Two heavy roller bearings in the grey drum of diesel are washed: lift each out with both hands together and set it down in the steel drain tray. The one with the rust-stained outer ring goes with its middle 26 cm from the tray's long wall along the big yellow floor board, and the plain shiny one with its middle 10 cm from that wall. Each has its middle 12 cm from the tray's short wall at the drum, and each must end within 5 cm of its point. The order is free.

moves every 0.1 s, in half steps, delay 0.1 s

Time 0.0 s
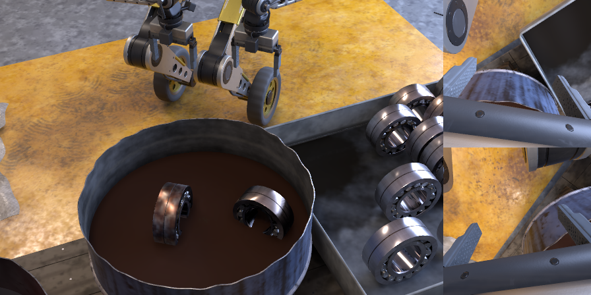C542 R457771642500600500591500459110e394722677 L515774634500600500591500460110e567724684

hold
R501500498
R501500492496500499500
R502500482490502498500
R502500471486502497500
R504498459480502497500e496492494
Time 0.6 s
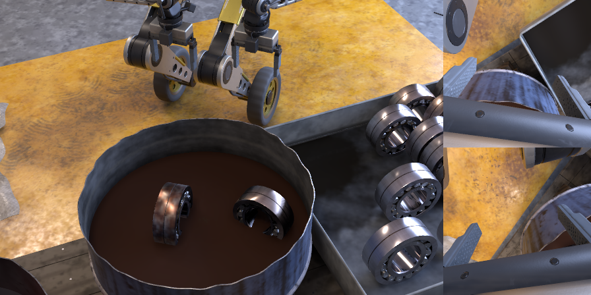C542 R457771640501600497591498459110e394722677 L515773634500600500591500460110e567724684

R505496446474504495500e493490491
R508490437469504493500e493490491
R508484426462502492500e491488490
R511476417457498490500e491486490
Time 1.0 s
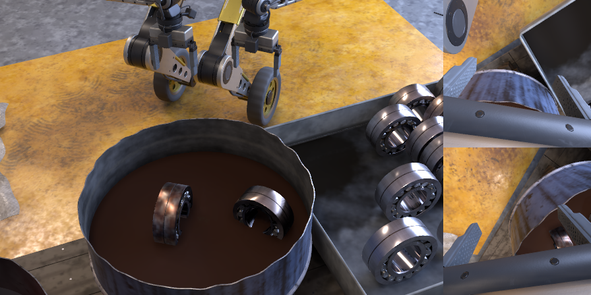C542 R459770629504598479590487458110e393720675 L515774634500600500591500459110e567724684

R514468411453494489500e489484490
R519456409449492488500e490482488
R523442408445488488500e488482487
R529430415443480487500e488480487
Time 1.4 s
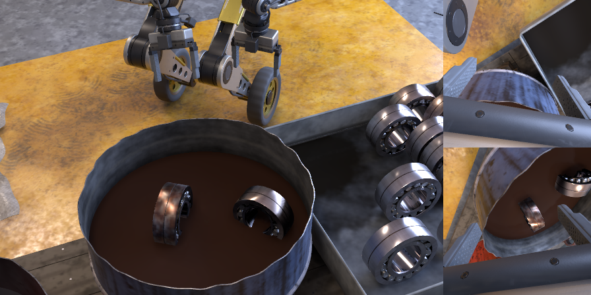C542 R462763610512584447589467469110e391716673 L515773634500600500591500460110e567724684

R537420424442474489500e486478486
R544412437440468491500e486476486
R553410455441460491500e485476488
R558408476442452496500e483474489
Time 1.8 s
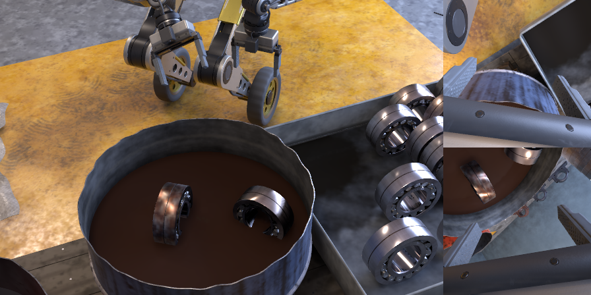C542 R469747594531553421589454503110e389712670 L515774634500600500591500460110e567724684

R563412502441444504500e483474489
R568420529443436511500e482474491
R567432555442430519500e481474493
R561450578441428527500e479474494
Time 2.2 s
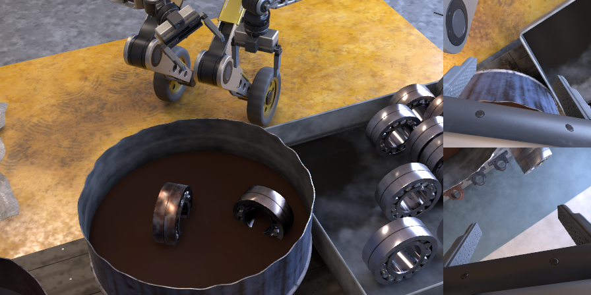C542 R483728593563520425577468555110e385706667 L515774634500600500591500460110e567724684

R548470595440428535500
R534486604437428543500
R514504605433430548500e477478504
R497520601431434549500e476482508
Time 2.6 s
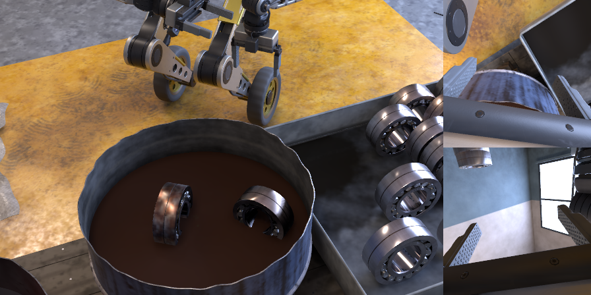C542 R493721612590514460537518591110e380700666 L515773634500600500591500460110e567725684

R480534589430440551500e475484510
R468540576431442554500e478482509
R451546557432446556500e478482509
R439550537435452555500e477484511
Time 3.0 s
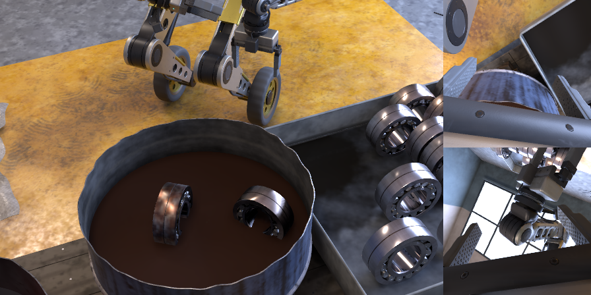C542 R490727632592538490480566573110e375696668 L515773634500600500591500460110e567724684

R431548519438456554500e479484511
R424542504441460555500e481484510
R421534490446466555500e482484508
R418526478448472553500e485484507
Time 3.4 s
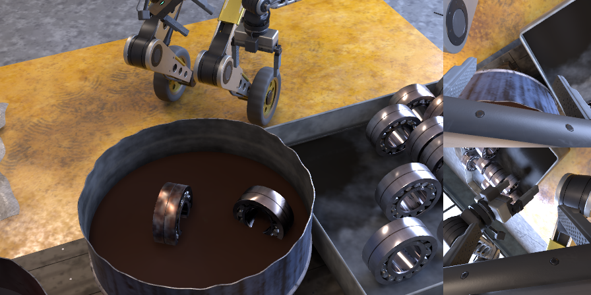C542 R475737637572569493434571524110e370692670 L515773634500600500591500460110e567724684

R419514470452478550500e484484509
R421504467457482546500e486486510
R428498465463486544500e486488508
R434492465466488541500e489490507
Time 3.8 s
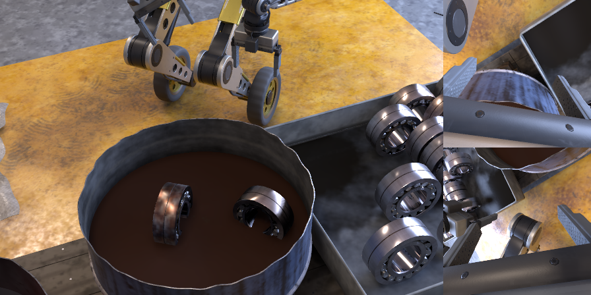C542 R458740631545586475411543489110e367689673 L515773634500600500591500460110e567724684

R442486468470492536500e492492505
R448482472474494529500e491492507
R457482478480496525500e492492505
R466484481484498520500e494496504
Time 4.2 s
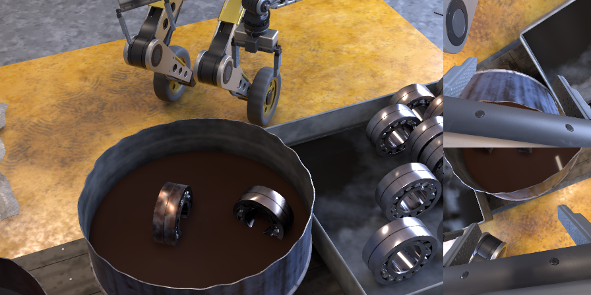C542 R445738624524587457404514476110e364687674 L515774634500600500591500460110e567724684

R475488487488500515500e497498503
R484492492492500510500
R493496495
hold
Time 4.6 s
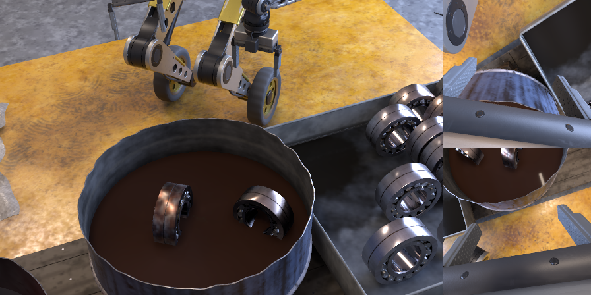C542 R439735621514585449403500474110e364686675 L515773634500600500591500460110e567724684

R500500500
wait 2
L499500497
L498500493496500500500
L496502482492498499500
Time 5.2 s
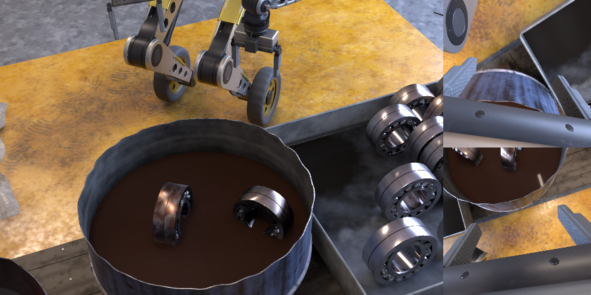C542 R439735621514585449403500474110e364686675 L515773633500600500591500460110e567724684

L493504468487498500500
L488504451480498501500
L487502438472498500500
L483500425468498501500e494510476
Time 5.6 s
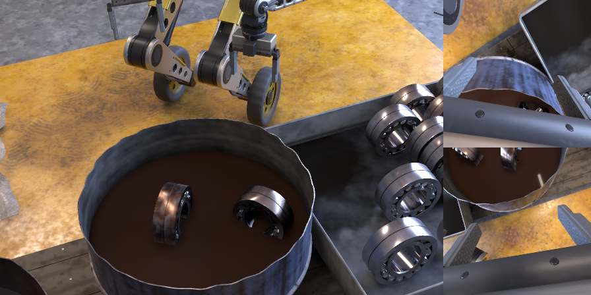C542 R439735621514585449403500474110e364686675 L513774625500599488592495461110e565725682

L479494413461498501500e491510471
L475486401457500501500e488510470
L469476393451502501500e484510468
L462464388446506501500e483510464
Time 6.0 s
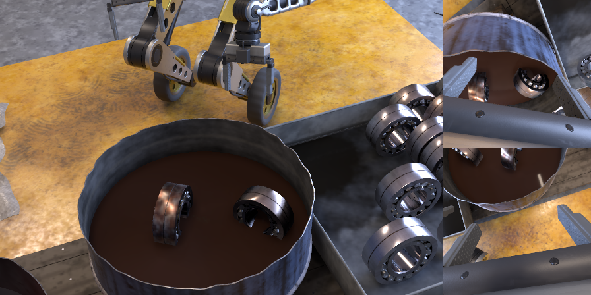C542 R439735621514585449403500474110e364686675 L508772606500591460592485465110e563728676

L453450385442510502500e482510461
L444436386437516502500e481510459
L432420390434522501500e480508456
L420408400430528498500e477504451
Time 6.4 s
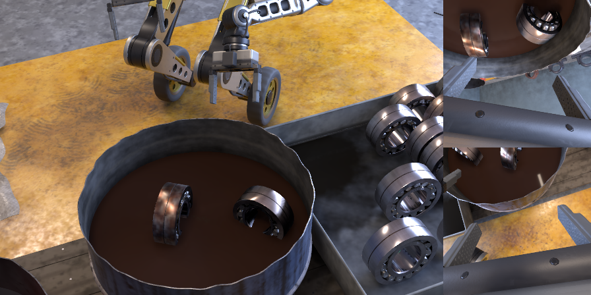C542 R439735621514585449403500474110e364686675 L497761581493565425589470466110e559730668

L407396417429534497500e476502449
L393392437430540493500e476500449
L381392458431546490500e475496446
L372398483433552484500e475492446
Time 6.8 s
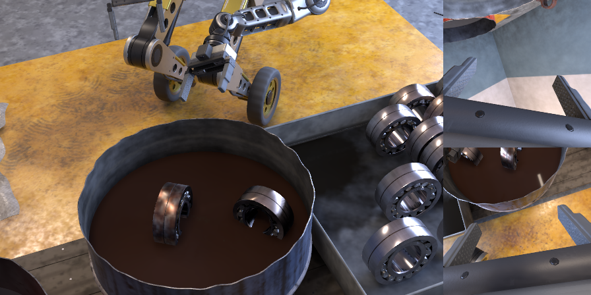C542 R439735621514585449403500474110e364686675 L476739565472521406579449465110e553731656

L365414508435558478500e475490446
L364434529438560471500e476486444
L369460543441560463500e476484444
L378488553444560454500e475480446
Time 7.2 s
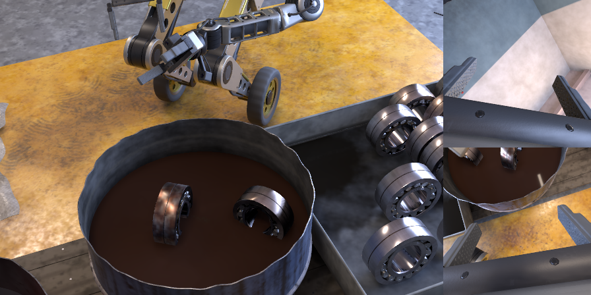C542 R439735621514585449403500474110e364686675 L448722567436489424552421468110e547729645

L392520556449558447500e477476447
L410548554454554440500e477472447
L430576545459550432500e477470447
L452594531464544425500e474466448
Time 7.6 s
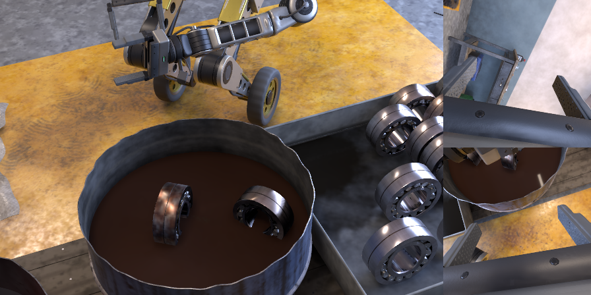C542 R439735621514585449403500474110e364686675 L426728578409500459505401489110e542724633

L480606514469538422500e476462451
L508608490471528421500e477462453
L533600467473520424500e480462456
L555586450474510426500e480462461
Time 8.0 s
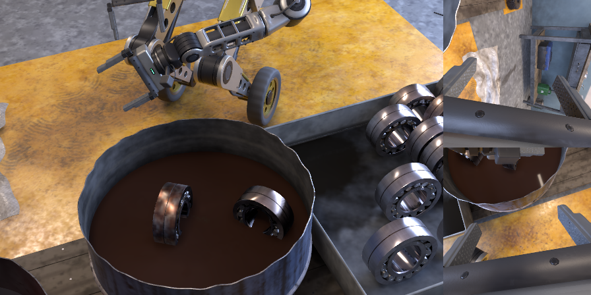C542 R439735621514585449403500474110e364686675 L424750579414545477451415517110e537717623

L568568436473504428500e483462466
L578548427473498435500e483464470
L580530423475494442500e486468474
L581514423477490447500e487470478
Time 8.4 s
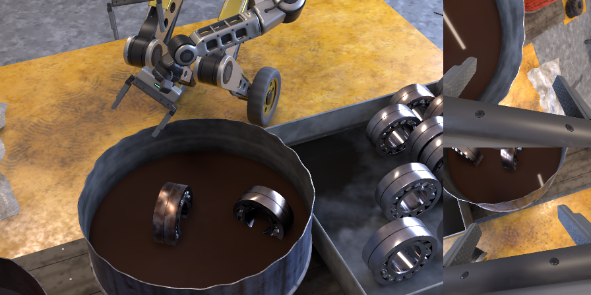C542 R439735621514585449403500474110e364686675 L439764565445577466417454532110e533709615

L575502430479488454500e488474481
L565492439480488463500e491476484
L555488448483490470500
L545486459487492476500
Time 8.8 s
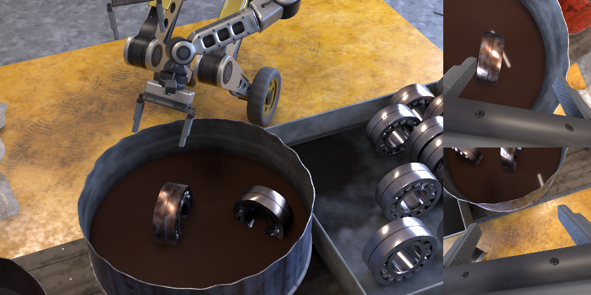C542 R439735621514585449403500474110e364686675 L454763550474583450405488529110e531703611

L532488471491492484500
L516492485495496492500
L507496494497498497500
hold
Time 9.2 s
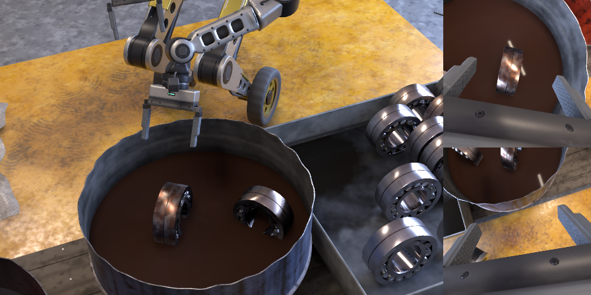C542 R439735621514585449403500474110e364686675 L460761545485582445403500525110e530701610

hold
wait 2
R500504500 L500504500
R500514500e500514500 L500514500e500510500
R500530500e500530500 L500530500e500528500
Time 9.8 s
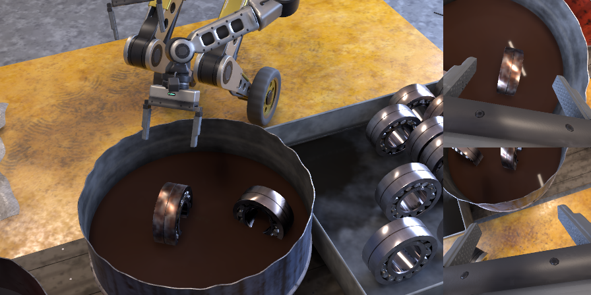C542 R439735621514585449403500474110e364686675 L460761545485582444403500525110e530701610

R500544500e500542500 L500544500e500540500
R500552500e499548502 L500552500e497546501
R500550500e499548502 L500550500e497546501
R500546500e499544502 L500546500e497544501
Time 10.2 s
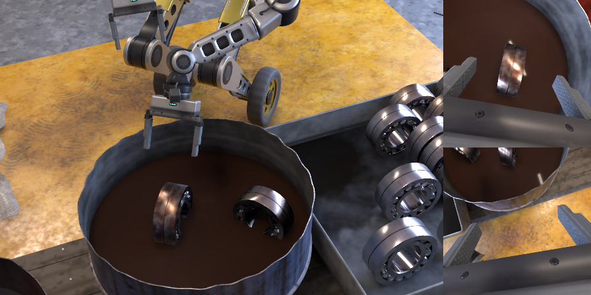C542 R439744621514585449403500474110e364694675 L460770545485582444403500525110e529708610

R500536500e500538500 L500536500e500538500
R500536500e500536500 L500534500e500536500
R500536500e500536500 L500534500e500536500
R500536500e500536500 L500536500e500536500
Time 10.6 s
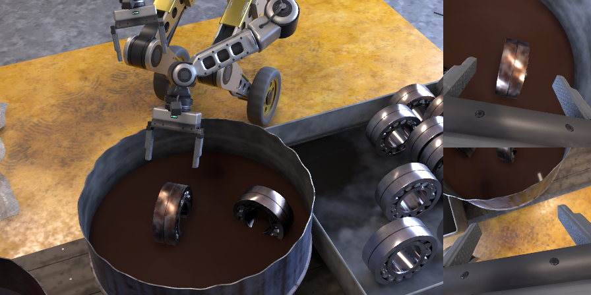C542 R439753621514585449403500474110e364703675 L460779545485582444403500525110e529717610

R500530500e498534499 L500532500e501534498
R500520500e499528497 L500522500e503530497
Re499514497 L500508500
hold
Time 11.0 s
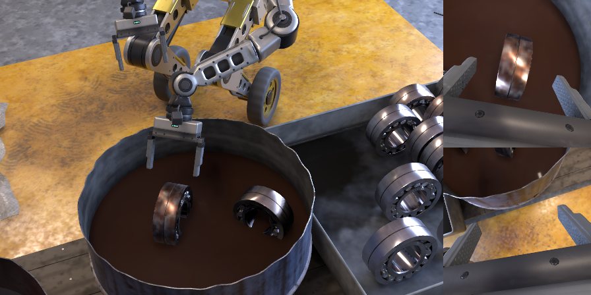C542 R439759621514585449403500474110e364710675 L460786545485582445403500525110e530725610

hold
hold
hold
R500502500 L499518491501500498495
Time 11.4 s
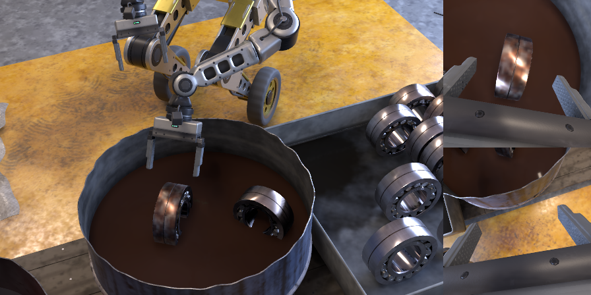C542 R439759621514585449403500474110e364711675 L460786545485582444403500525110e530725609

L496536482501500498489
L494546476
L494548475500500500482
L494550475
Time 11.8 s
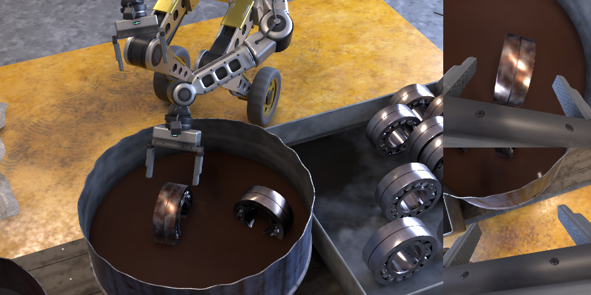C542 R439759621514585449403500474110e364711675 L459792542486582445403500525110e525727610

L494548475499500502486
L496542477
L498534482
L499520491
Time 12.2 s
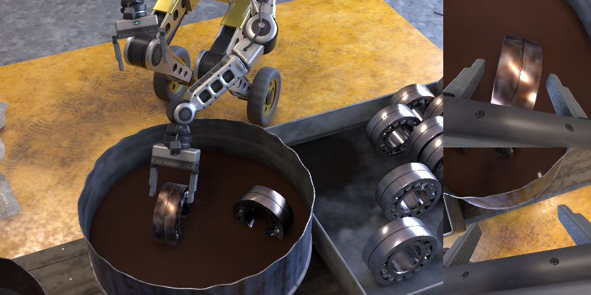C542 R439759621514585449403500474110e364711675 L458802536486582445403500525088e516730612

hold
hold
L501500498501500498460
L501500498501500498460
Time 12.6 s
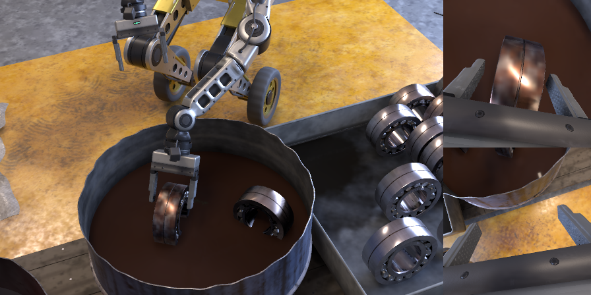C542 R439759621514585449403500474110e364711675 L458805535485582445403500525088e513730612

L500500500500500500460
L504500500500500500460
L504500500500500500490
L504500500500500500490
L504500500500500500490
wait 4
L508498514
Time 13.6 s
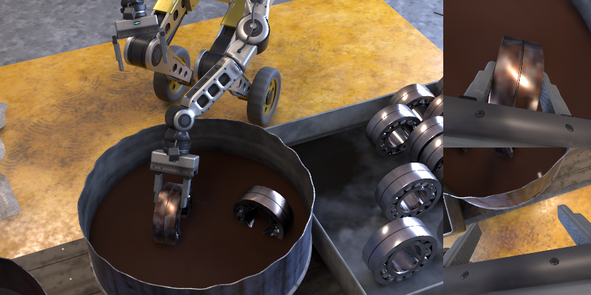C542 R439759621514585449403500474110e364711675 L458805535486582445403500525058e512730613

L511496528
L516498542
L516500549
L517502551
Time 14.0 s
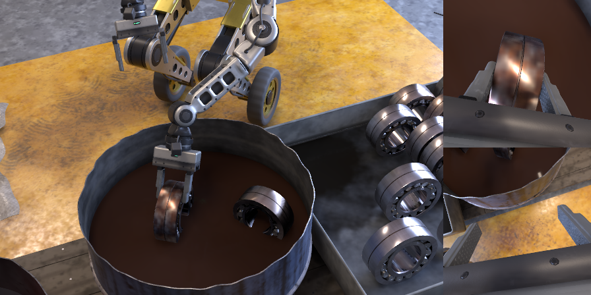C542 R439759621514585449403500474110e364711675 L459805540485582444403500526058e519732613

L517504551
L518510556
L519512554
L517516553
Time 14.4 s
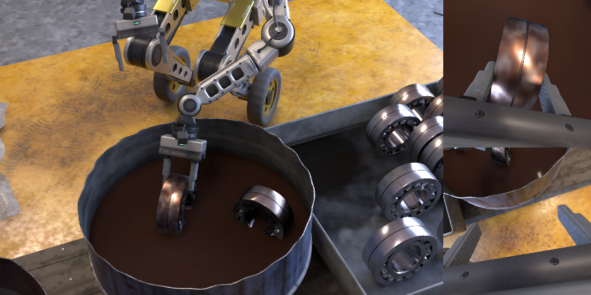C542 R439759621514585449403500474110e364711675 L462806552485582444403500526058e529734615

L517518551503498499500
L516520549505498498500e521504508
L514522548510498497500
L513522539512498496500
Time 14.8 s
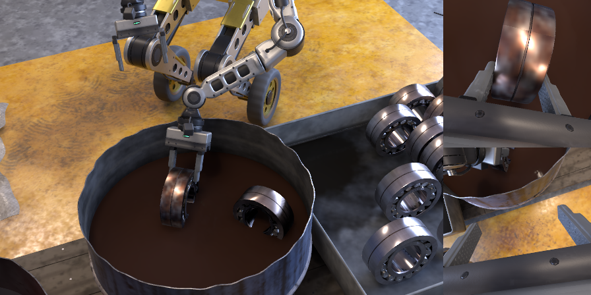C542 R439759621514585449403500474110e364711675 L465809563485582445403500526058e535736617

L510522529515498495500
hold
hold
L501508496503498499500
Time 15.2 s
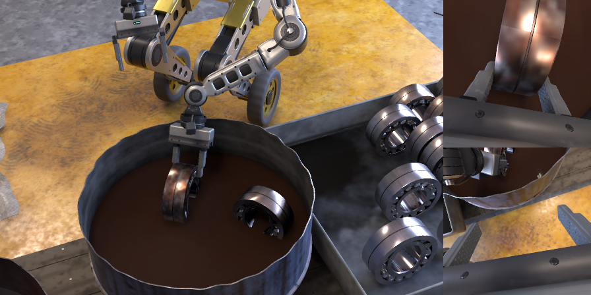C542 R439759621514585449403500474110e364711675 L467812569487586451403500526058e537736618

hold
hold
L501504498500500500504
L500502500500500500508
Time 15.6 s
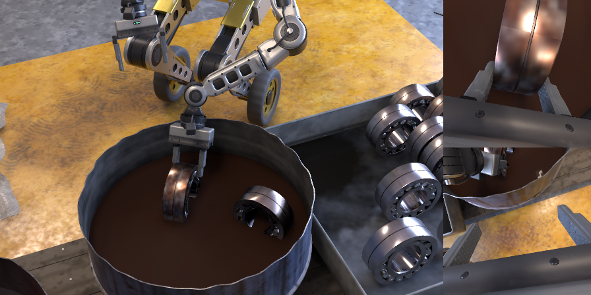C542 R439759621514585449403500474110e364711675 L467812569487587452403500526058e537736618

hold
hold
hold
L500498496500500500530
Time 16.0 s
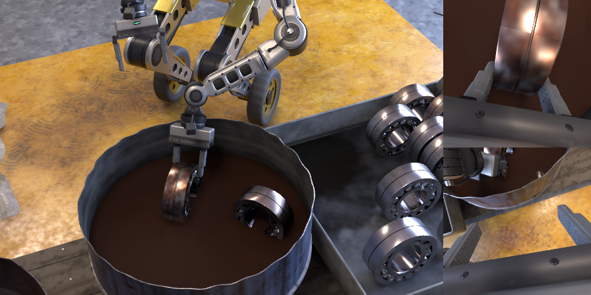C542 R439759621514585449403500474110e364711675 L467812570487587452403500526058e537736618

hold
hold
hold
L498496499
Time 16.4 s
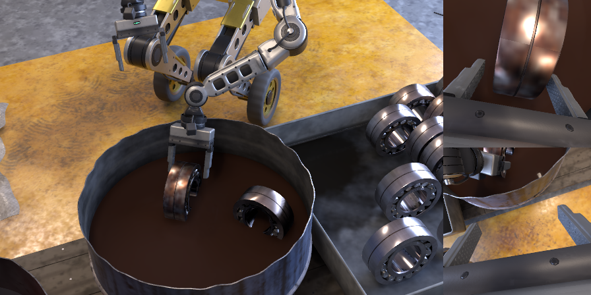C542 R439759621514585449403500474110e364711675 L467812569487587452403500526088e537736618

L498482499
L498466495
L498448489
L497440480503498499503
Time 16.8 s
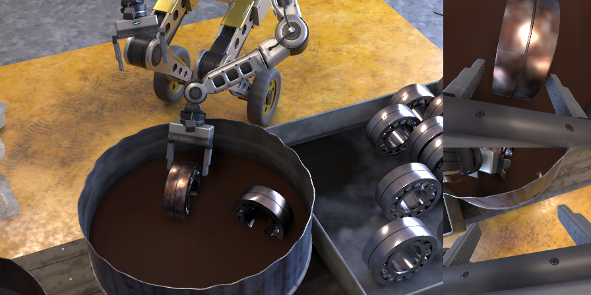C542 R439759621514585449403500474110e364711675 L467808569487587452403500526088e538735617

L493446468510498495500
L489460460522500493500
L488468453528500493500
L487472448526500493500
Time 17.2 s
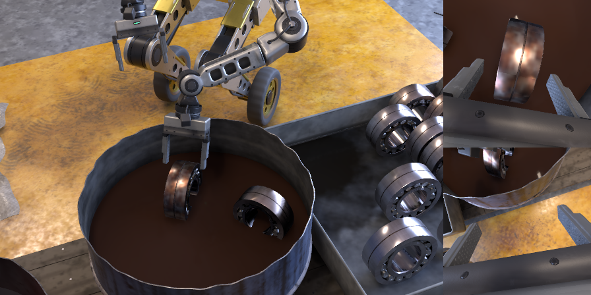C542 R439759621514585449403500474110e364711675 L465797563490591459403501526091e535729613

L488478457521500495500
L491484471516500497503
L497492486
hold
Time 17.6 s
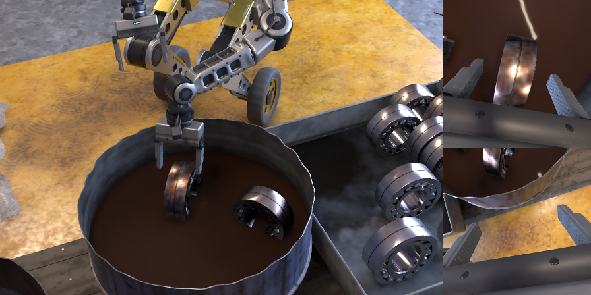C542 R439759621514585449403500474110e364711675 L463792554493597475403500526094e524724609

hold
hold
hold
hold
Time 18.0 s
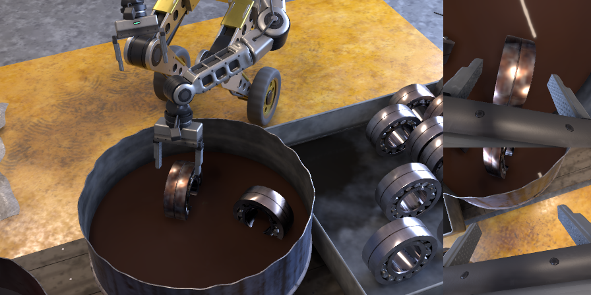C542 R439759621514585449403500474110e364711675 L463792553493597475403500526094e523724608

L500518500500500500497
L498534499500502500495
L497546501
L497546501500502500500
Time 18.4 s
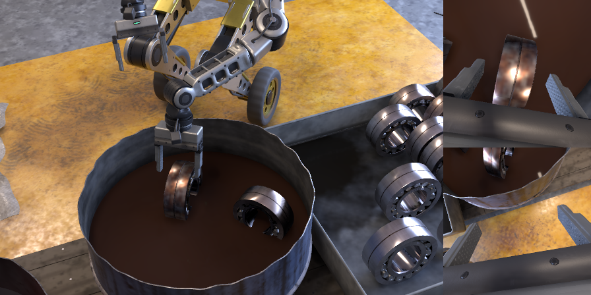C542 R439759621514585449403500474110e364711675 L463796553493597475403500526089e522725609

L497542501
L500534500500502500500
L500520500
hold
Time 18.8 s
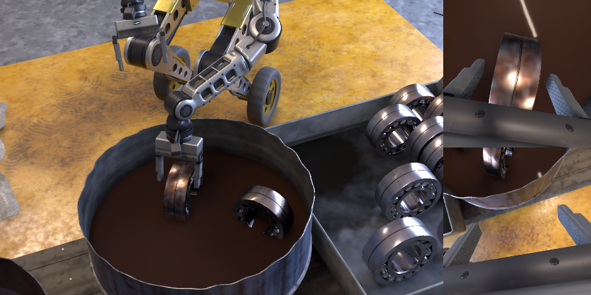C542 R439759621514585449403500474110e364711675 L462804553493597476404500527089e518729611

hold
L500500500500500500460
L500500500500500500460
L500500500500500500460
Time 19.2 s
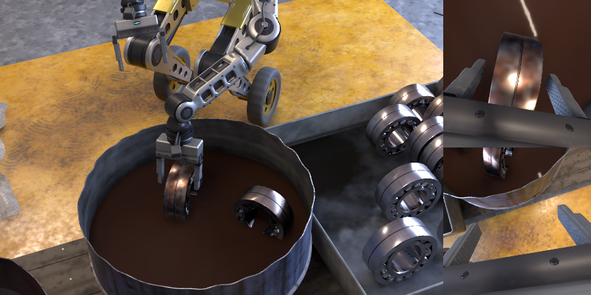C542 R439759621514585449403500474110e364711675 L462805553493597476404500528072e518729611

L497498501500500500490
L497498501500500500490
L497498501500500500490
hold
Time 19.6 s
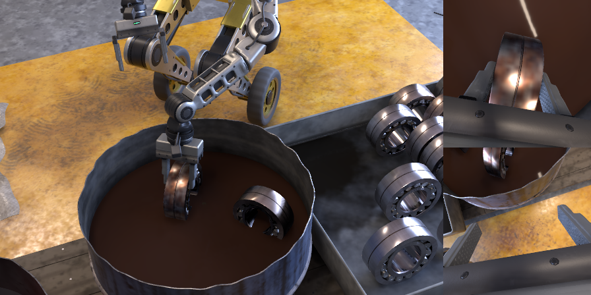C542 R439759621514585449403500474110e364711675 L462805553493597476404500528058e518729611

hold
hold
hold
L498494510500510500500
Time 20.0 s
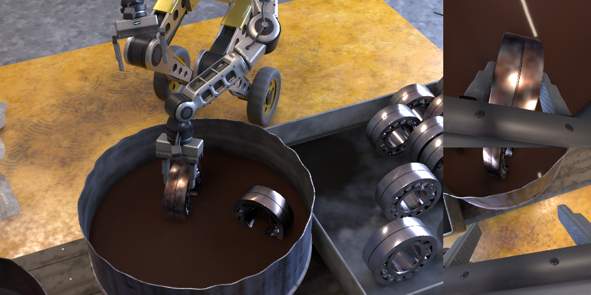C542 R439759621514585449403500474110e364711675 L463805553493597476404500527058e518729611

L501492520500520500500
L505490532499528502500
L511490540500530500500
L518492549500524500500
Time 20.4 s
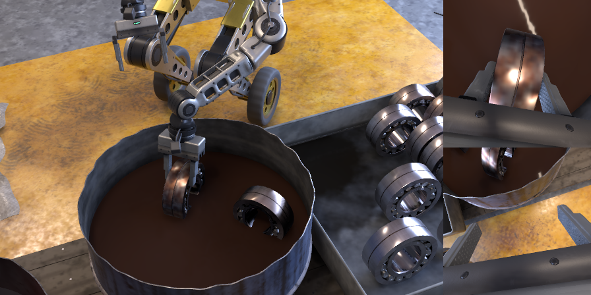C542 R439759621514585449403500474110e364711675 L463805557490597476408500538058e524729611

L526496552
L526498552503494499500
L523500549503482499500
L516500542501472498500
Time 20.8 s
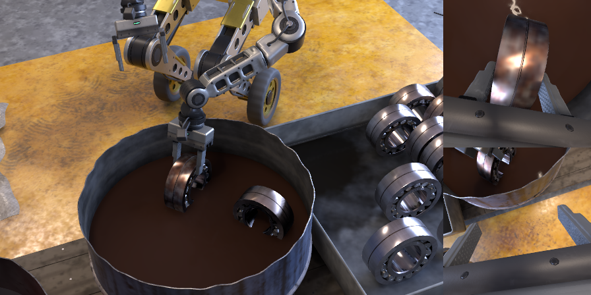C542 R439759621514585449403500474110e364711675 L468804568488597477411500546058e535729613

L507500532500466500500
L501500522501464498500
L496500516501464498500
L495500509500464500500
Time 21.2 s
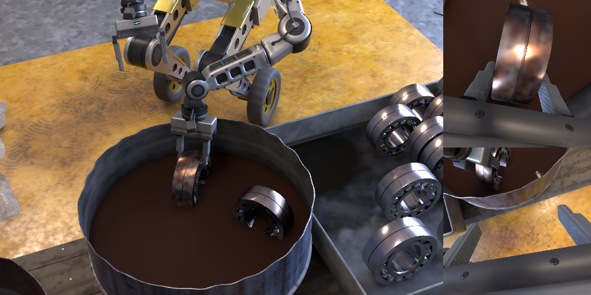C542 R439759621514585449403500474110e364711675 L471805575494597475403500525058e538731615

L492500504500464500500
L491500501502464501500
L489500500500464500500
L489502500500466500500
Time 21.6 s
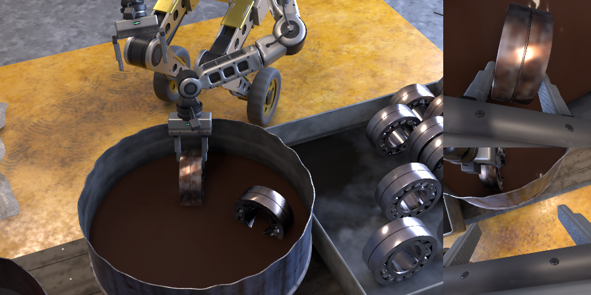C542 R439759621514585449403500474110e364711675 L470805576500597474400500499058e535734616

L490502498500472500500e474502497
L489504500500478500500
L489508500500484500500
L489508500500492500500
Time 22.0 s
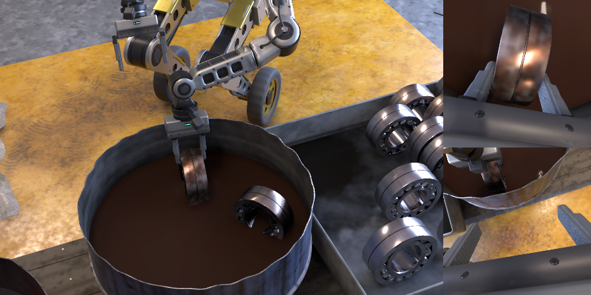C542 R439759621514585449403500474110e364711675 L469804576506597475403500476058e531734616

hold
hold
hold
L496504500500502500504
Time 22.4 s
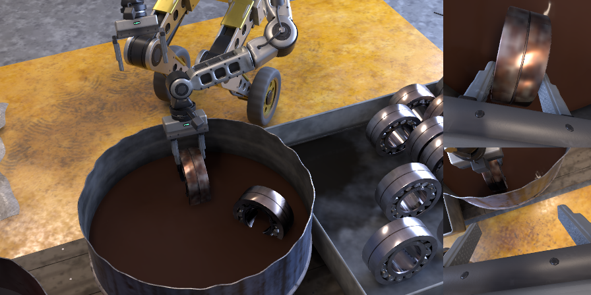C542 R439759621514585449403500474110e364711675 L469804575508597475404501472058e529735616

L500502500500500500508
L500500500
hold
hold
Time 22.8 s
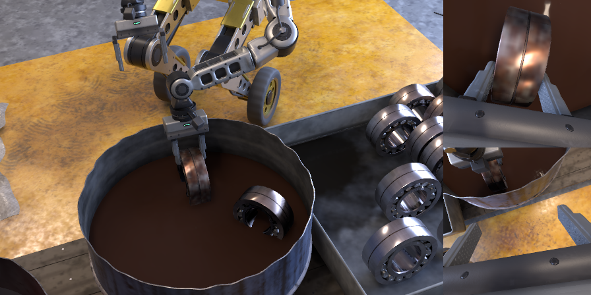C542 R439759621514585449403500474110e364711675 L469805575508596475404501472058e530735616

L498500499500500500530
hold
L503500499501500498500
hold
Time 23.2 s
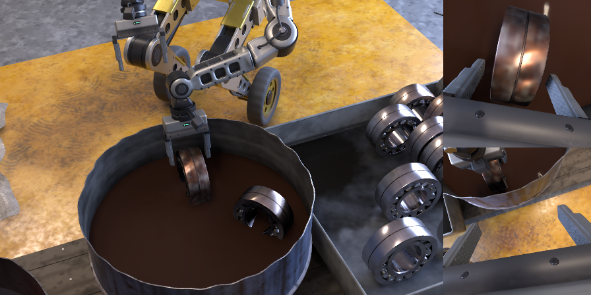C542 R439759621514585449403500474110e364711675 L469804575508596475404500472088e530735616

L500498500
L500482500
L500458500
L504436500
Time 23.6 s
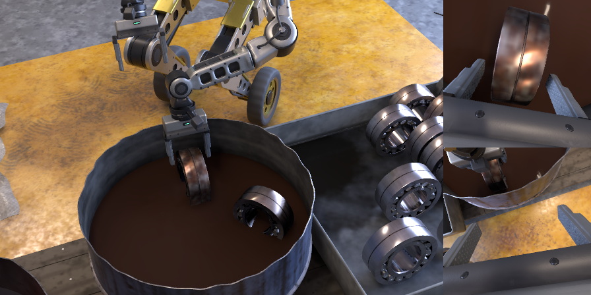C542 R439759621514585449403500474110e364711675 L469803575509597475404501472088e530734615

L508426501501500503497
L511434500501500513500
L515454501501500522500
L519470501500500530500
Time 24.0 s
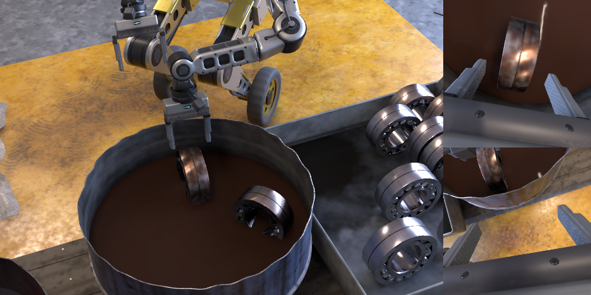C542 R439759621514585449403500474110e364711675 L470789575504597475404497472085e536729613

L523476502502498535496
L525478503501498537500
L526478503501500537500
L526478503502500535500
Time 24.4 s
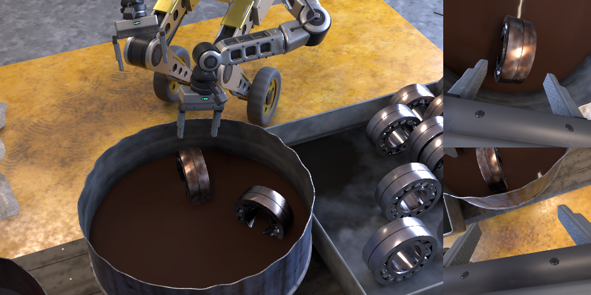C542 R439759621514585449403500474110e364711675 L475783576481595476408474471081e552727618

R501500498 L525480501500500534496
R512506485 L522484499500500536500
R524514470500500500493 L517488500501500537500
R536522454502498501500 L511492498501500537500
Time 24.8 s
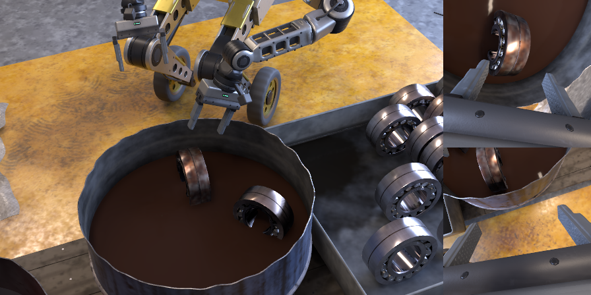C542 R439760620514585449403500474110e365711674 L480778576457587476418451471077e566722625

R543528441502498501493 L506496496501500537496
R550530433 L502502494500500536500
R553530432502500501495 L498506493500500536500
R553530430502498501500e567506457 L496508494501498537500
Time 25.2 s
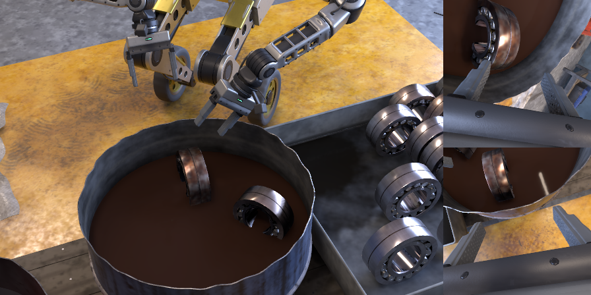C542 R448765608514586450404500473098e375714665 L482777576435572476434431471073e573720631

R552532429500498500495 L496506492501498537496
R551538431500498500500 L496508492500500534500
R549548437 L496506492500500534500
R538558448 L498504495499500532500
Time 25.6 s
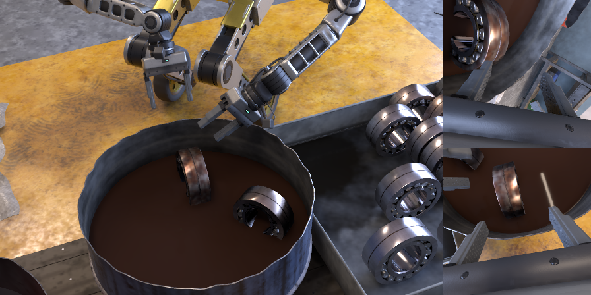C542 R459773593514586452404500472088e391717657 L482779574419553476454416470069e574726636

R527564461500500500500 L500502496499500525500
R518556475 L499502497
R512540485 L498500499500500504500
R505522493
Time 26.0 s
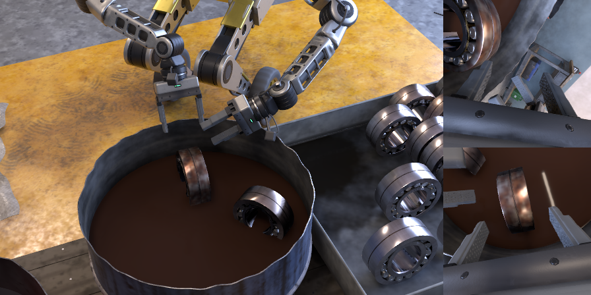C542 R466785584514587452404500472088e403722654 L481780573411538476470410470069e570735641

hold
R500500500
hold
hold
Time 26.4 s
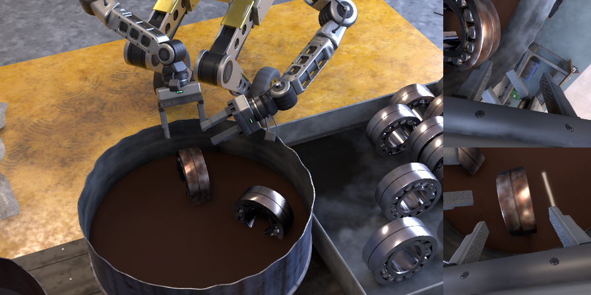C542 R467788583514587452404500472088e405723655 L481780573410537476470410469069e570735642

Le495512509
Le486528520
Le479540528
Le474544531
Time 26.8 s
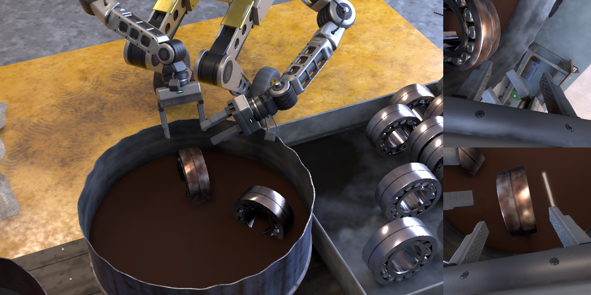C542 R467788583514586452404500472088e405723655 L481779573410537476470410469069e569738644

Le467544531
Le464544529
Le457544529
Le449544528
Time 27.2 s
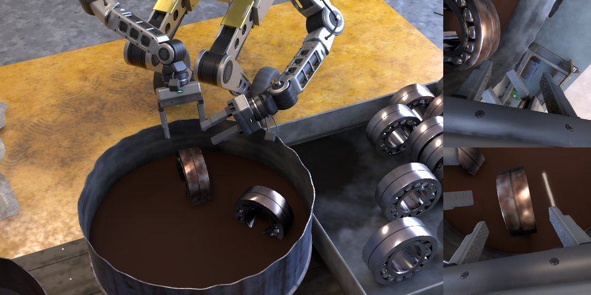C542 R467788583514586452404500472088e405723655 L481780573410538476470410469069e562748650

Le451536523
hold
L500500500
hold
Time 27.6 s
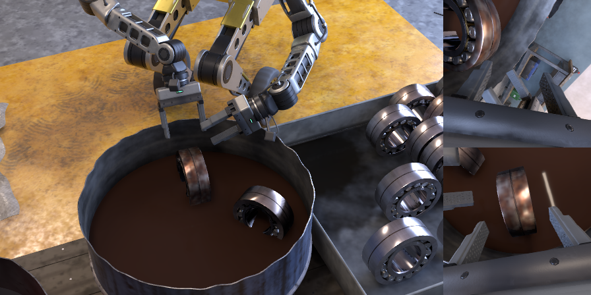C542 R467788583514586452404500472088e405723655 L481780573410538476470410469069e553755654

hold
R502516494
R503532486
R504540484500498500500
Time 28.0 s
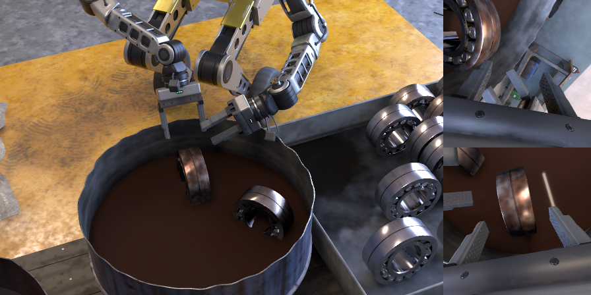C542 R467789582514586452404500472088e406724655 L481780573410538476470410469069e554755654

R502540482
R505542481
R505542481
R504536482
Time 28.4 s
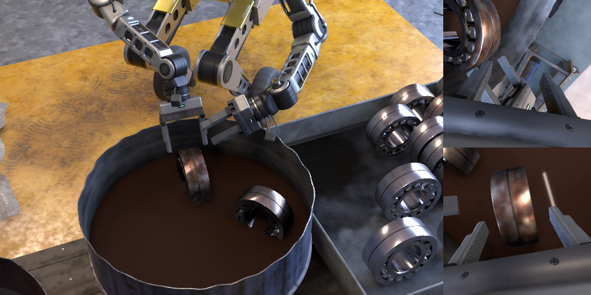C542 R468798579514587452404500471088e414727655 L481780573410538476470410469069e554755654

R506530485
R503516491
hold
hold
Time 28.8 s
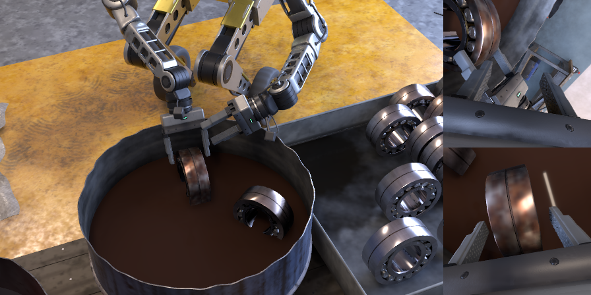C542 R469804576514587452404500471088e422729656 L481780573410538476470410469069e554755654

R498500499500500500460
R498500499500500500460
R500500500500500500460
R496500499500500500460
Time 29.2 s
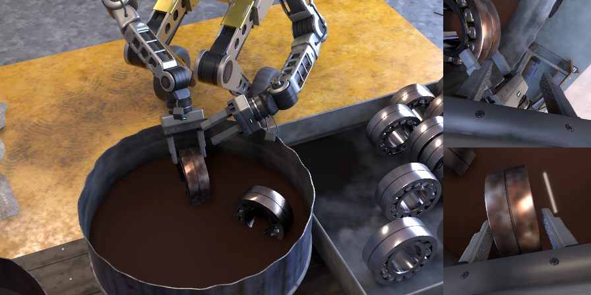C542 R469804576515587452404500471057e422729656 L481780573410538476470410469069e554755654

R496500499500500500490
R496500499500500500490
R496500499500500500490
hold
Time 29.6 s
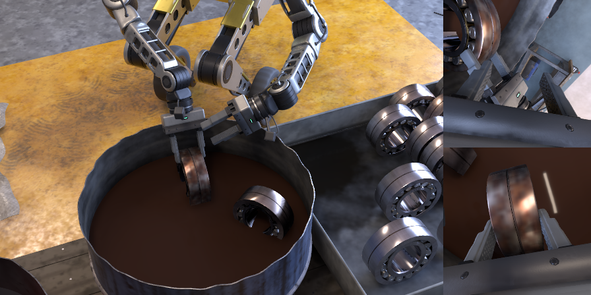C542 R469804576514586452404500471058e422729656 L481780573410538476470410469069e554755654

hold
hold
hold
R487500495503500492500
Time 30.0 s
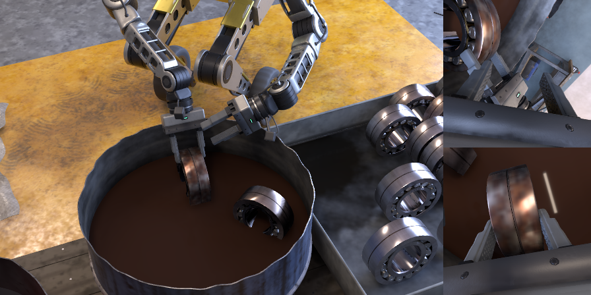C542 R469804576514586452404500471058e422729656 L481780573410537476470410469069e554755654

R477498492506500485500 L498504499
R468496488506502477500 L488516498
R464498487506504477500 L477532494498498499500
R464500487506504477500 L470546493
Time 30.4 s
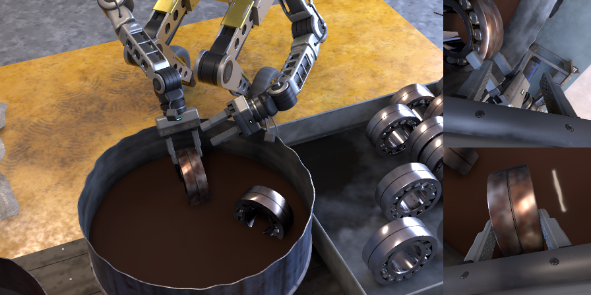C542 R466804575523586455405510469058e418729656 L480781573410538476470410469069e553755654

R466500488508504479500 L469556491
R470502489506504483500 L467558492
R477504492505502487500 L467556490
R487502495 L473548492
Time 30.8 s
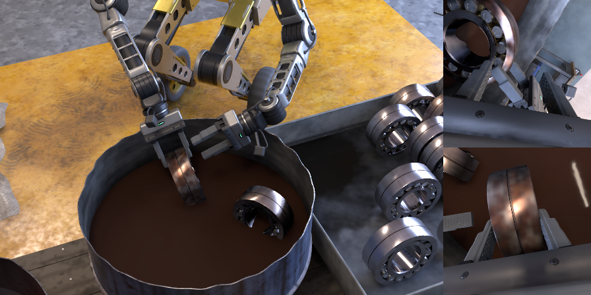C542 R461803573537583459408526471058e414731657 L474792571411537475470409470069e545758652

L481536495
L490518498
L496506499
hold
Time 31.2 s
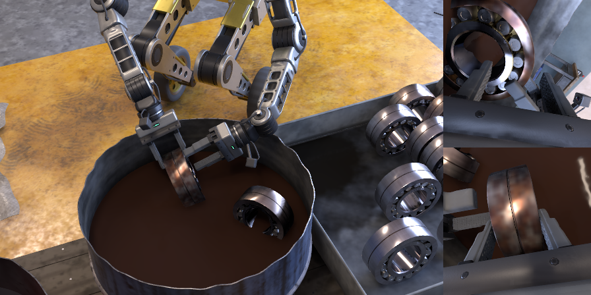C542 R459803573540582459409530472058e414731658 L469800570411537475471409470069e539759649

hold
R496502499 L487504495
L473510492
L467512490499500502500
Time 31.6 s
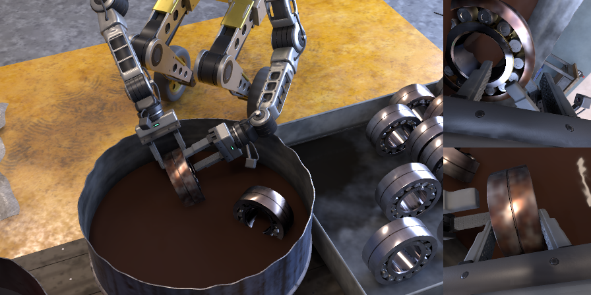C542 R459803573540582459409530472058e414731658 L468800569411538475470409470069e538759649

L470512489
L471512492
L473512492
L473510492
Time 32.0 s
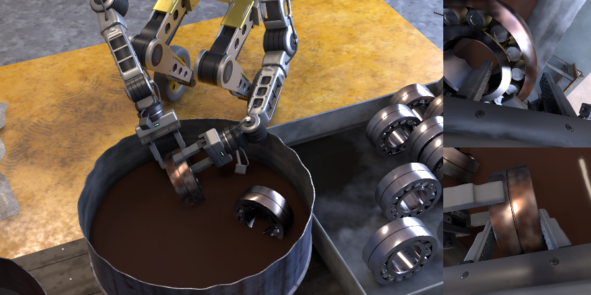C542 R459803573540582459409530472058e414731658 L461803567410537475471409470069e532758646

L475510493
L475510493
L477510494
L486506497
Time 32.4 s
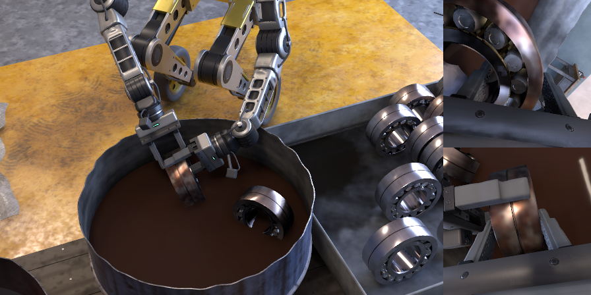C542 R459803573540582459409530472058e414731658 L456805566410537475471409470069e527758643

hold
L500500500
L500500500500500500460
L500500500500500500460
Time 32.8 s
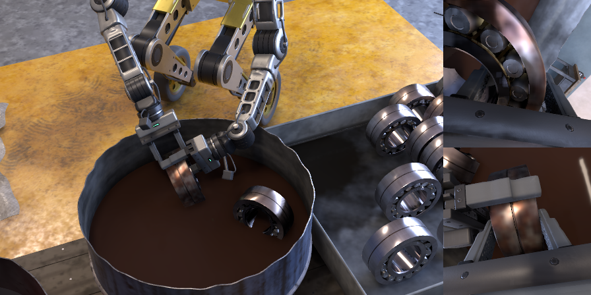C542 R459803573540582459409530472058e414731658 L454806565410537475471409470069e525758642

L500500500500500500460
L504506501503500499490
L504506501503500497490
L506506502504500495490
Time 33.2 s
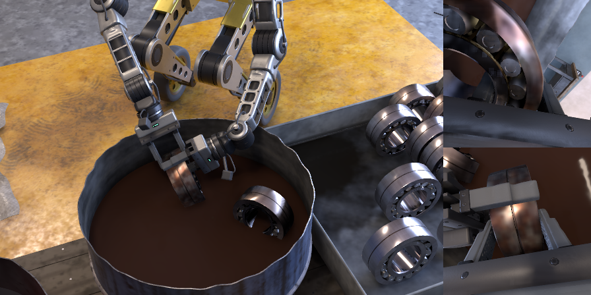C542 R459803572540582460409530472058e414731658 L453805565410534474473408471046e524757642

hold
hold
hold
hold
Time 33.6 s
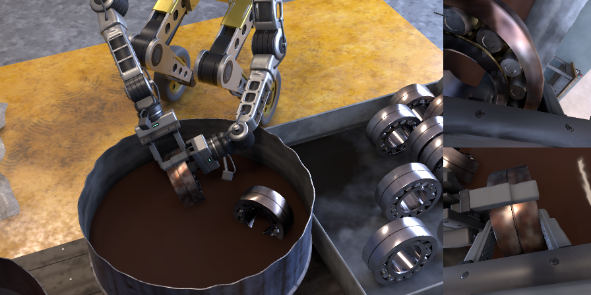C542 R459803573540582459409530472058e414731658 L453805565409534474474408471046e524757642

hold
L504502501
L504498501
L504494501e506502507
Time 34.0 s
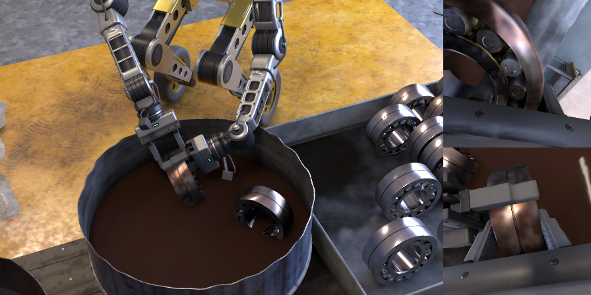C542 R459803573540582460409530472058e414731658 L453805565409534474474408471046e524757642

R498500499 L504488501
R499490497 L504478501
R499480497 L504466501
R499468497 L503456499
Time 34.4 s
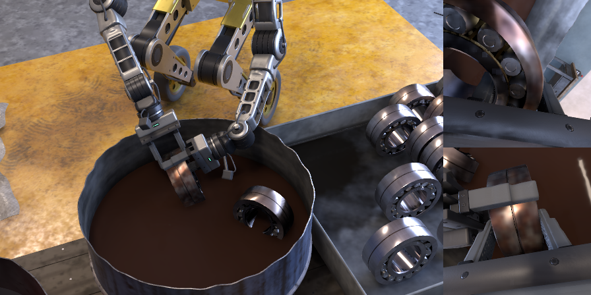C542 R459803573539583460409529472058e413731658 L454805565410535474473408471047e524758643

R502456494 L498446493
R505452493496500499500 L495436490
R504452495 L495428483
R498460499 L495426483
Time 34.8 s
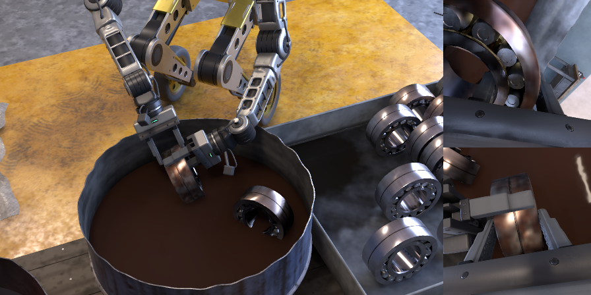C542 R459799572538583460408529473058e410729657 L455803567411537475471410469046e528759645

R500464500 L497430484
R499468502 L497440484
hold
hold
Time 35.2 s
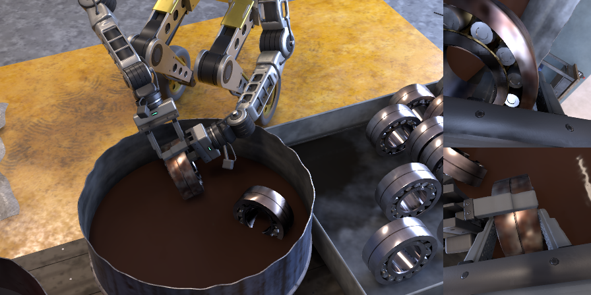C542 R459793572538583459408529473058e406727656 L454798567411538475470410469046e530759645

hold
hold
hold
hold
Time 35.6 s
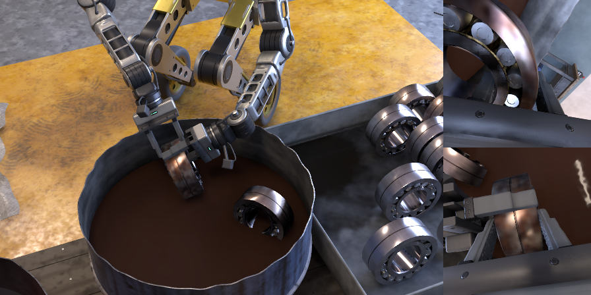C542 R459793572538583460408529473058e406727656 L454798567411538475470409469046e530759645

hold
hold
hold
hold
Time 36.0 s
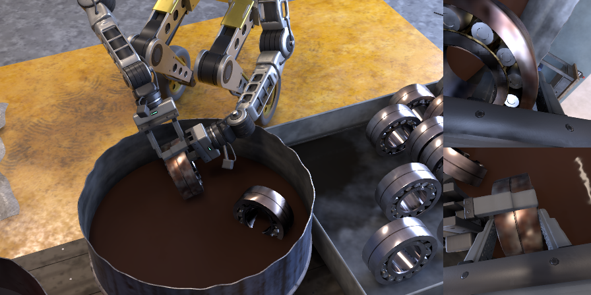C542 R459793572538583460408529473058e406727656 L454798567411538475470409469046e530759645

hold
hold
hold
hold
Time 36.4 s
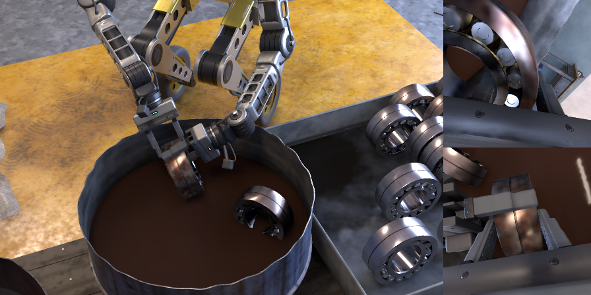C542 R459793572538583460408529473058e406727656 L454798567411538475470409469046e530759645

hold
hold
hold
hold
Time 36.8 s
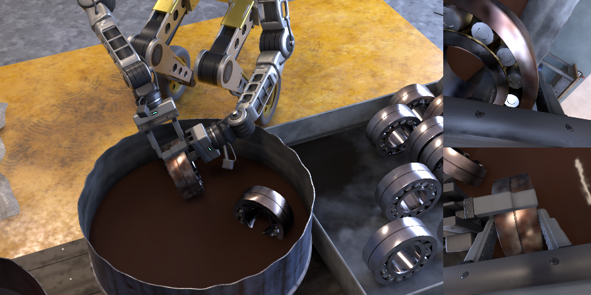C542 R459793572538583460408529473058e406727656 L454798567411538475471409469046e530759645

hold
hold
hold
hold
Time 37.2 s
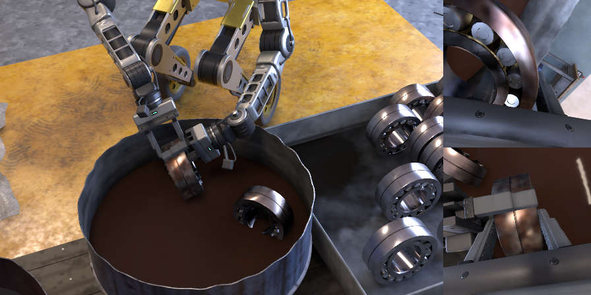C542 R459793572538583460408529473058e406727656 L454798567411538475471409469046e530759645

hold
hold
hold
hold
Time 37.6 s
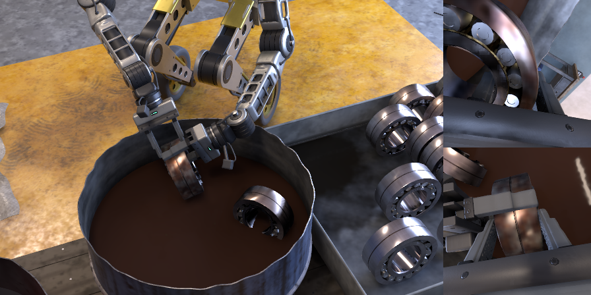C542 R459793572538583460408529473058e406727656 L454798567411538475471409469046e530759645

hold
hold
R501498503 L499470485
R501510503 L497482484
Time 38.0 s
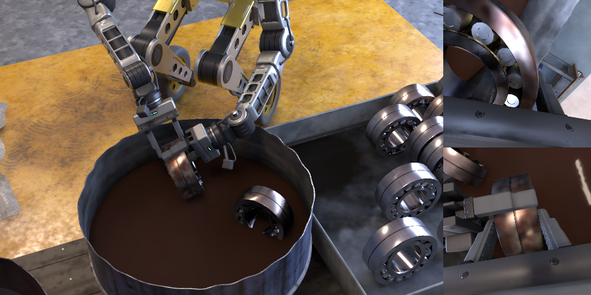C542 R459793572538583460408529473058e406727656 L454798567411538475471409469046e530759645

R501516503 L498490482
R504516501 L498486482
R504516501 L498486482
R505518504 L497488484
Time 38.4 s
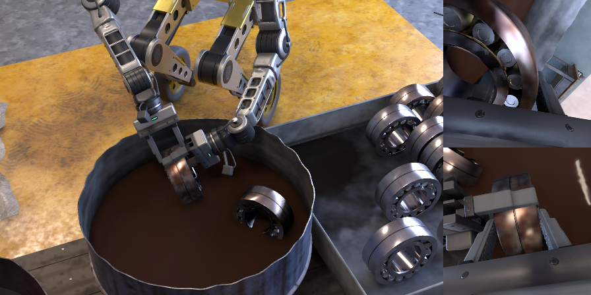C542 R458798572538583459408529473058e409729657 L454803566411537475471409470047e527758644

R503518503 L495482483
R504524506 L497482486
R502526511 L495482490
hold
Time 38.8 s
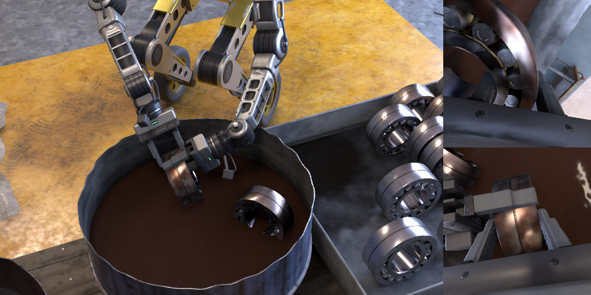C542 R459800570538582458408529473058e413729657 L454805565411538475471410468046e525757642

hold
L496482492
R503522516504498500505
hold
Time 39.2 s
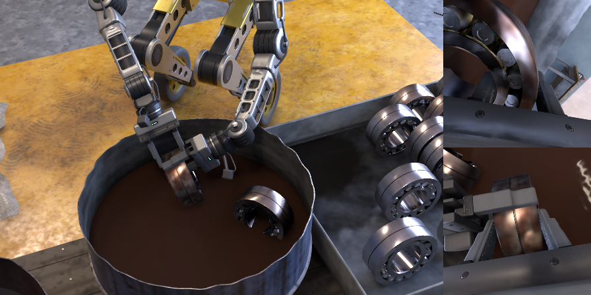C542 R458800570538582457408529473058e413730657 L454805564411538475471410468046e525757642

R505528515504496500510
R505528515504496500509
hold
hold
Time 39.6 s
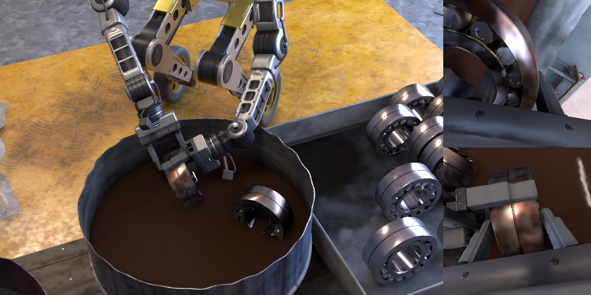C542 R459804572538583459408528472068e415731657 L454805564411537475471409470046e525757641

R501500503501500498500
hold
hold
hold
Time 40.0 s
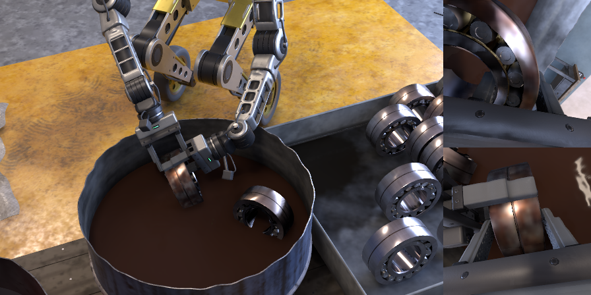C542 R459804572539583459408529472067e416731657 L454805564411537475471409470046e525757641

hold
R497498501
R494500498500500500460
R494500498500500500460
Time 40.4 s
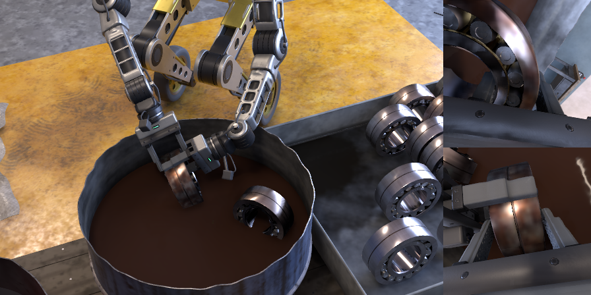C542 R459804572539583459409529472067e416731657 L454805564411537475471409470046e525757641

R502498501500500500460
R504498501500498500490
R506498502500498500490
R506498502500500500490 L499484497
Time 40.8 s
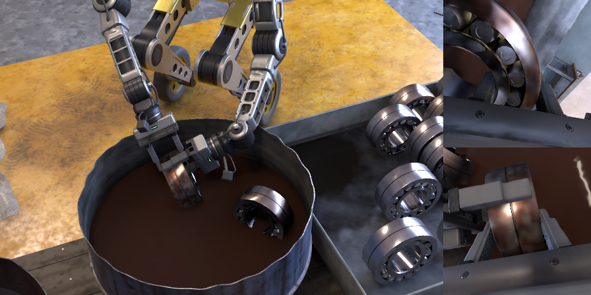C542 R458805571539583460408530473058e416730657 L454805564410535474472408471045e524757641

hold
hold
R504498501498498499500
hold
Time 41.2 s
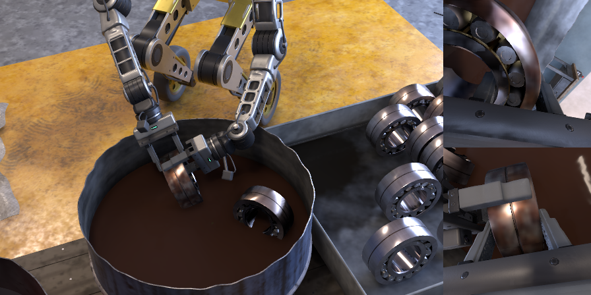C542 R458805571538583460408530473058e416730657 L454805564410535474472408471045e524757641

hold
L500480496
L498476495
hold
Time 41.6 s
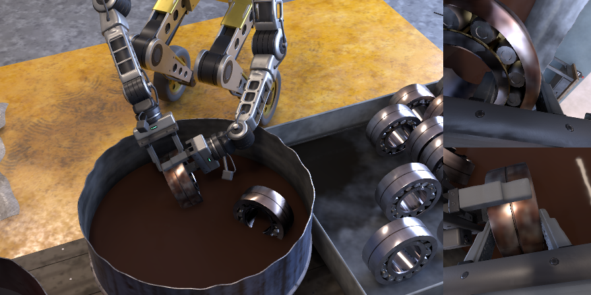C542 R458805571539583459408530473058e416730657 L454805564410535474472408471045e524757641

R506496502 L498474495
R506486502 L498464495
R506476502 L498454495
R505464498 L498442493
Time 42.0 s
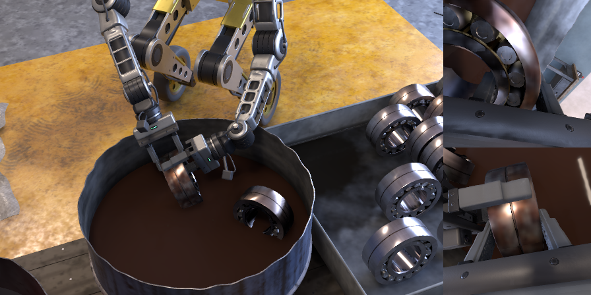C542 R458805572539583460408530473058e415731657 L454805564410536474472409471045e525758642

R504456495 L499434487501500498460
R503456497 L497434486499500497460
R503458499 L496436488499500497460
R502454501 L498438489501502498460
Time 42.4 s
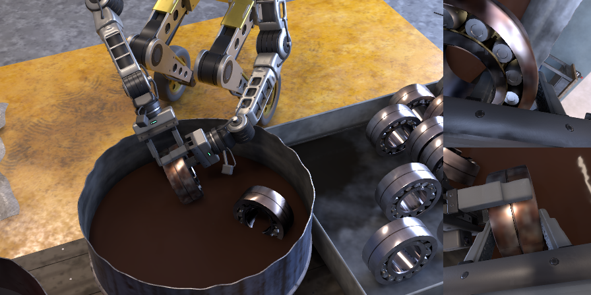C542 R458799572539583460408530474058e410729657 L454799565410536474472409470049e528758643

R502458501 L498440489
R504468500 L499450487498500499500
L500458487498500499460
R504484501 L500464489499500497460
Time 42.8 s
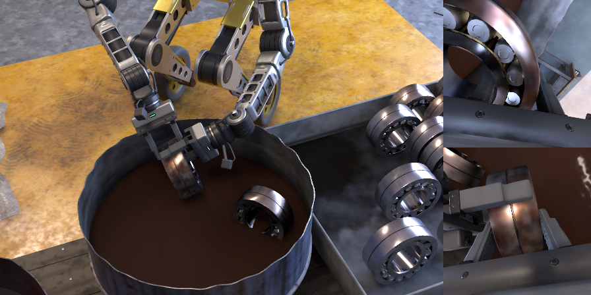C542 R458794572538583460408530474058e407728657 L453795565410536475472409470046e530758643

L498464489499500497460
L499464487499500497460
hold
L500462487
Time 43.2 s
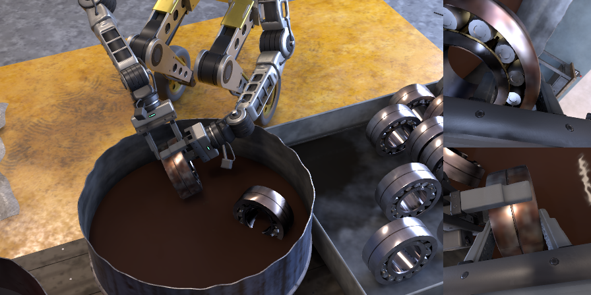C542 R457795572539583460408530474058e406728657 L453795565410536475472409470045e530758644

Le503494491
hold
hold
hold
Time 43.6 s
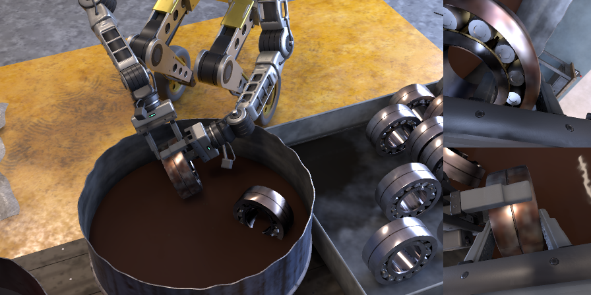C542 R458794572539583460408530474058e407727657 L454795565410536475472409470045e529758644

hold
hold
hold
hold
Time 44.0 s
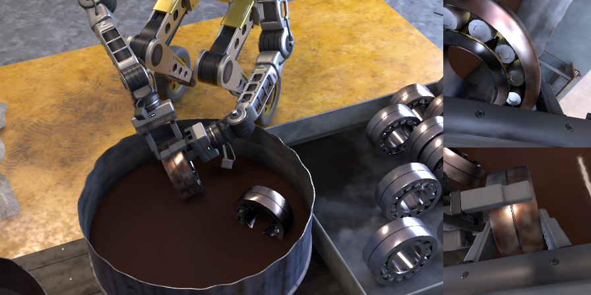C542 R458795572539583460408530474058e407728657 L454795565410536475472409470045e529758644

hold
hold
hold
hold
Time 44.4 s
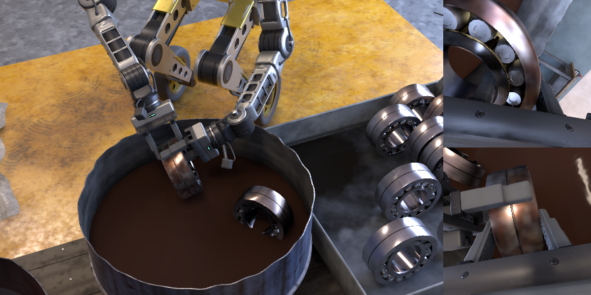C542 R458795572539583460408530474058e407728657 L454795565410536475472409470045e529758644

hold
hold
hold
hold
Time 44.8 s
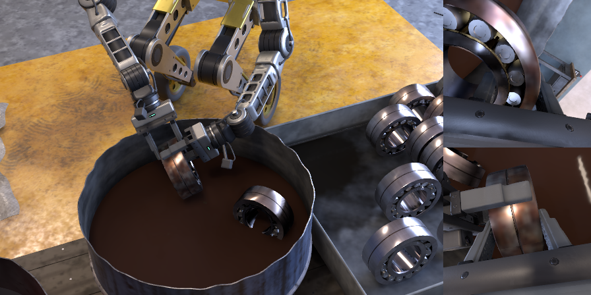C542 R458795572539583460408530474058e407728657 L454795565410536475472409470045e529758644

hold
hold
hold
hold
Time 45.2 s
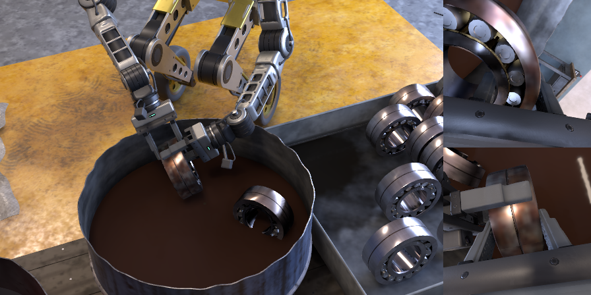C542 R458795572539583460408530474058e407728657 L454795565410536475472409470045e529758644

hold
hold
hold
hold
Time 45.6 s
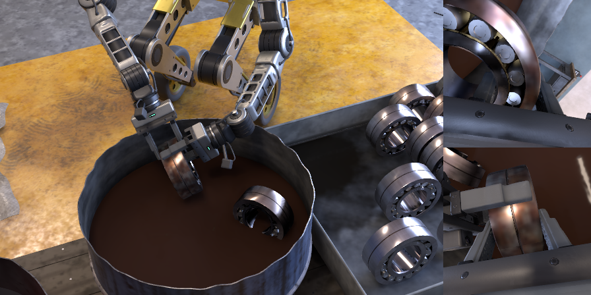C542 R458795572539583460408530474058e407728657 L454795565410536475472409470045e529758644

hold
hold
R504480500 L499460487
R506466500 L500446487
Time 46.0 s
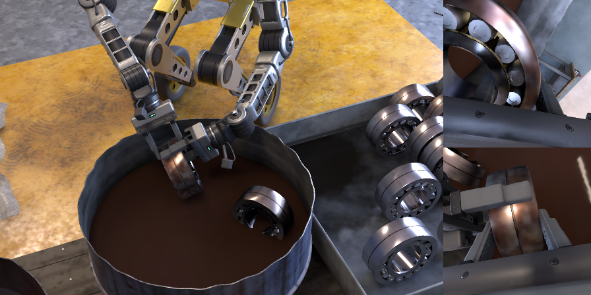C542 R458795572539583460408530474058e407728657 L454795565410536475472409470045e529758644

R506448502 L500428487
R506428502498496499500 L502410488501500496460
R508418503 L502398490501498496460
R508408503498496499500 L503390491501498496460
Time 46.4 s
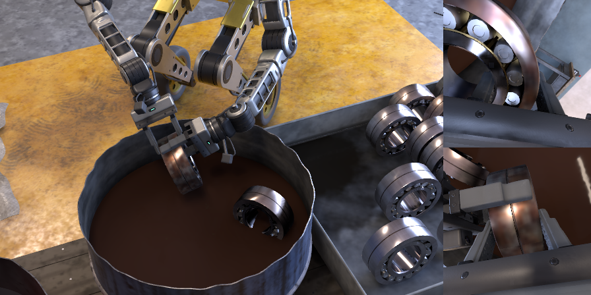C542 R458788572539583461408530474058e403725656 L454789565410537475472409469047e532757644

R508404503499496497500 L503384491
R509402503 L503382491e524480475
R511402504 L505382493501498498500e521480472
R516404510499494497500 L510382497501498498500e526478471
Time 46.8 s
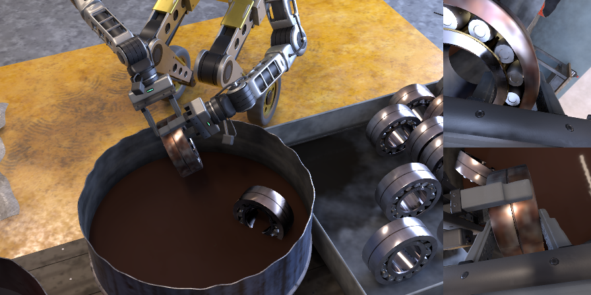C542 R459772573539584462409531474058e398718654 L455773565411538475471410467046e538755642

R524406515 L518386502501498496500e531476473
R538418525500494496500 L532398512501498496500
R550432533500494494500 L546412521501498496500
R561454542500494494500 L555434529500498494500
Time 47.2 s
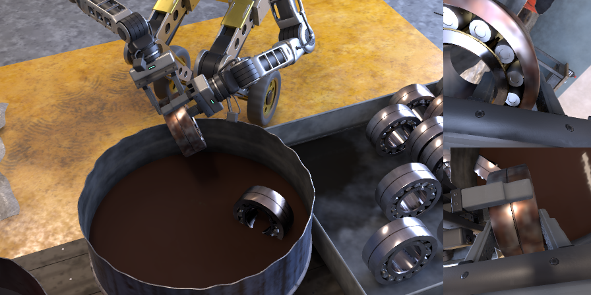C542 R462757575541584464409533473058e396711652 L459758567412540475470411465047e544753641

R566468546498494493500 L562448534500498494500
R569480549498494493500 L563460536503496492500
R569482549498494493500 L563466536503496492500
R569484549500494494500 L563466536502498494500
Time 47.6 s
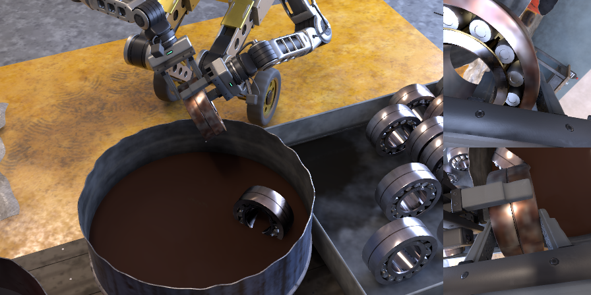C542 R475752583545583466411537473058e397711652 L471754576414544474467413463047e556750648

R570484547500494494500 L565468537500498494500e548478537
R569486549498494493500 L565470537501498492500
R569486549498494493500 L565470537503496492500
R569486549501494492500 L565472537503496492500
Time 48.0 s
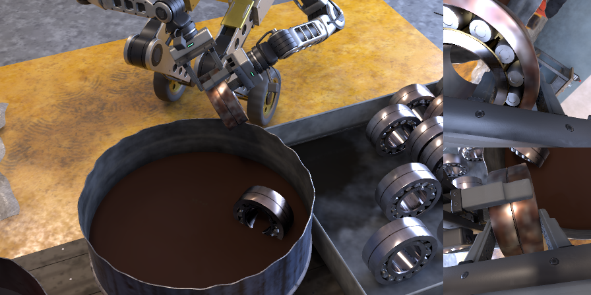C542 R488752592548582468413540472058e402712651 L485754585416547474464415462046e566748659

R569486549501494492500 L565472539503498492500
R569486549499494491500 L563472538503498492500
R569486551498494493500 L563474538503498492500
R569492551501494492500 L563480538503498491500
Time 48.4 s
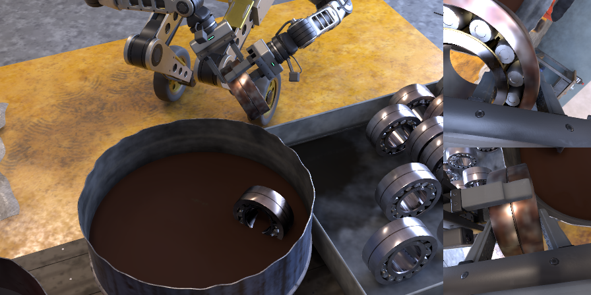C542 R502752601552580470415544471058e409714650 L499755594418550473462417460047e572745673

R567502550502494490500 L561490537503496491500
R560518546502494490500 L554508533503496491500
R549534541502494490500 L543526529504498489500
R535550532502496490500 L529542519506498489500
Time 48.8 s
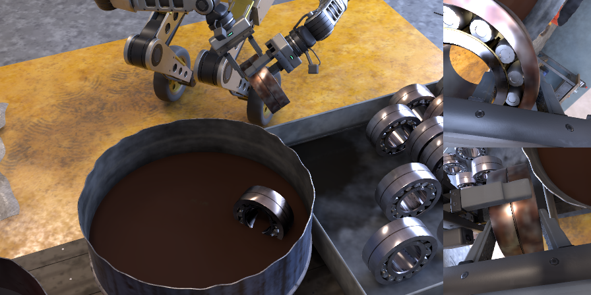C542 R514756610555578472417548470058e416718651 L511758602420554472460419458046e573742686

R521558525502496490500 L515550512506500489500
R513562517502496490500 L506554507506500489500
R508564514502496490500e501536520 L503554503506498489500
R508562514502496490500e503534520 L501554503506498489500
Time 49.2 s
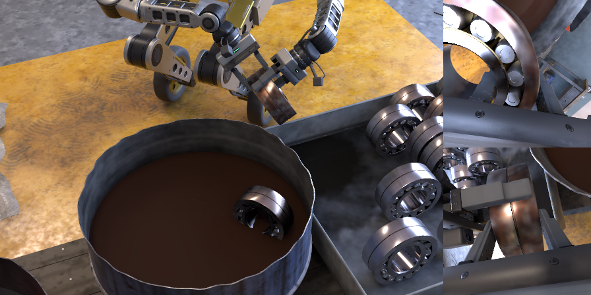C542 R518771614558577474419551471058e418726655 L515774606423557473457421456047e571744692

R506562513502496490500e505534521 L499552502506500489500
R508554512502496488500e506530519 L501544503506500489500
R509544510e509526516 L502534501
R509530510499498491500e508520514 L503518499505500491500
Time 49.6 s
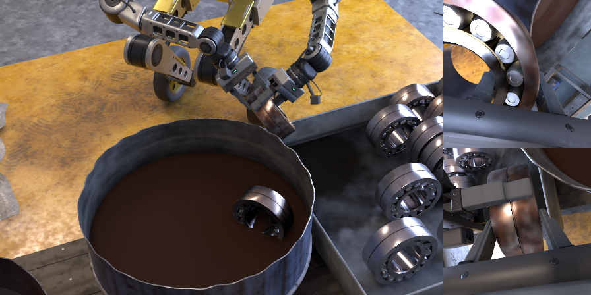C542 R517788615561575476421555471058e420733659 L515791607425561473454424455047e567746693

R510516508499498491500e507516511 L503506497
R511500506e504508506 L501490496
R512488507e503502499
Re503500499
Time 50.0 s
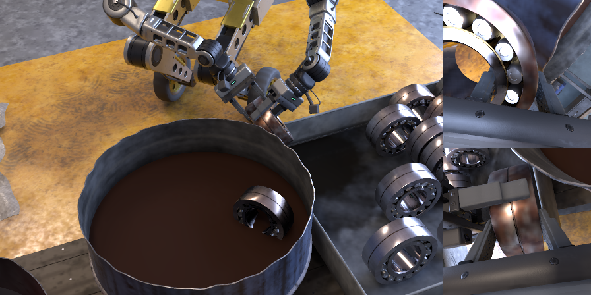C542 R516796615562575477422556472058e421737661 L515799608427563474452425454049e566748692

hold
hold
hold
Re500486487
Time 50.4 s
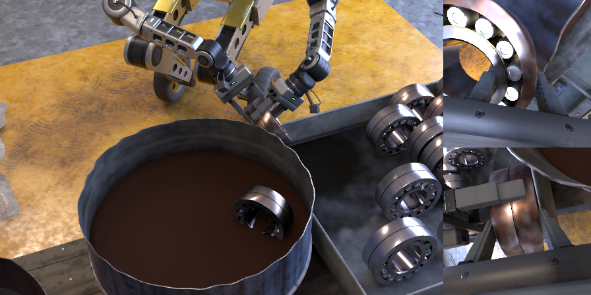C542 R516796615561576477421555472059e421736661 L515799608427563474452426454050e566748692

Re500472477
Re504462472
R520478509e508460473
R520486509500496489500e510476484 L498480495
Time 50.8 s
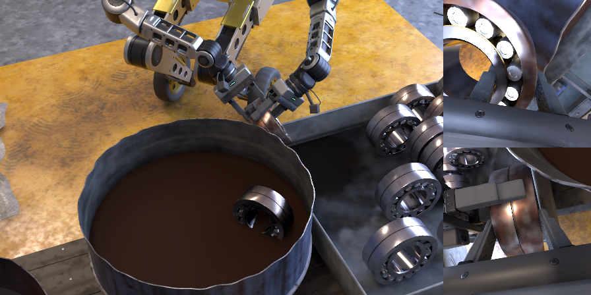C542 R516796615561575477422555472059e420731658 L515799608427563474452426454049e566748692

R519500511500496487500e509502499 L497492497
R519508511500496487500e508514507 L496502499
R519508511501496485500e512520509 L494502498502498501500
R517504511e510516508 L493498495501498503500
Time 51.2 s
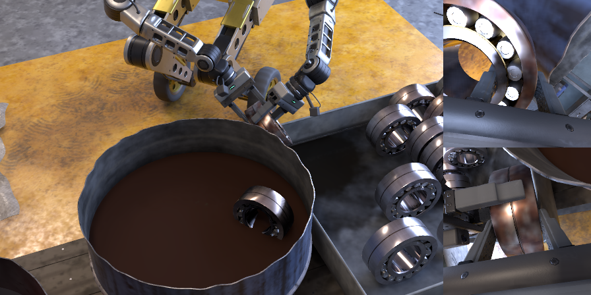C542 R516800615563574477423557473059e422730657 L516802608427563474451426454049e565749692

R516500508e508514507 L491494495500498504500
R514500507e509512505 L490494492500500504500
R514500507e509510505 L486494491500500506490
R513500505e511510504 L487496489499498504490
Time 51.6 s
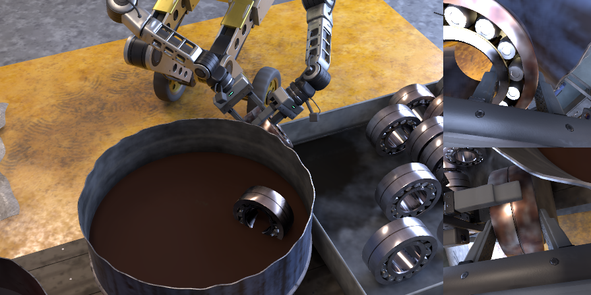C542 R516804616565572478425560472058e423733659 L515806609425561474454424454045e563750691

R513500505e511510506 L484500490499498502460
R509502505e509510505 L481502489499500502460
R507504505e509512505 L478504490500500504490
R507502505e508508503 L478500490500500506490
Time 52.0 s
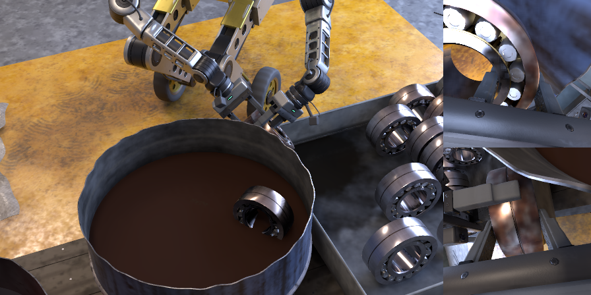C542 R515808616567571478426561471058e424735660 L515809608426561473454424454044e562751691

Re507502498 L480496491498500506490
hold
hold
hold
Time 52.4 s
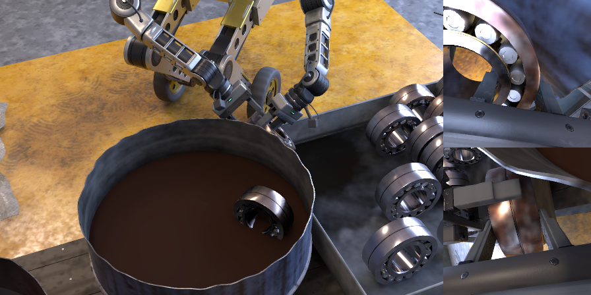C542 R515809616567571479426562472058e424736662 L515811608426563475452426454044e562751689

hold
L487494489
R506490500498500499504 L492502488
L498508489
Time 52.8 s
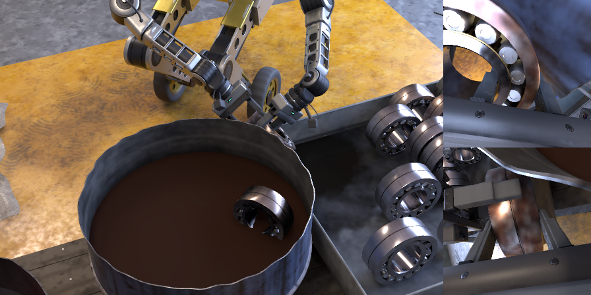C542 R515809616567571479426562472058e424736662 L515811608426563475452425454044e562751689

R504490501498500499508 L502512488
L504514489
R504498500500500500510 L506514489
R503498499500500500503 L504510489
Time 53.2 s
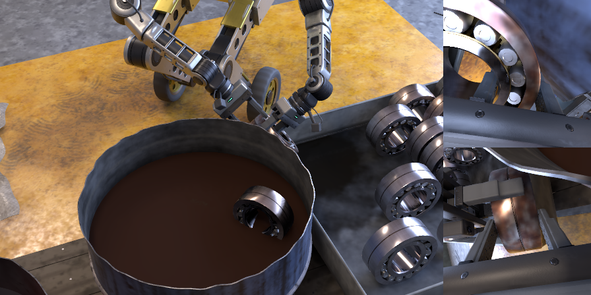C542 R516809616568570478426562472058e425736662 L518814608425561475454424453044e561752688

R498502499500500500496 L505508491
R498500499 L505508493498500506500
L502506494
L500504496
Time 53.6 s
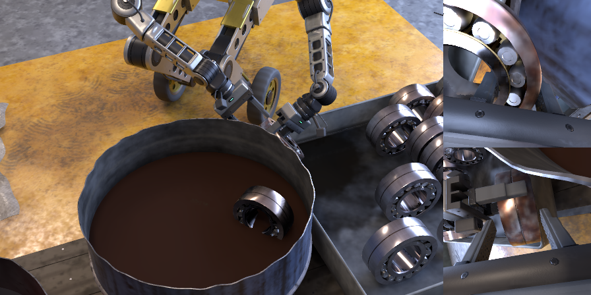C542 R517809616568570478427562472064e425736662 L522820608425561473454424454044e560753687

L499502497
L501504498
L501504496
L500500496
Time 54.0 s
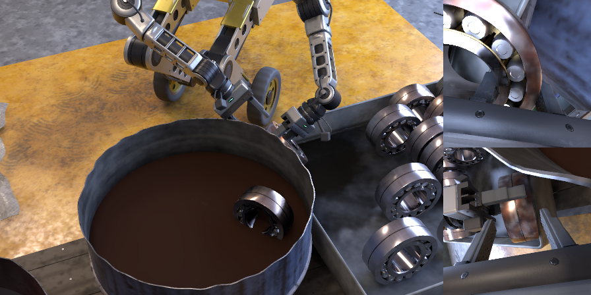C542 R516809616568570478427562472064e425736662 L525824609424559473455423455044e559754686

L498496493
L496492492503500499460
L500494494503500497490
L504500495503500497490
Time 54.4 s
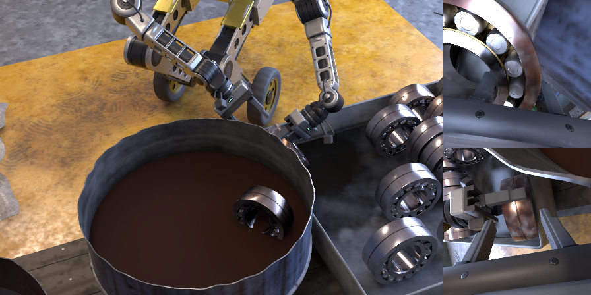C542 R516809616568570478427562472064e425736662 L526827610423558473457422455046e558755684

L508504496501500496490
L510504497502500494500
hold
hold
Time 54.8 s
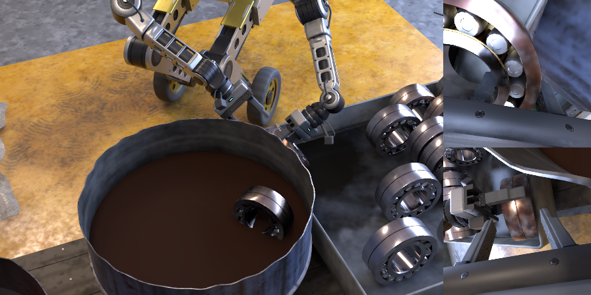C542 R516809616568570478427562472064e425736662 L527827609423557472459421455045e558755684

hold
hold
hold
hold
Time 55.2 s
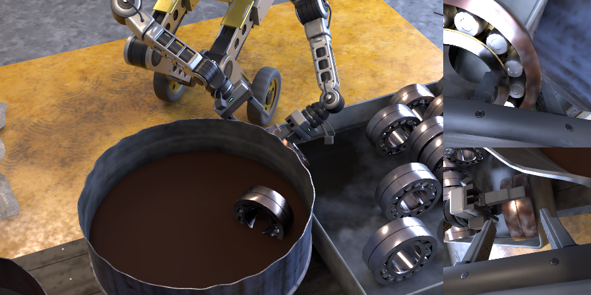C542 R516809616568570478427562472064e425736662 L527827609423557472458421455045e558755684

R500498500
hold
R501498498
hold
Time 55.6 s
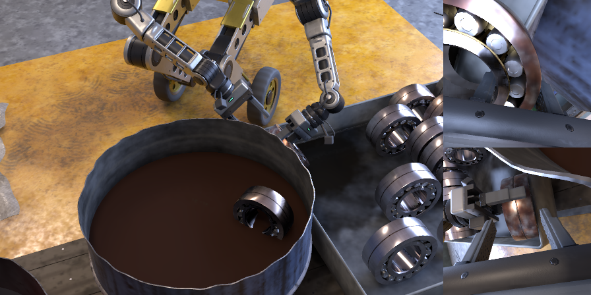C542 R516809616568570478427562472064e425736662 L527827609423557472458421455045e558755684

hold
R497480501500500500506 L508506501503502492504
R493456502500500500518 L510504502
R487434501 L518502504501502496500
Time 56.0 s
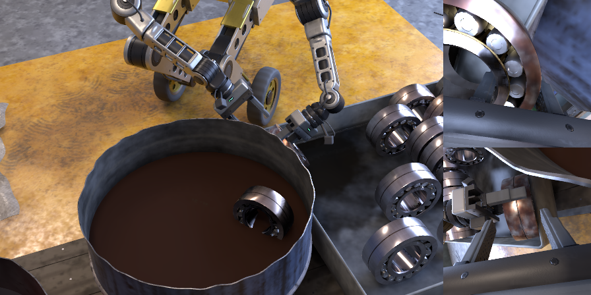C542 R517807616568570478427562472070e424735661 L527827609423557472458421455045e558755684

R480418501500500500506e448450468 L527496508499502502500
R470410502 L538494512499502504500
R457410501 L541494517498502506500
R445414499 L542498520498502506500
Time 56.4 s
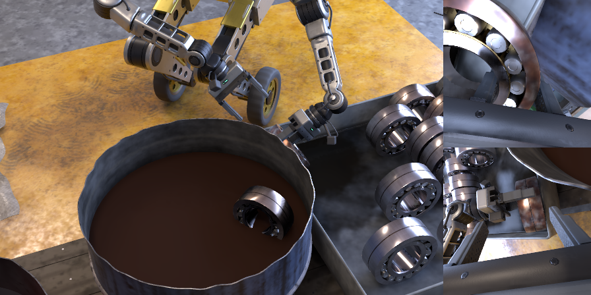C542 R512791616568570478426562471088e413726655 L529825610420553471462418457044e558755683

R437422498 L542500520499502504500
R432428500e423444500 L542502520499502502500
R427436501499498502500 L540506519499502502500
R425450500497500509500 L540508519501500503500
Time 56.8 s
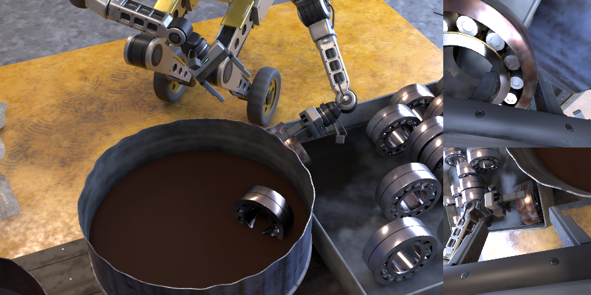C542 R499773616568570478427562472088e397715653 L535823612416544470469414460045e559754681

R427464503493504519500 L537510520501500503500
R425476502490504526500 L537514522501502503500
R420486503487504529500 L533516521501502503504
R418490502486506531500e466452511 L530518522503502503500
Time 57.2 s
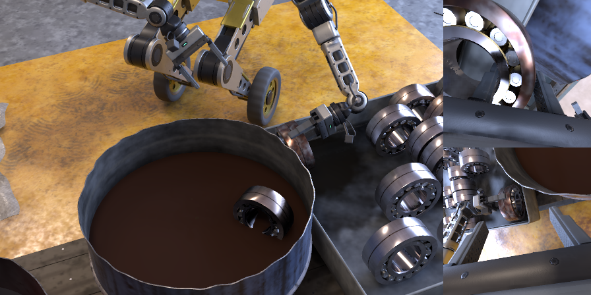C542 R482765616558577473419551470088e385705655 L541822613412536468476410464046e560754676

R418490504486506531500 L527518520504500501500
R418490504488506534500 L517516517505500498504
R416490503488506534500 L506516513507502494504
R418488502486506531500e476460514
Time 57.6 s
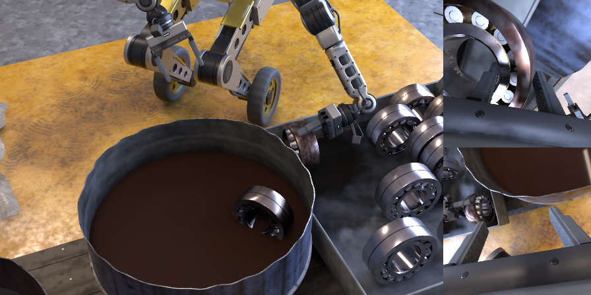C542 R465762617538585462409527470088e378695658 L546822615411530467481408465048e561753670

R422490503487504529500e479462516 L502514507505500493504
R437490502491504524500
R454494502494504517500
R478496501497502509500
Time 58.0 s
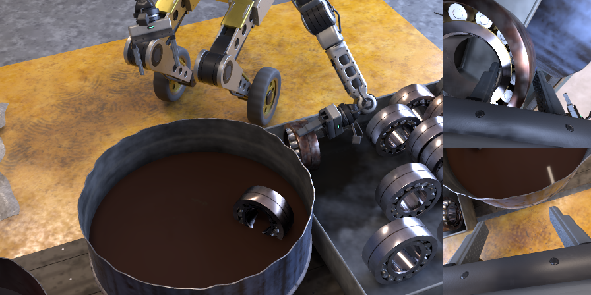C542 R448760618518587453404505472088e373688662 L546822615411531468481408465049e561754670

R494500500
hold
hold
hold
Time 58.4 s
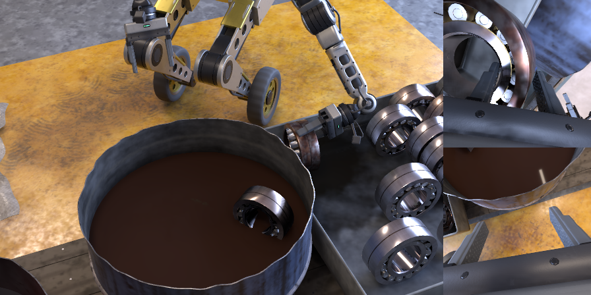C542 R445759618514586452404500473088e372687662 L546822615411531468481408465049e561754670

hold
hold
R502502501
hold
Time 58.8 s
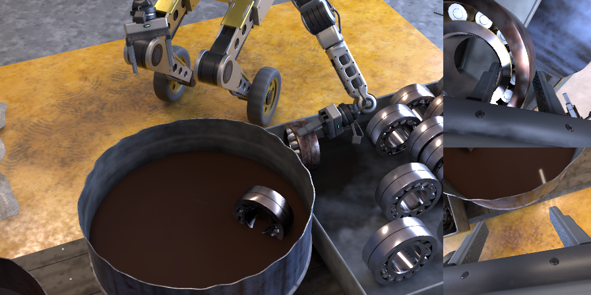C542 R445759618514586452404500473088e372687662 L546822615411531468481408465049e561754670

hold
hold
L511506506501500496516
L519500505501500498538
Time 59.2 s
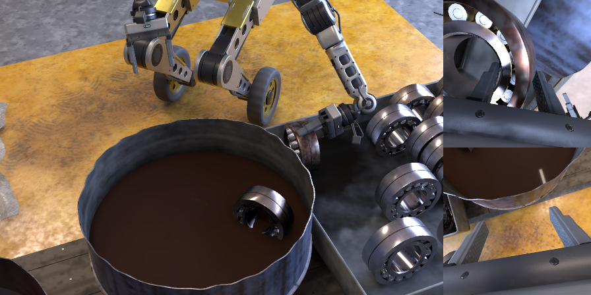C542 R446760618514587452404500473088e373687662 L546822615411531468481408465049e561754670

L525496507501500498500
L521498512503500499520
L521498512
L524496511
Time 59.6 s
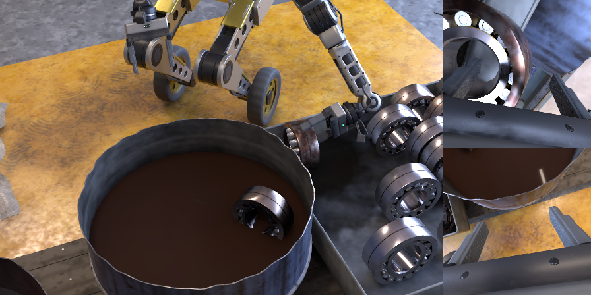C542 R446760618514587452404500472088e373687662 L550821616411531467481408465101e563752669

L529490513
L537484516
L543480516
L543478516501502498503
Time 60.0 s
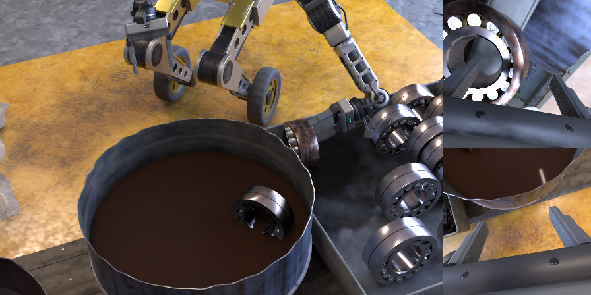C542 R446760618514587452404500472088e373687662 L556819618411531467481409464101e565750668

L530478511502502490500
L515478506502504482500
L507476505503504475500e515484580
L506472502504504472500e517476576
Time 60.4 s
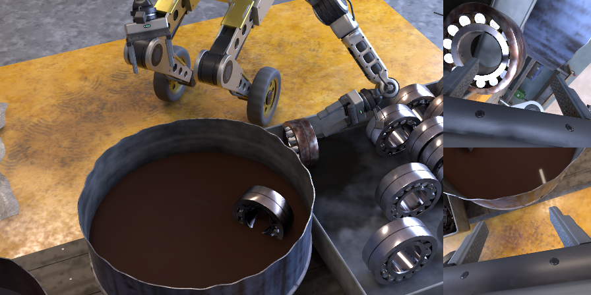C542 R446760618514587452404500473088e373687662 L563814621413538470474411464104e570747675

L505468504505504468503
L501464503504506465500
L502464501504506465500
L497470501504506465500
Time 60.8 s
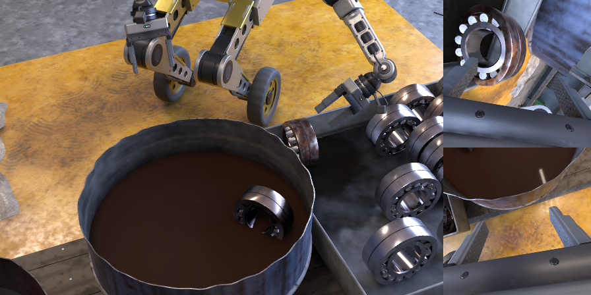C542 R446760618514587452404500473088e373687662 L564808622423559474452421462107e575740691

L494476504504506465503
L489484507504506465500
L485490507504506465500e504480523
L478498509504506465500e492498521
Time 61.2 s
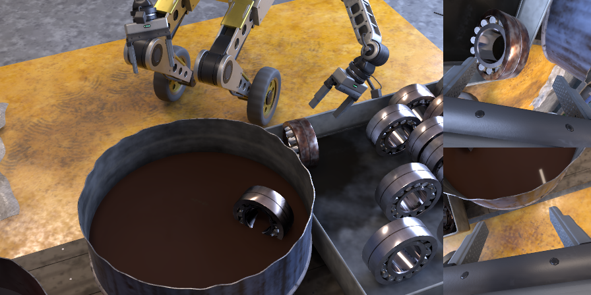C542 R446760618514587452404500473088e373687662 L563803622441578480431438462110e580731698

L472504511504506465500e487508519
L470510512506506466500e485512512
L470514512506506466500e490510505
L467516514504506465500e497506497
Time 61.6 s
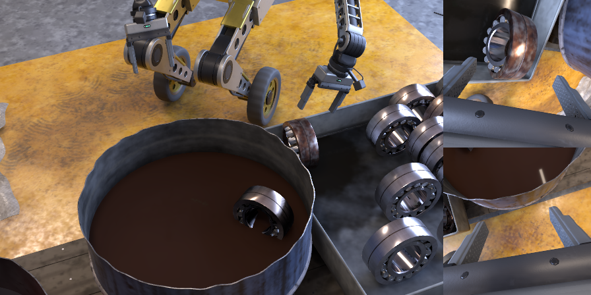C542 R446760618514587452404500473088e373687662 L557803625462591485416459464110e577731702

L467516514504506465500
L468514512504506465500
L471512510504504465500
L475508510505504470500
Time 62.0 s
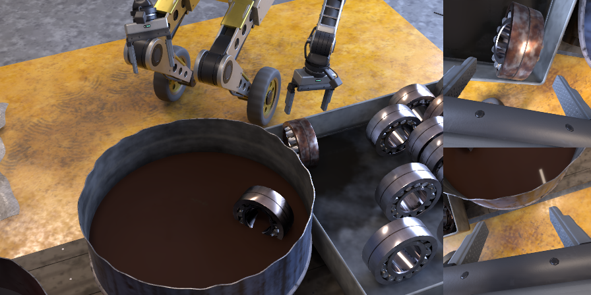C542 R446760618514587452404500473088e373687662 L550806628486598489407484466110e577733700

L480506508504504478500e503508474
L490504505502502488500e508500479
L497502501
hold
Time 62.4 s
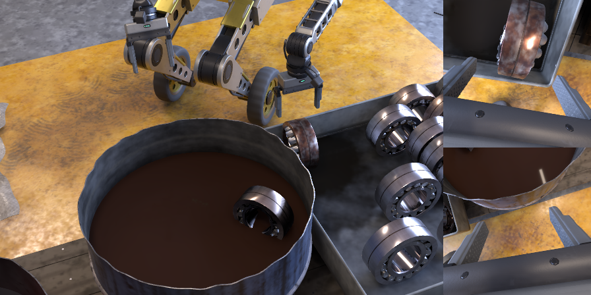C542 R446760618514587452404500472088e373687662 L546808629503600492405500468110e577736696

hold
L499516502
L499532504
L498542506
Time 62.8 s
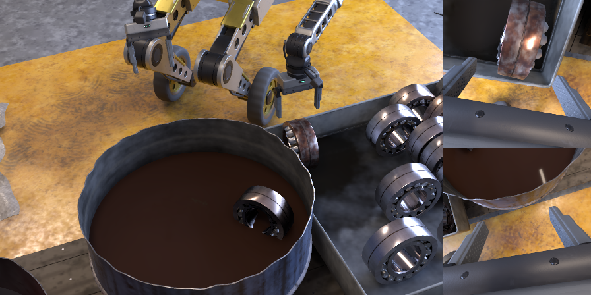C542 R446760618514587452404500473088e373687662 L546809629503600492405501468110e576736695

L500544506500502500500
L500548506
L498546506
L498540506
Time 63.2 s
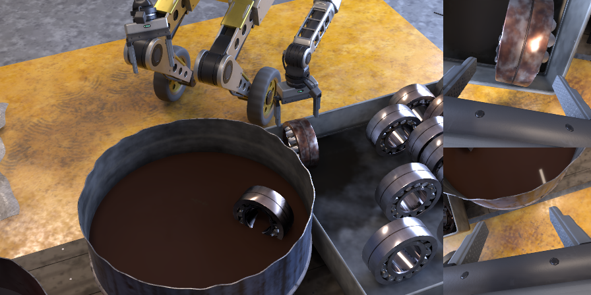C542 R446760618514587452404500473088e373687662 L545819630503600492405501469110e574739696

L499530504
L499518504
L499506502
hold
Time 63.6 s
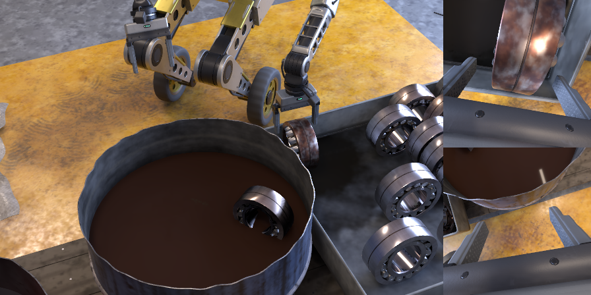C542 R446760618514587452404500473088e373687662 L545825631503600492405500469110e572742695

L500498500500500500460
L500500500500500500460
L500500500500500500460
L502500501500500500460
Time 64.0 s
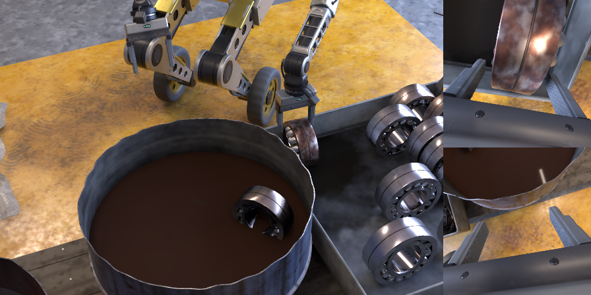C542 R446760618514587452404500473088e373687662 L545825631503600492405500469073e572742696

L504500501501500498460
L497502501500500500490
L498502499500502500490
L497502501500502500490
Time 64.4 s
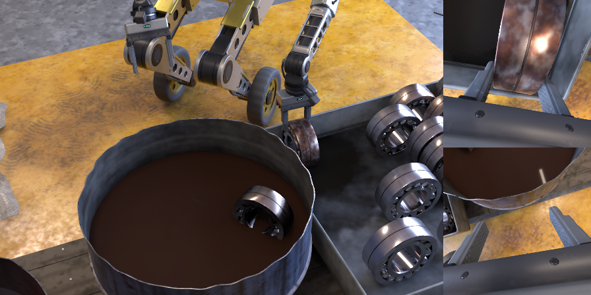C542 R446760618514587452404500473088e373687662 L545825631503600492405500469058e572741696

hold
hold
hold
hold
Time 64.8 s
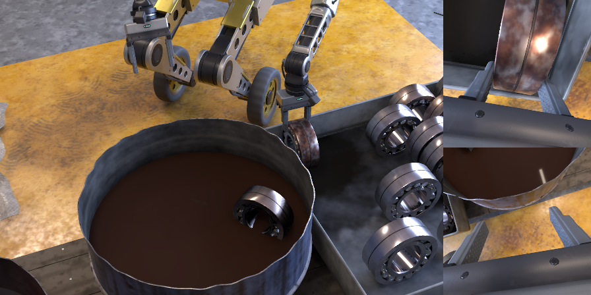C542 R446760618514587452404500473088e373687662 L545825631503600491405500469058e572741696

hold
L499496491500494500500
L501490479500484500500
L508488462500476500500
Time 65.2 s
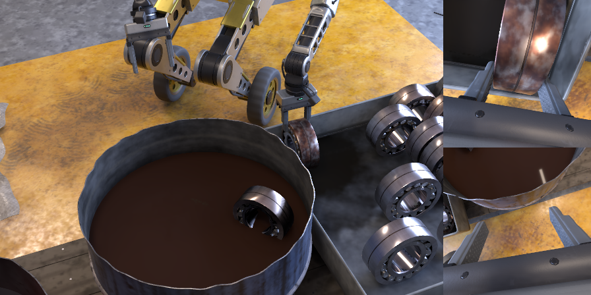C542 R446760618514587452404500473088e373687662 L545825631503600492405500468058e571742696

L511488453500476500500
L519488447498478499500
L523490449498484499500
L525492450498490499500
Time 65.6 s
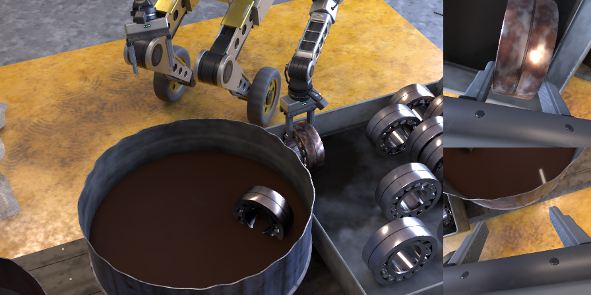C542 R446760618514587452404500472088e373687662 L548823622504600493412500453058e570745690

L528496446
L527498450
L527500450
L527502450
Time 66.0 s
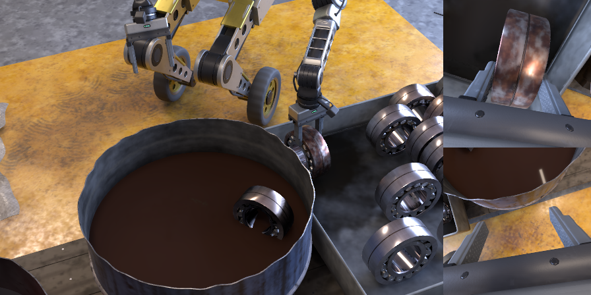C542 R446760618514587452404500473088e373687662 L554822612504600494414500449058e570746682

L526502452
L527506450
L526508452
L525508456
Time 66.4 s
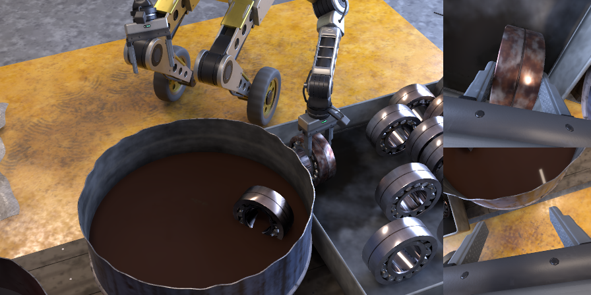C542 R446760618514587452404500473088e373687662 L560824602504600494414500449058e570747673

L522510459
L518510468
L513508477
L507504488
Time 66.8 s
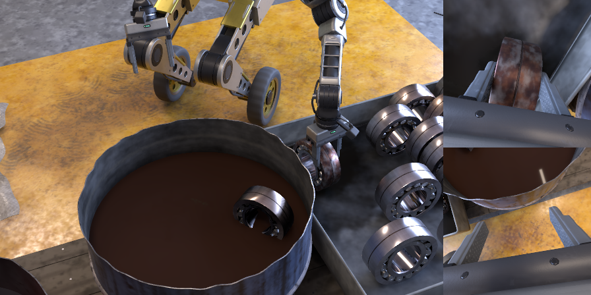C542 R446760618514587452404500473088e373687662 L564826594504600494414500449058e569747666

L501502496
hold
hold
L500498500500500500504
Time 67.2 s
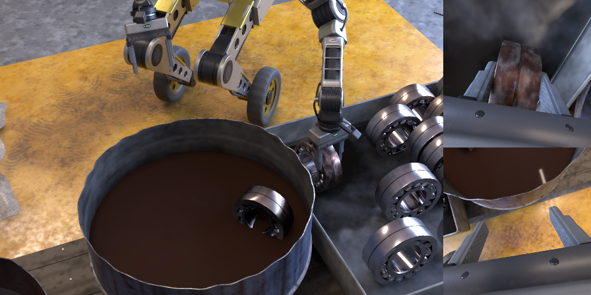C542 R446760618514587452404500473088e373687662 L565826593504600493414500449058e568747664

L500498500500500500508
hold
hold
hold
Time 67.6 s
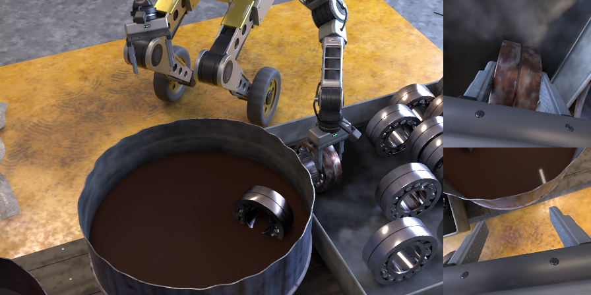C542 R446760618514587452404500473088e373687662 L565826593504600493414500449058e568747664

L500500500500500500536
hold
hold
hold
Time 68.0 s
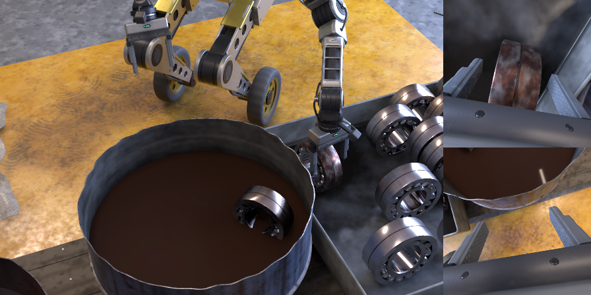C542 R446760618514587452404500473088e373687662 L565826593504600493414500449094e568747664

L500498500
L499484504
L497466508
L489452517
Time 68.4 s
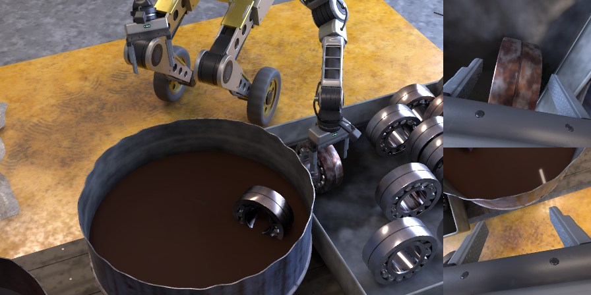C542 R446760618514587452404500473088e373687662 L565825593504600493414500449094e569747665

L483448528499500497500
L474460542495500496500e511494551
L467476554493500495500
L465490560493498495500
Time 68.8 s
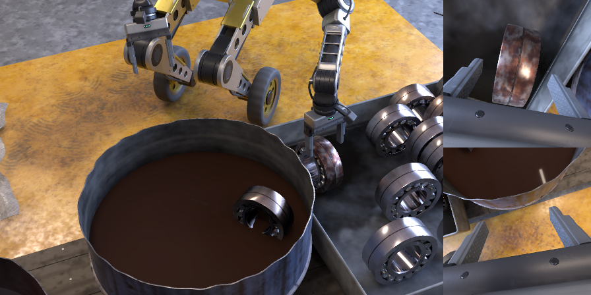C542 R446760618514587452404500473088e373687662 L561815599506599491414500449094e573744672

L467494554493500495500
L473498543494500498500
L482500532496500499500
L490500516
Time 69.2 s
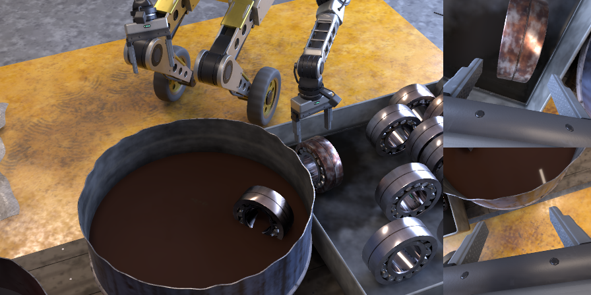C542 R446760618514587452404500473088e373687662 L555813610509599486414500449094e572744685

L496500505
hold
hold
L503516497
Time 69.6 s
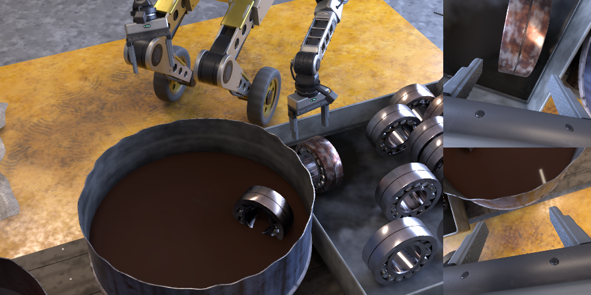C542 R446760618514587452404500472088e373687662 L553813612509598485414500449094e572744687

L505532491
L507542488
L509542488
L508538490
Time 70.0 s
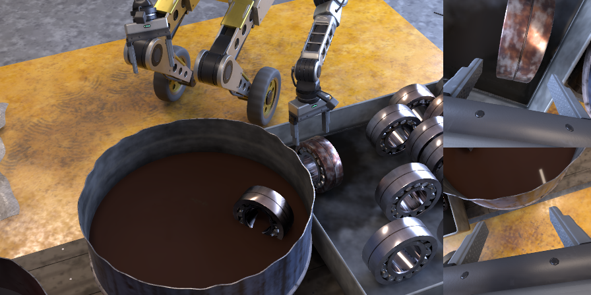C542 R446760618514587452404500473088e373687662 L554819611509599486414500449094e571745685

L505530491
L502516494
L500506500500498500500
hold
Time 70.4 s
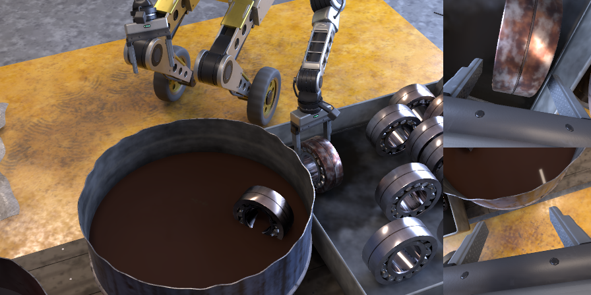C542 R446760618514587452404500473088e373687662 L556825609509599486414500449094e569747682

L500500500500500500460
L500498500500500500460
L500498500500500500460
L498500499500500500460
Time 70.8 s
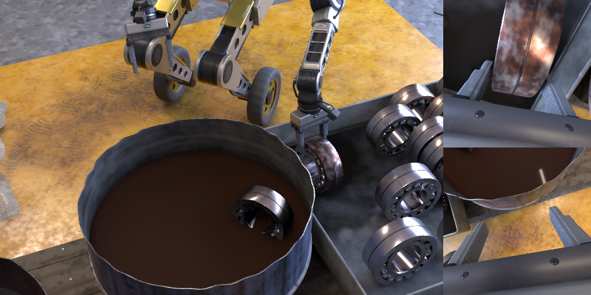C542 R446760618514587452404500473088e373687662 L556825609509599486414501448058e569747683

L498500499500500500490
L498500499500500500490
L498500499500500500490
hold
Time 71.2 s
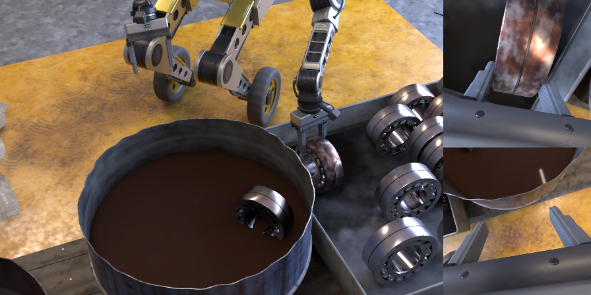C542 R446760618514587452404500473088e373687662 L556825609509599486414501448058e569747683

hold
hold
hold
L506494489500502500500
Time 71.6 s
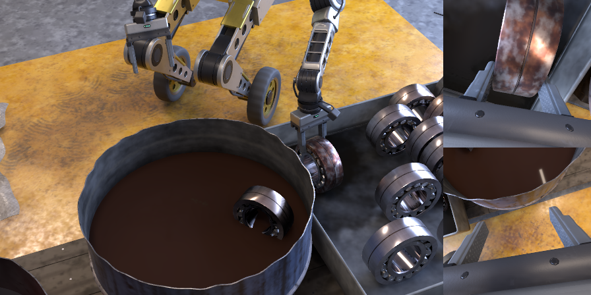C542 R446760618514587452404500473088e373687662 L556825609509599486414501448058e569747683

L513488477500506500500
L523484461498506499500
L527486455499506497500
L526488452
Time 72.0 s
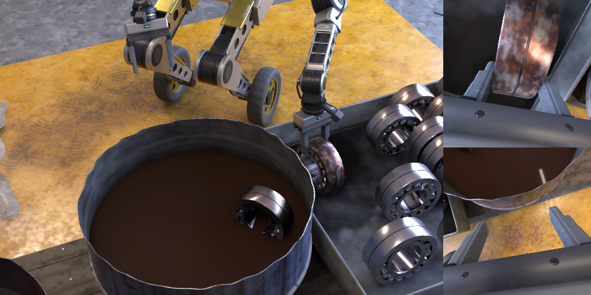C542 R446760618514587452404500473088e373687662 L558824605508599486413500450058e570747679

L526490452
L527492450
L525494450
L524496451
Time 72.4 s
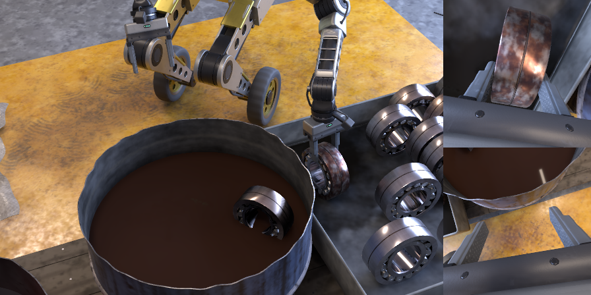C542 R446760618514587452404500473088e373687662 L564823595508599486413500452058e571746671

L525498450
L524500451
L525504450
L524506453
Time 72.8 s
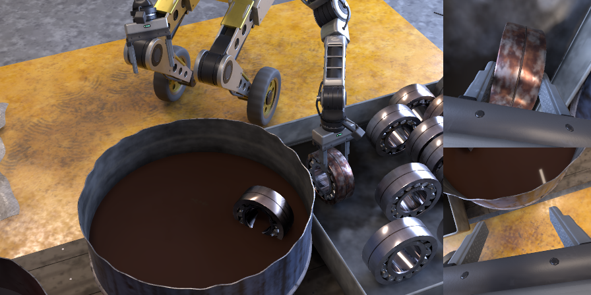C542 R446760618514587452404500473088e373687662 L569823585508599486412500452058e569746661

L519506460
L516508468496500499500
L510508478
L504506489
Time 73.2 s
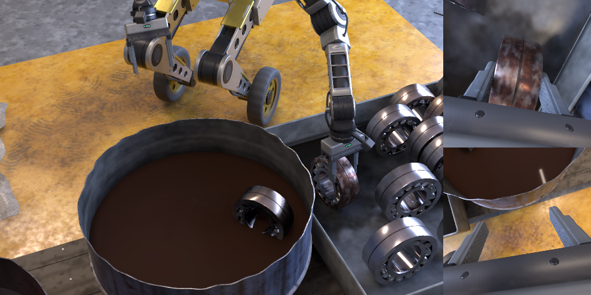C542 R446760618514587452404500473088e373687662 L574825577508599485412500452058e566745652

hold
hold
hold
L500502500500500500504
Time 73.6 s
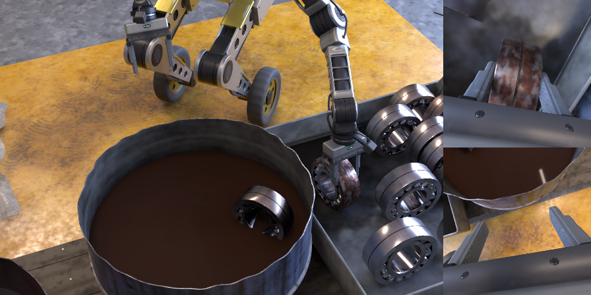C542 R446760618514587452404500473088e373687662 L575825575508599485412500452058e566745651

L500502500500500500508
hold
hold
hold
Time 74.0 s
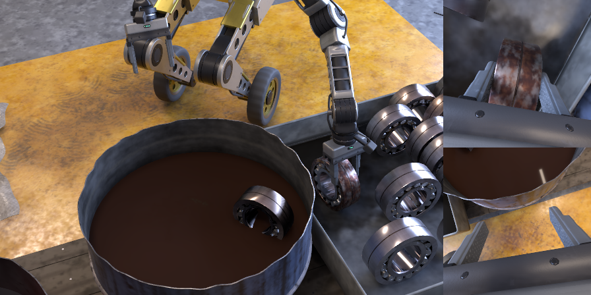C542 R446760618514587452404500473088e373687662 L575825575508599485412500452058e566745651

L500502500500500500536
hold
hold
hold
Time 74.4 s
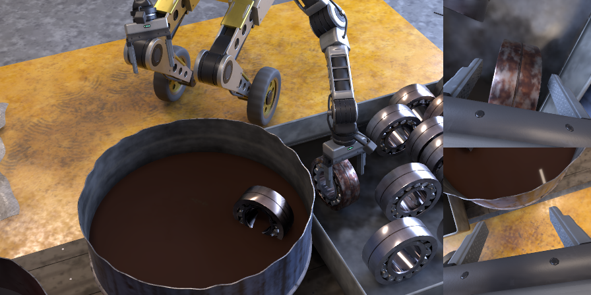C542 R446760618514587452404500473088e373687662 L575825575508599485412500452094e565745651

L499496502
L499484502
L499468502
L497452503
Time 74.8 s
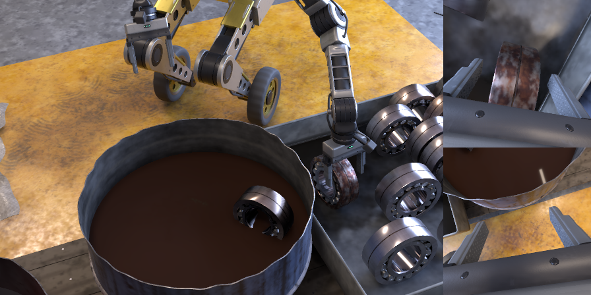C542 R446760618514587452404500473088e373687662 L574824575508599485412500452094e566745651

L497440503e521488518
L497436503
L496440505500500500500
L499452504
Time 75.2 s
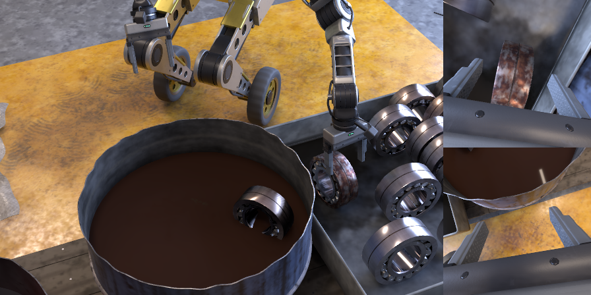C542 R446760618514587452404500473088e373687662 L574812576508599485412500452094e571742655

L499468502
L498484499
hold
hold
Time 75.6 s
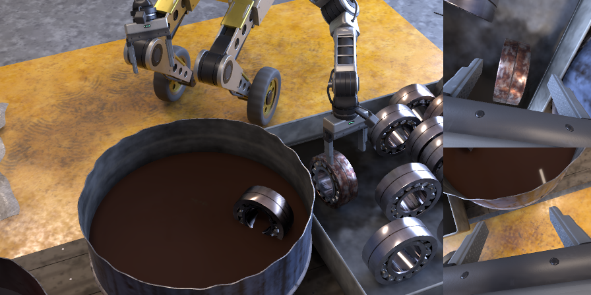C542 R446760618514587452404500473088e373687662 L573804577508599485412500452094e574740656

hold
L493484495499498497500
L486462491497496497500
L478440484492492497500
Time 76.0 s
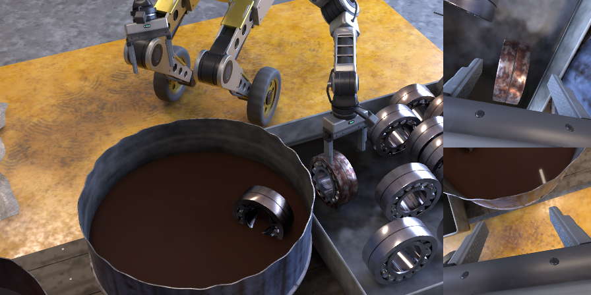C542 R446760618514587452404500473088e373687662 L573803576509598485412500452094e574739656

L472430479492490497500
L459426472492488497500
L449432466491488497500e485502467
L440448461489486496500
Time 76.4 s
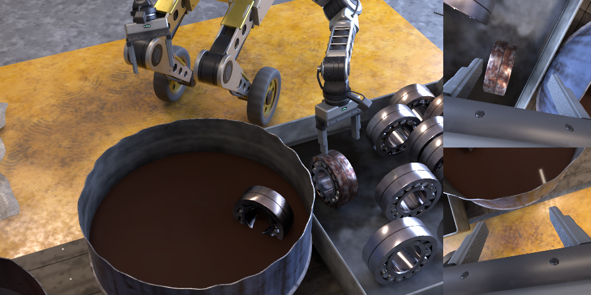C542 R446760618514587452404500473088e373687662 L566789572512597480416500446094e575737653

L431462455489484494500e472502449
L424476451489484494500e470494442
L423486448489486496500e471486440
L422494450489486496500e469482440
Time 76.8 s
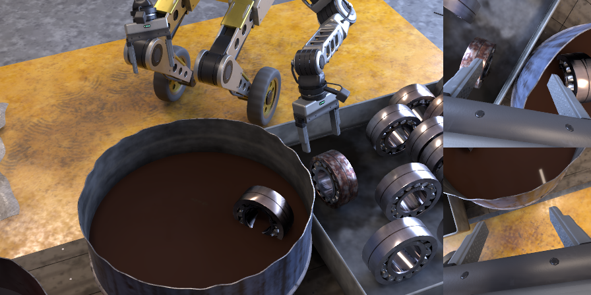C542 R446760618514587452404500473088e373687662 L552780562519595474423498437094e569738642

L422494450487486495500e463482437
L422500452487484495500e454484440
L422508452487484495500e447486442
L426520453489486496500e441486446
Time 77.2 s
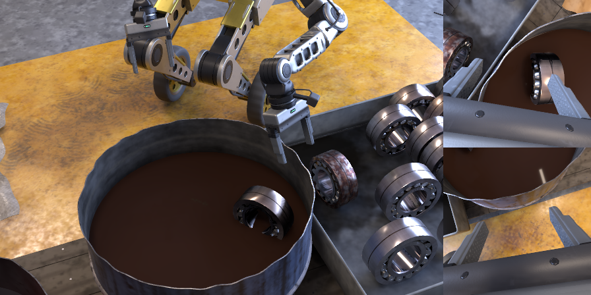C542 R446760618514587452404500473088e373687662 L535779552526591469430495428094e560734629

L428534459491488497500e437488451
L438546466491490497500e438492460
L450554473492490497500e443496470
L463546480494492498500e452498480
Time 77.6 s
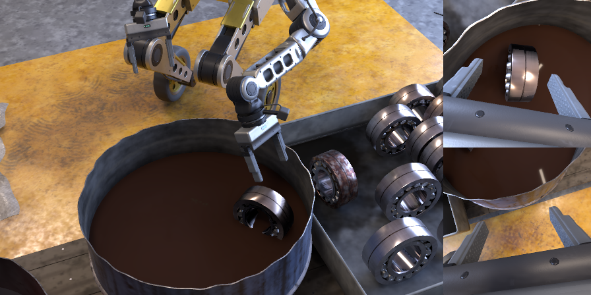C542 R446760618514587452404500473088e373687662 L520785543532588465438492422094e547731618

L475532487494496498500e467496486
L487518495e486496493
L496506499
hold
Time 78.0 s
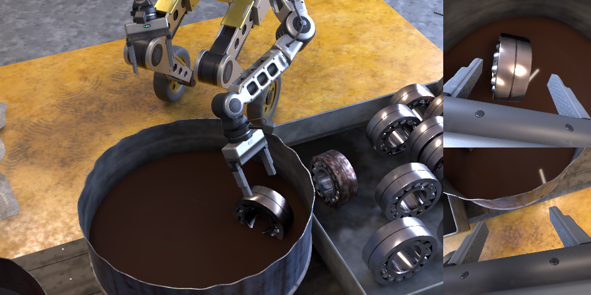C542 R446760618514587452404500472088e373687662 L514793539535586463441490420094e539731615

hold
hold
L506514496500498500500
L514528490500494500504e489494494
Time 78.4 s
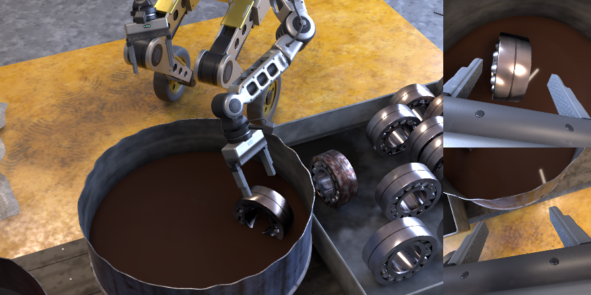C542 R446760618514587452404500473088e373687662 L514793539535586463440490420094e539731615

L517536487500494500500e485490488
L519536484500494500500e478492490
L518540485500494500500e470500493
L518538485500494500503e466500494
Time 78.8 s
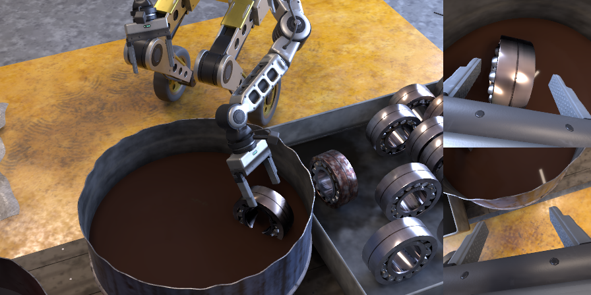C542 R446760618514587452404500473088e373687662 L518800537537586465444490418098e536729613

L516532487500496500500
L512524490499496502500
L508514495
L503506499
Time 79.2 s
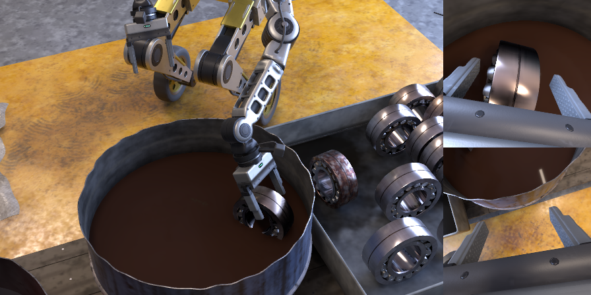C542 R446760618514587452404500473088e373687662 L521807534538586466447490416101e529730612

hold
L500500500501500498460
L500500500501500498460
L500500500500500500460
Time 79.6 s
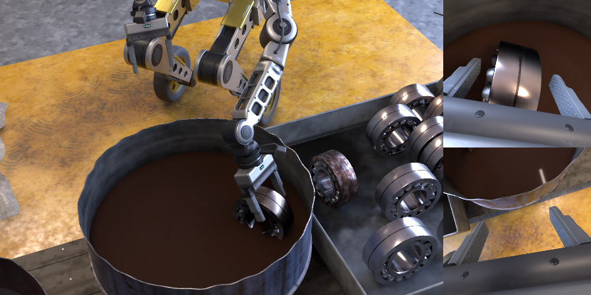C542 R446760618514587452404500473088e373687662 L522808534538586466447490416084e528730612

L494500498499500502490
L497500501499500502490
L497500501499500502490
L497500501499500502490
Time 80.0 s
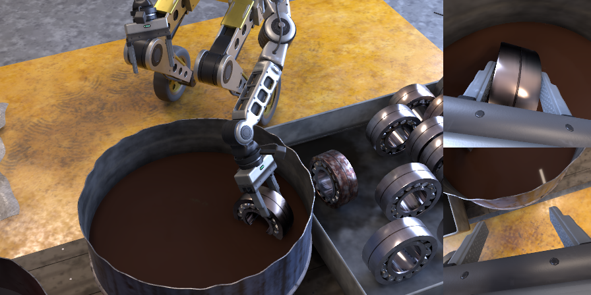C542 R446760618514587452404500473088e373687662 L522808534538586467447491415059e527730612

hold
hold
hold
hold
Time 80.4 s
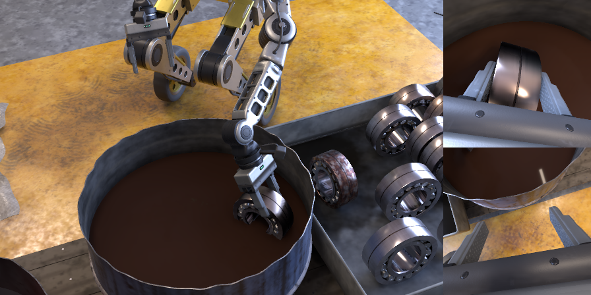C542 R446760618514587452404500473088e373687662 L522808534538586467447491416059e527730612

L487496506500506500500
L474492514503510499500
L461492524505512498500
L458492527508510496500
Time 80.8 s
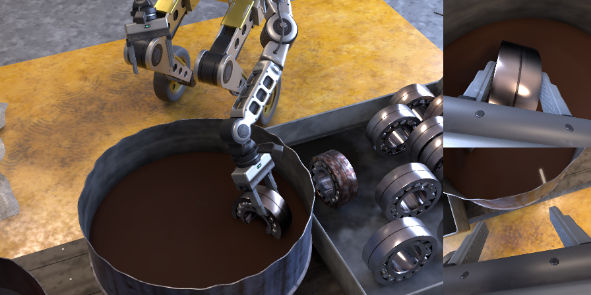C542 R446760618514587452404500473088e373687662 L519807535538586467445493417059e529730612

L457494531506508496500
L457498531506504496500
L453502534505500498500
L454504532503500499500e486498497
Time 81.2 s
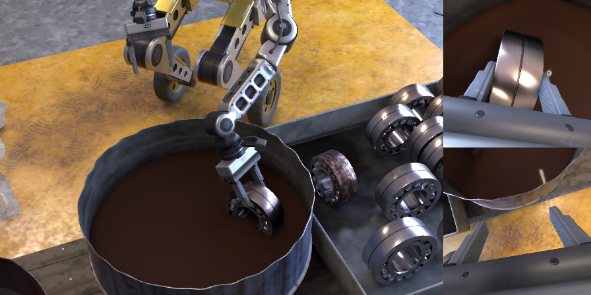C542 R446760618514587452404500473088e373687662 L510806542540586469440499420058e528731613

L453508534e488498498
L454510532
L454514532
L453516534
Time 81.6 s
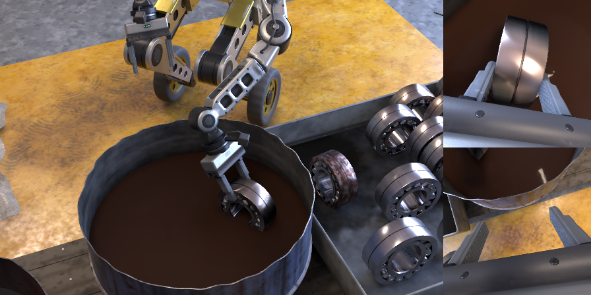C542 R446760618514587452404500473088e373687662 L502808549541586470441500420058e525731613

L457518531
L453522534
L454524532e471504502
L456528533
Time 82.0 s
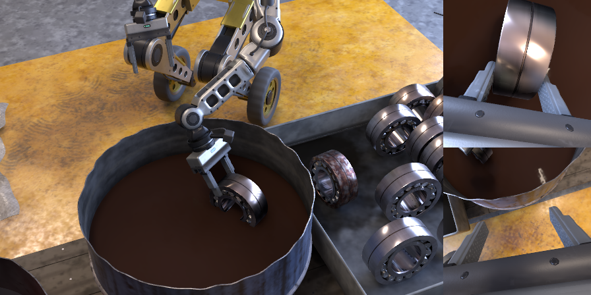C542 R446760618514587452404500473088e373687662 L492811555541586469441500420058e520734615

L462526527
L465528525
L473524520
L482522515
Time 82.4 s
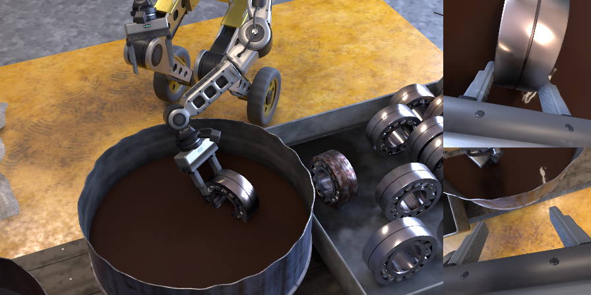C542 R446760618514587452404500473088e373687662 L484816561541586469441500420058e513736616

hold
hold
L506500496
hold
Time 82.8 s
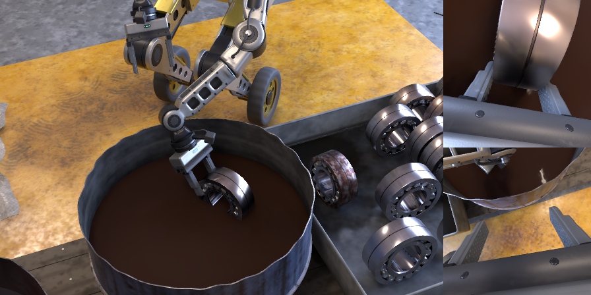C542 R446760618514587452404500472088e373687662 L481819564540587470441500420058e510737618

L505500498500500500504
L504500500
L502500501500500500508
hold
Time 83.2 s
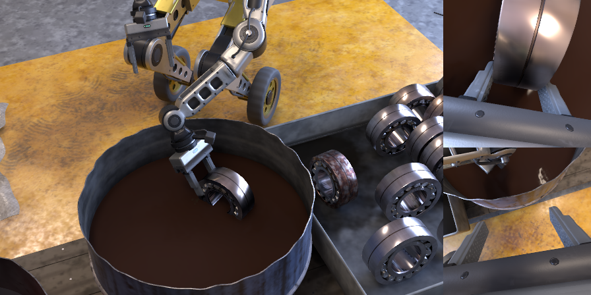C542 R446760618514587452404500473088e373687662 L481819564540587470441500420058e510737617

hold
hold
L502500501500500500535
hold
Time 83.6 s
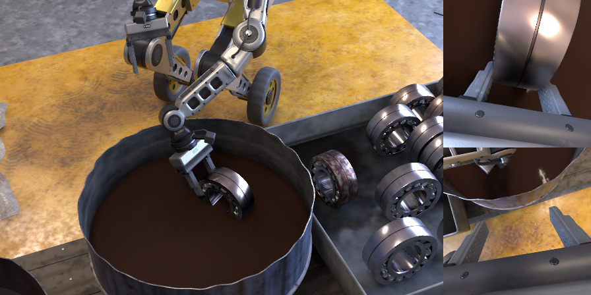C542 R446760618514587452404500473088e373687662 L481819564540587470441500420058e510737618

hold
hold
L503496499
L503478499e516486487
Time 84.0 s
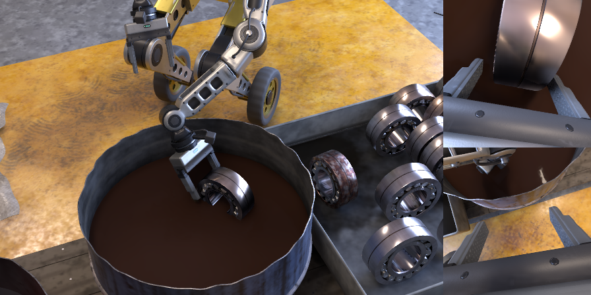C542 R446760618514587452404500473088e373687662 L481819564540587470441500420093e510737618

L503458497
L510438491
L516428487502500501500
L524436481508500507500
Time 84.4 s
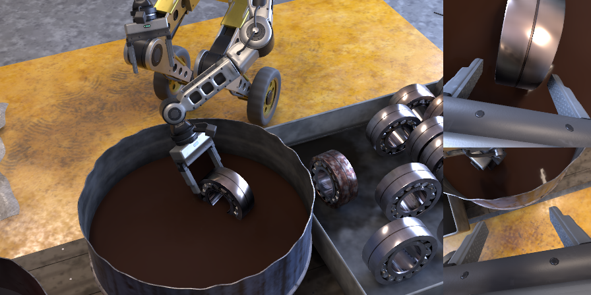C542 R446760618514587452404500472088e373687662 L482811563540587470440500420093e516733614

L531454475513500516500
L541470468517500523500
L547478464519500528500
L551484461521500529500
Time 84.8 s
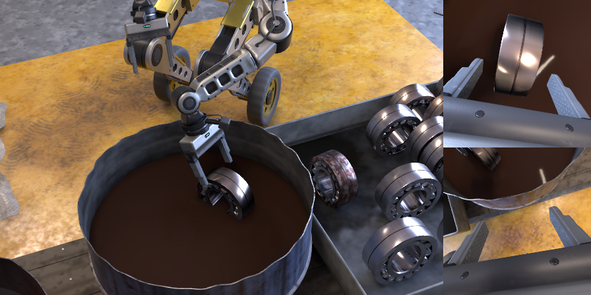C542 R446760618514587452404500472088e373687662 L489800558531593478440500420093e528727611

L550486463522500527500
L543488469517500523500
L530490477513500517500
L515494488
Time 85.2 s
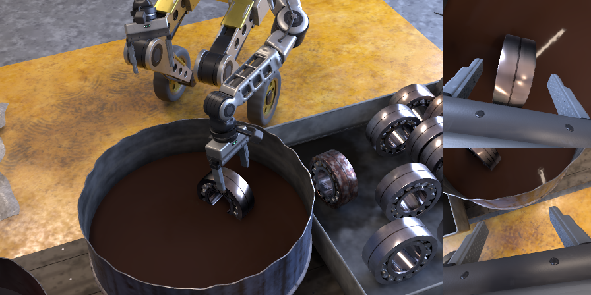C542 R446760618514587452404500473088e373687662 L499797550511599492440500420093e536724610

L503498497501500503500
hold
hold
L500520500
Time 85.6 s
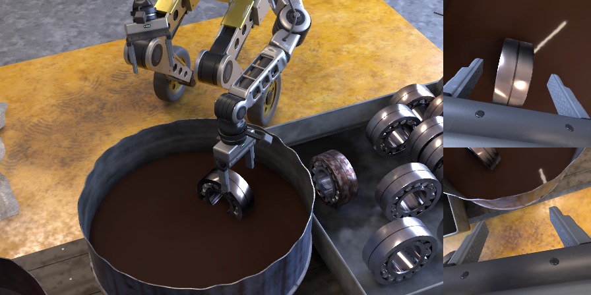C542 R446760618514587452404500473088e373687662 L501796549507600495440500420093e536723610

L500538500
L499550502
L499552502
L499548502
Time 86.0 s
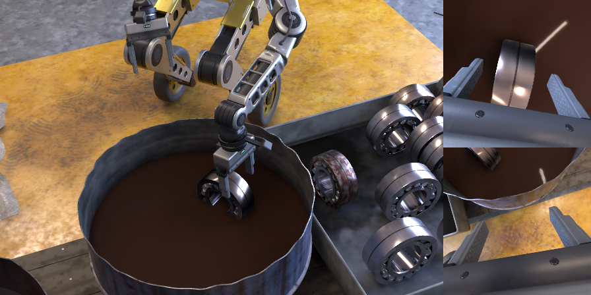C542 R446760618514587452404500472088e373687662 L501803549507600495440500420093e533725610

L497538501
L500522500
L500508500
hold
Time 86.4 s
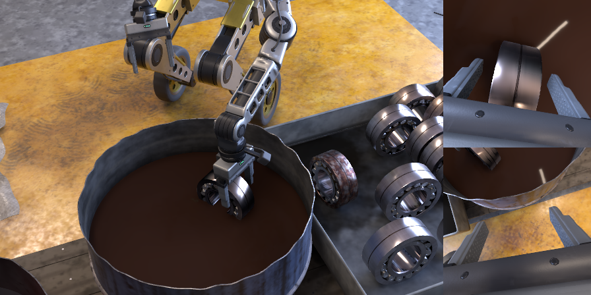C542 R446760618514587452404500473088e373687662 L501811549507600495440500420093e528728611

L499500502500500500460
L500500500500500500460
L500500500500500500460
hold
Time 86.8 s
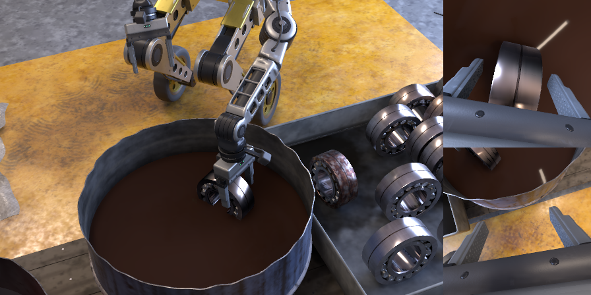C542 R446760618514587452404500473088e373687662 L501811549507600495440500420093e528728611

hold
hold
L500500500500500500460
L500500500500500500490
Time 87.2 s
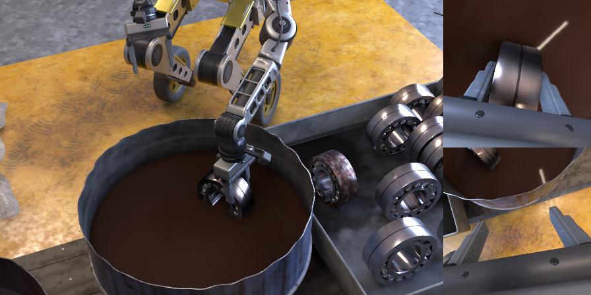C542 R446760618514587452404500473088e373687662 L501811549507600495440500420058e528728611

L500500500500500500490
L500500500500500500490
hold
hold
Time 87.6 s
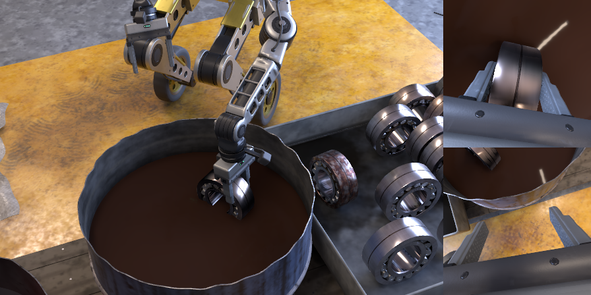C542 R446760618514587452404500473088e373687662 L501811549507600495440500420058e528728611

hold
hold
L491492507500496500500
L479486518500492500500
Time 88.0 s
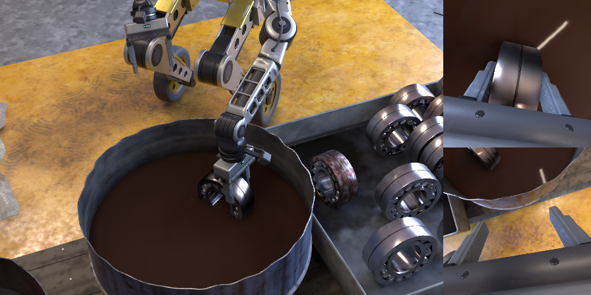C542 R446760618514587452404500473088e373687662 L501811549507600495440500420058e528728611

L464482527
L457482529502496501500
L454484532
L452486531
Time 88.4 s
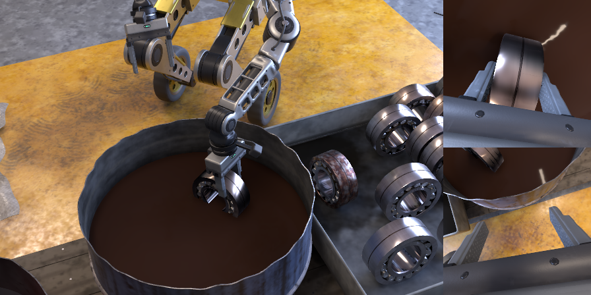C542 R446760618514587452404500473088e373687662 L494809554508599494444500417058e530729612

L450488533
L452490531
L449492534
L452494533
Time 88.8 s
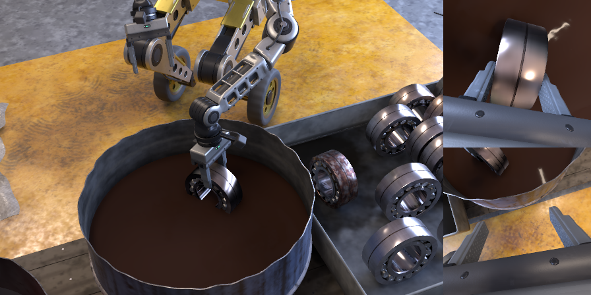C542 R446760618514587452404500473088e373687662 L485807561508600495444500417058e529730612

L452496533
L449498534501502503500
L452502533501504503500
L453504536502508501500
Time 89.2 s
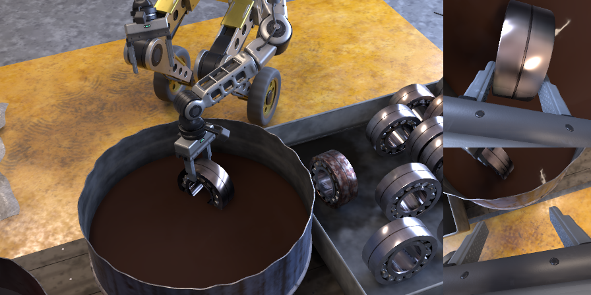C542 R446760618514587452404500473088e373687662 L475807568508600494444500417058e525731613

L459506536502518501500
L463508537501528503500
L475506533502532501500
L485504529502534501500
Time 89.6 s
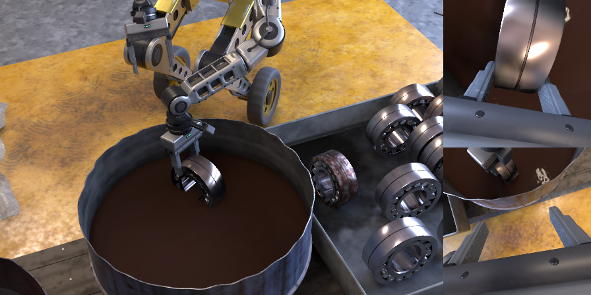C542 R446760618514587452404500473088e373687662 L466810575507600493434500425058e521733614

L494502523504534501500
L503500516502534501500
L507498509502534501500
L508498507502534501500
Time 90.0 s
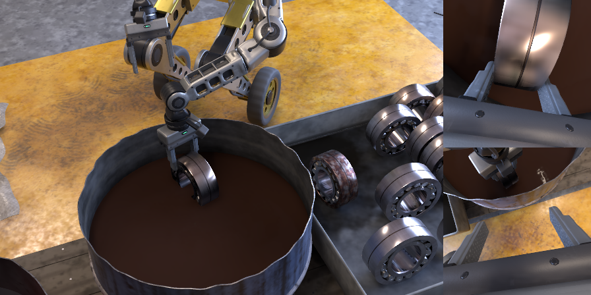C542 R446760618514587452404500473088e373687662 L465811579505600492418500442058e523734614

L509496505502534501500
L508496503500532500500
L504498501500526500500
L502498501500518500500
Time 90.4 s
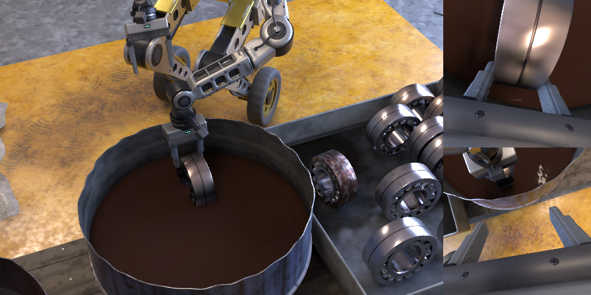C542 R446760618514587452404500473088e373687662 L467811581503600492407500462058e528733614

L497498501500512500500
hold
hold
hold
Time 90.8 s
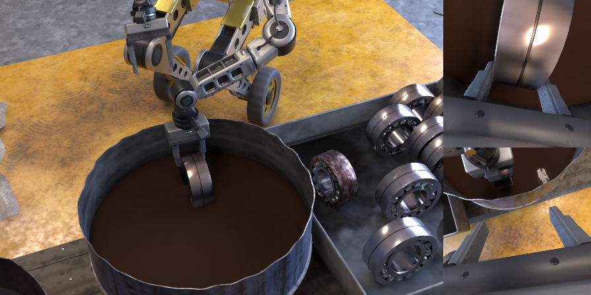C542 R446760618514587452404500473088e373687662 L468811581503600491405500470058e529733614

L492500505
L492502510
L491504514
L493504514502504501504
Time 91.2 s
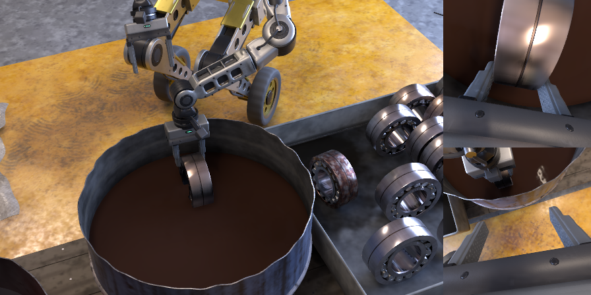C542 R446760618514587452404500473088e373687662 L468811582503600491405500470058e529733614

L496504511502502501506
L499504508504500501508
L502502501
L503502499500500500500
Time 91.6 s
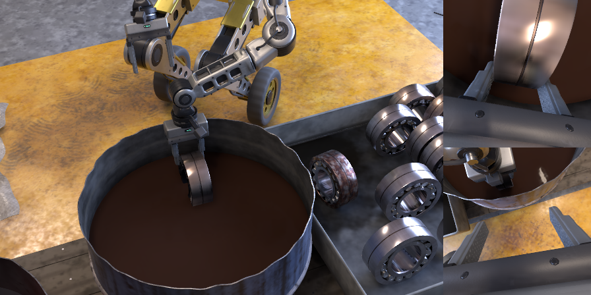C542 R446760618514587452404500473088e373687662 L468812584503600491405500470058e529733615

hold
L503502499500500500530
hold
hold
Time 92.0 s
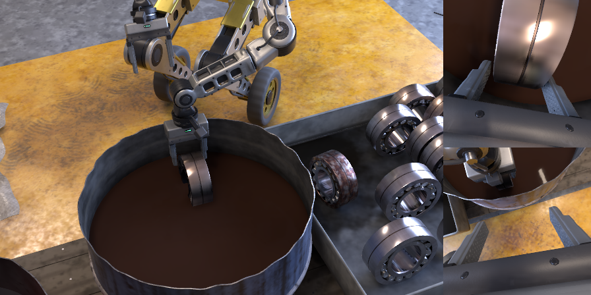C542 R446760618514587452404500473088e373687662 L468812584502600492405500470086e529734615

hold
L500496500
L500476500
L500454500
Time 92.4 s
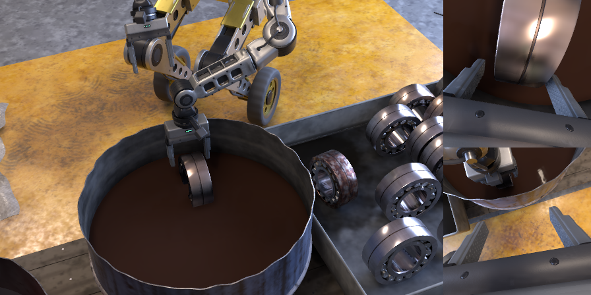C542 R446760618514587452404500473088e373687662 L468812584502600492405500470088e529733615

L504432500
L509422499500500500497
L514430497498498512500
L518446496497498525500
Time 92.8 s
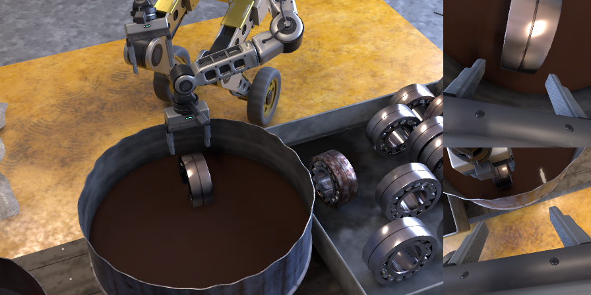C542 R446760618514587452404500472088e373687662 L469799583502600491405499470085e534729612

L525458496496498533500
L528462493496496535496
L530464494497496537500
R501502498 L530464494497498537497
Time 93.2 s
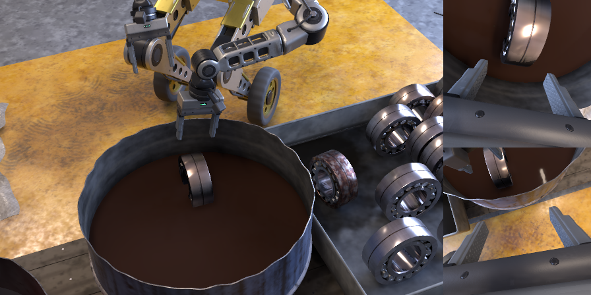C542 R446760618514587452404500473088e373687662 L474789582481597488408478468081e551724616

R507508488498500499500 L531466492495498537500
R517516472 L529472491495496537500
R527526455496498499500 L523478489497496537500
R536534443494498498500 L515486488496496539496
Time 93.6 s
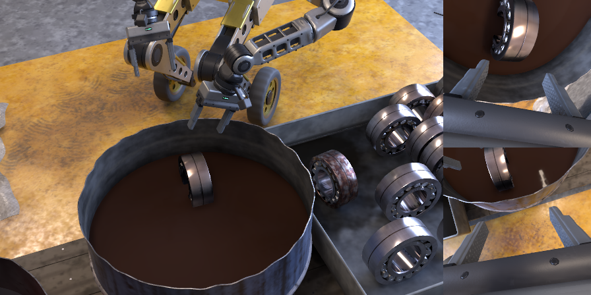C542 R447762615514586451404500472088e374689661 L480781581455588484418452467078e567719624

R540540438494498498500e550528469 L509494486494496538500
R541540434492498499500 L504500484495498537500
R540540432492498499500 L501504481495498537500
R541542434492498497500 L501508481495496537495
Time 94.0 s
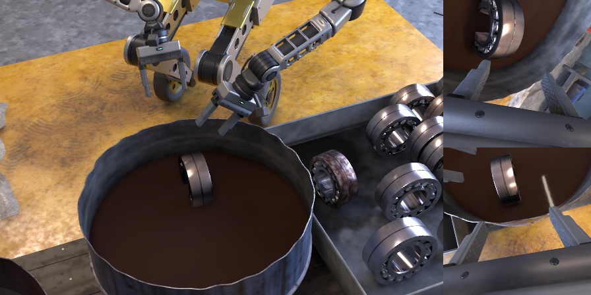C542 R455770602516584448404500471088e385696654 L482780578433572480436431468074e574717630

R541546436494498498500 L500508483495496537500
R537552441494498498500 L500506483495496537500
R531558452e556544493 L502506484495498532500
R524560464e553540496 L500504487495498526500
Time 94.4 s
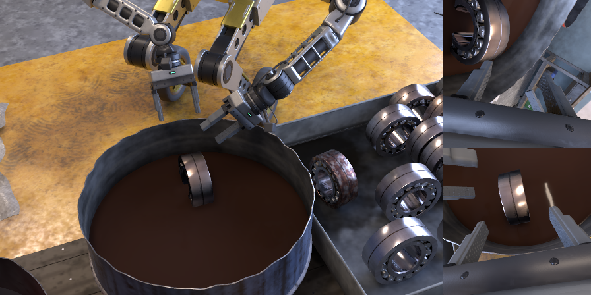C542 R464780588518581445405500470088e397705651 L483781574417550476458415468069e574725636

R517550476e540534500 L500502494496498516500
R509538486e527526501
R503520492
R501506496
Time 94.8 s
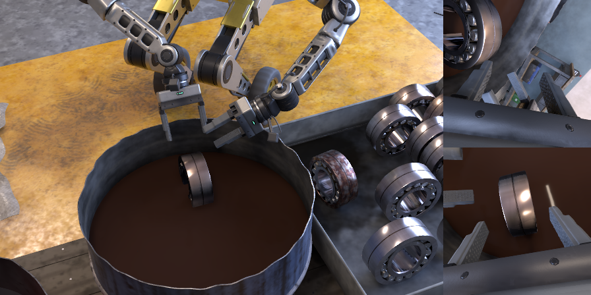C542 R468790582518581444405500469088e406712650 L483782572412539473469410470069e572733640

hold
hold
hold
hold
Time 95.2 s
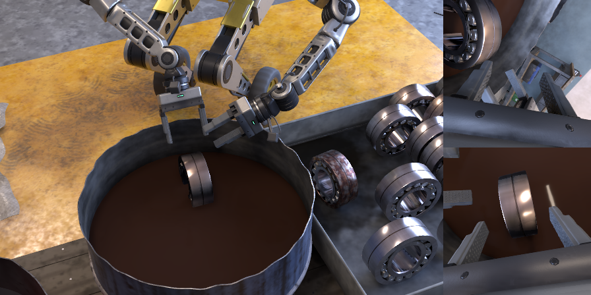C542 R468791582518581444405500469088e407713650 L483782572412539474469410470069e571733640

hold
R498500499
hold
hold
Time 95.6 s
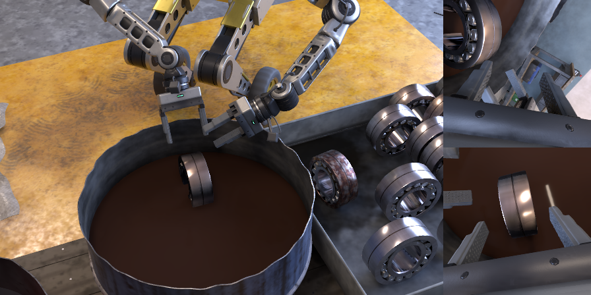C542 R468791582518581444405500469088e406713650 L483782572412539474469410470069e572733640

hold
Le497506503
Le493522514
Le487534525
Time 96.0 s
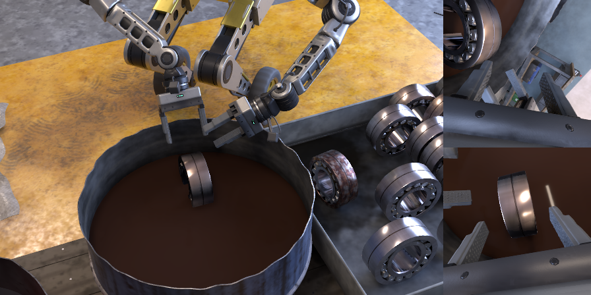C542 R468791582518581444405500469088e406713650 L483782572412539474469410470069e571733640

L497500501e481540527
Le476542530
L500500500e472544530
Le466544530
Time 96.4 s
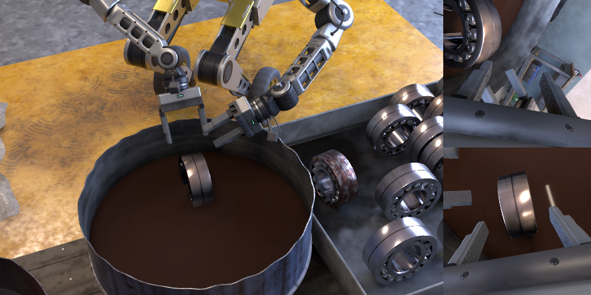C542 R468791582518581444405500469088e406713650 L483782572412539474469410470069e568741646

Le459546530
Le454546528
Le453540523
L500500500
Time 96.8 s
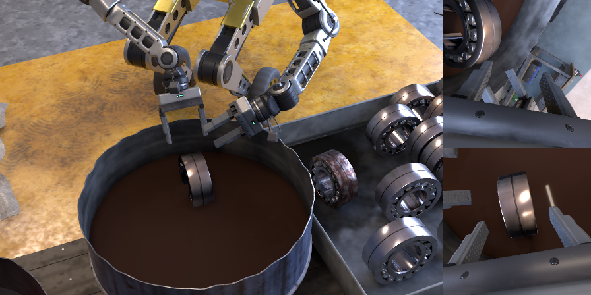C542 R468791582518581444405500469088e406713650 L483782572412539474469410470069e559751653

hold
hold
hold
R502514494
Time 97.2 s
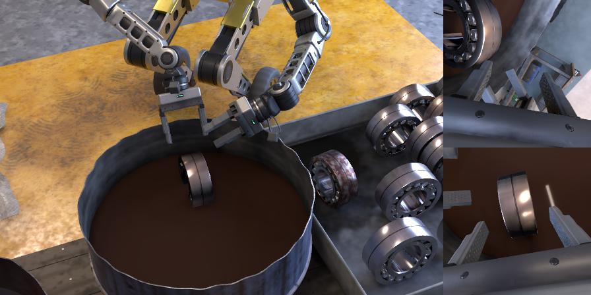C542 R468791582518581444405500469088e406713650 L483782572412539474469410470069e556753654

R505530487
R506540483
R507540481
R506540477
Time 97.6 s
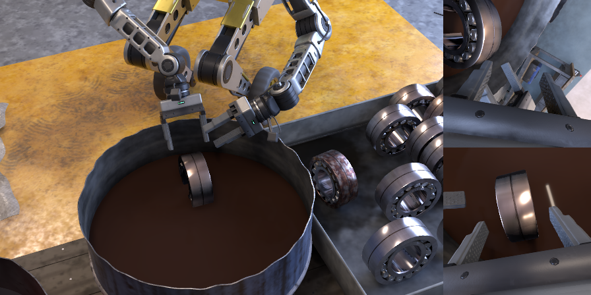C542 R469797580518581444405500469088e411717651 L483782572412539474469410470069e556753654

R507538475
R506534479e545536517
R506528483
R503516491
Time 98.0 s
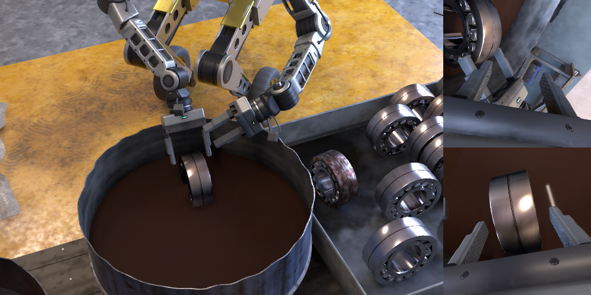C542 R470805575518581444405500469088e420724653 L483782572412539474469410470069e556753654

hold
hold
R501500498500500500460
R501500498500500500460
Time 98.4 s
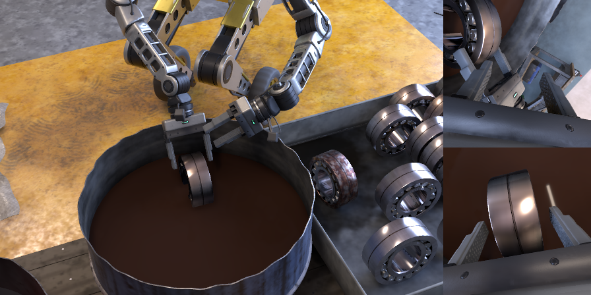C542 R471807574518581444405500469088e424726655 L483782572412539474469410470069e556753654

R500500500500500500460
R498500499500500500490
R498500499500500500490
R498500499500500500490
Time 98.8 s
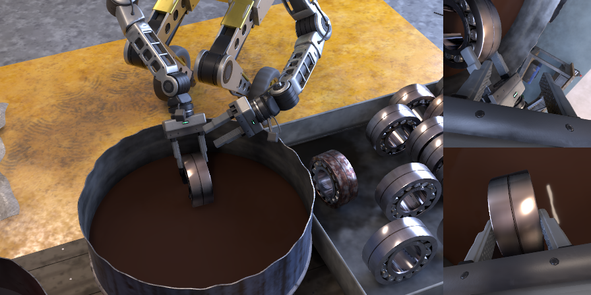C542 R471807573518581444405500469058e424726655 L483782572412539474469410470069e556753654

hold
hold
hold
hold
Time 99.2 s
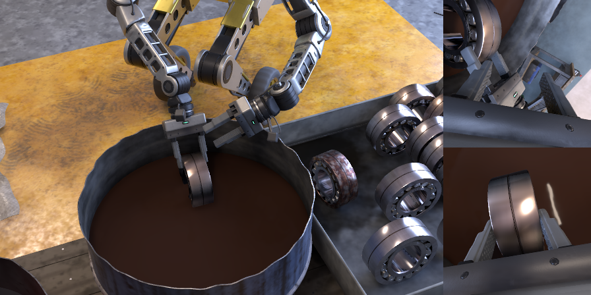C542 R471807573518581444405500469058e424726655 L483782572412539474469410470069e556753654

R488498498503500492500
R481498495504500484500 L498504499
R469496491506502477500 L489516496
R466496489509504476500 L476532491498500499500
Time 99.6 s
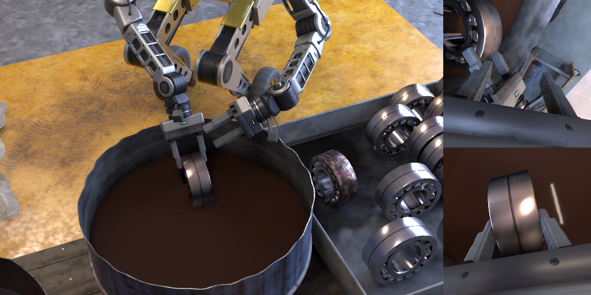C542 R470807573523581446405505468058e422726655 L483782572412539474469410470069e556753654

R466498489509504476500 L470546489
R468500488508504477500 L468554488
R472502490507502481500 L467558490
R477502492506502485500 L467558490
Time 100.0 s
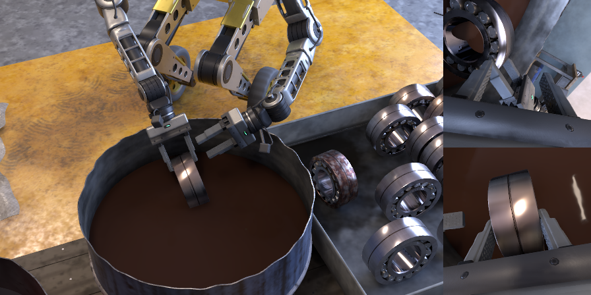C542 R464806571537578450408524470058e416729656 L477791570412539473469410471069e549756652

L473548492
R494502498 L481536495
L490520498
hold
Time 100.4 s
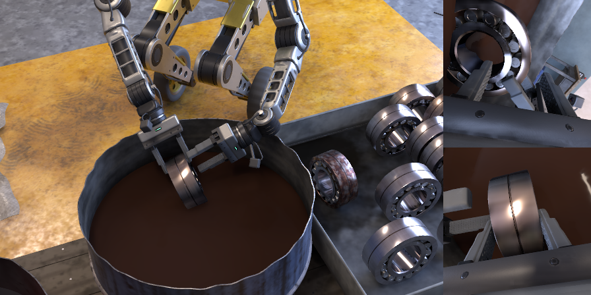C542 R461806570542577452410531471058e417730657 L471801568412539473469410471069e540758648

L501500498
hold
L499500497
L487504495
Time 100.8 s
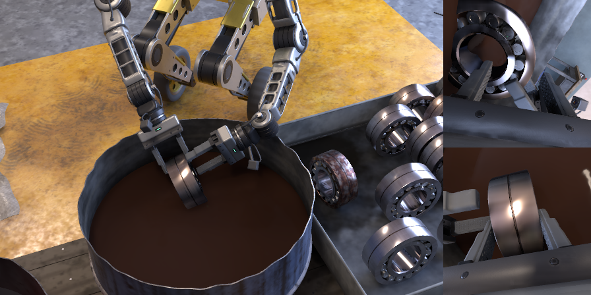C542 R461806570542577452410532471058e417730657 L471802568412539473469410471069e540758648

L472510490
L466512488
L467512490
L471514492
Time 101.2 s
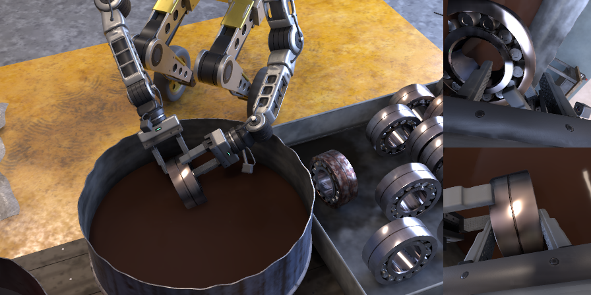C542 R461806570542577452410532471058e417730657 L466804566412539473469410471069e535758646

L471512492
L473512492
L473512492
L476510491
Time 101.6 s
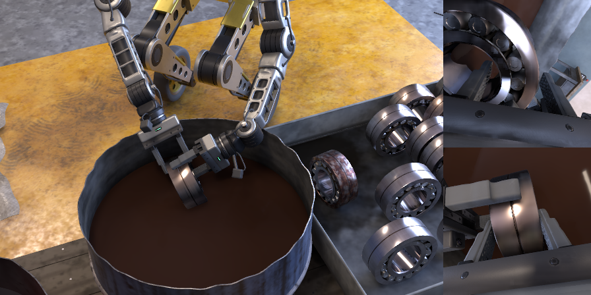C542 R461806570542577452410531471058e417730657 L460807565412539473469410471069e530757642

L477510494
L486506497
hold
hold
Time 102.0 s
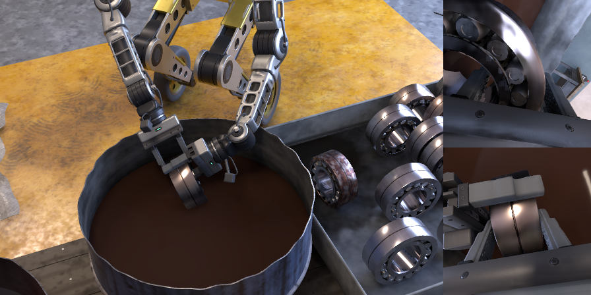C542 R461806570542577452410532471058e417730657 L455809563412539473469410471069e525756640

L500500500500500500460
L500500500500500500460
L500500500500500500460
L503506503503500499490
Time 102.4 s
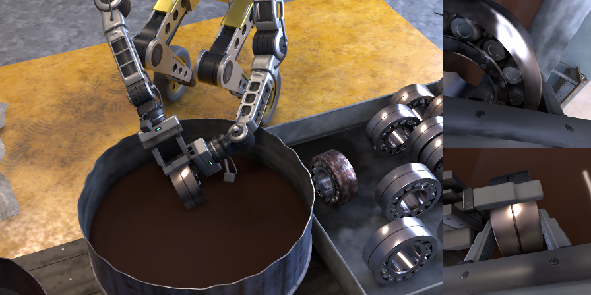C542 R461806570542577452410532471058e416731657 L455808563412538473469409472044e525756640

L503508503503500497490
L503508503504500495490
hold
hold
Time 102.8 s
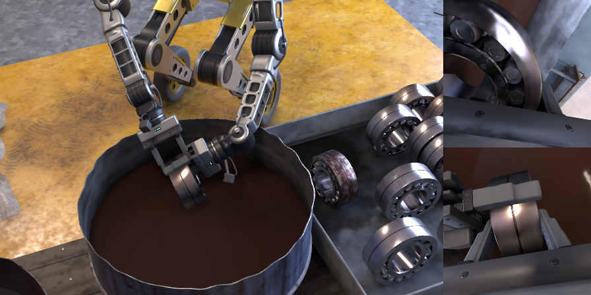C542 R461806570542577452410532471058e416731657 L455808563411536473471408473043e524756640

hold
hold
L502500501
L501494498
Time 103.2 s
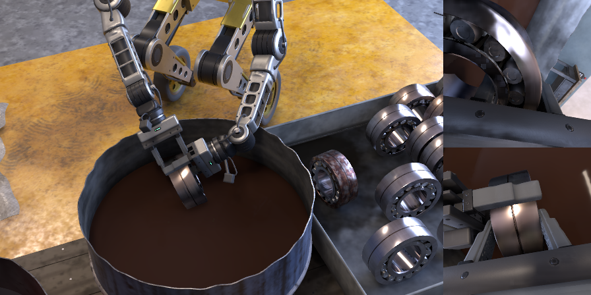C542 R461806570542577452410532471058e416731657 L455808563411536473471408473043e524756640

L500486496
L500480494e508500501
L498478493
R500500500 L498476493
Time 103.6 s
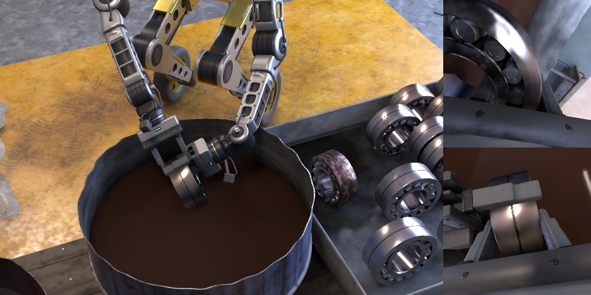C542 R461806570542577452410532471058e416730657 L455808563411537473470408473043e524757640

R500490500 L498466493
R500478500 L498454493
R501466496 L498444489
R502458494 L497432484
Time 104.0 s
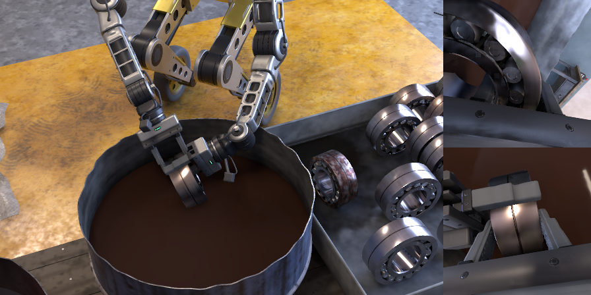C542 R461806571542578453409532472058e413730657 L455808564411538474469409471043e525757641

R501460496 L497432484
R500460500 L496438488
R499464502 L498442489
R501468503 L498444489
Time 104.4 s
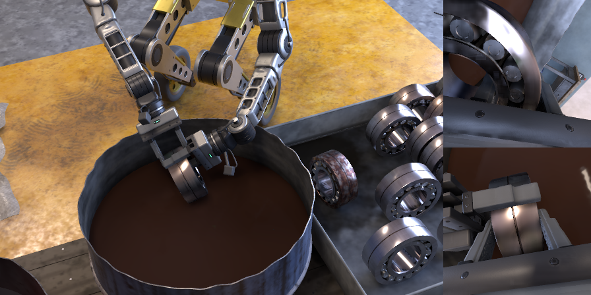C542 R461799570541577452409531472058e408726655 L455801563411538473470409471043e529757642

R504478501 L500454489
R502486501
hold
hold
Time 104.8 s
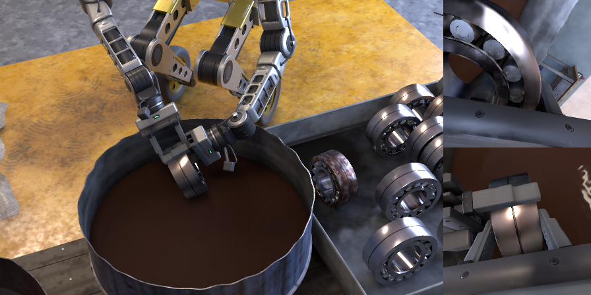C542 R461796570541577452409531472058e406724655 L455798564411538473470409471043e530757643

hold
hold
hold
hold
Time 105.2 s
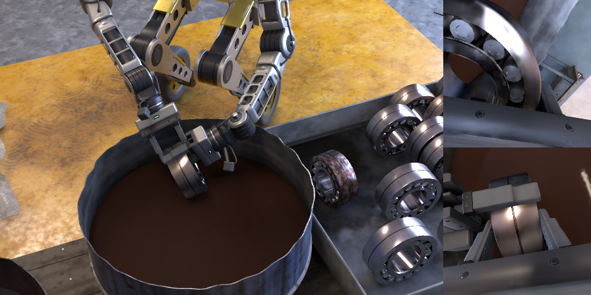C542 R461796570541577452409531472058e406724655 L455798563411538473470409471043e530757643

hold
hold
R502486501 L498464489
R504472501498498499500 L500450489501500496500
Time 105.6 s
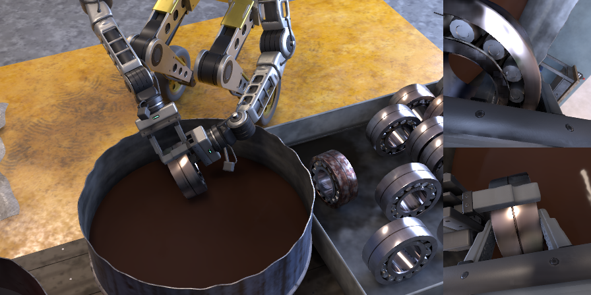C542 R461796570541577452409531472058e406724655 L455798563411538473470409471043e530757643

R504456501 L502434488
R506438502500496500500 L502416488501498496500
R506428502503496499500 L502406490503498497500
R508418503503496499500 L503396491503500497500
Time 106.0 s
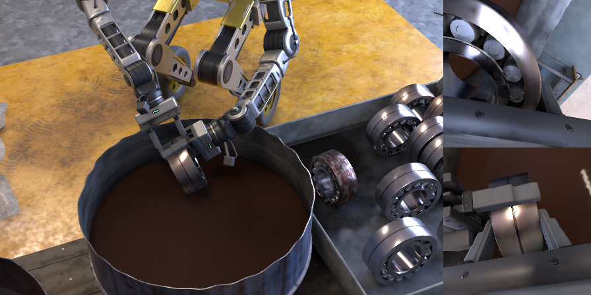C542 R461789570541578453409532472058e403720654 L455792563412539473470410470043e534757643

R508412503501496498500 L505390491503500497500e532480478
R508408503501496498500 L505388491503498497500e528478476
R509410505503494499500 L505388491505498498500e526476471
R514412507503494499500 L510390495505498498500e527474472
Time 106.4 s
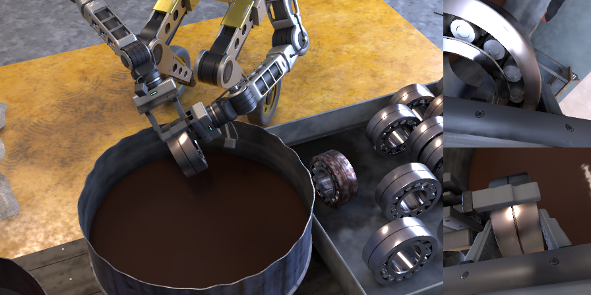C542 R462774571542579456410533472058e398711652 L456776564412540474470411466043e540755641

R520414514503494499500 L517394500503498497500
R534422523503494497500 L530402511503498497500
R545436534504494495500 L542416520506498496500
R556454544 L553436530506498496500
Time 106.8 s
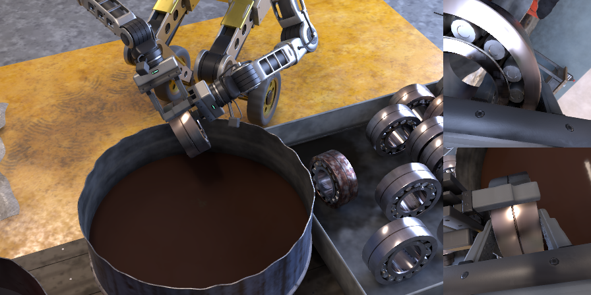C542 R465759573543581460410534472058e396702650 L459761565413541473470412463043e546751640

R561468548502494494500 L557450536504498495500
R566482552502494494500 L560464539504498495500
R566486552502494494500 L560470539504498495500
R566488552502494494500e519492494 L560472539e552480538
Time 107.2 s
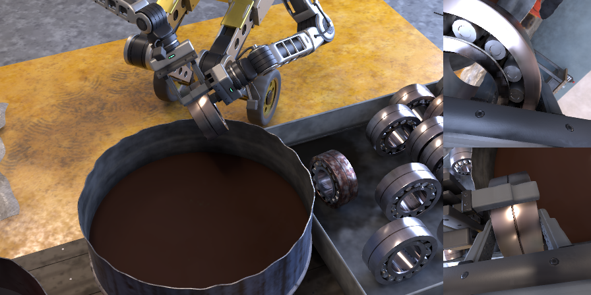C542 R476754581546581463411537472058e398699649 L471757574414544474469414459042e558749647

R566488552503494492500e522494493 L562472540503498497500e549480541
R566488552503494492500e524494492 L562474540504498495500
R566488552503494492500 L560474539504498495500
R564488551503494492500 L560474539504498495500
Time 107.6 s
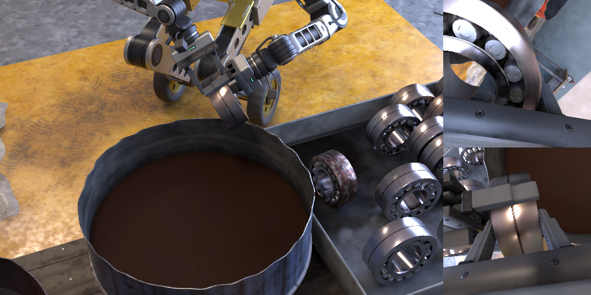C542 R489754591548581466413540472058e402697648 L484757584415545473469415457043e568747659

R565488554503494492500 L560476539504498495500
R565490554503494492500 L562478540504498495500
R565492554503494492500 L562480540504498495500
R565496554503494492500 L560484539505498493500
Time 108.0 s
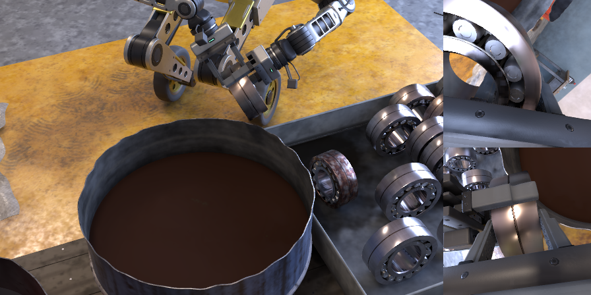C542 R502754601551580468415543471058e409697647 L497758593416546473468416455042e574744673

R562504553503494492500 L558494539505496493500
R555522548505494491500 L551512536507496494500
R546540543506494489500 L540530532507498492500
R533554533504494489500 L527546520507500492500
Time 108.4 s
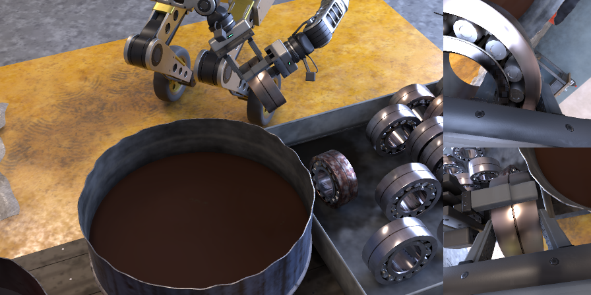C542 R514758610554579471416546471058e416700646 L509761602417549472467418453042e575741687

R521562525504496489500 L514552514505500491500
R512566519505496487500e504550512 L506558507505500491500
R507566515505496487500e503550514 L501558503507498492500
R505566515504496489500e507552515 L499556502507498492500
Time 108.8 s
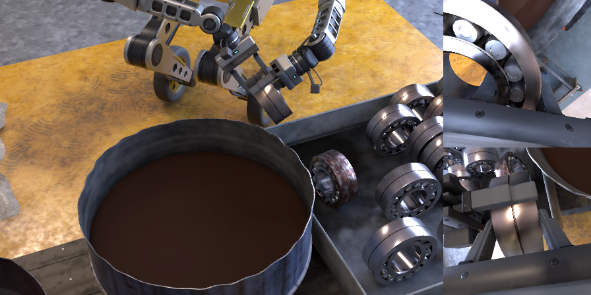C542 R517773614558577474419551471058e419710648 L513777606419552473465420452042e572743692

R507566515504498489500e508552518 L501554503
R508556514502498488500e508554520 L502546501505500491500
R508548512502496490500e506558525 L500538500506500489500
R509534510502496490500e508544520 L501524498
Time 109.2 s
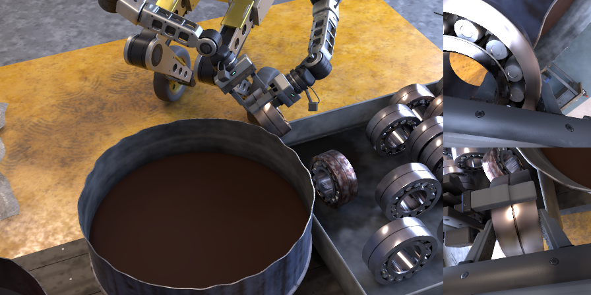C542 R516789615561575476421555472058e420721652 L512794607420554473463421450042e568746692

R509522510503498491500 L503510499507498492500
R510504508 L503494497
L501482496
hold
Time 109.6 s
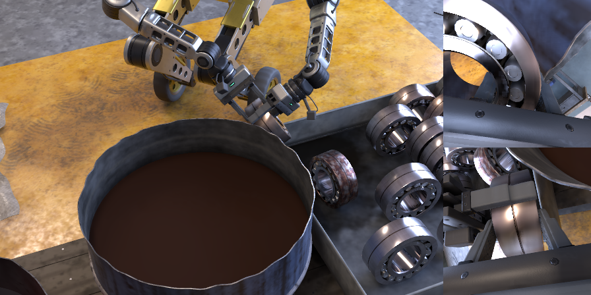C542 R516796615563574477423557473058e421727655 L512801608422557474462423449043e566748691

hold
R512500509 L503488499
R511512510501498492500 L503500499505500493500
R511518510502498490500 L502508501507500492500
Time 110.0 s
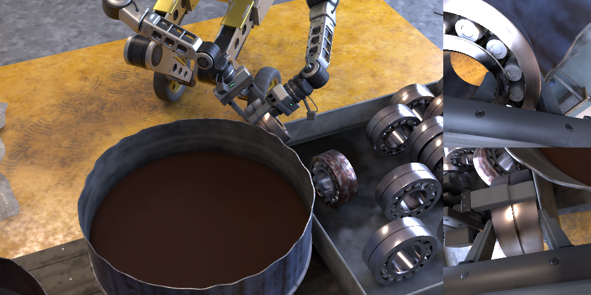C542 R516797615563574477423557472058e421728655 L512802608422557473461423449043e566748691

R510516508502498490500 L501506498505500491500
R510512508 L500502496
R508510507 L500500496
R509508505 L498496495
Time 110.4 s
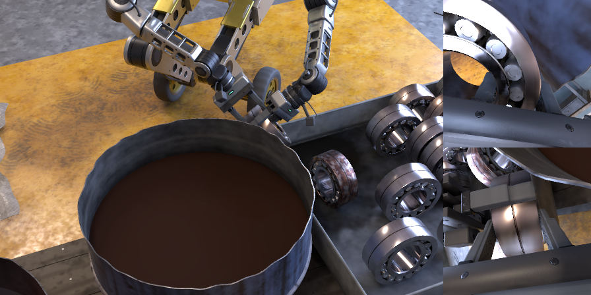C542 R516803616565573478424559473058e423731658 L512808608423559474459424449043e564750689

R507508505 L498498495
R505508504 L494498493
R503510503501500496500 L492502493
R501510503 L488502491
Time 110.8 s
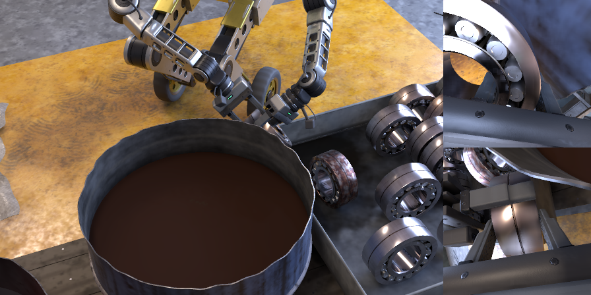C542 R516807616566572478425560472058e424734660 L512812608425561474457426448043e564750689

R501510503 L486504493
L486500493
hold
hold
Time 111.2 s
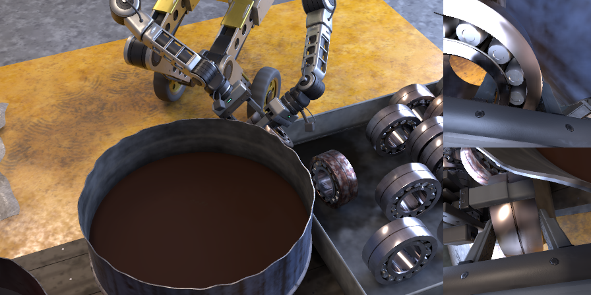C542 R515809616567571479426562472058e424736662 L513814608426563475456428447042e563751687

hold
L492496493e489510496
R502496501500500500504 L498502493498502506500e488510493
L505508493496502505500
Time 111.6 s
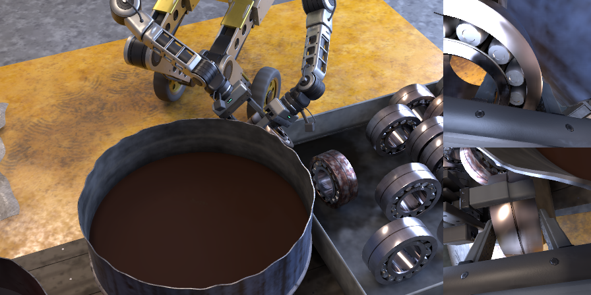C542 R516810616567571479426562472058e425736661 L513814608426563475456428447042e563751687

R499496497500500500508 L508510495496504500500
R500500496 L512512496492508497500
R497500497500502500510 L511510498489510496500
R496500499499502502503 L513508500489512494500
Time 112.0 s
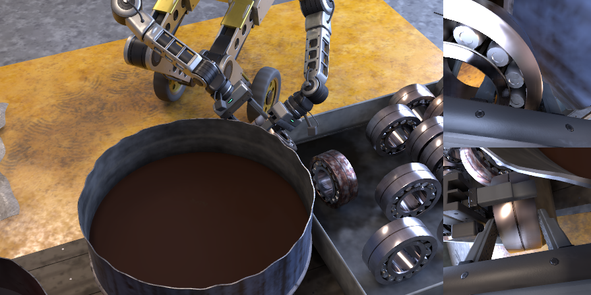C542 R516810616568571479427562472058e425737662 L515818608425562475455426451042e562752687

R496502500499500502496 L511504498491512495500
L510500497491508495500
L508500501493508495500
R500498500 L509500503496508494500
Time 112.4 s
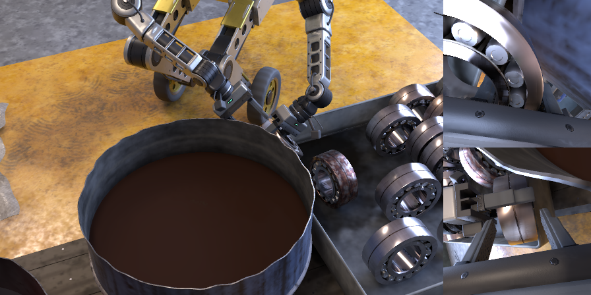C542 R516810616567571479426561472064e425736661 L519823610426562475449424460042e561753686

L509502503496508492500
L509502503496508492500
L513506505497508490500
L517512506
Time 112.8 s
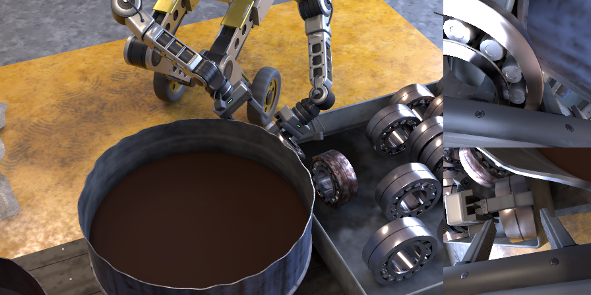C542 R516810616567571479426561472064e425736662 L520825611424560474449421467042e560753686

L521518506503504486500
L523524506
L527528508
L531534509
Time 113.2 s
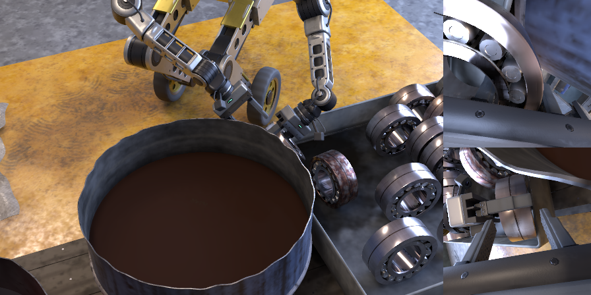C542 R516810616567571479426561472064e425736662 L521825611422557473451418471042e559754686

L534538511
hold
hold
hold
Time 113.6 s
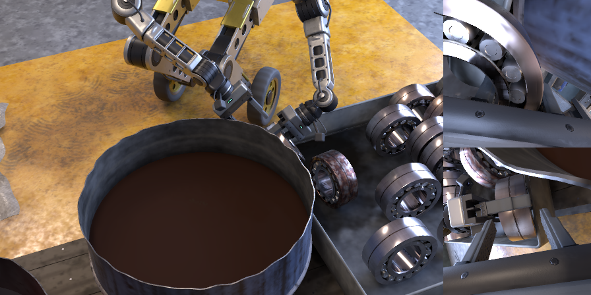C542 R516810616567571478426561472064e425736662 L521825611420554472453416473042e558754685

L527530508
L519520505
L512508502
L508498501
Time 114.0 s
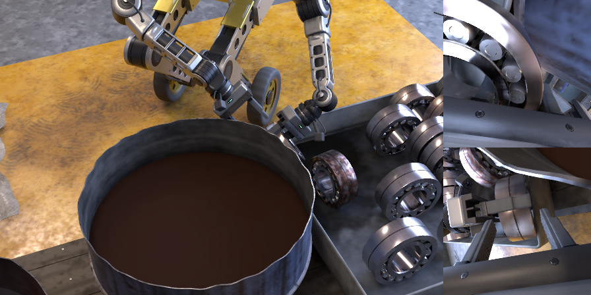C542 R516810616567571479426561472064e425737662 L521825611422556473451418472042e559754686

L508490501
L508484501
L512478502
L514472503
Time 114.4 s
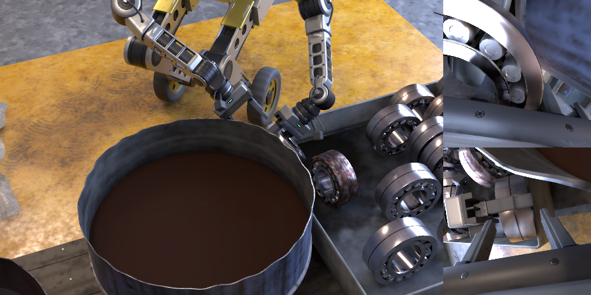C542 R516810616567571479426561472064e425736661 L520825611424560473447420470042e560753687

L516474502
L509478499503502492490
L510482497502502494490
L510488497502502494490
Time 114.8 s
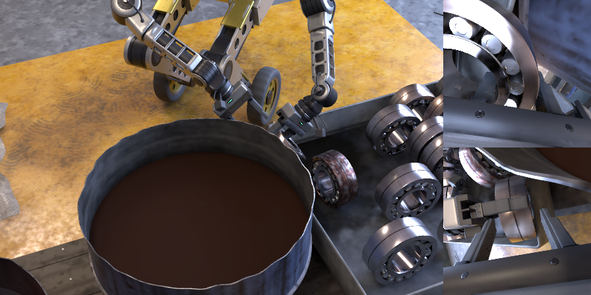C542 R516810616567571479426561472064e425736661 L523824612426562475445422469044e562752688

L510490497
L508488496
L506486496
hold
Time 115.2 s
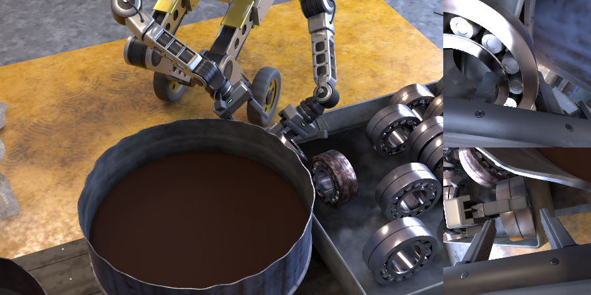C542 R516810616567571479426561473064e425736661 L524826613426562475445422469044e562752687

hold
L504484495
L506490496
L508496496
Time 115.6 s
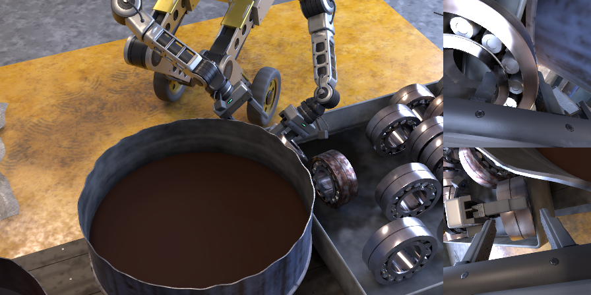C542 R516810616567571479426561472064e425736661 L525826613425562475445422470044e562752687

L507498498502500494490
L507500498503500492490
L507504498505502493490
L509508499505502491490
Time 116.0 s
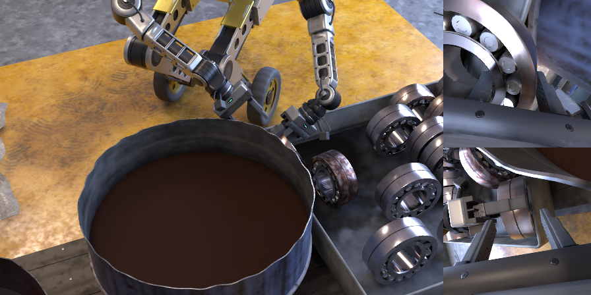C542 R516810616567571479426561472064e425736662 L525827613425561475446421470051e561753686

L510512502503500491490
L511518504503500491490
L512524507503502491500
hold
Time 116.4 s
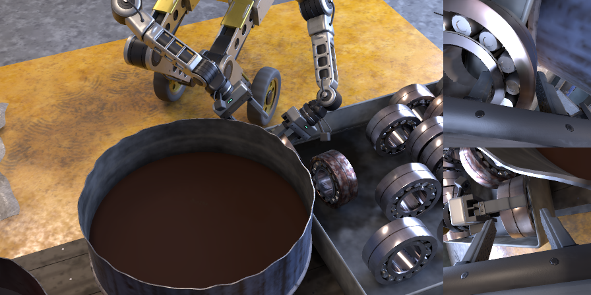C542 R516810616567571479426561472064e425736662 L526827612424560474447421469051e561753685

hold
hold
hold
hold
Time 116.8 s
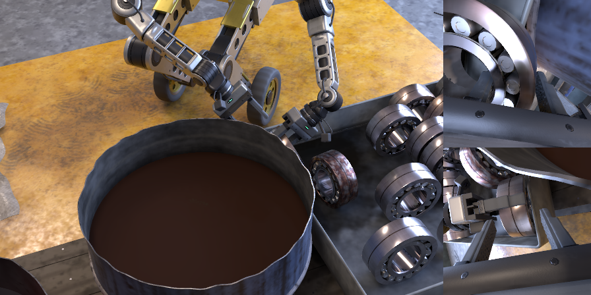C542 R516810616567571479426561472064e425736662 L526828612424560473448420470051e561753685

R498480499500500500506 L510524514506504489504
R493458502500500500518
R487434501 L515516516501504496500
R480420501500500500506e449448466 L523506519496502505500
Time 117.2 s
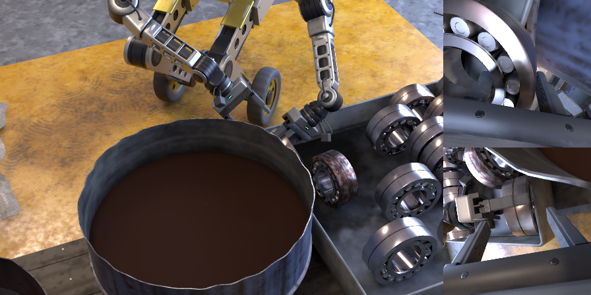C542 R515805616567571478426561472082e422734659 L526828611424560474447420471052e561753684

R470410500e440444472 L530502524492500510500
R459410502e433446480 L532500524491500514504
R446414501503500499500 L530502524491502514500
R436422500 L528504523491502512504
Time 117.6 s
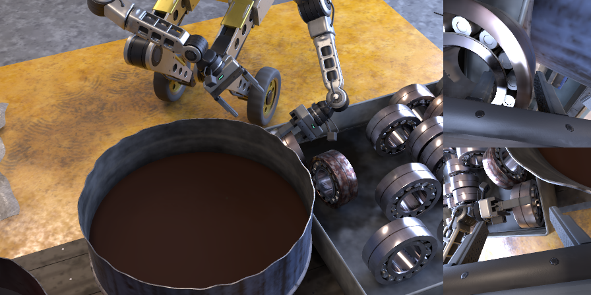C542 R509787616567571478426561472088e409722653 L530826614418549470456413478048e560754684

R430428500 L526506522492502510500
R427436501499500502500 L524508522492502510500
R427448501497500509500e437446509 L521508518492502510500
R427464503493502519500e450444507 L516506514492500510500
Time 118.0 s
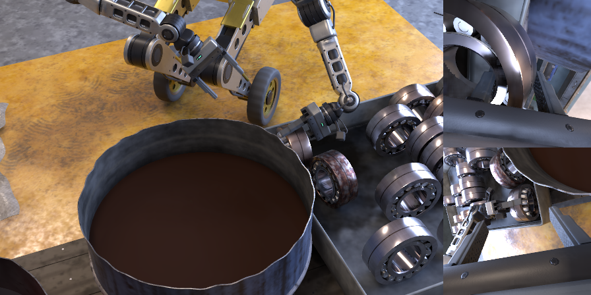C542 R494771616567571478426561472088e393712654 L536825617413538468465407485048e559755681

R425476502488504526500e459448508 L516506514
R423482501487504529500e464456510 L512508513500500500500
R420486503486504531500e468458512
R418488504486506531500e470454512
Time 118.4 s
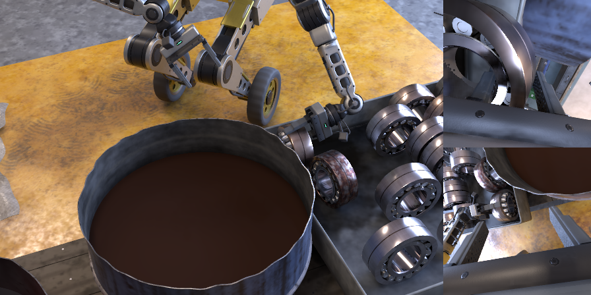C542 R478765617553580471416545470088e383701656 L537825618411530466471405490048e558755677

R418488504486506531500 L509510510501500496500
R418486504486506531500
R420486504486504531500
R424486504486504531500
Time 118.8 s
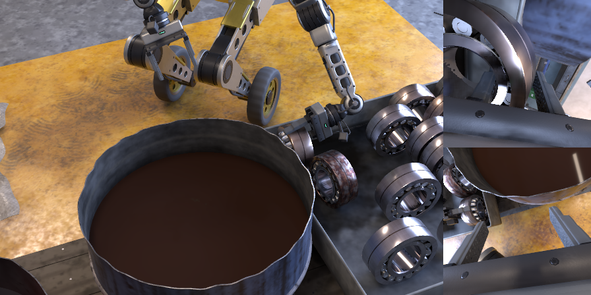C542 R460762618532586460407521470088e376692659 L537825618411530466471405490048e559756678

R437490502490504526500e488468510
R455492501494504517500e495476507
R477496500497502509500
hold
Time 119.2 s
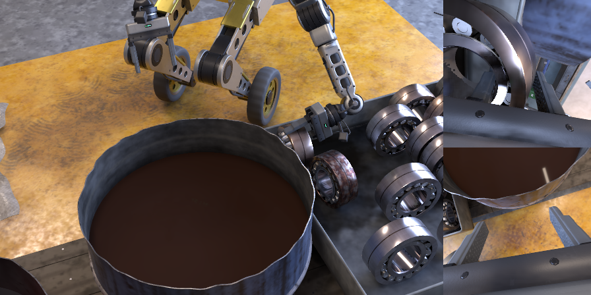C542 R446759618515587452404502472088e373686662 L537825618411530466472405490048e558755677

hold
hold
hold
hold
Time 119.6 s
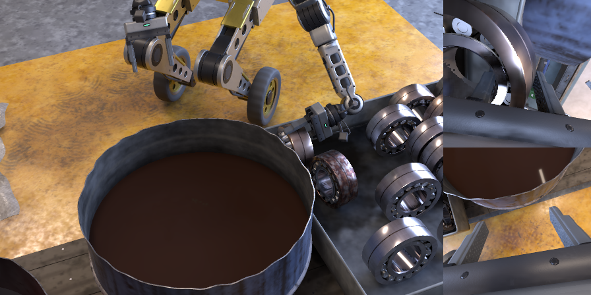C542 R445759618514587452404500472088e373686662 L537825618411530466471405490048e558756677

R502500501
hold
hold
hold
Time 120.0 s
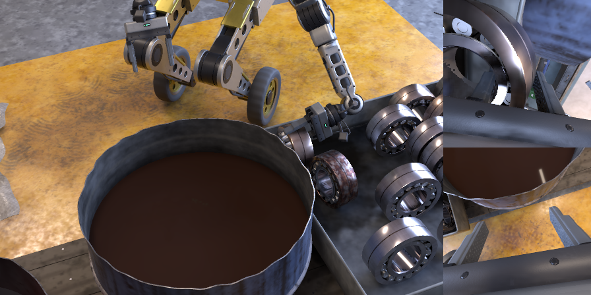C542 R445759618514587452404500472088e373686662 L537825618411530466471405490048e558756677

L517508513501500498517
L524504515500500500540
L528504517501500498540
L530504517502500494540
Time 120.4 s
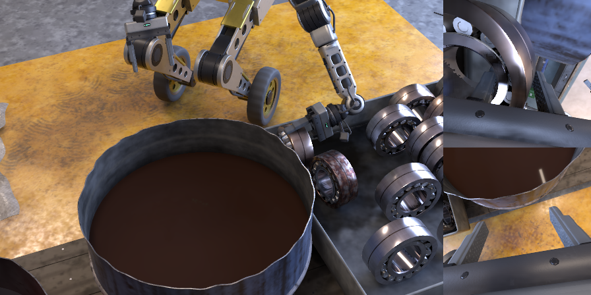C542 R446759618514587452404500472088e373686662 L538824619410528466473404491047e559755676

L534502519502500494540
L535498519502500494540
L539490523503502497540
L543486522503502499515
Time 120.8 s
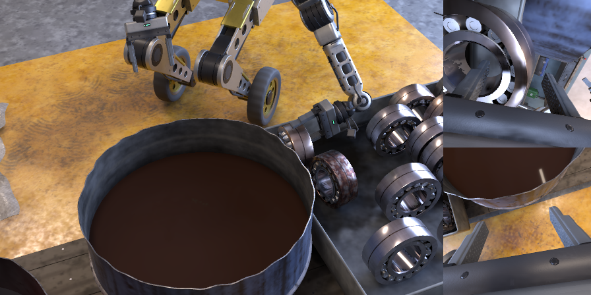C542 R446759618514587452404500472088e373686662 L544823621411529466472404491086e561754676

L546480519502500494500
L539476516503500491500
L526472512509502482500e521474559
L512470507512502473500
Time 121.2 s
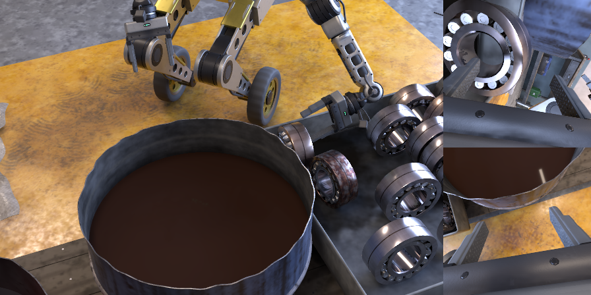C542 R446759618514587452404500472088e373686662 L553819625412534467468406489101e566750680

R500502500 L507466505514500467500
L503462503516500468503
L501462503514502467500
L499466502514502467500
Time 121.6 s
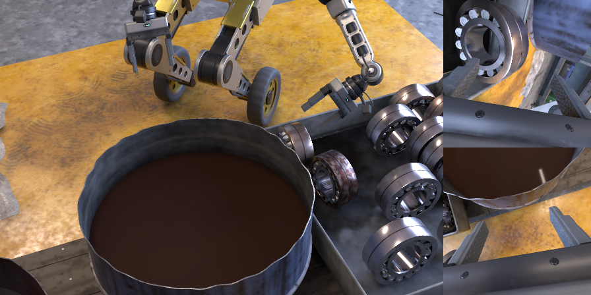C542 R445759618514587452404500472088e373686662 L555812626422556473448417480104e572741695

L496472500514502467500
L494478500514502467500
L489488500515502465500e516474502
L485494501515502465503e500498500
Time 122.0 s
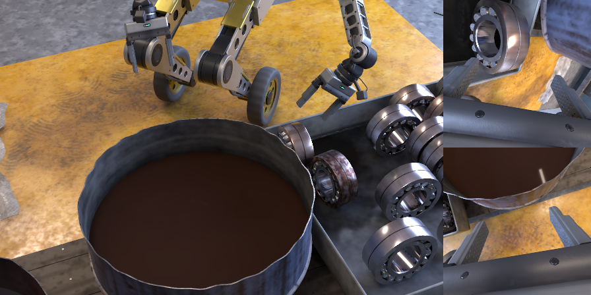C542 R446759618514587452404500472088e373686662 L555806626438576481429436472104e579730700

L481500499515500465500e502504490
L479506499517500466500e512498474
L477510500517502466500
L477512500517502466500
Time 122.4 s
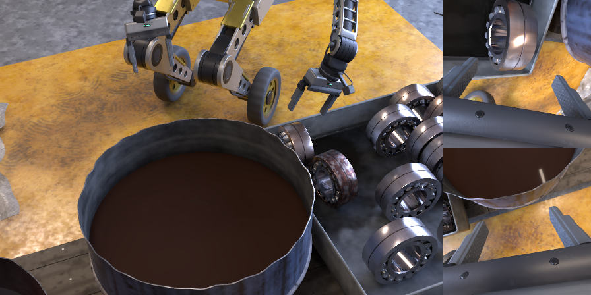C542 R446759618514587452404500472088e373686662 L551806626460591491414460467107e581729698

L477512500517502466500
L477510498514502467503
L479508499513500471500
L484506498512500474500
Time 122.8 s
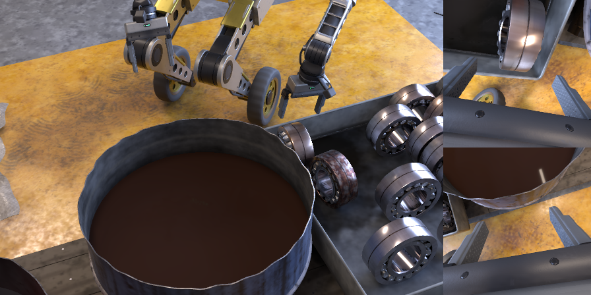C542 R446759618514587452404500472088e373686662 L545808626485599503407487466110e583731686

L492502499506500483500
L496500500502500494500
hold
L500500500
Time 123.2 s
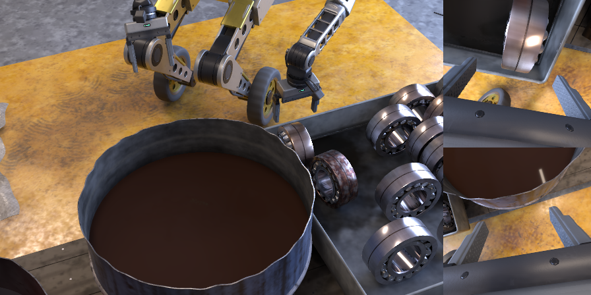C542 R446759618514587452404500472088e373686662 L543809626498600508406501465110e582734680

hold
L500514500
L499528502
L497540503
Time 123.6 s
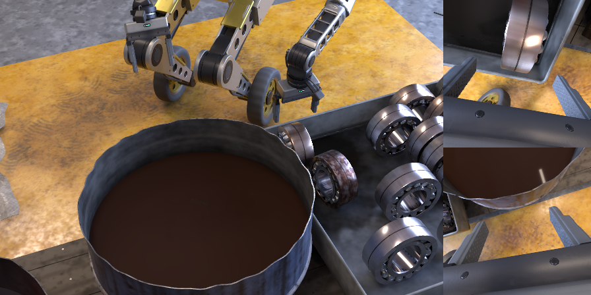C542 R446759618514587452404500472088e373686662 L543810626497600508406500465110e581734680

L497544501
L497548501
L497548501
L497542503
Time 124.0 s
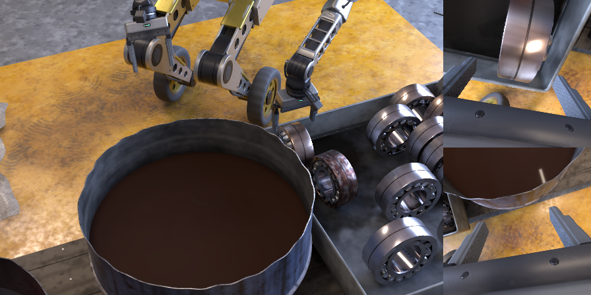C542 R446759618514587452404500472088e373686662 L543819626497600508406500465110e579738679

L497532501
L500520500
hold
hold
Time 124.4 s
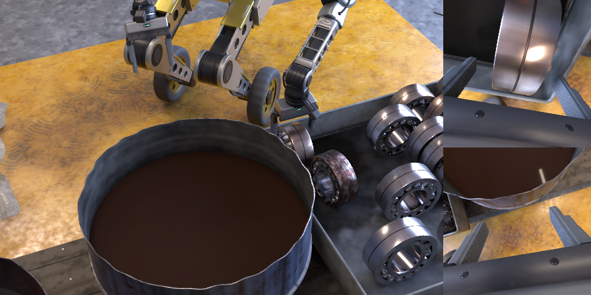C542 R446759618514587452404500472088e373686662 L542826627497600508406500465110e576741679

L500498500500498500460
L500500500500498500460
L499500502500500500460
L501502503500500500460
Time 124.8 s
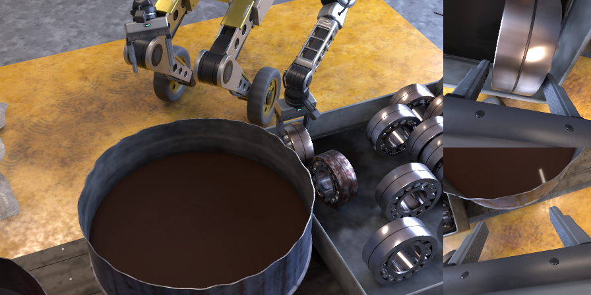C542 R446759618514587452404500472088e373686662 L542826626497600508407500464071e576741679

L506502502501500498460
L498504499501500498490
L498502499501500498490
L498502499500500500490
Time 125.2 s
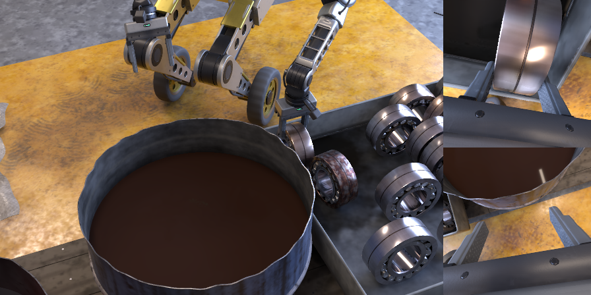C542 R446759618514587452404500472088e373686662 L542826627497600508407500464058e576741679

hold
hold
hold
hold
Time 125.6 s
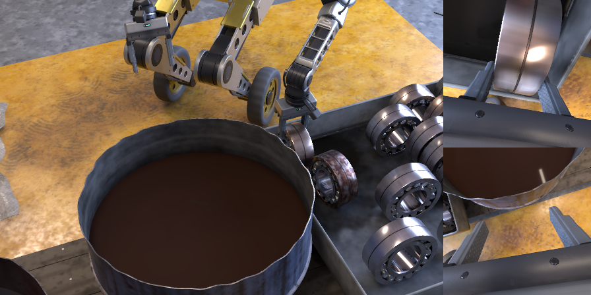C542 R446759618514587452404500472088e373686662 L542826627497600508407500464058e576741679

L498502499500492500500
L496500499500482500500
L494500498500474500500
L493498495500470500500
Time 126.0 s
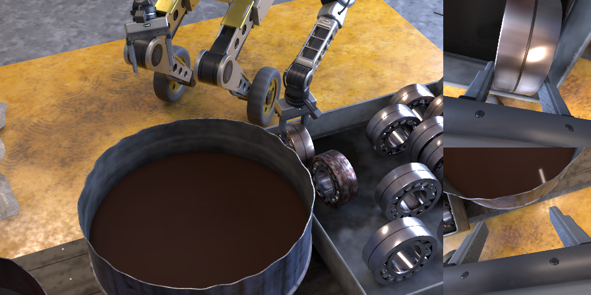C542 R446759618514587452404500472088e373686662 L542826627497600508409500460058e575741680

L493498495500466500500
L496498494500466500500
L496498492500468500500
L499496491500468500500
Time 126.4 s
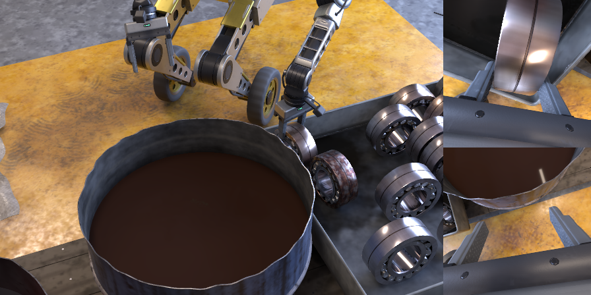C542 R446759618514587452404500472088e373686662 L541826626495600507420500440058e573744682

L501496492500468500500
L503496491500466500500
L507496492500466500500
L509496493499468497500
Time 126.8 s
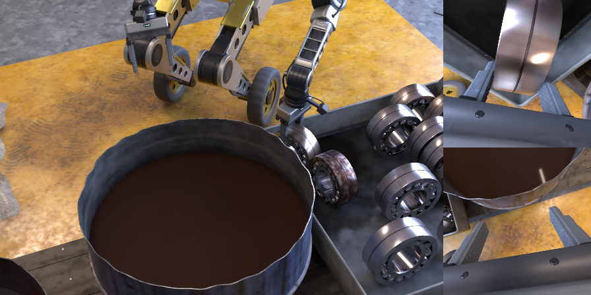C542 R446759618514587452404500472088e373686662 L540826624493600506436500423058e570747684

L513496494499470497500
L515494493501470498500e485510512
L519494494501468498500
L518496496501468498500
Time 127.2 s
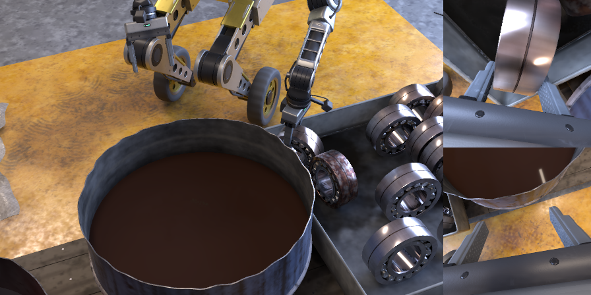C542 R446759618514587452404500472088e373686662 L542826621492600504455499410058e566749685

L522496498503470499500
L524496498503470497500
L527496501503470497500
L528498504503470499500
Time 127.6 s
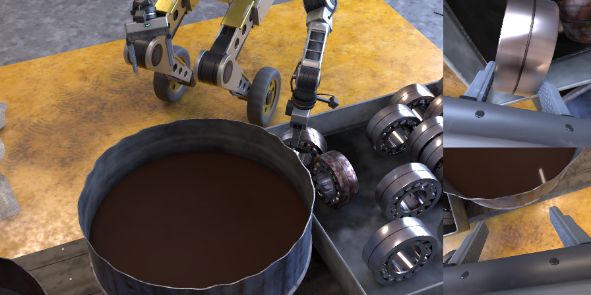C542 R446759618514587452404500472088e373686662 L545825619491600501477499403058e564751687

L534498506503470497500
L535500509505470498500
L538502512504472500500
L545504517505476498500
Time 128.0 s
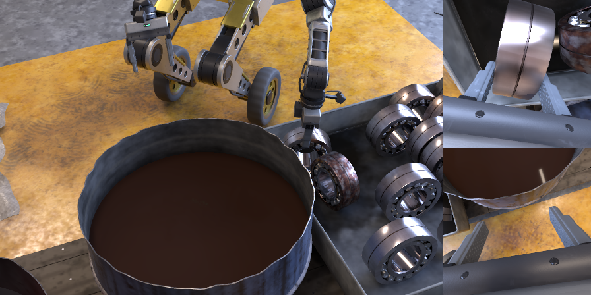C542 R446759618514587452404500472088e373686662 L551825618491600498500498400058e562751688

L541508517505486498500
L528512517
L513512516
hold
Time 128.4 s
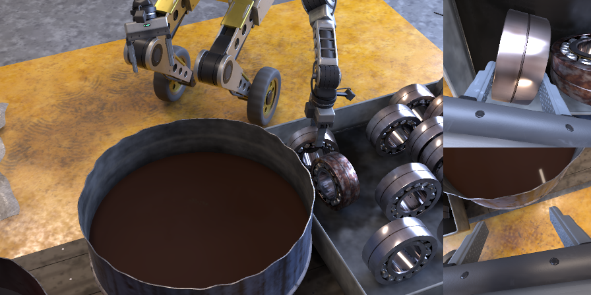C542 R445759618514587452404500472088e373686662 L559825618491600497513499401058e563751689

L503510516
hold
hold
hold
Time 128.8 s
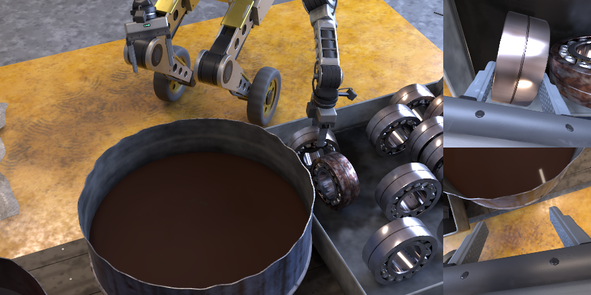C542 R446759618514587452404500472088e373686662 L560825619491600498513499401058e563750689

L499506508503500499504
L499502502500500500508
L500500500
hold
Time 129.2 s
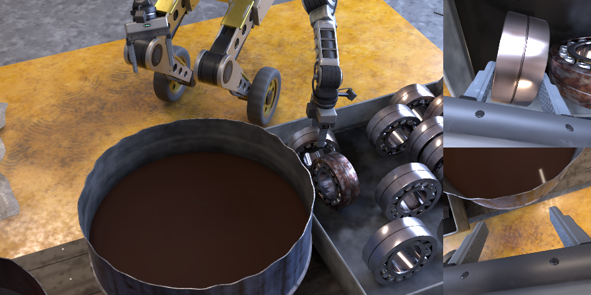C542 R446759618514587452404500472088e373686662 L560825618491600498513499401058e563751689

hold
L501498503500502500521
hold
L502496501
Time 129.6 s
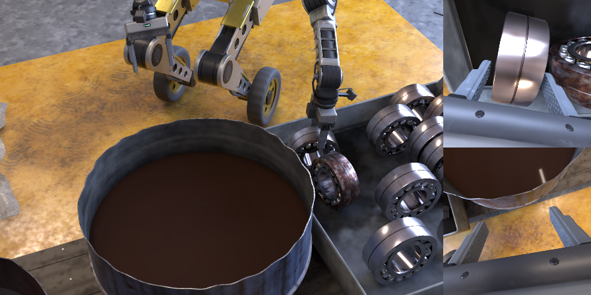C542 R446759618514587452404500472088e373686662 L560825618491600498513499401079e563751689

L502480501
L504458501
L504436501
L502422505500500500505
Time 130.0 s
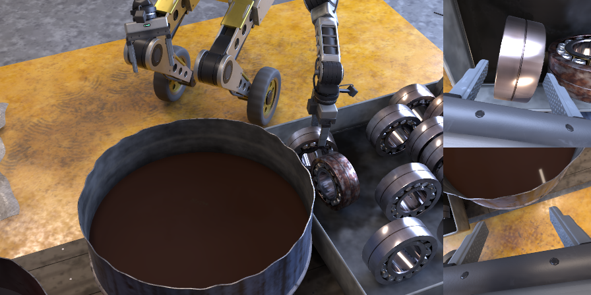C542 R446759618514587452404500472088e373686662 L560820618491600497513499401079e565749690

L499414508
L498414510502500501506
L496416511
L493420512
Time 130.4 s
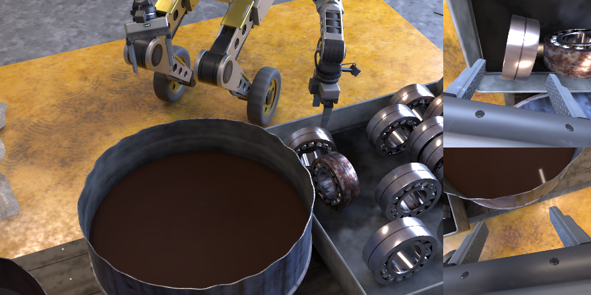C542 R446759618514587452404500472088e373686662 L561803620491600497513499401087e569745693

L492436510
L495456509
L498478506
L499494502500502500500
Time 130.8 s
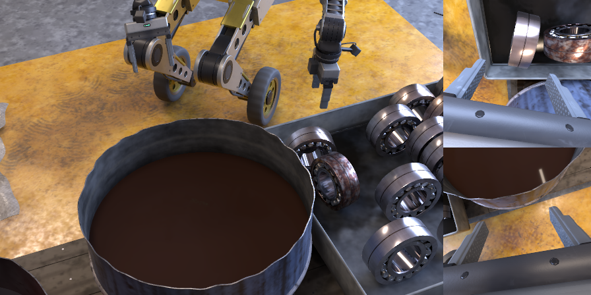C542 R446759618514587452404500472088e373686662 L559789622491600498513499401087e572742695

hold
hold
L500500500
hold
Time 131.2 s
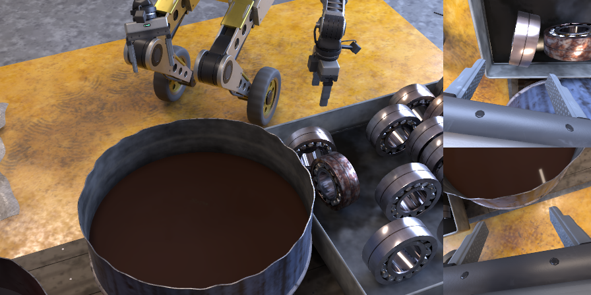C542 R446759618514587452404500472088e373686662 L559788623491600498512499401087e572741695

hold
hold
hold
hold
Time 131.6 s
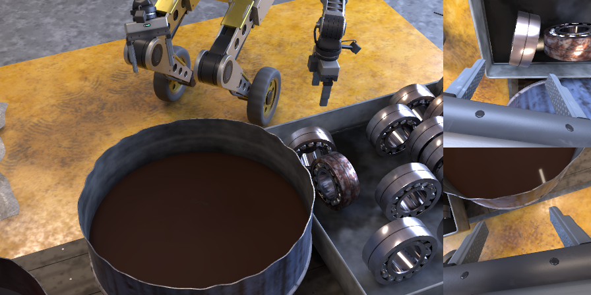C542 R446759618514587452404500472088e373686662 L559788623491600498512499401087e572741695

hold
hold
hold
hold
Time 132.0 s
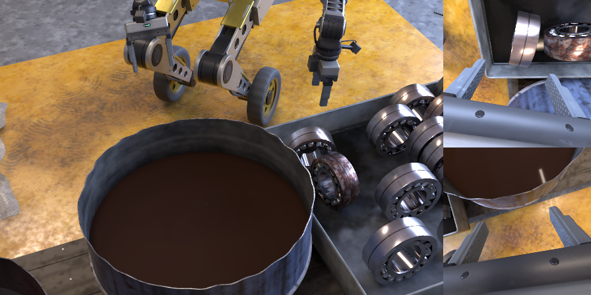C542 R446759618514587452404500472088e373686662 L559788623491600498512499401087e572741695

hold
hold
hold
hold
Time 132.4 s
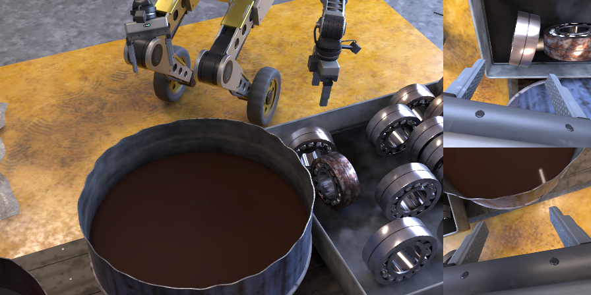C542 R446759618514587452404500472088e373686662 L559788623491600498512499401087e572741695

done
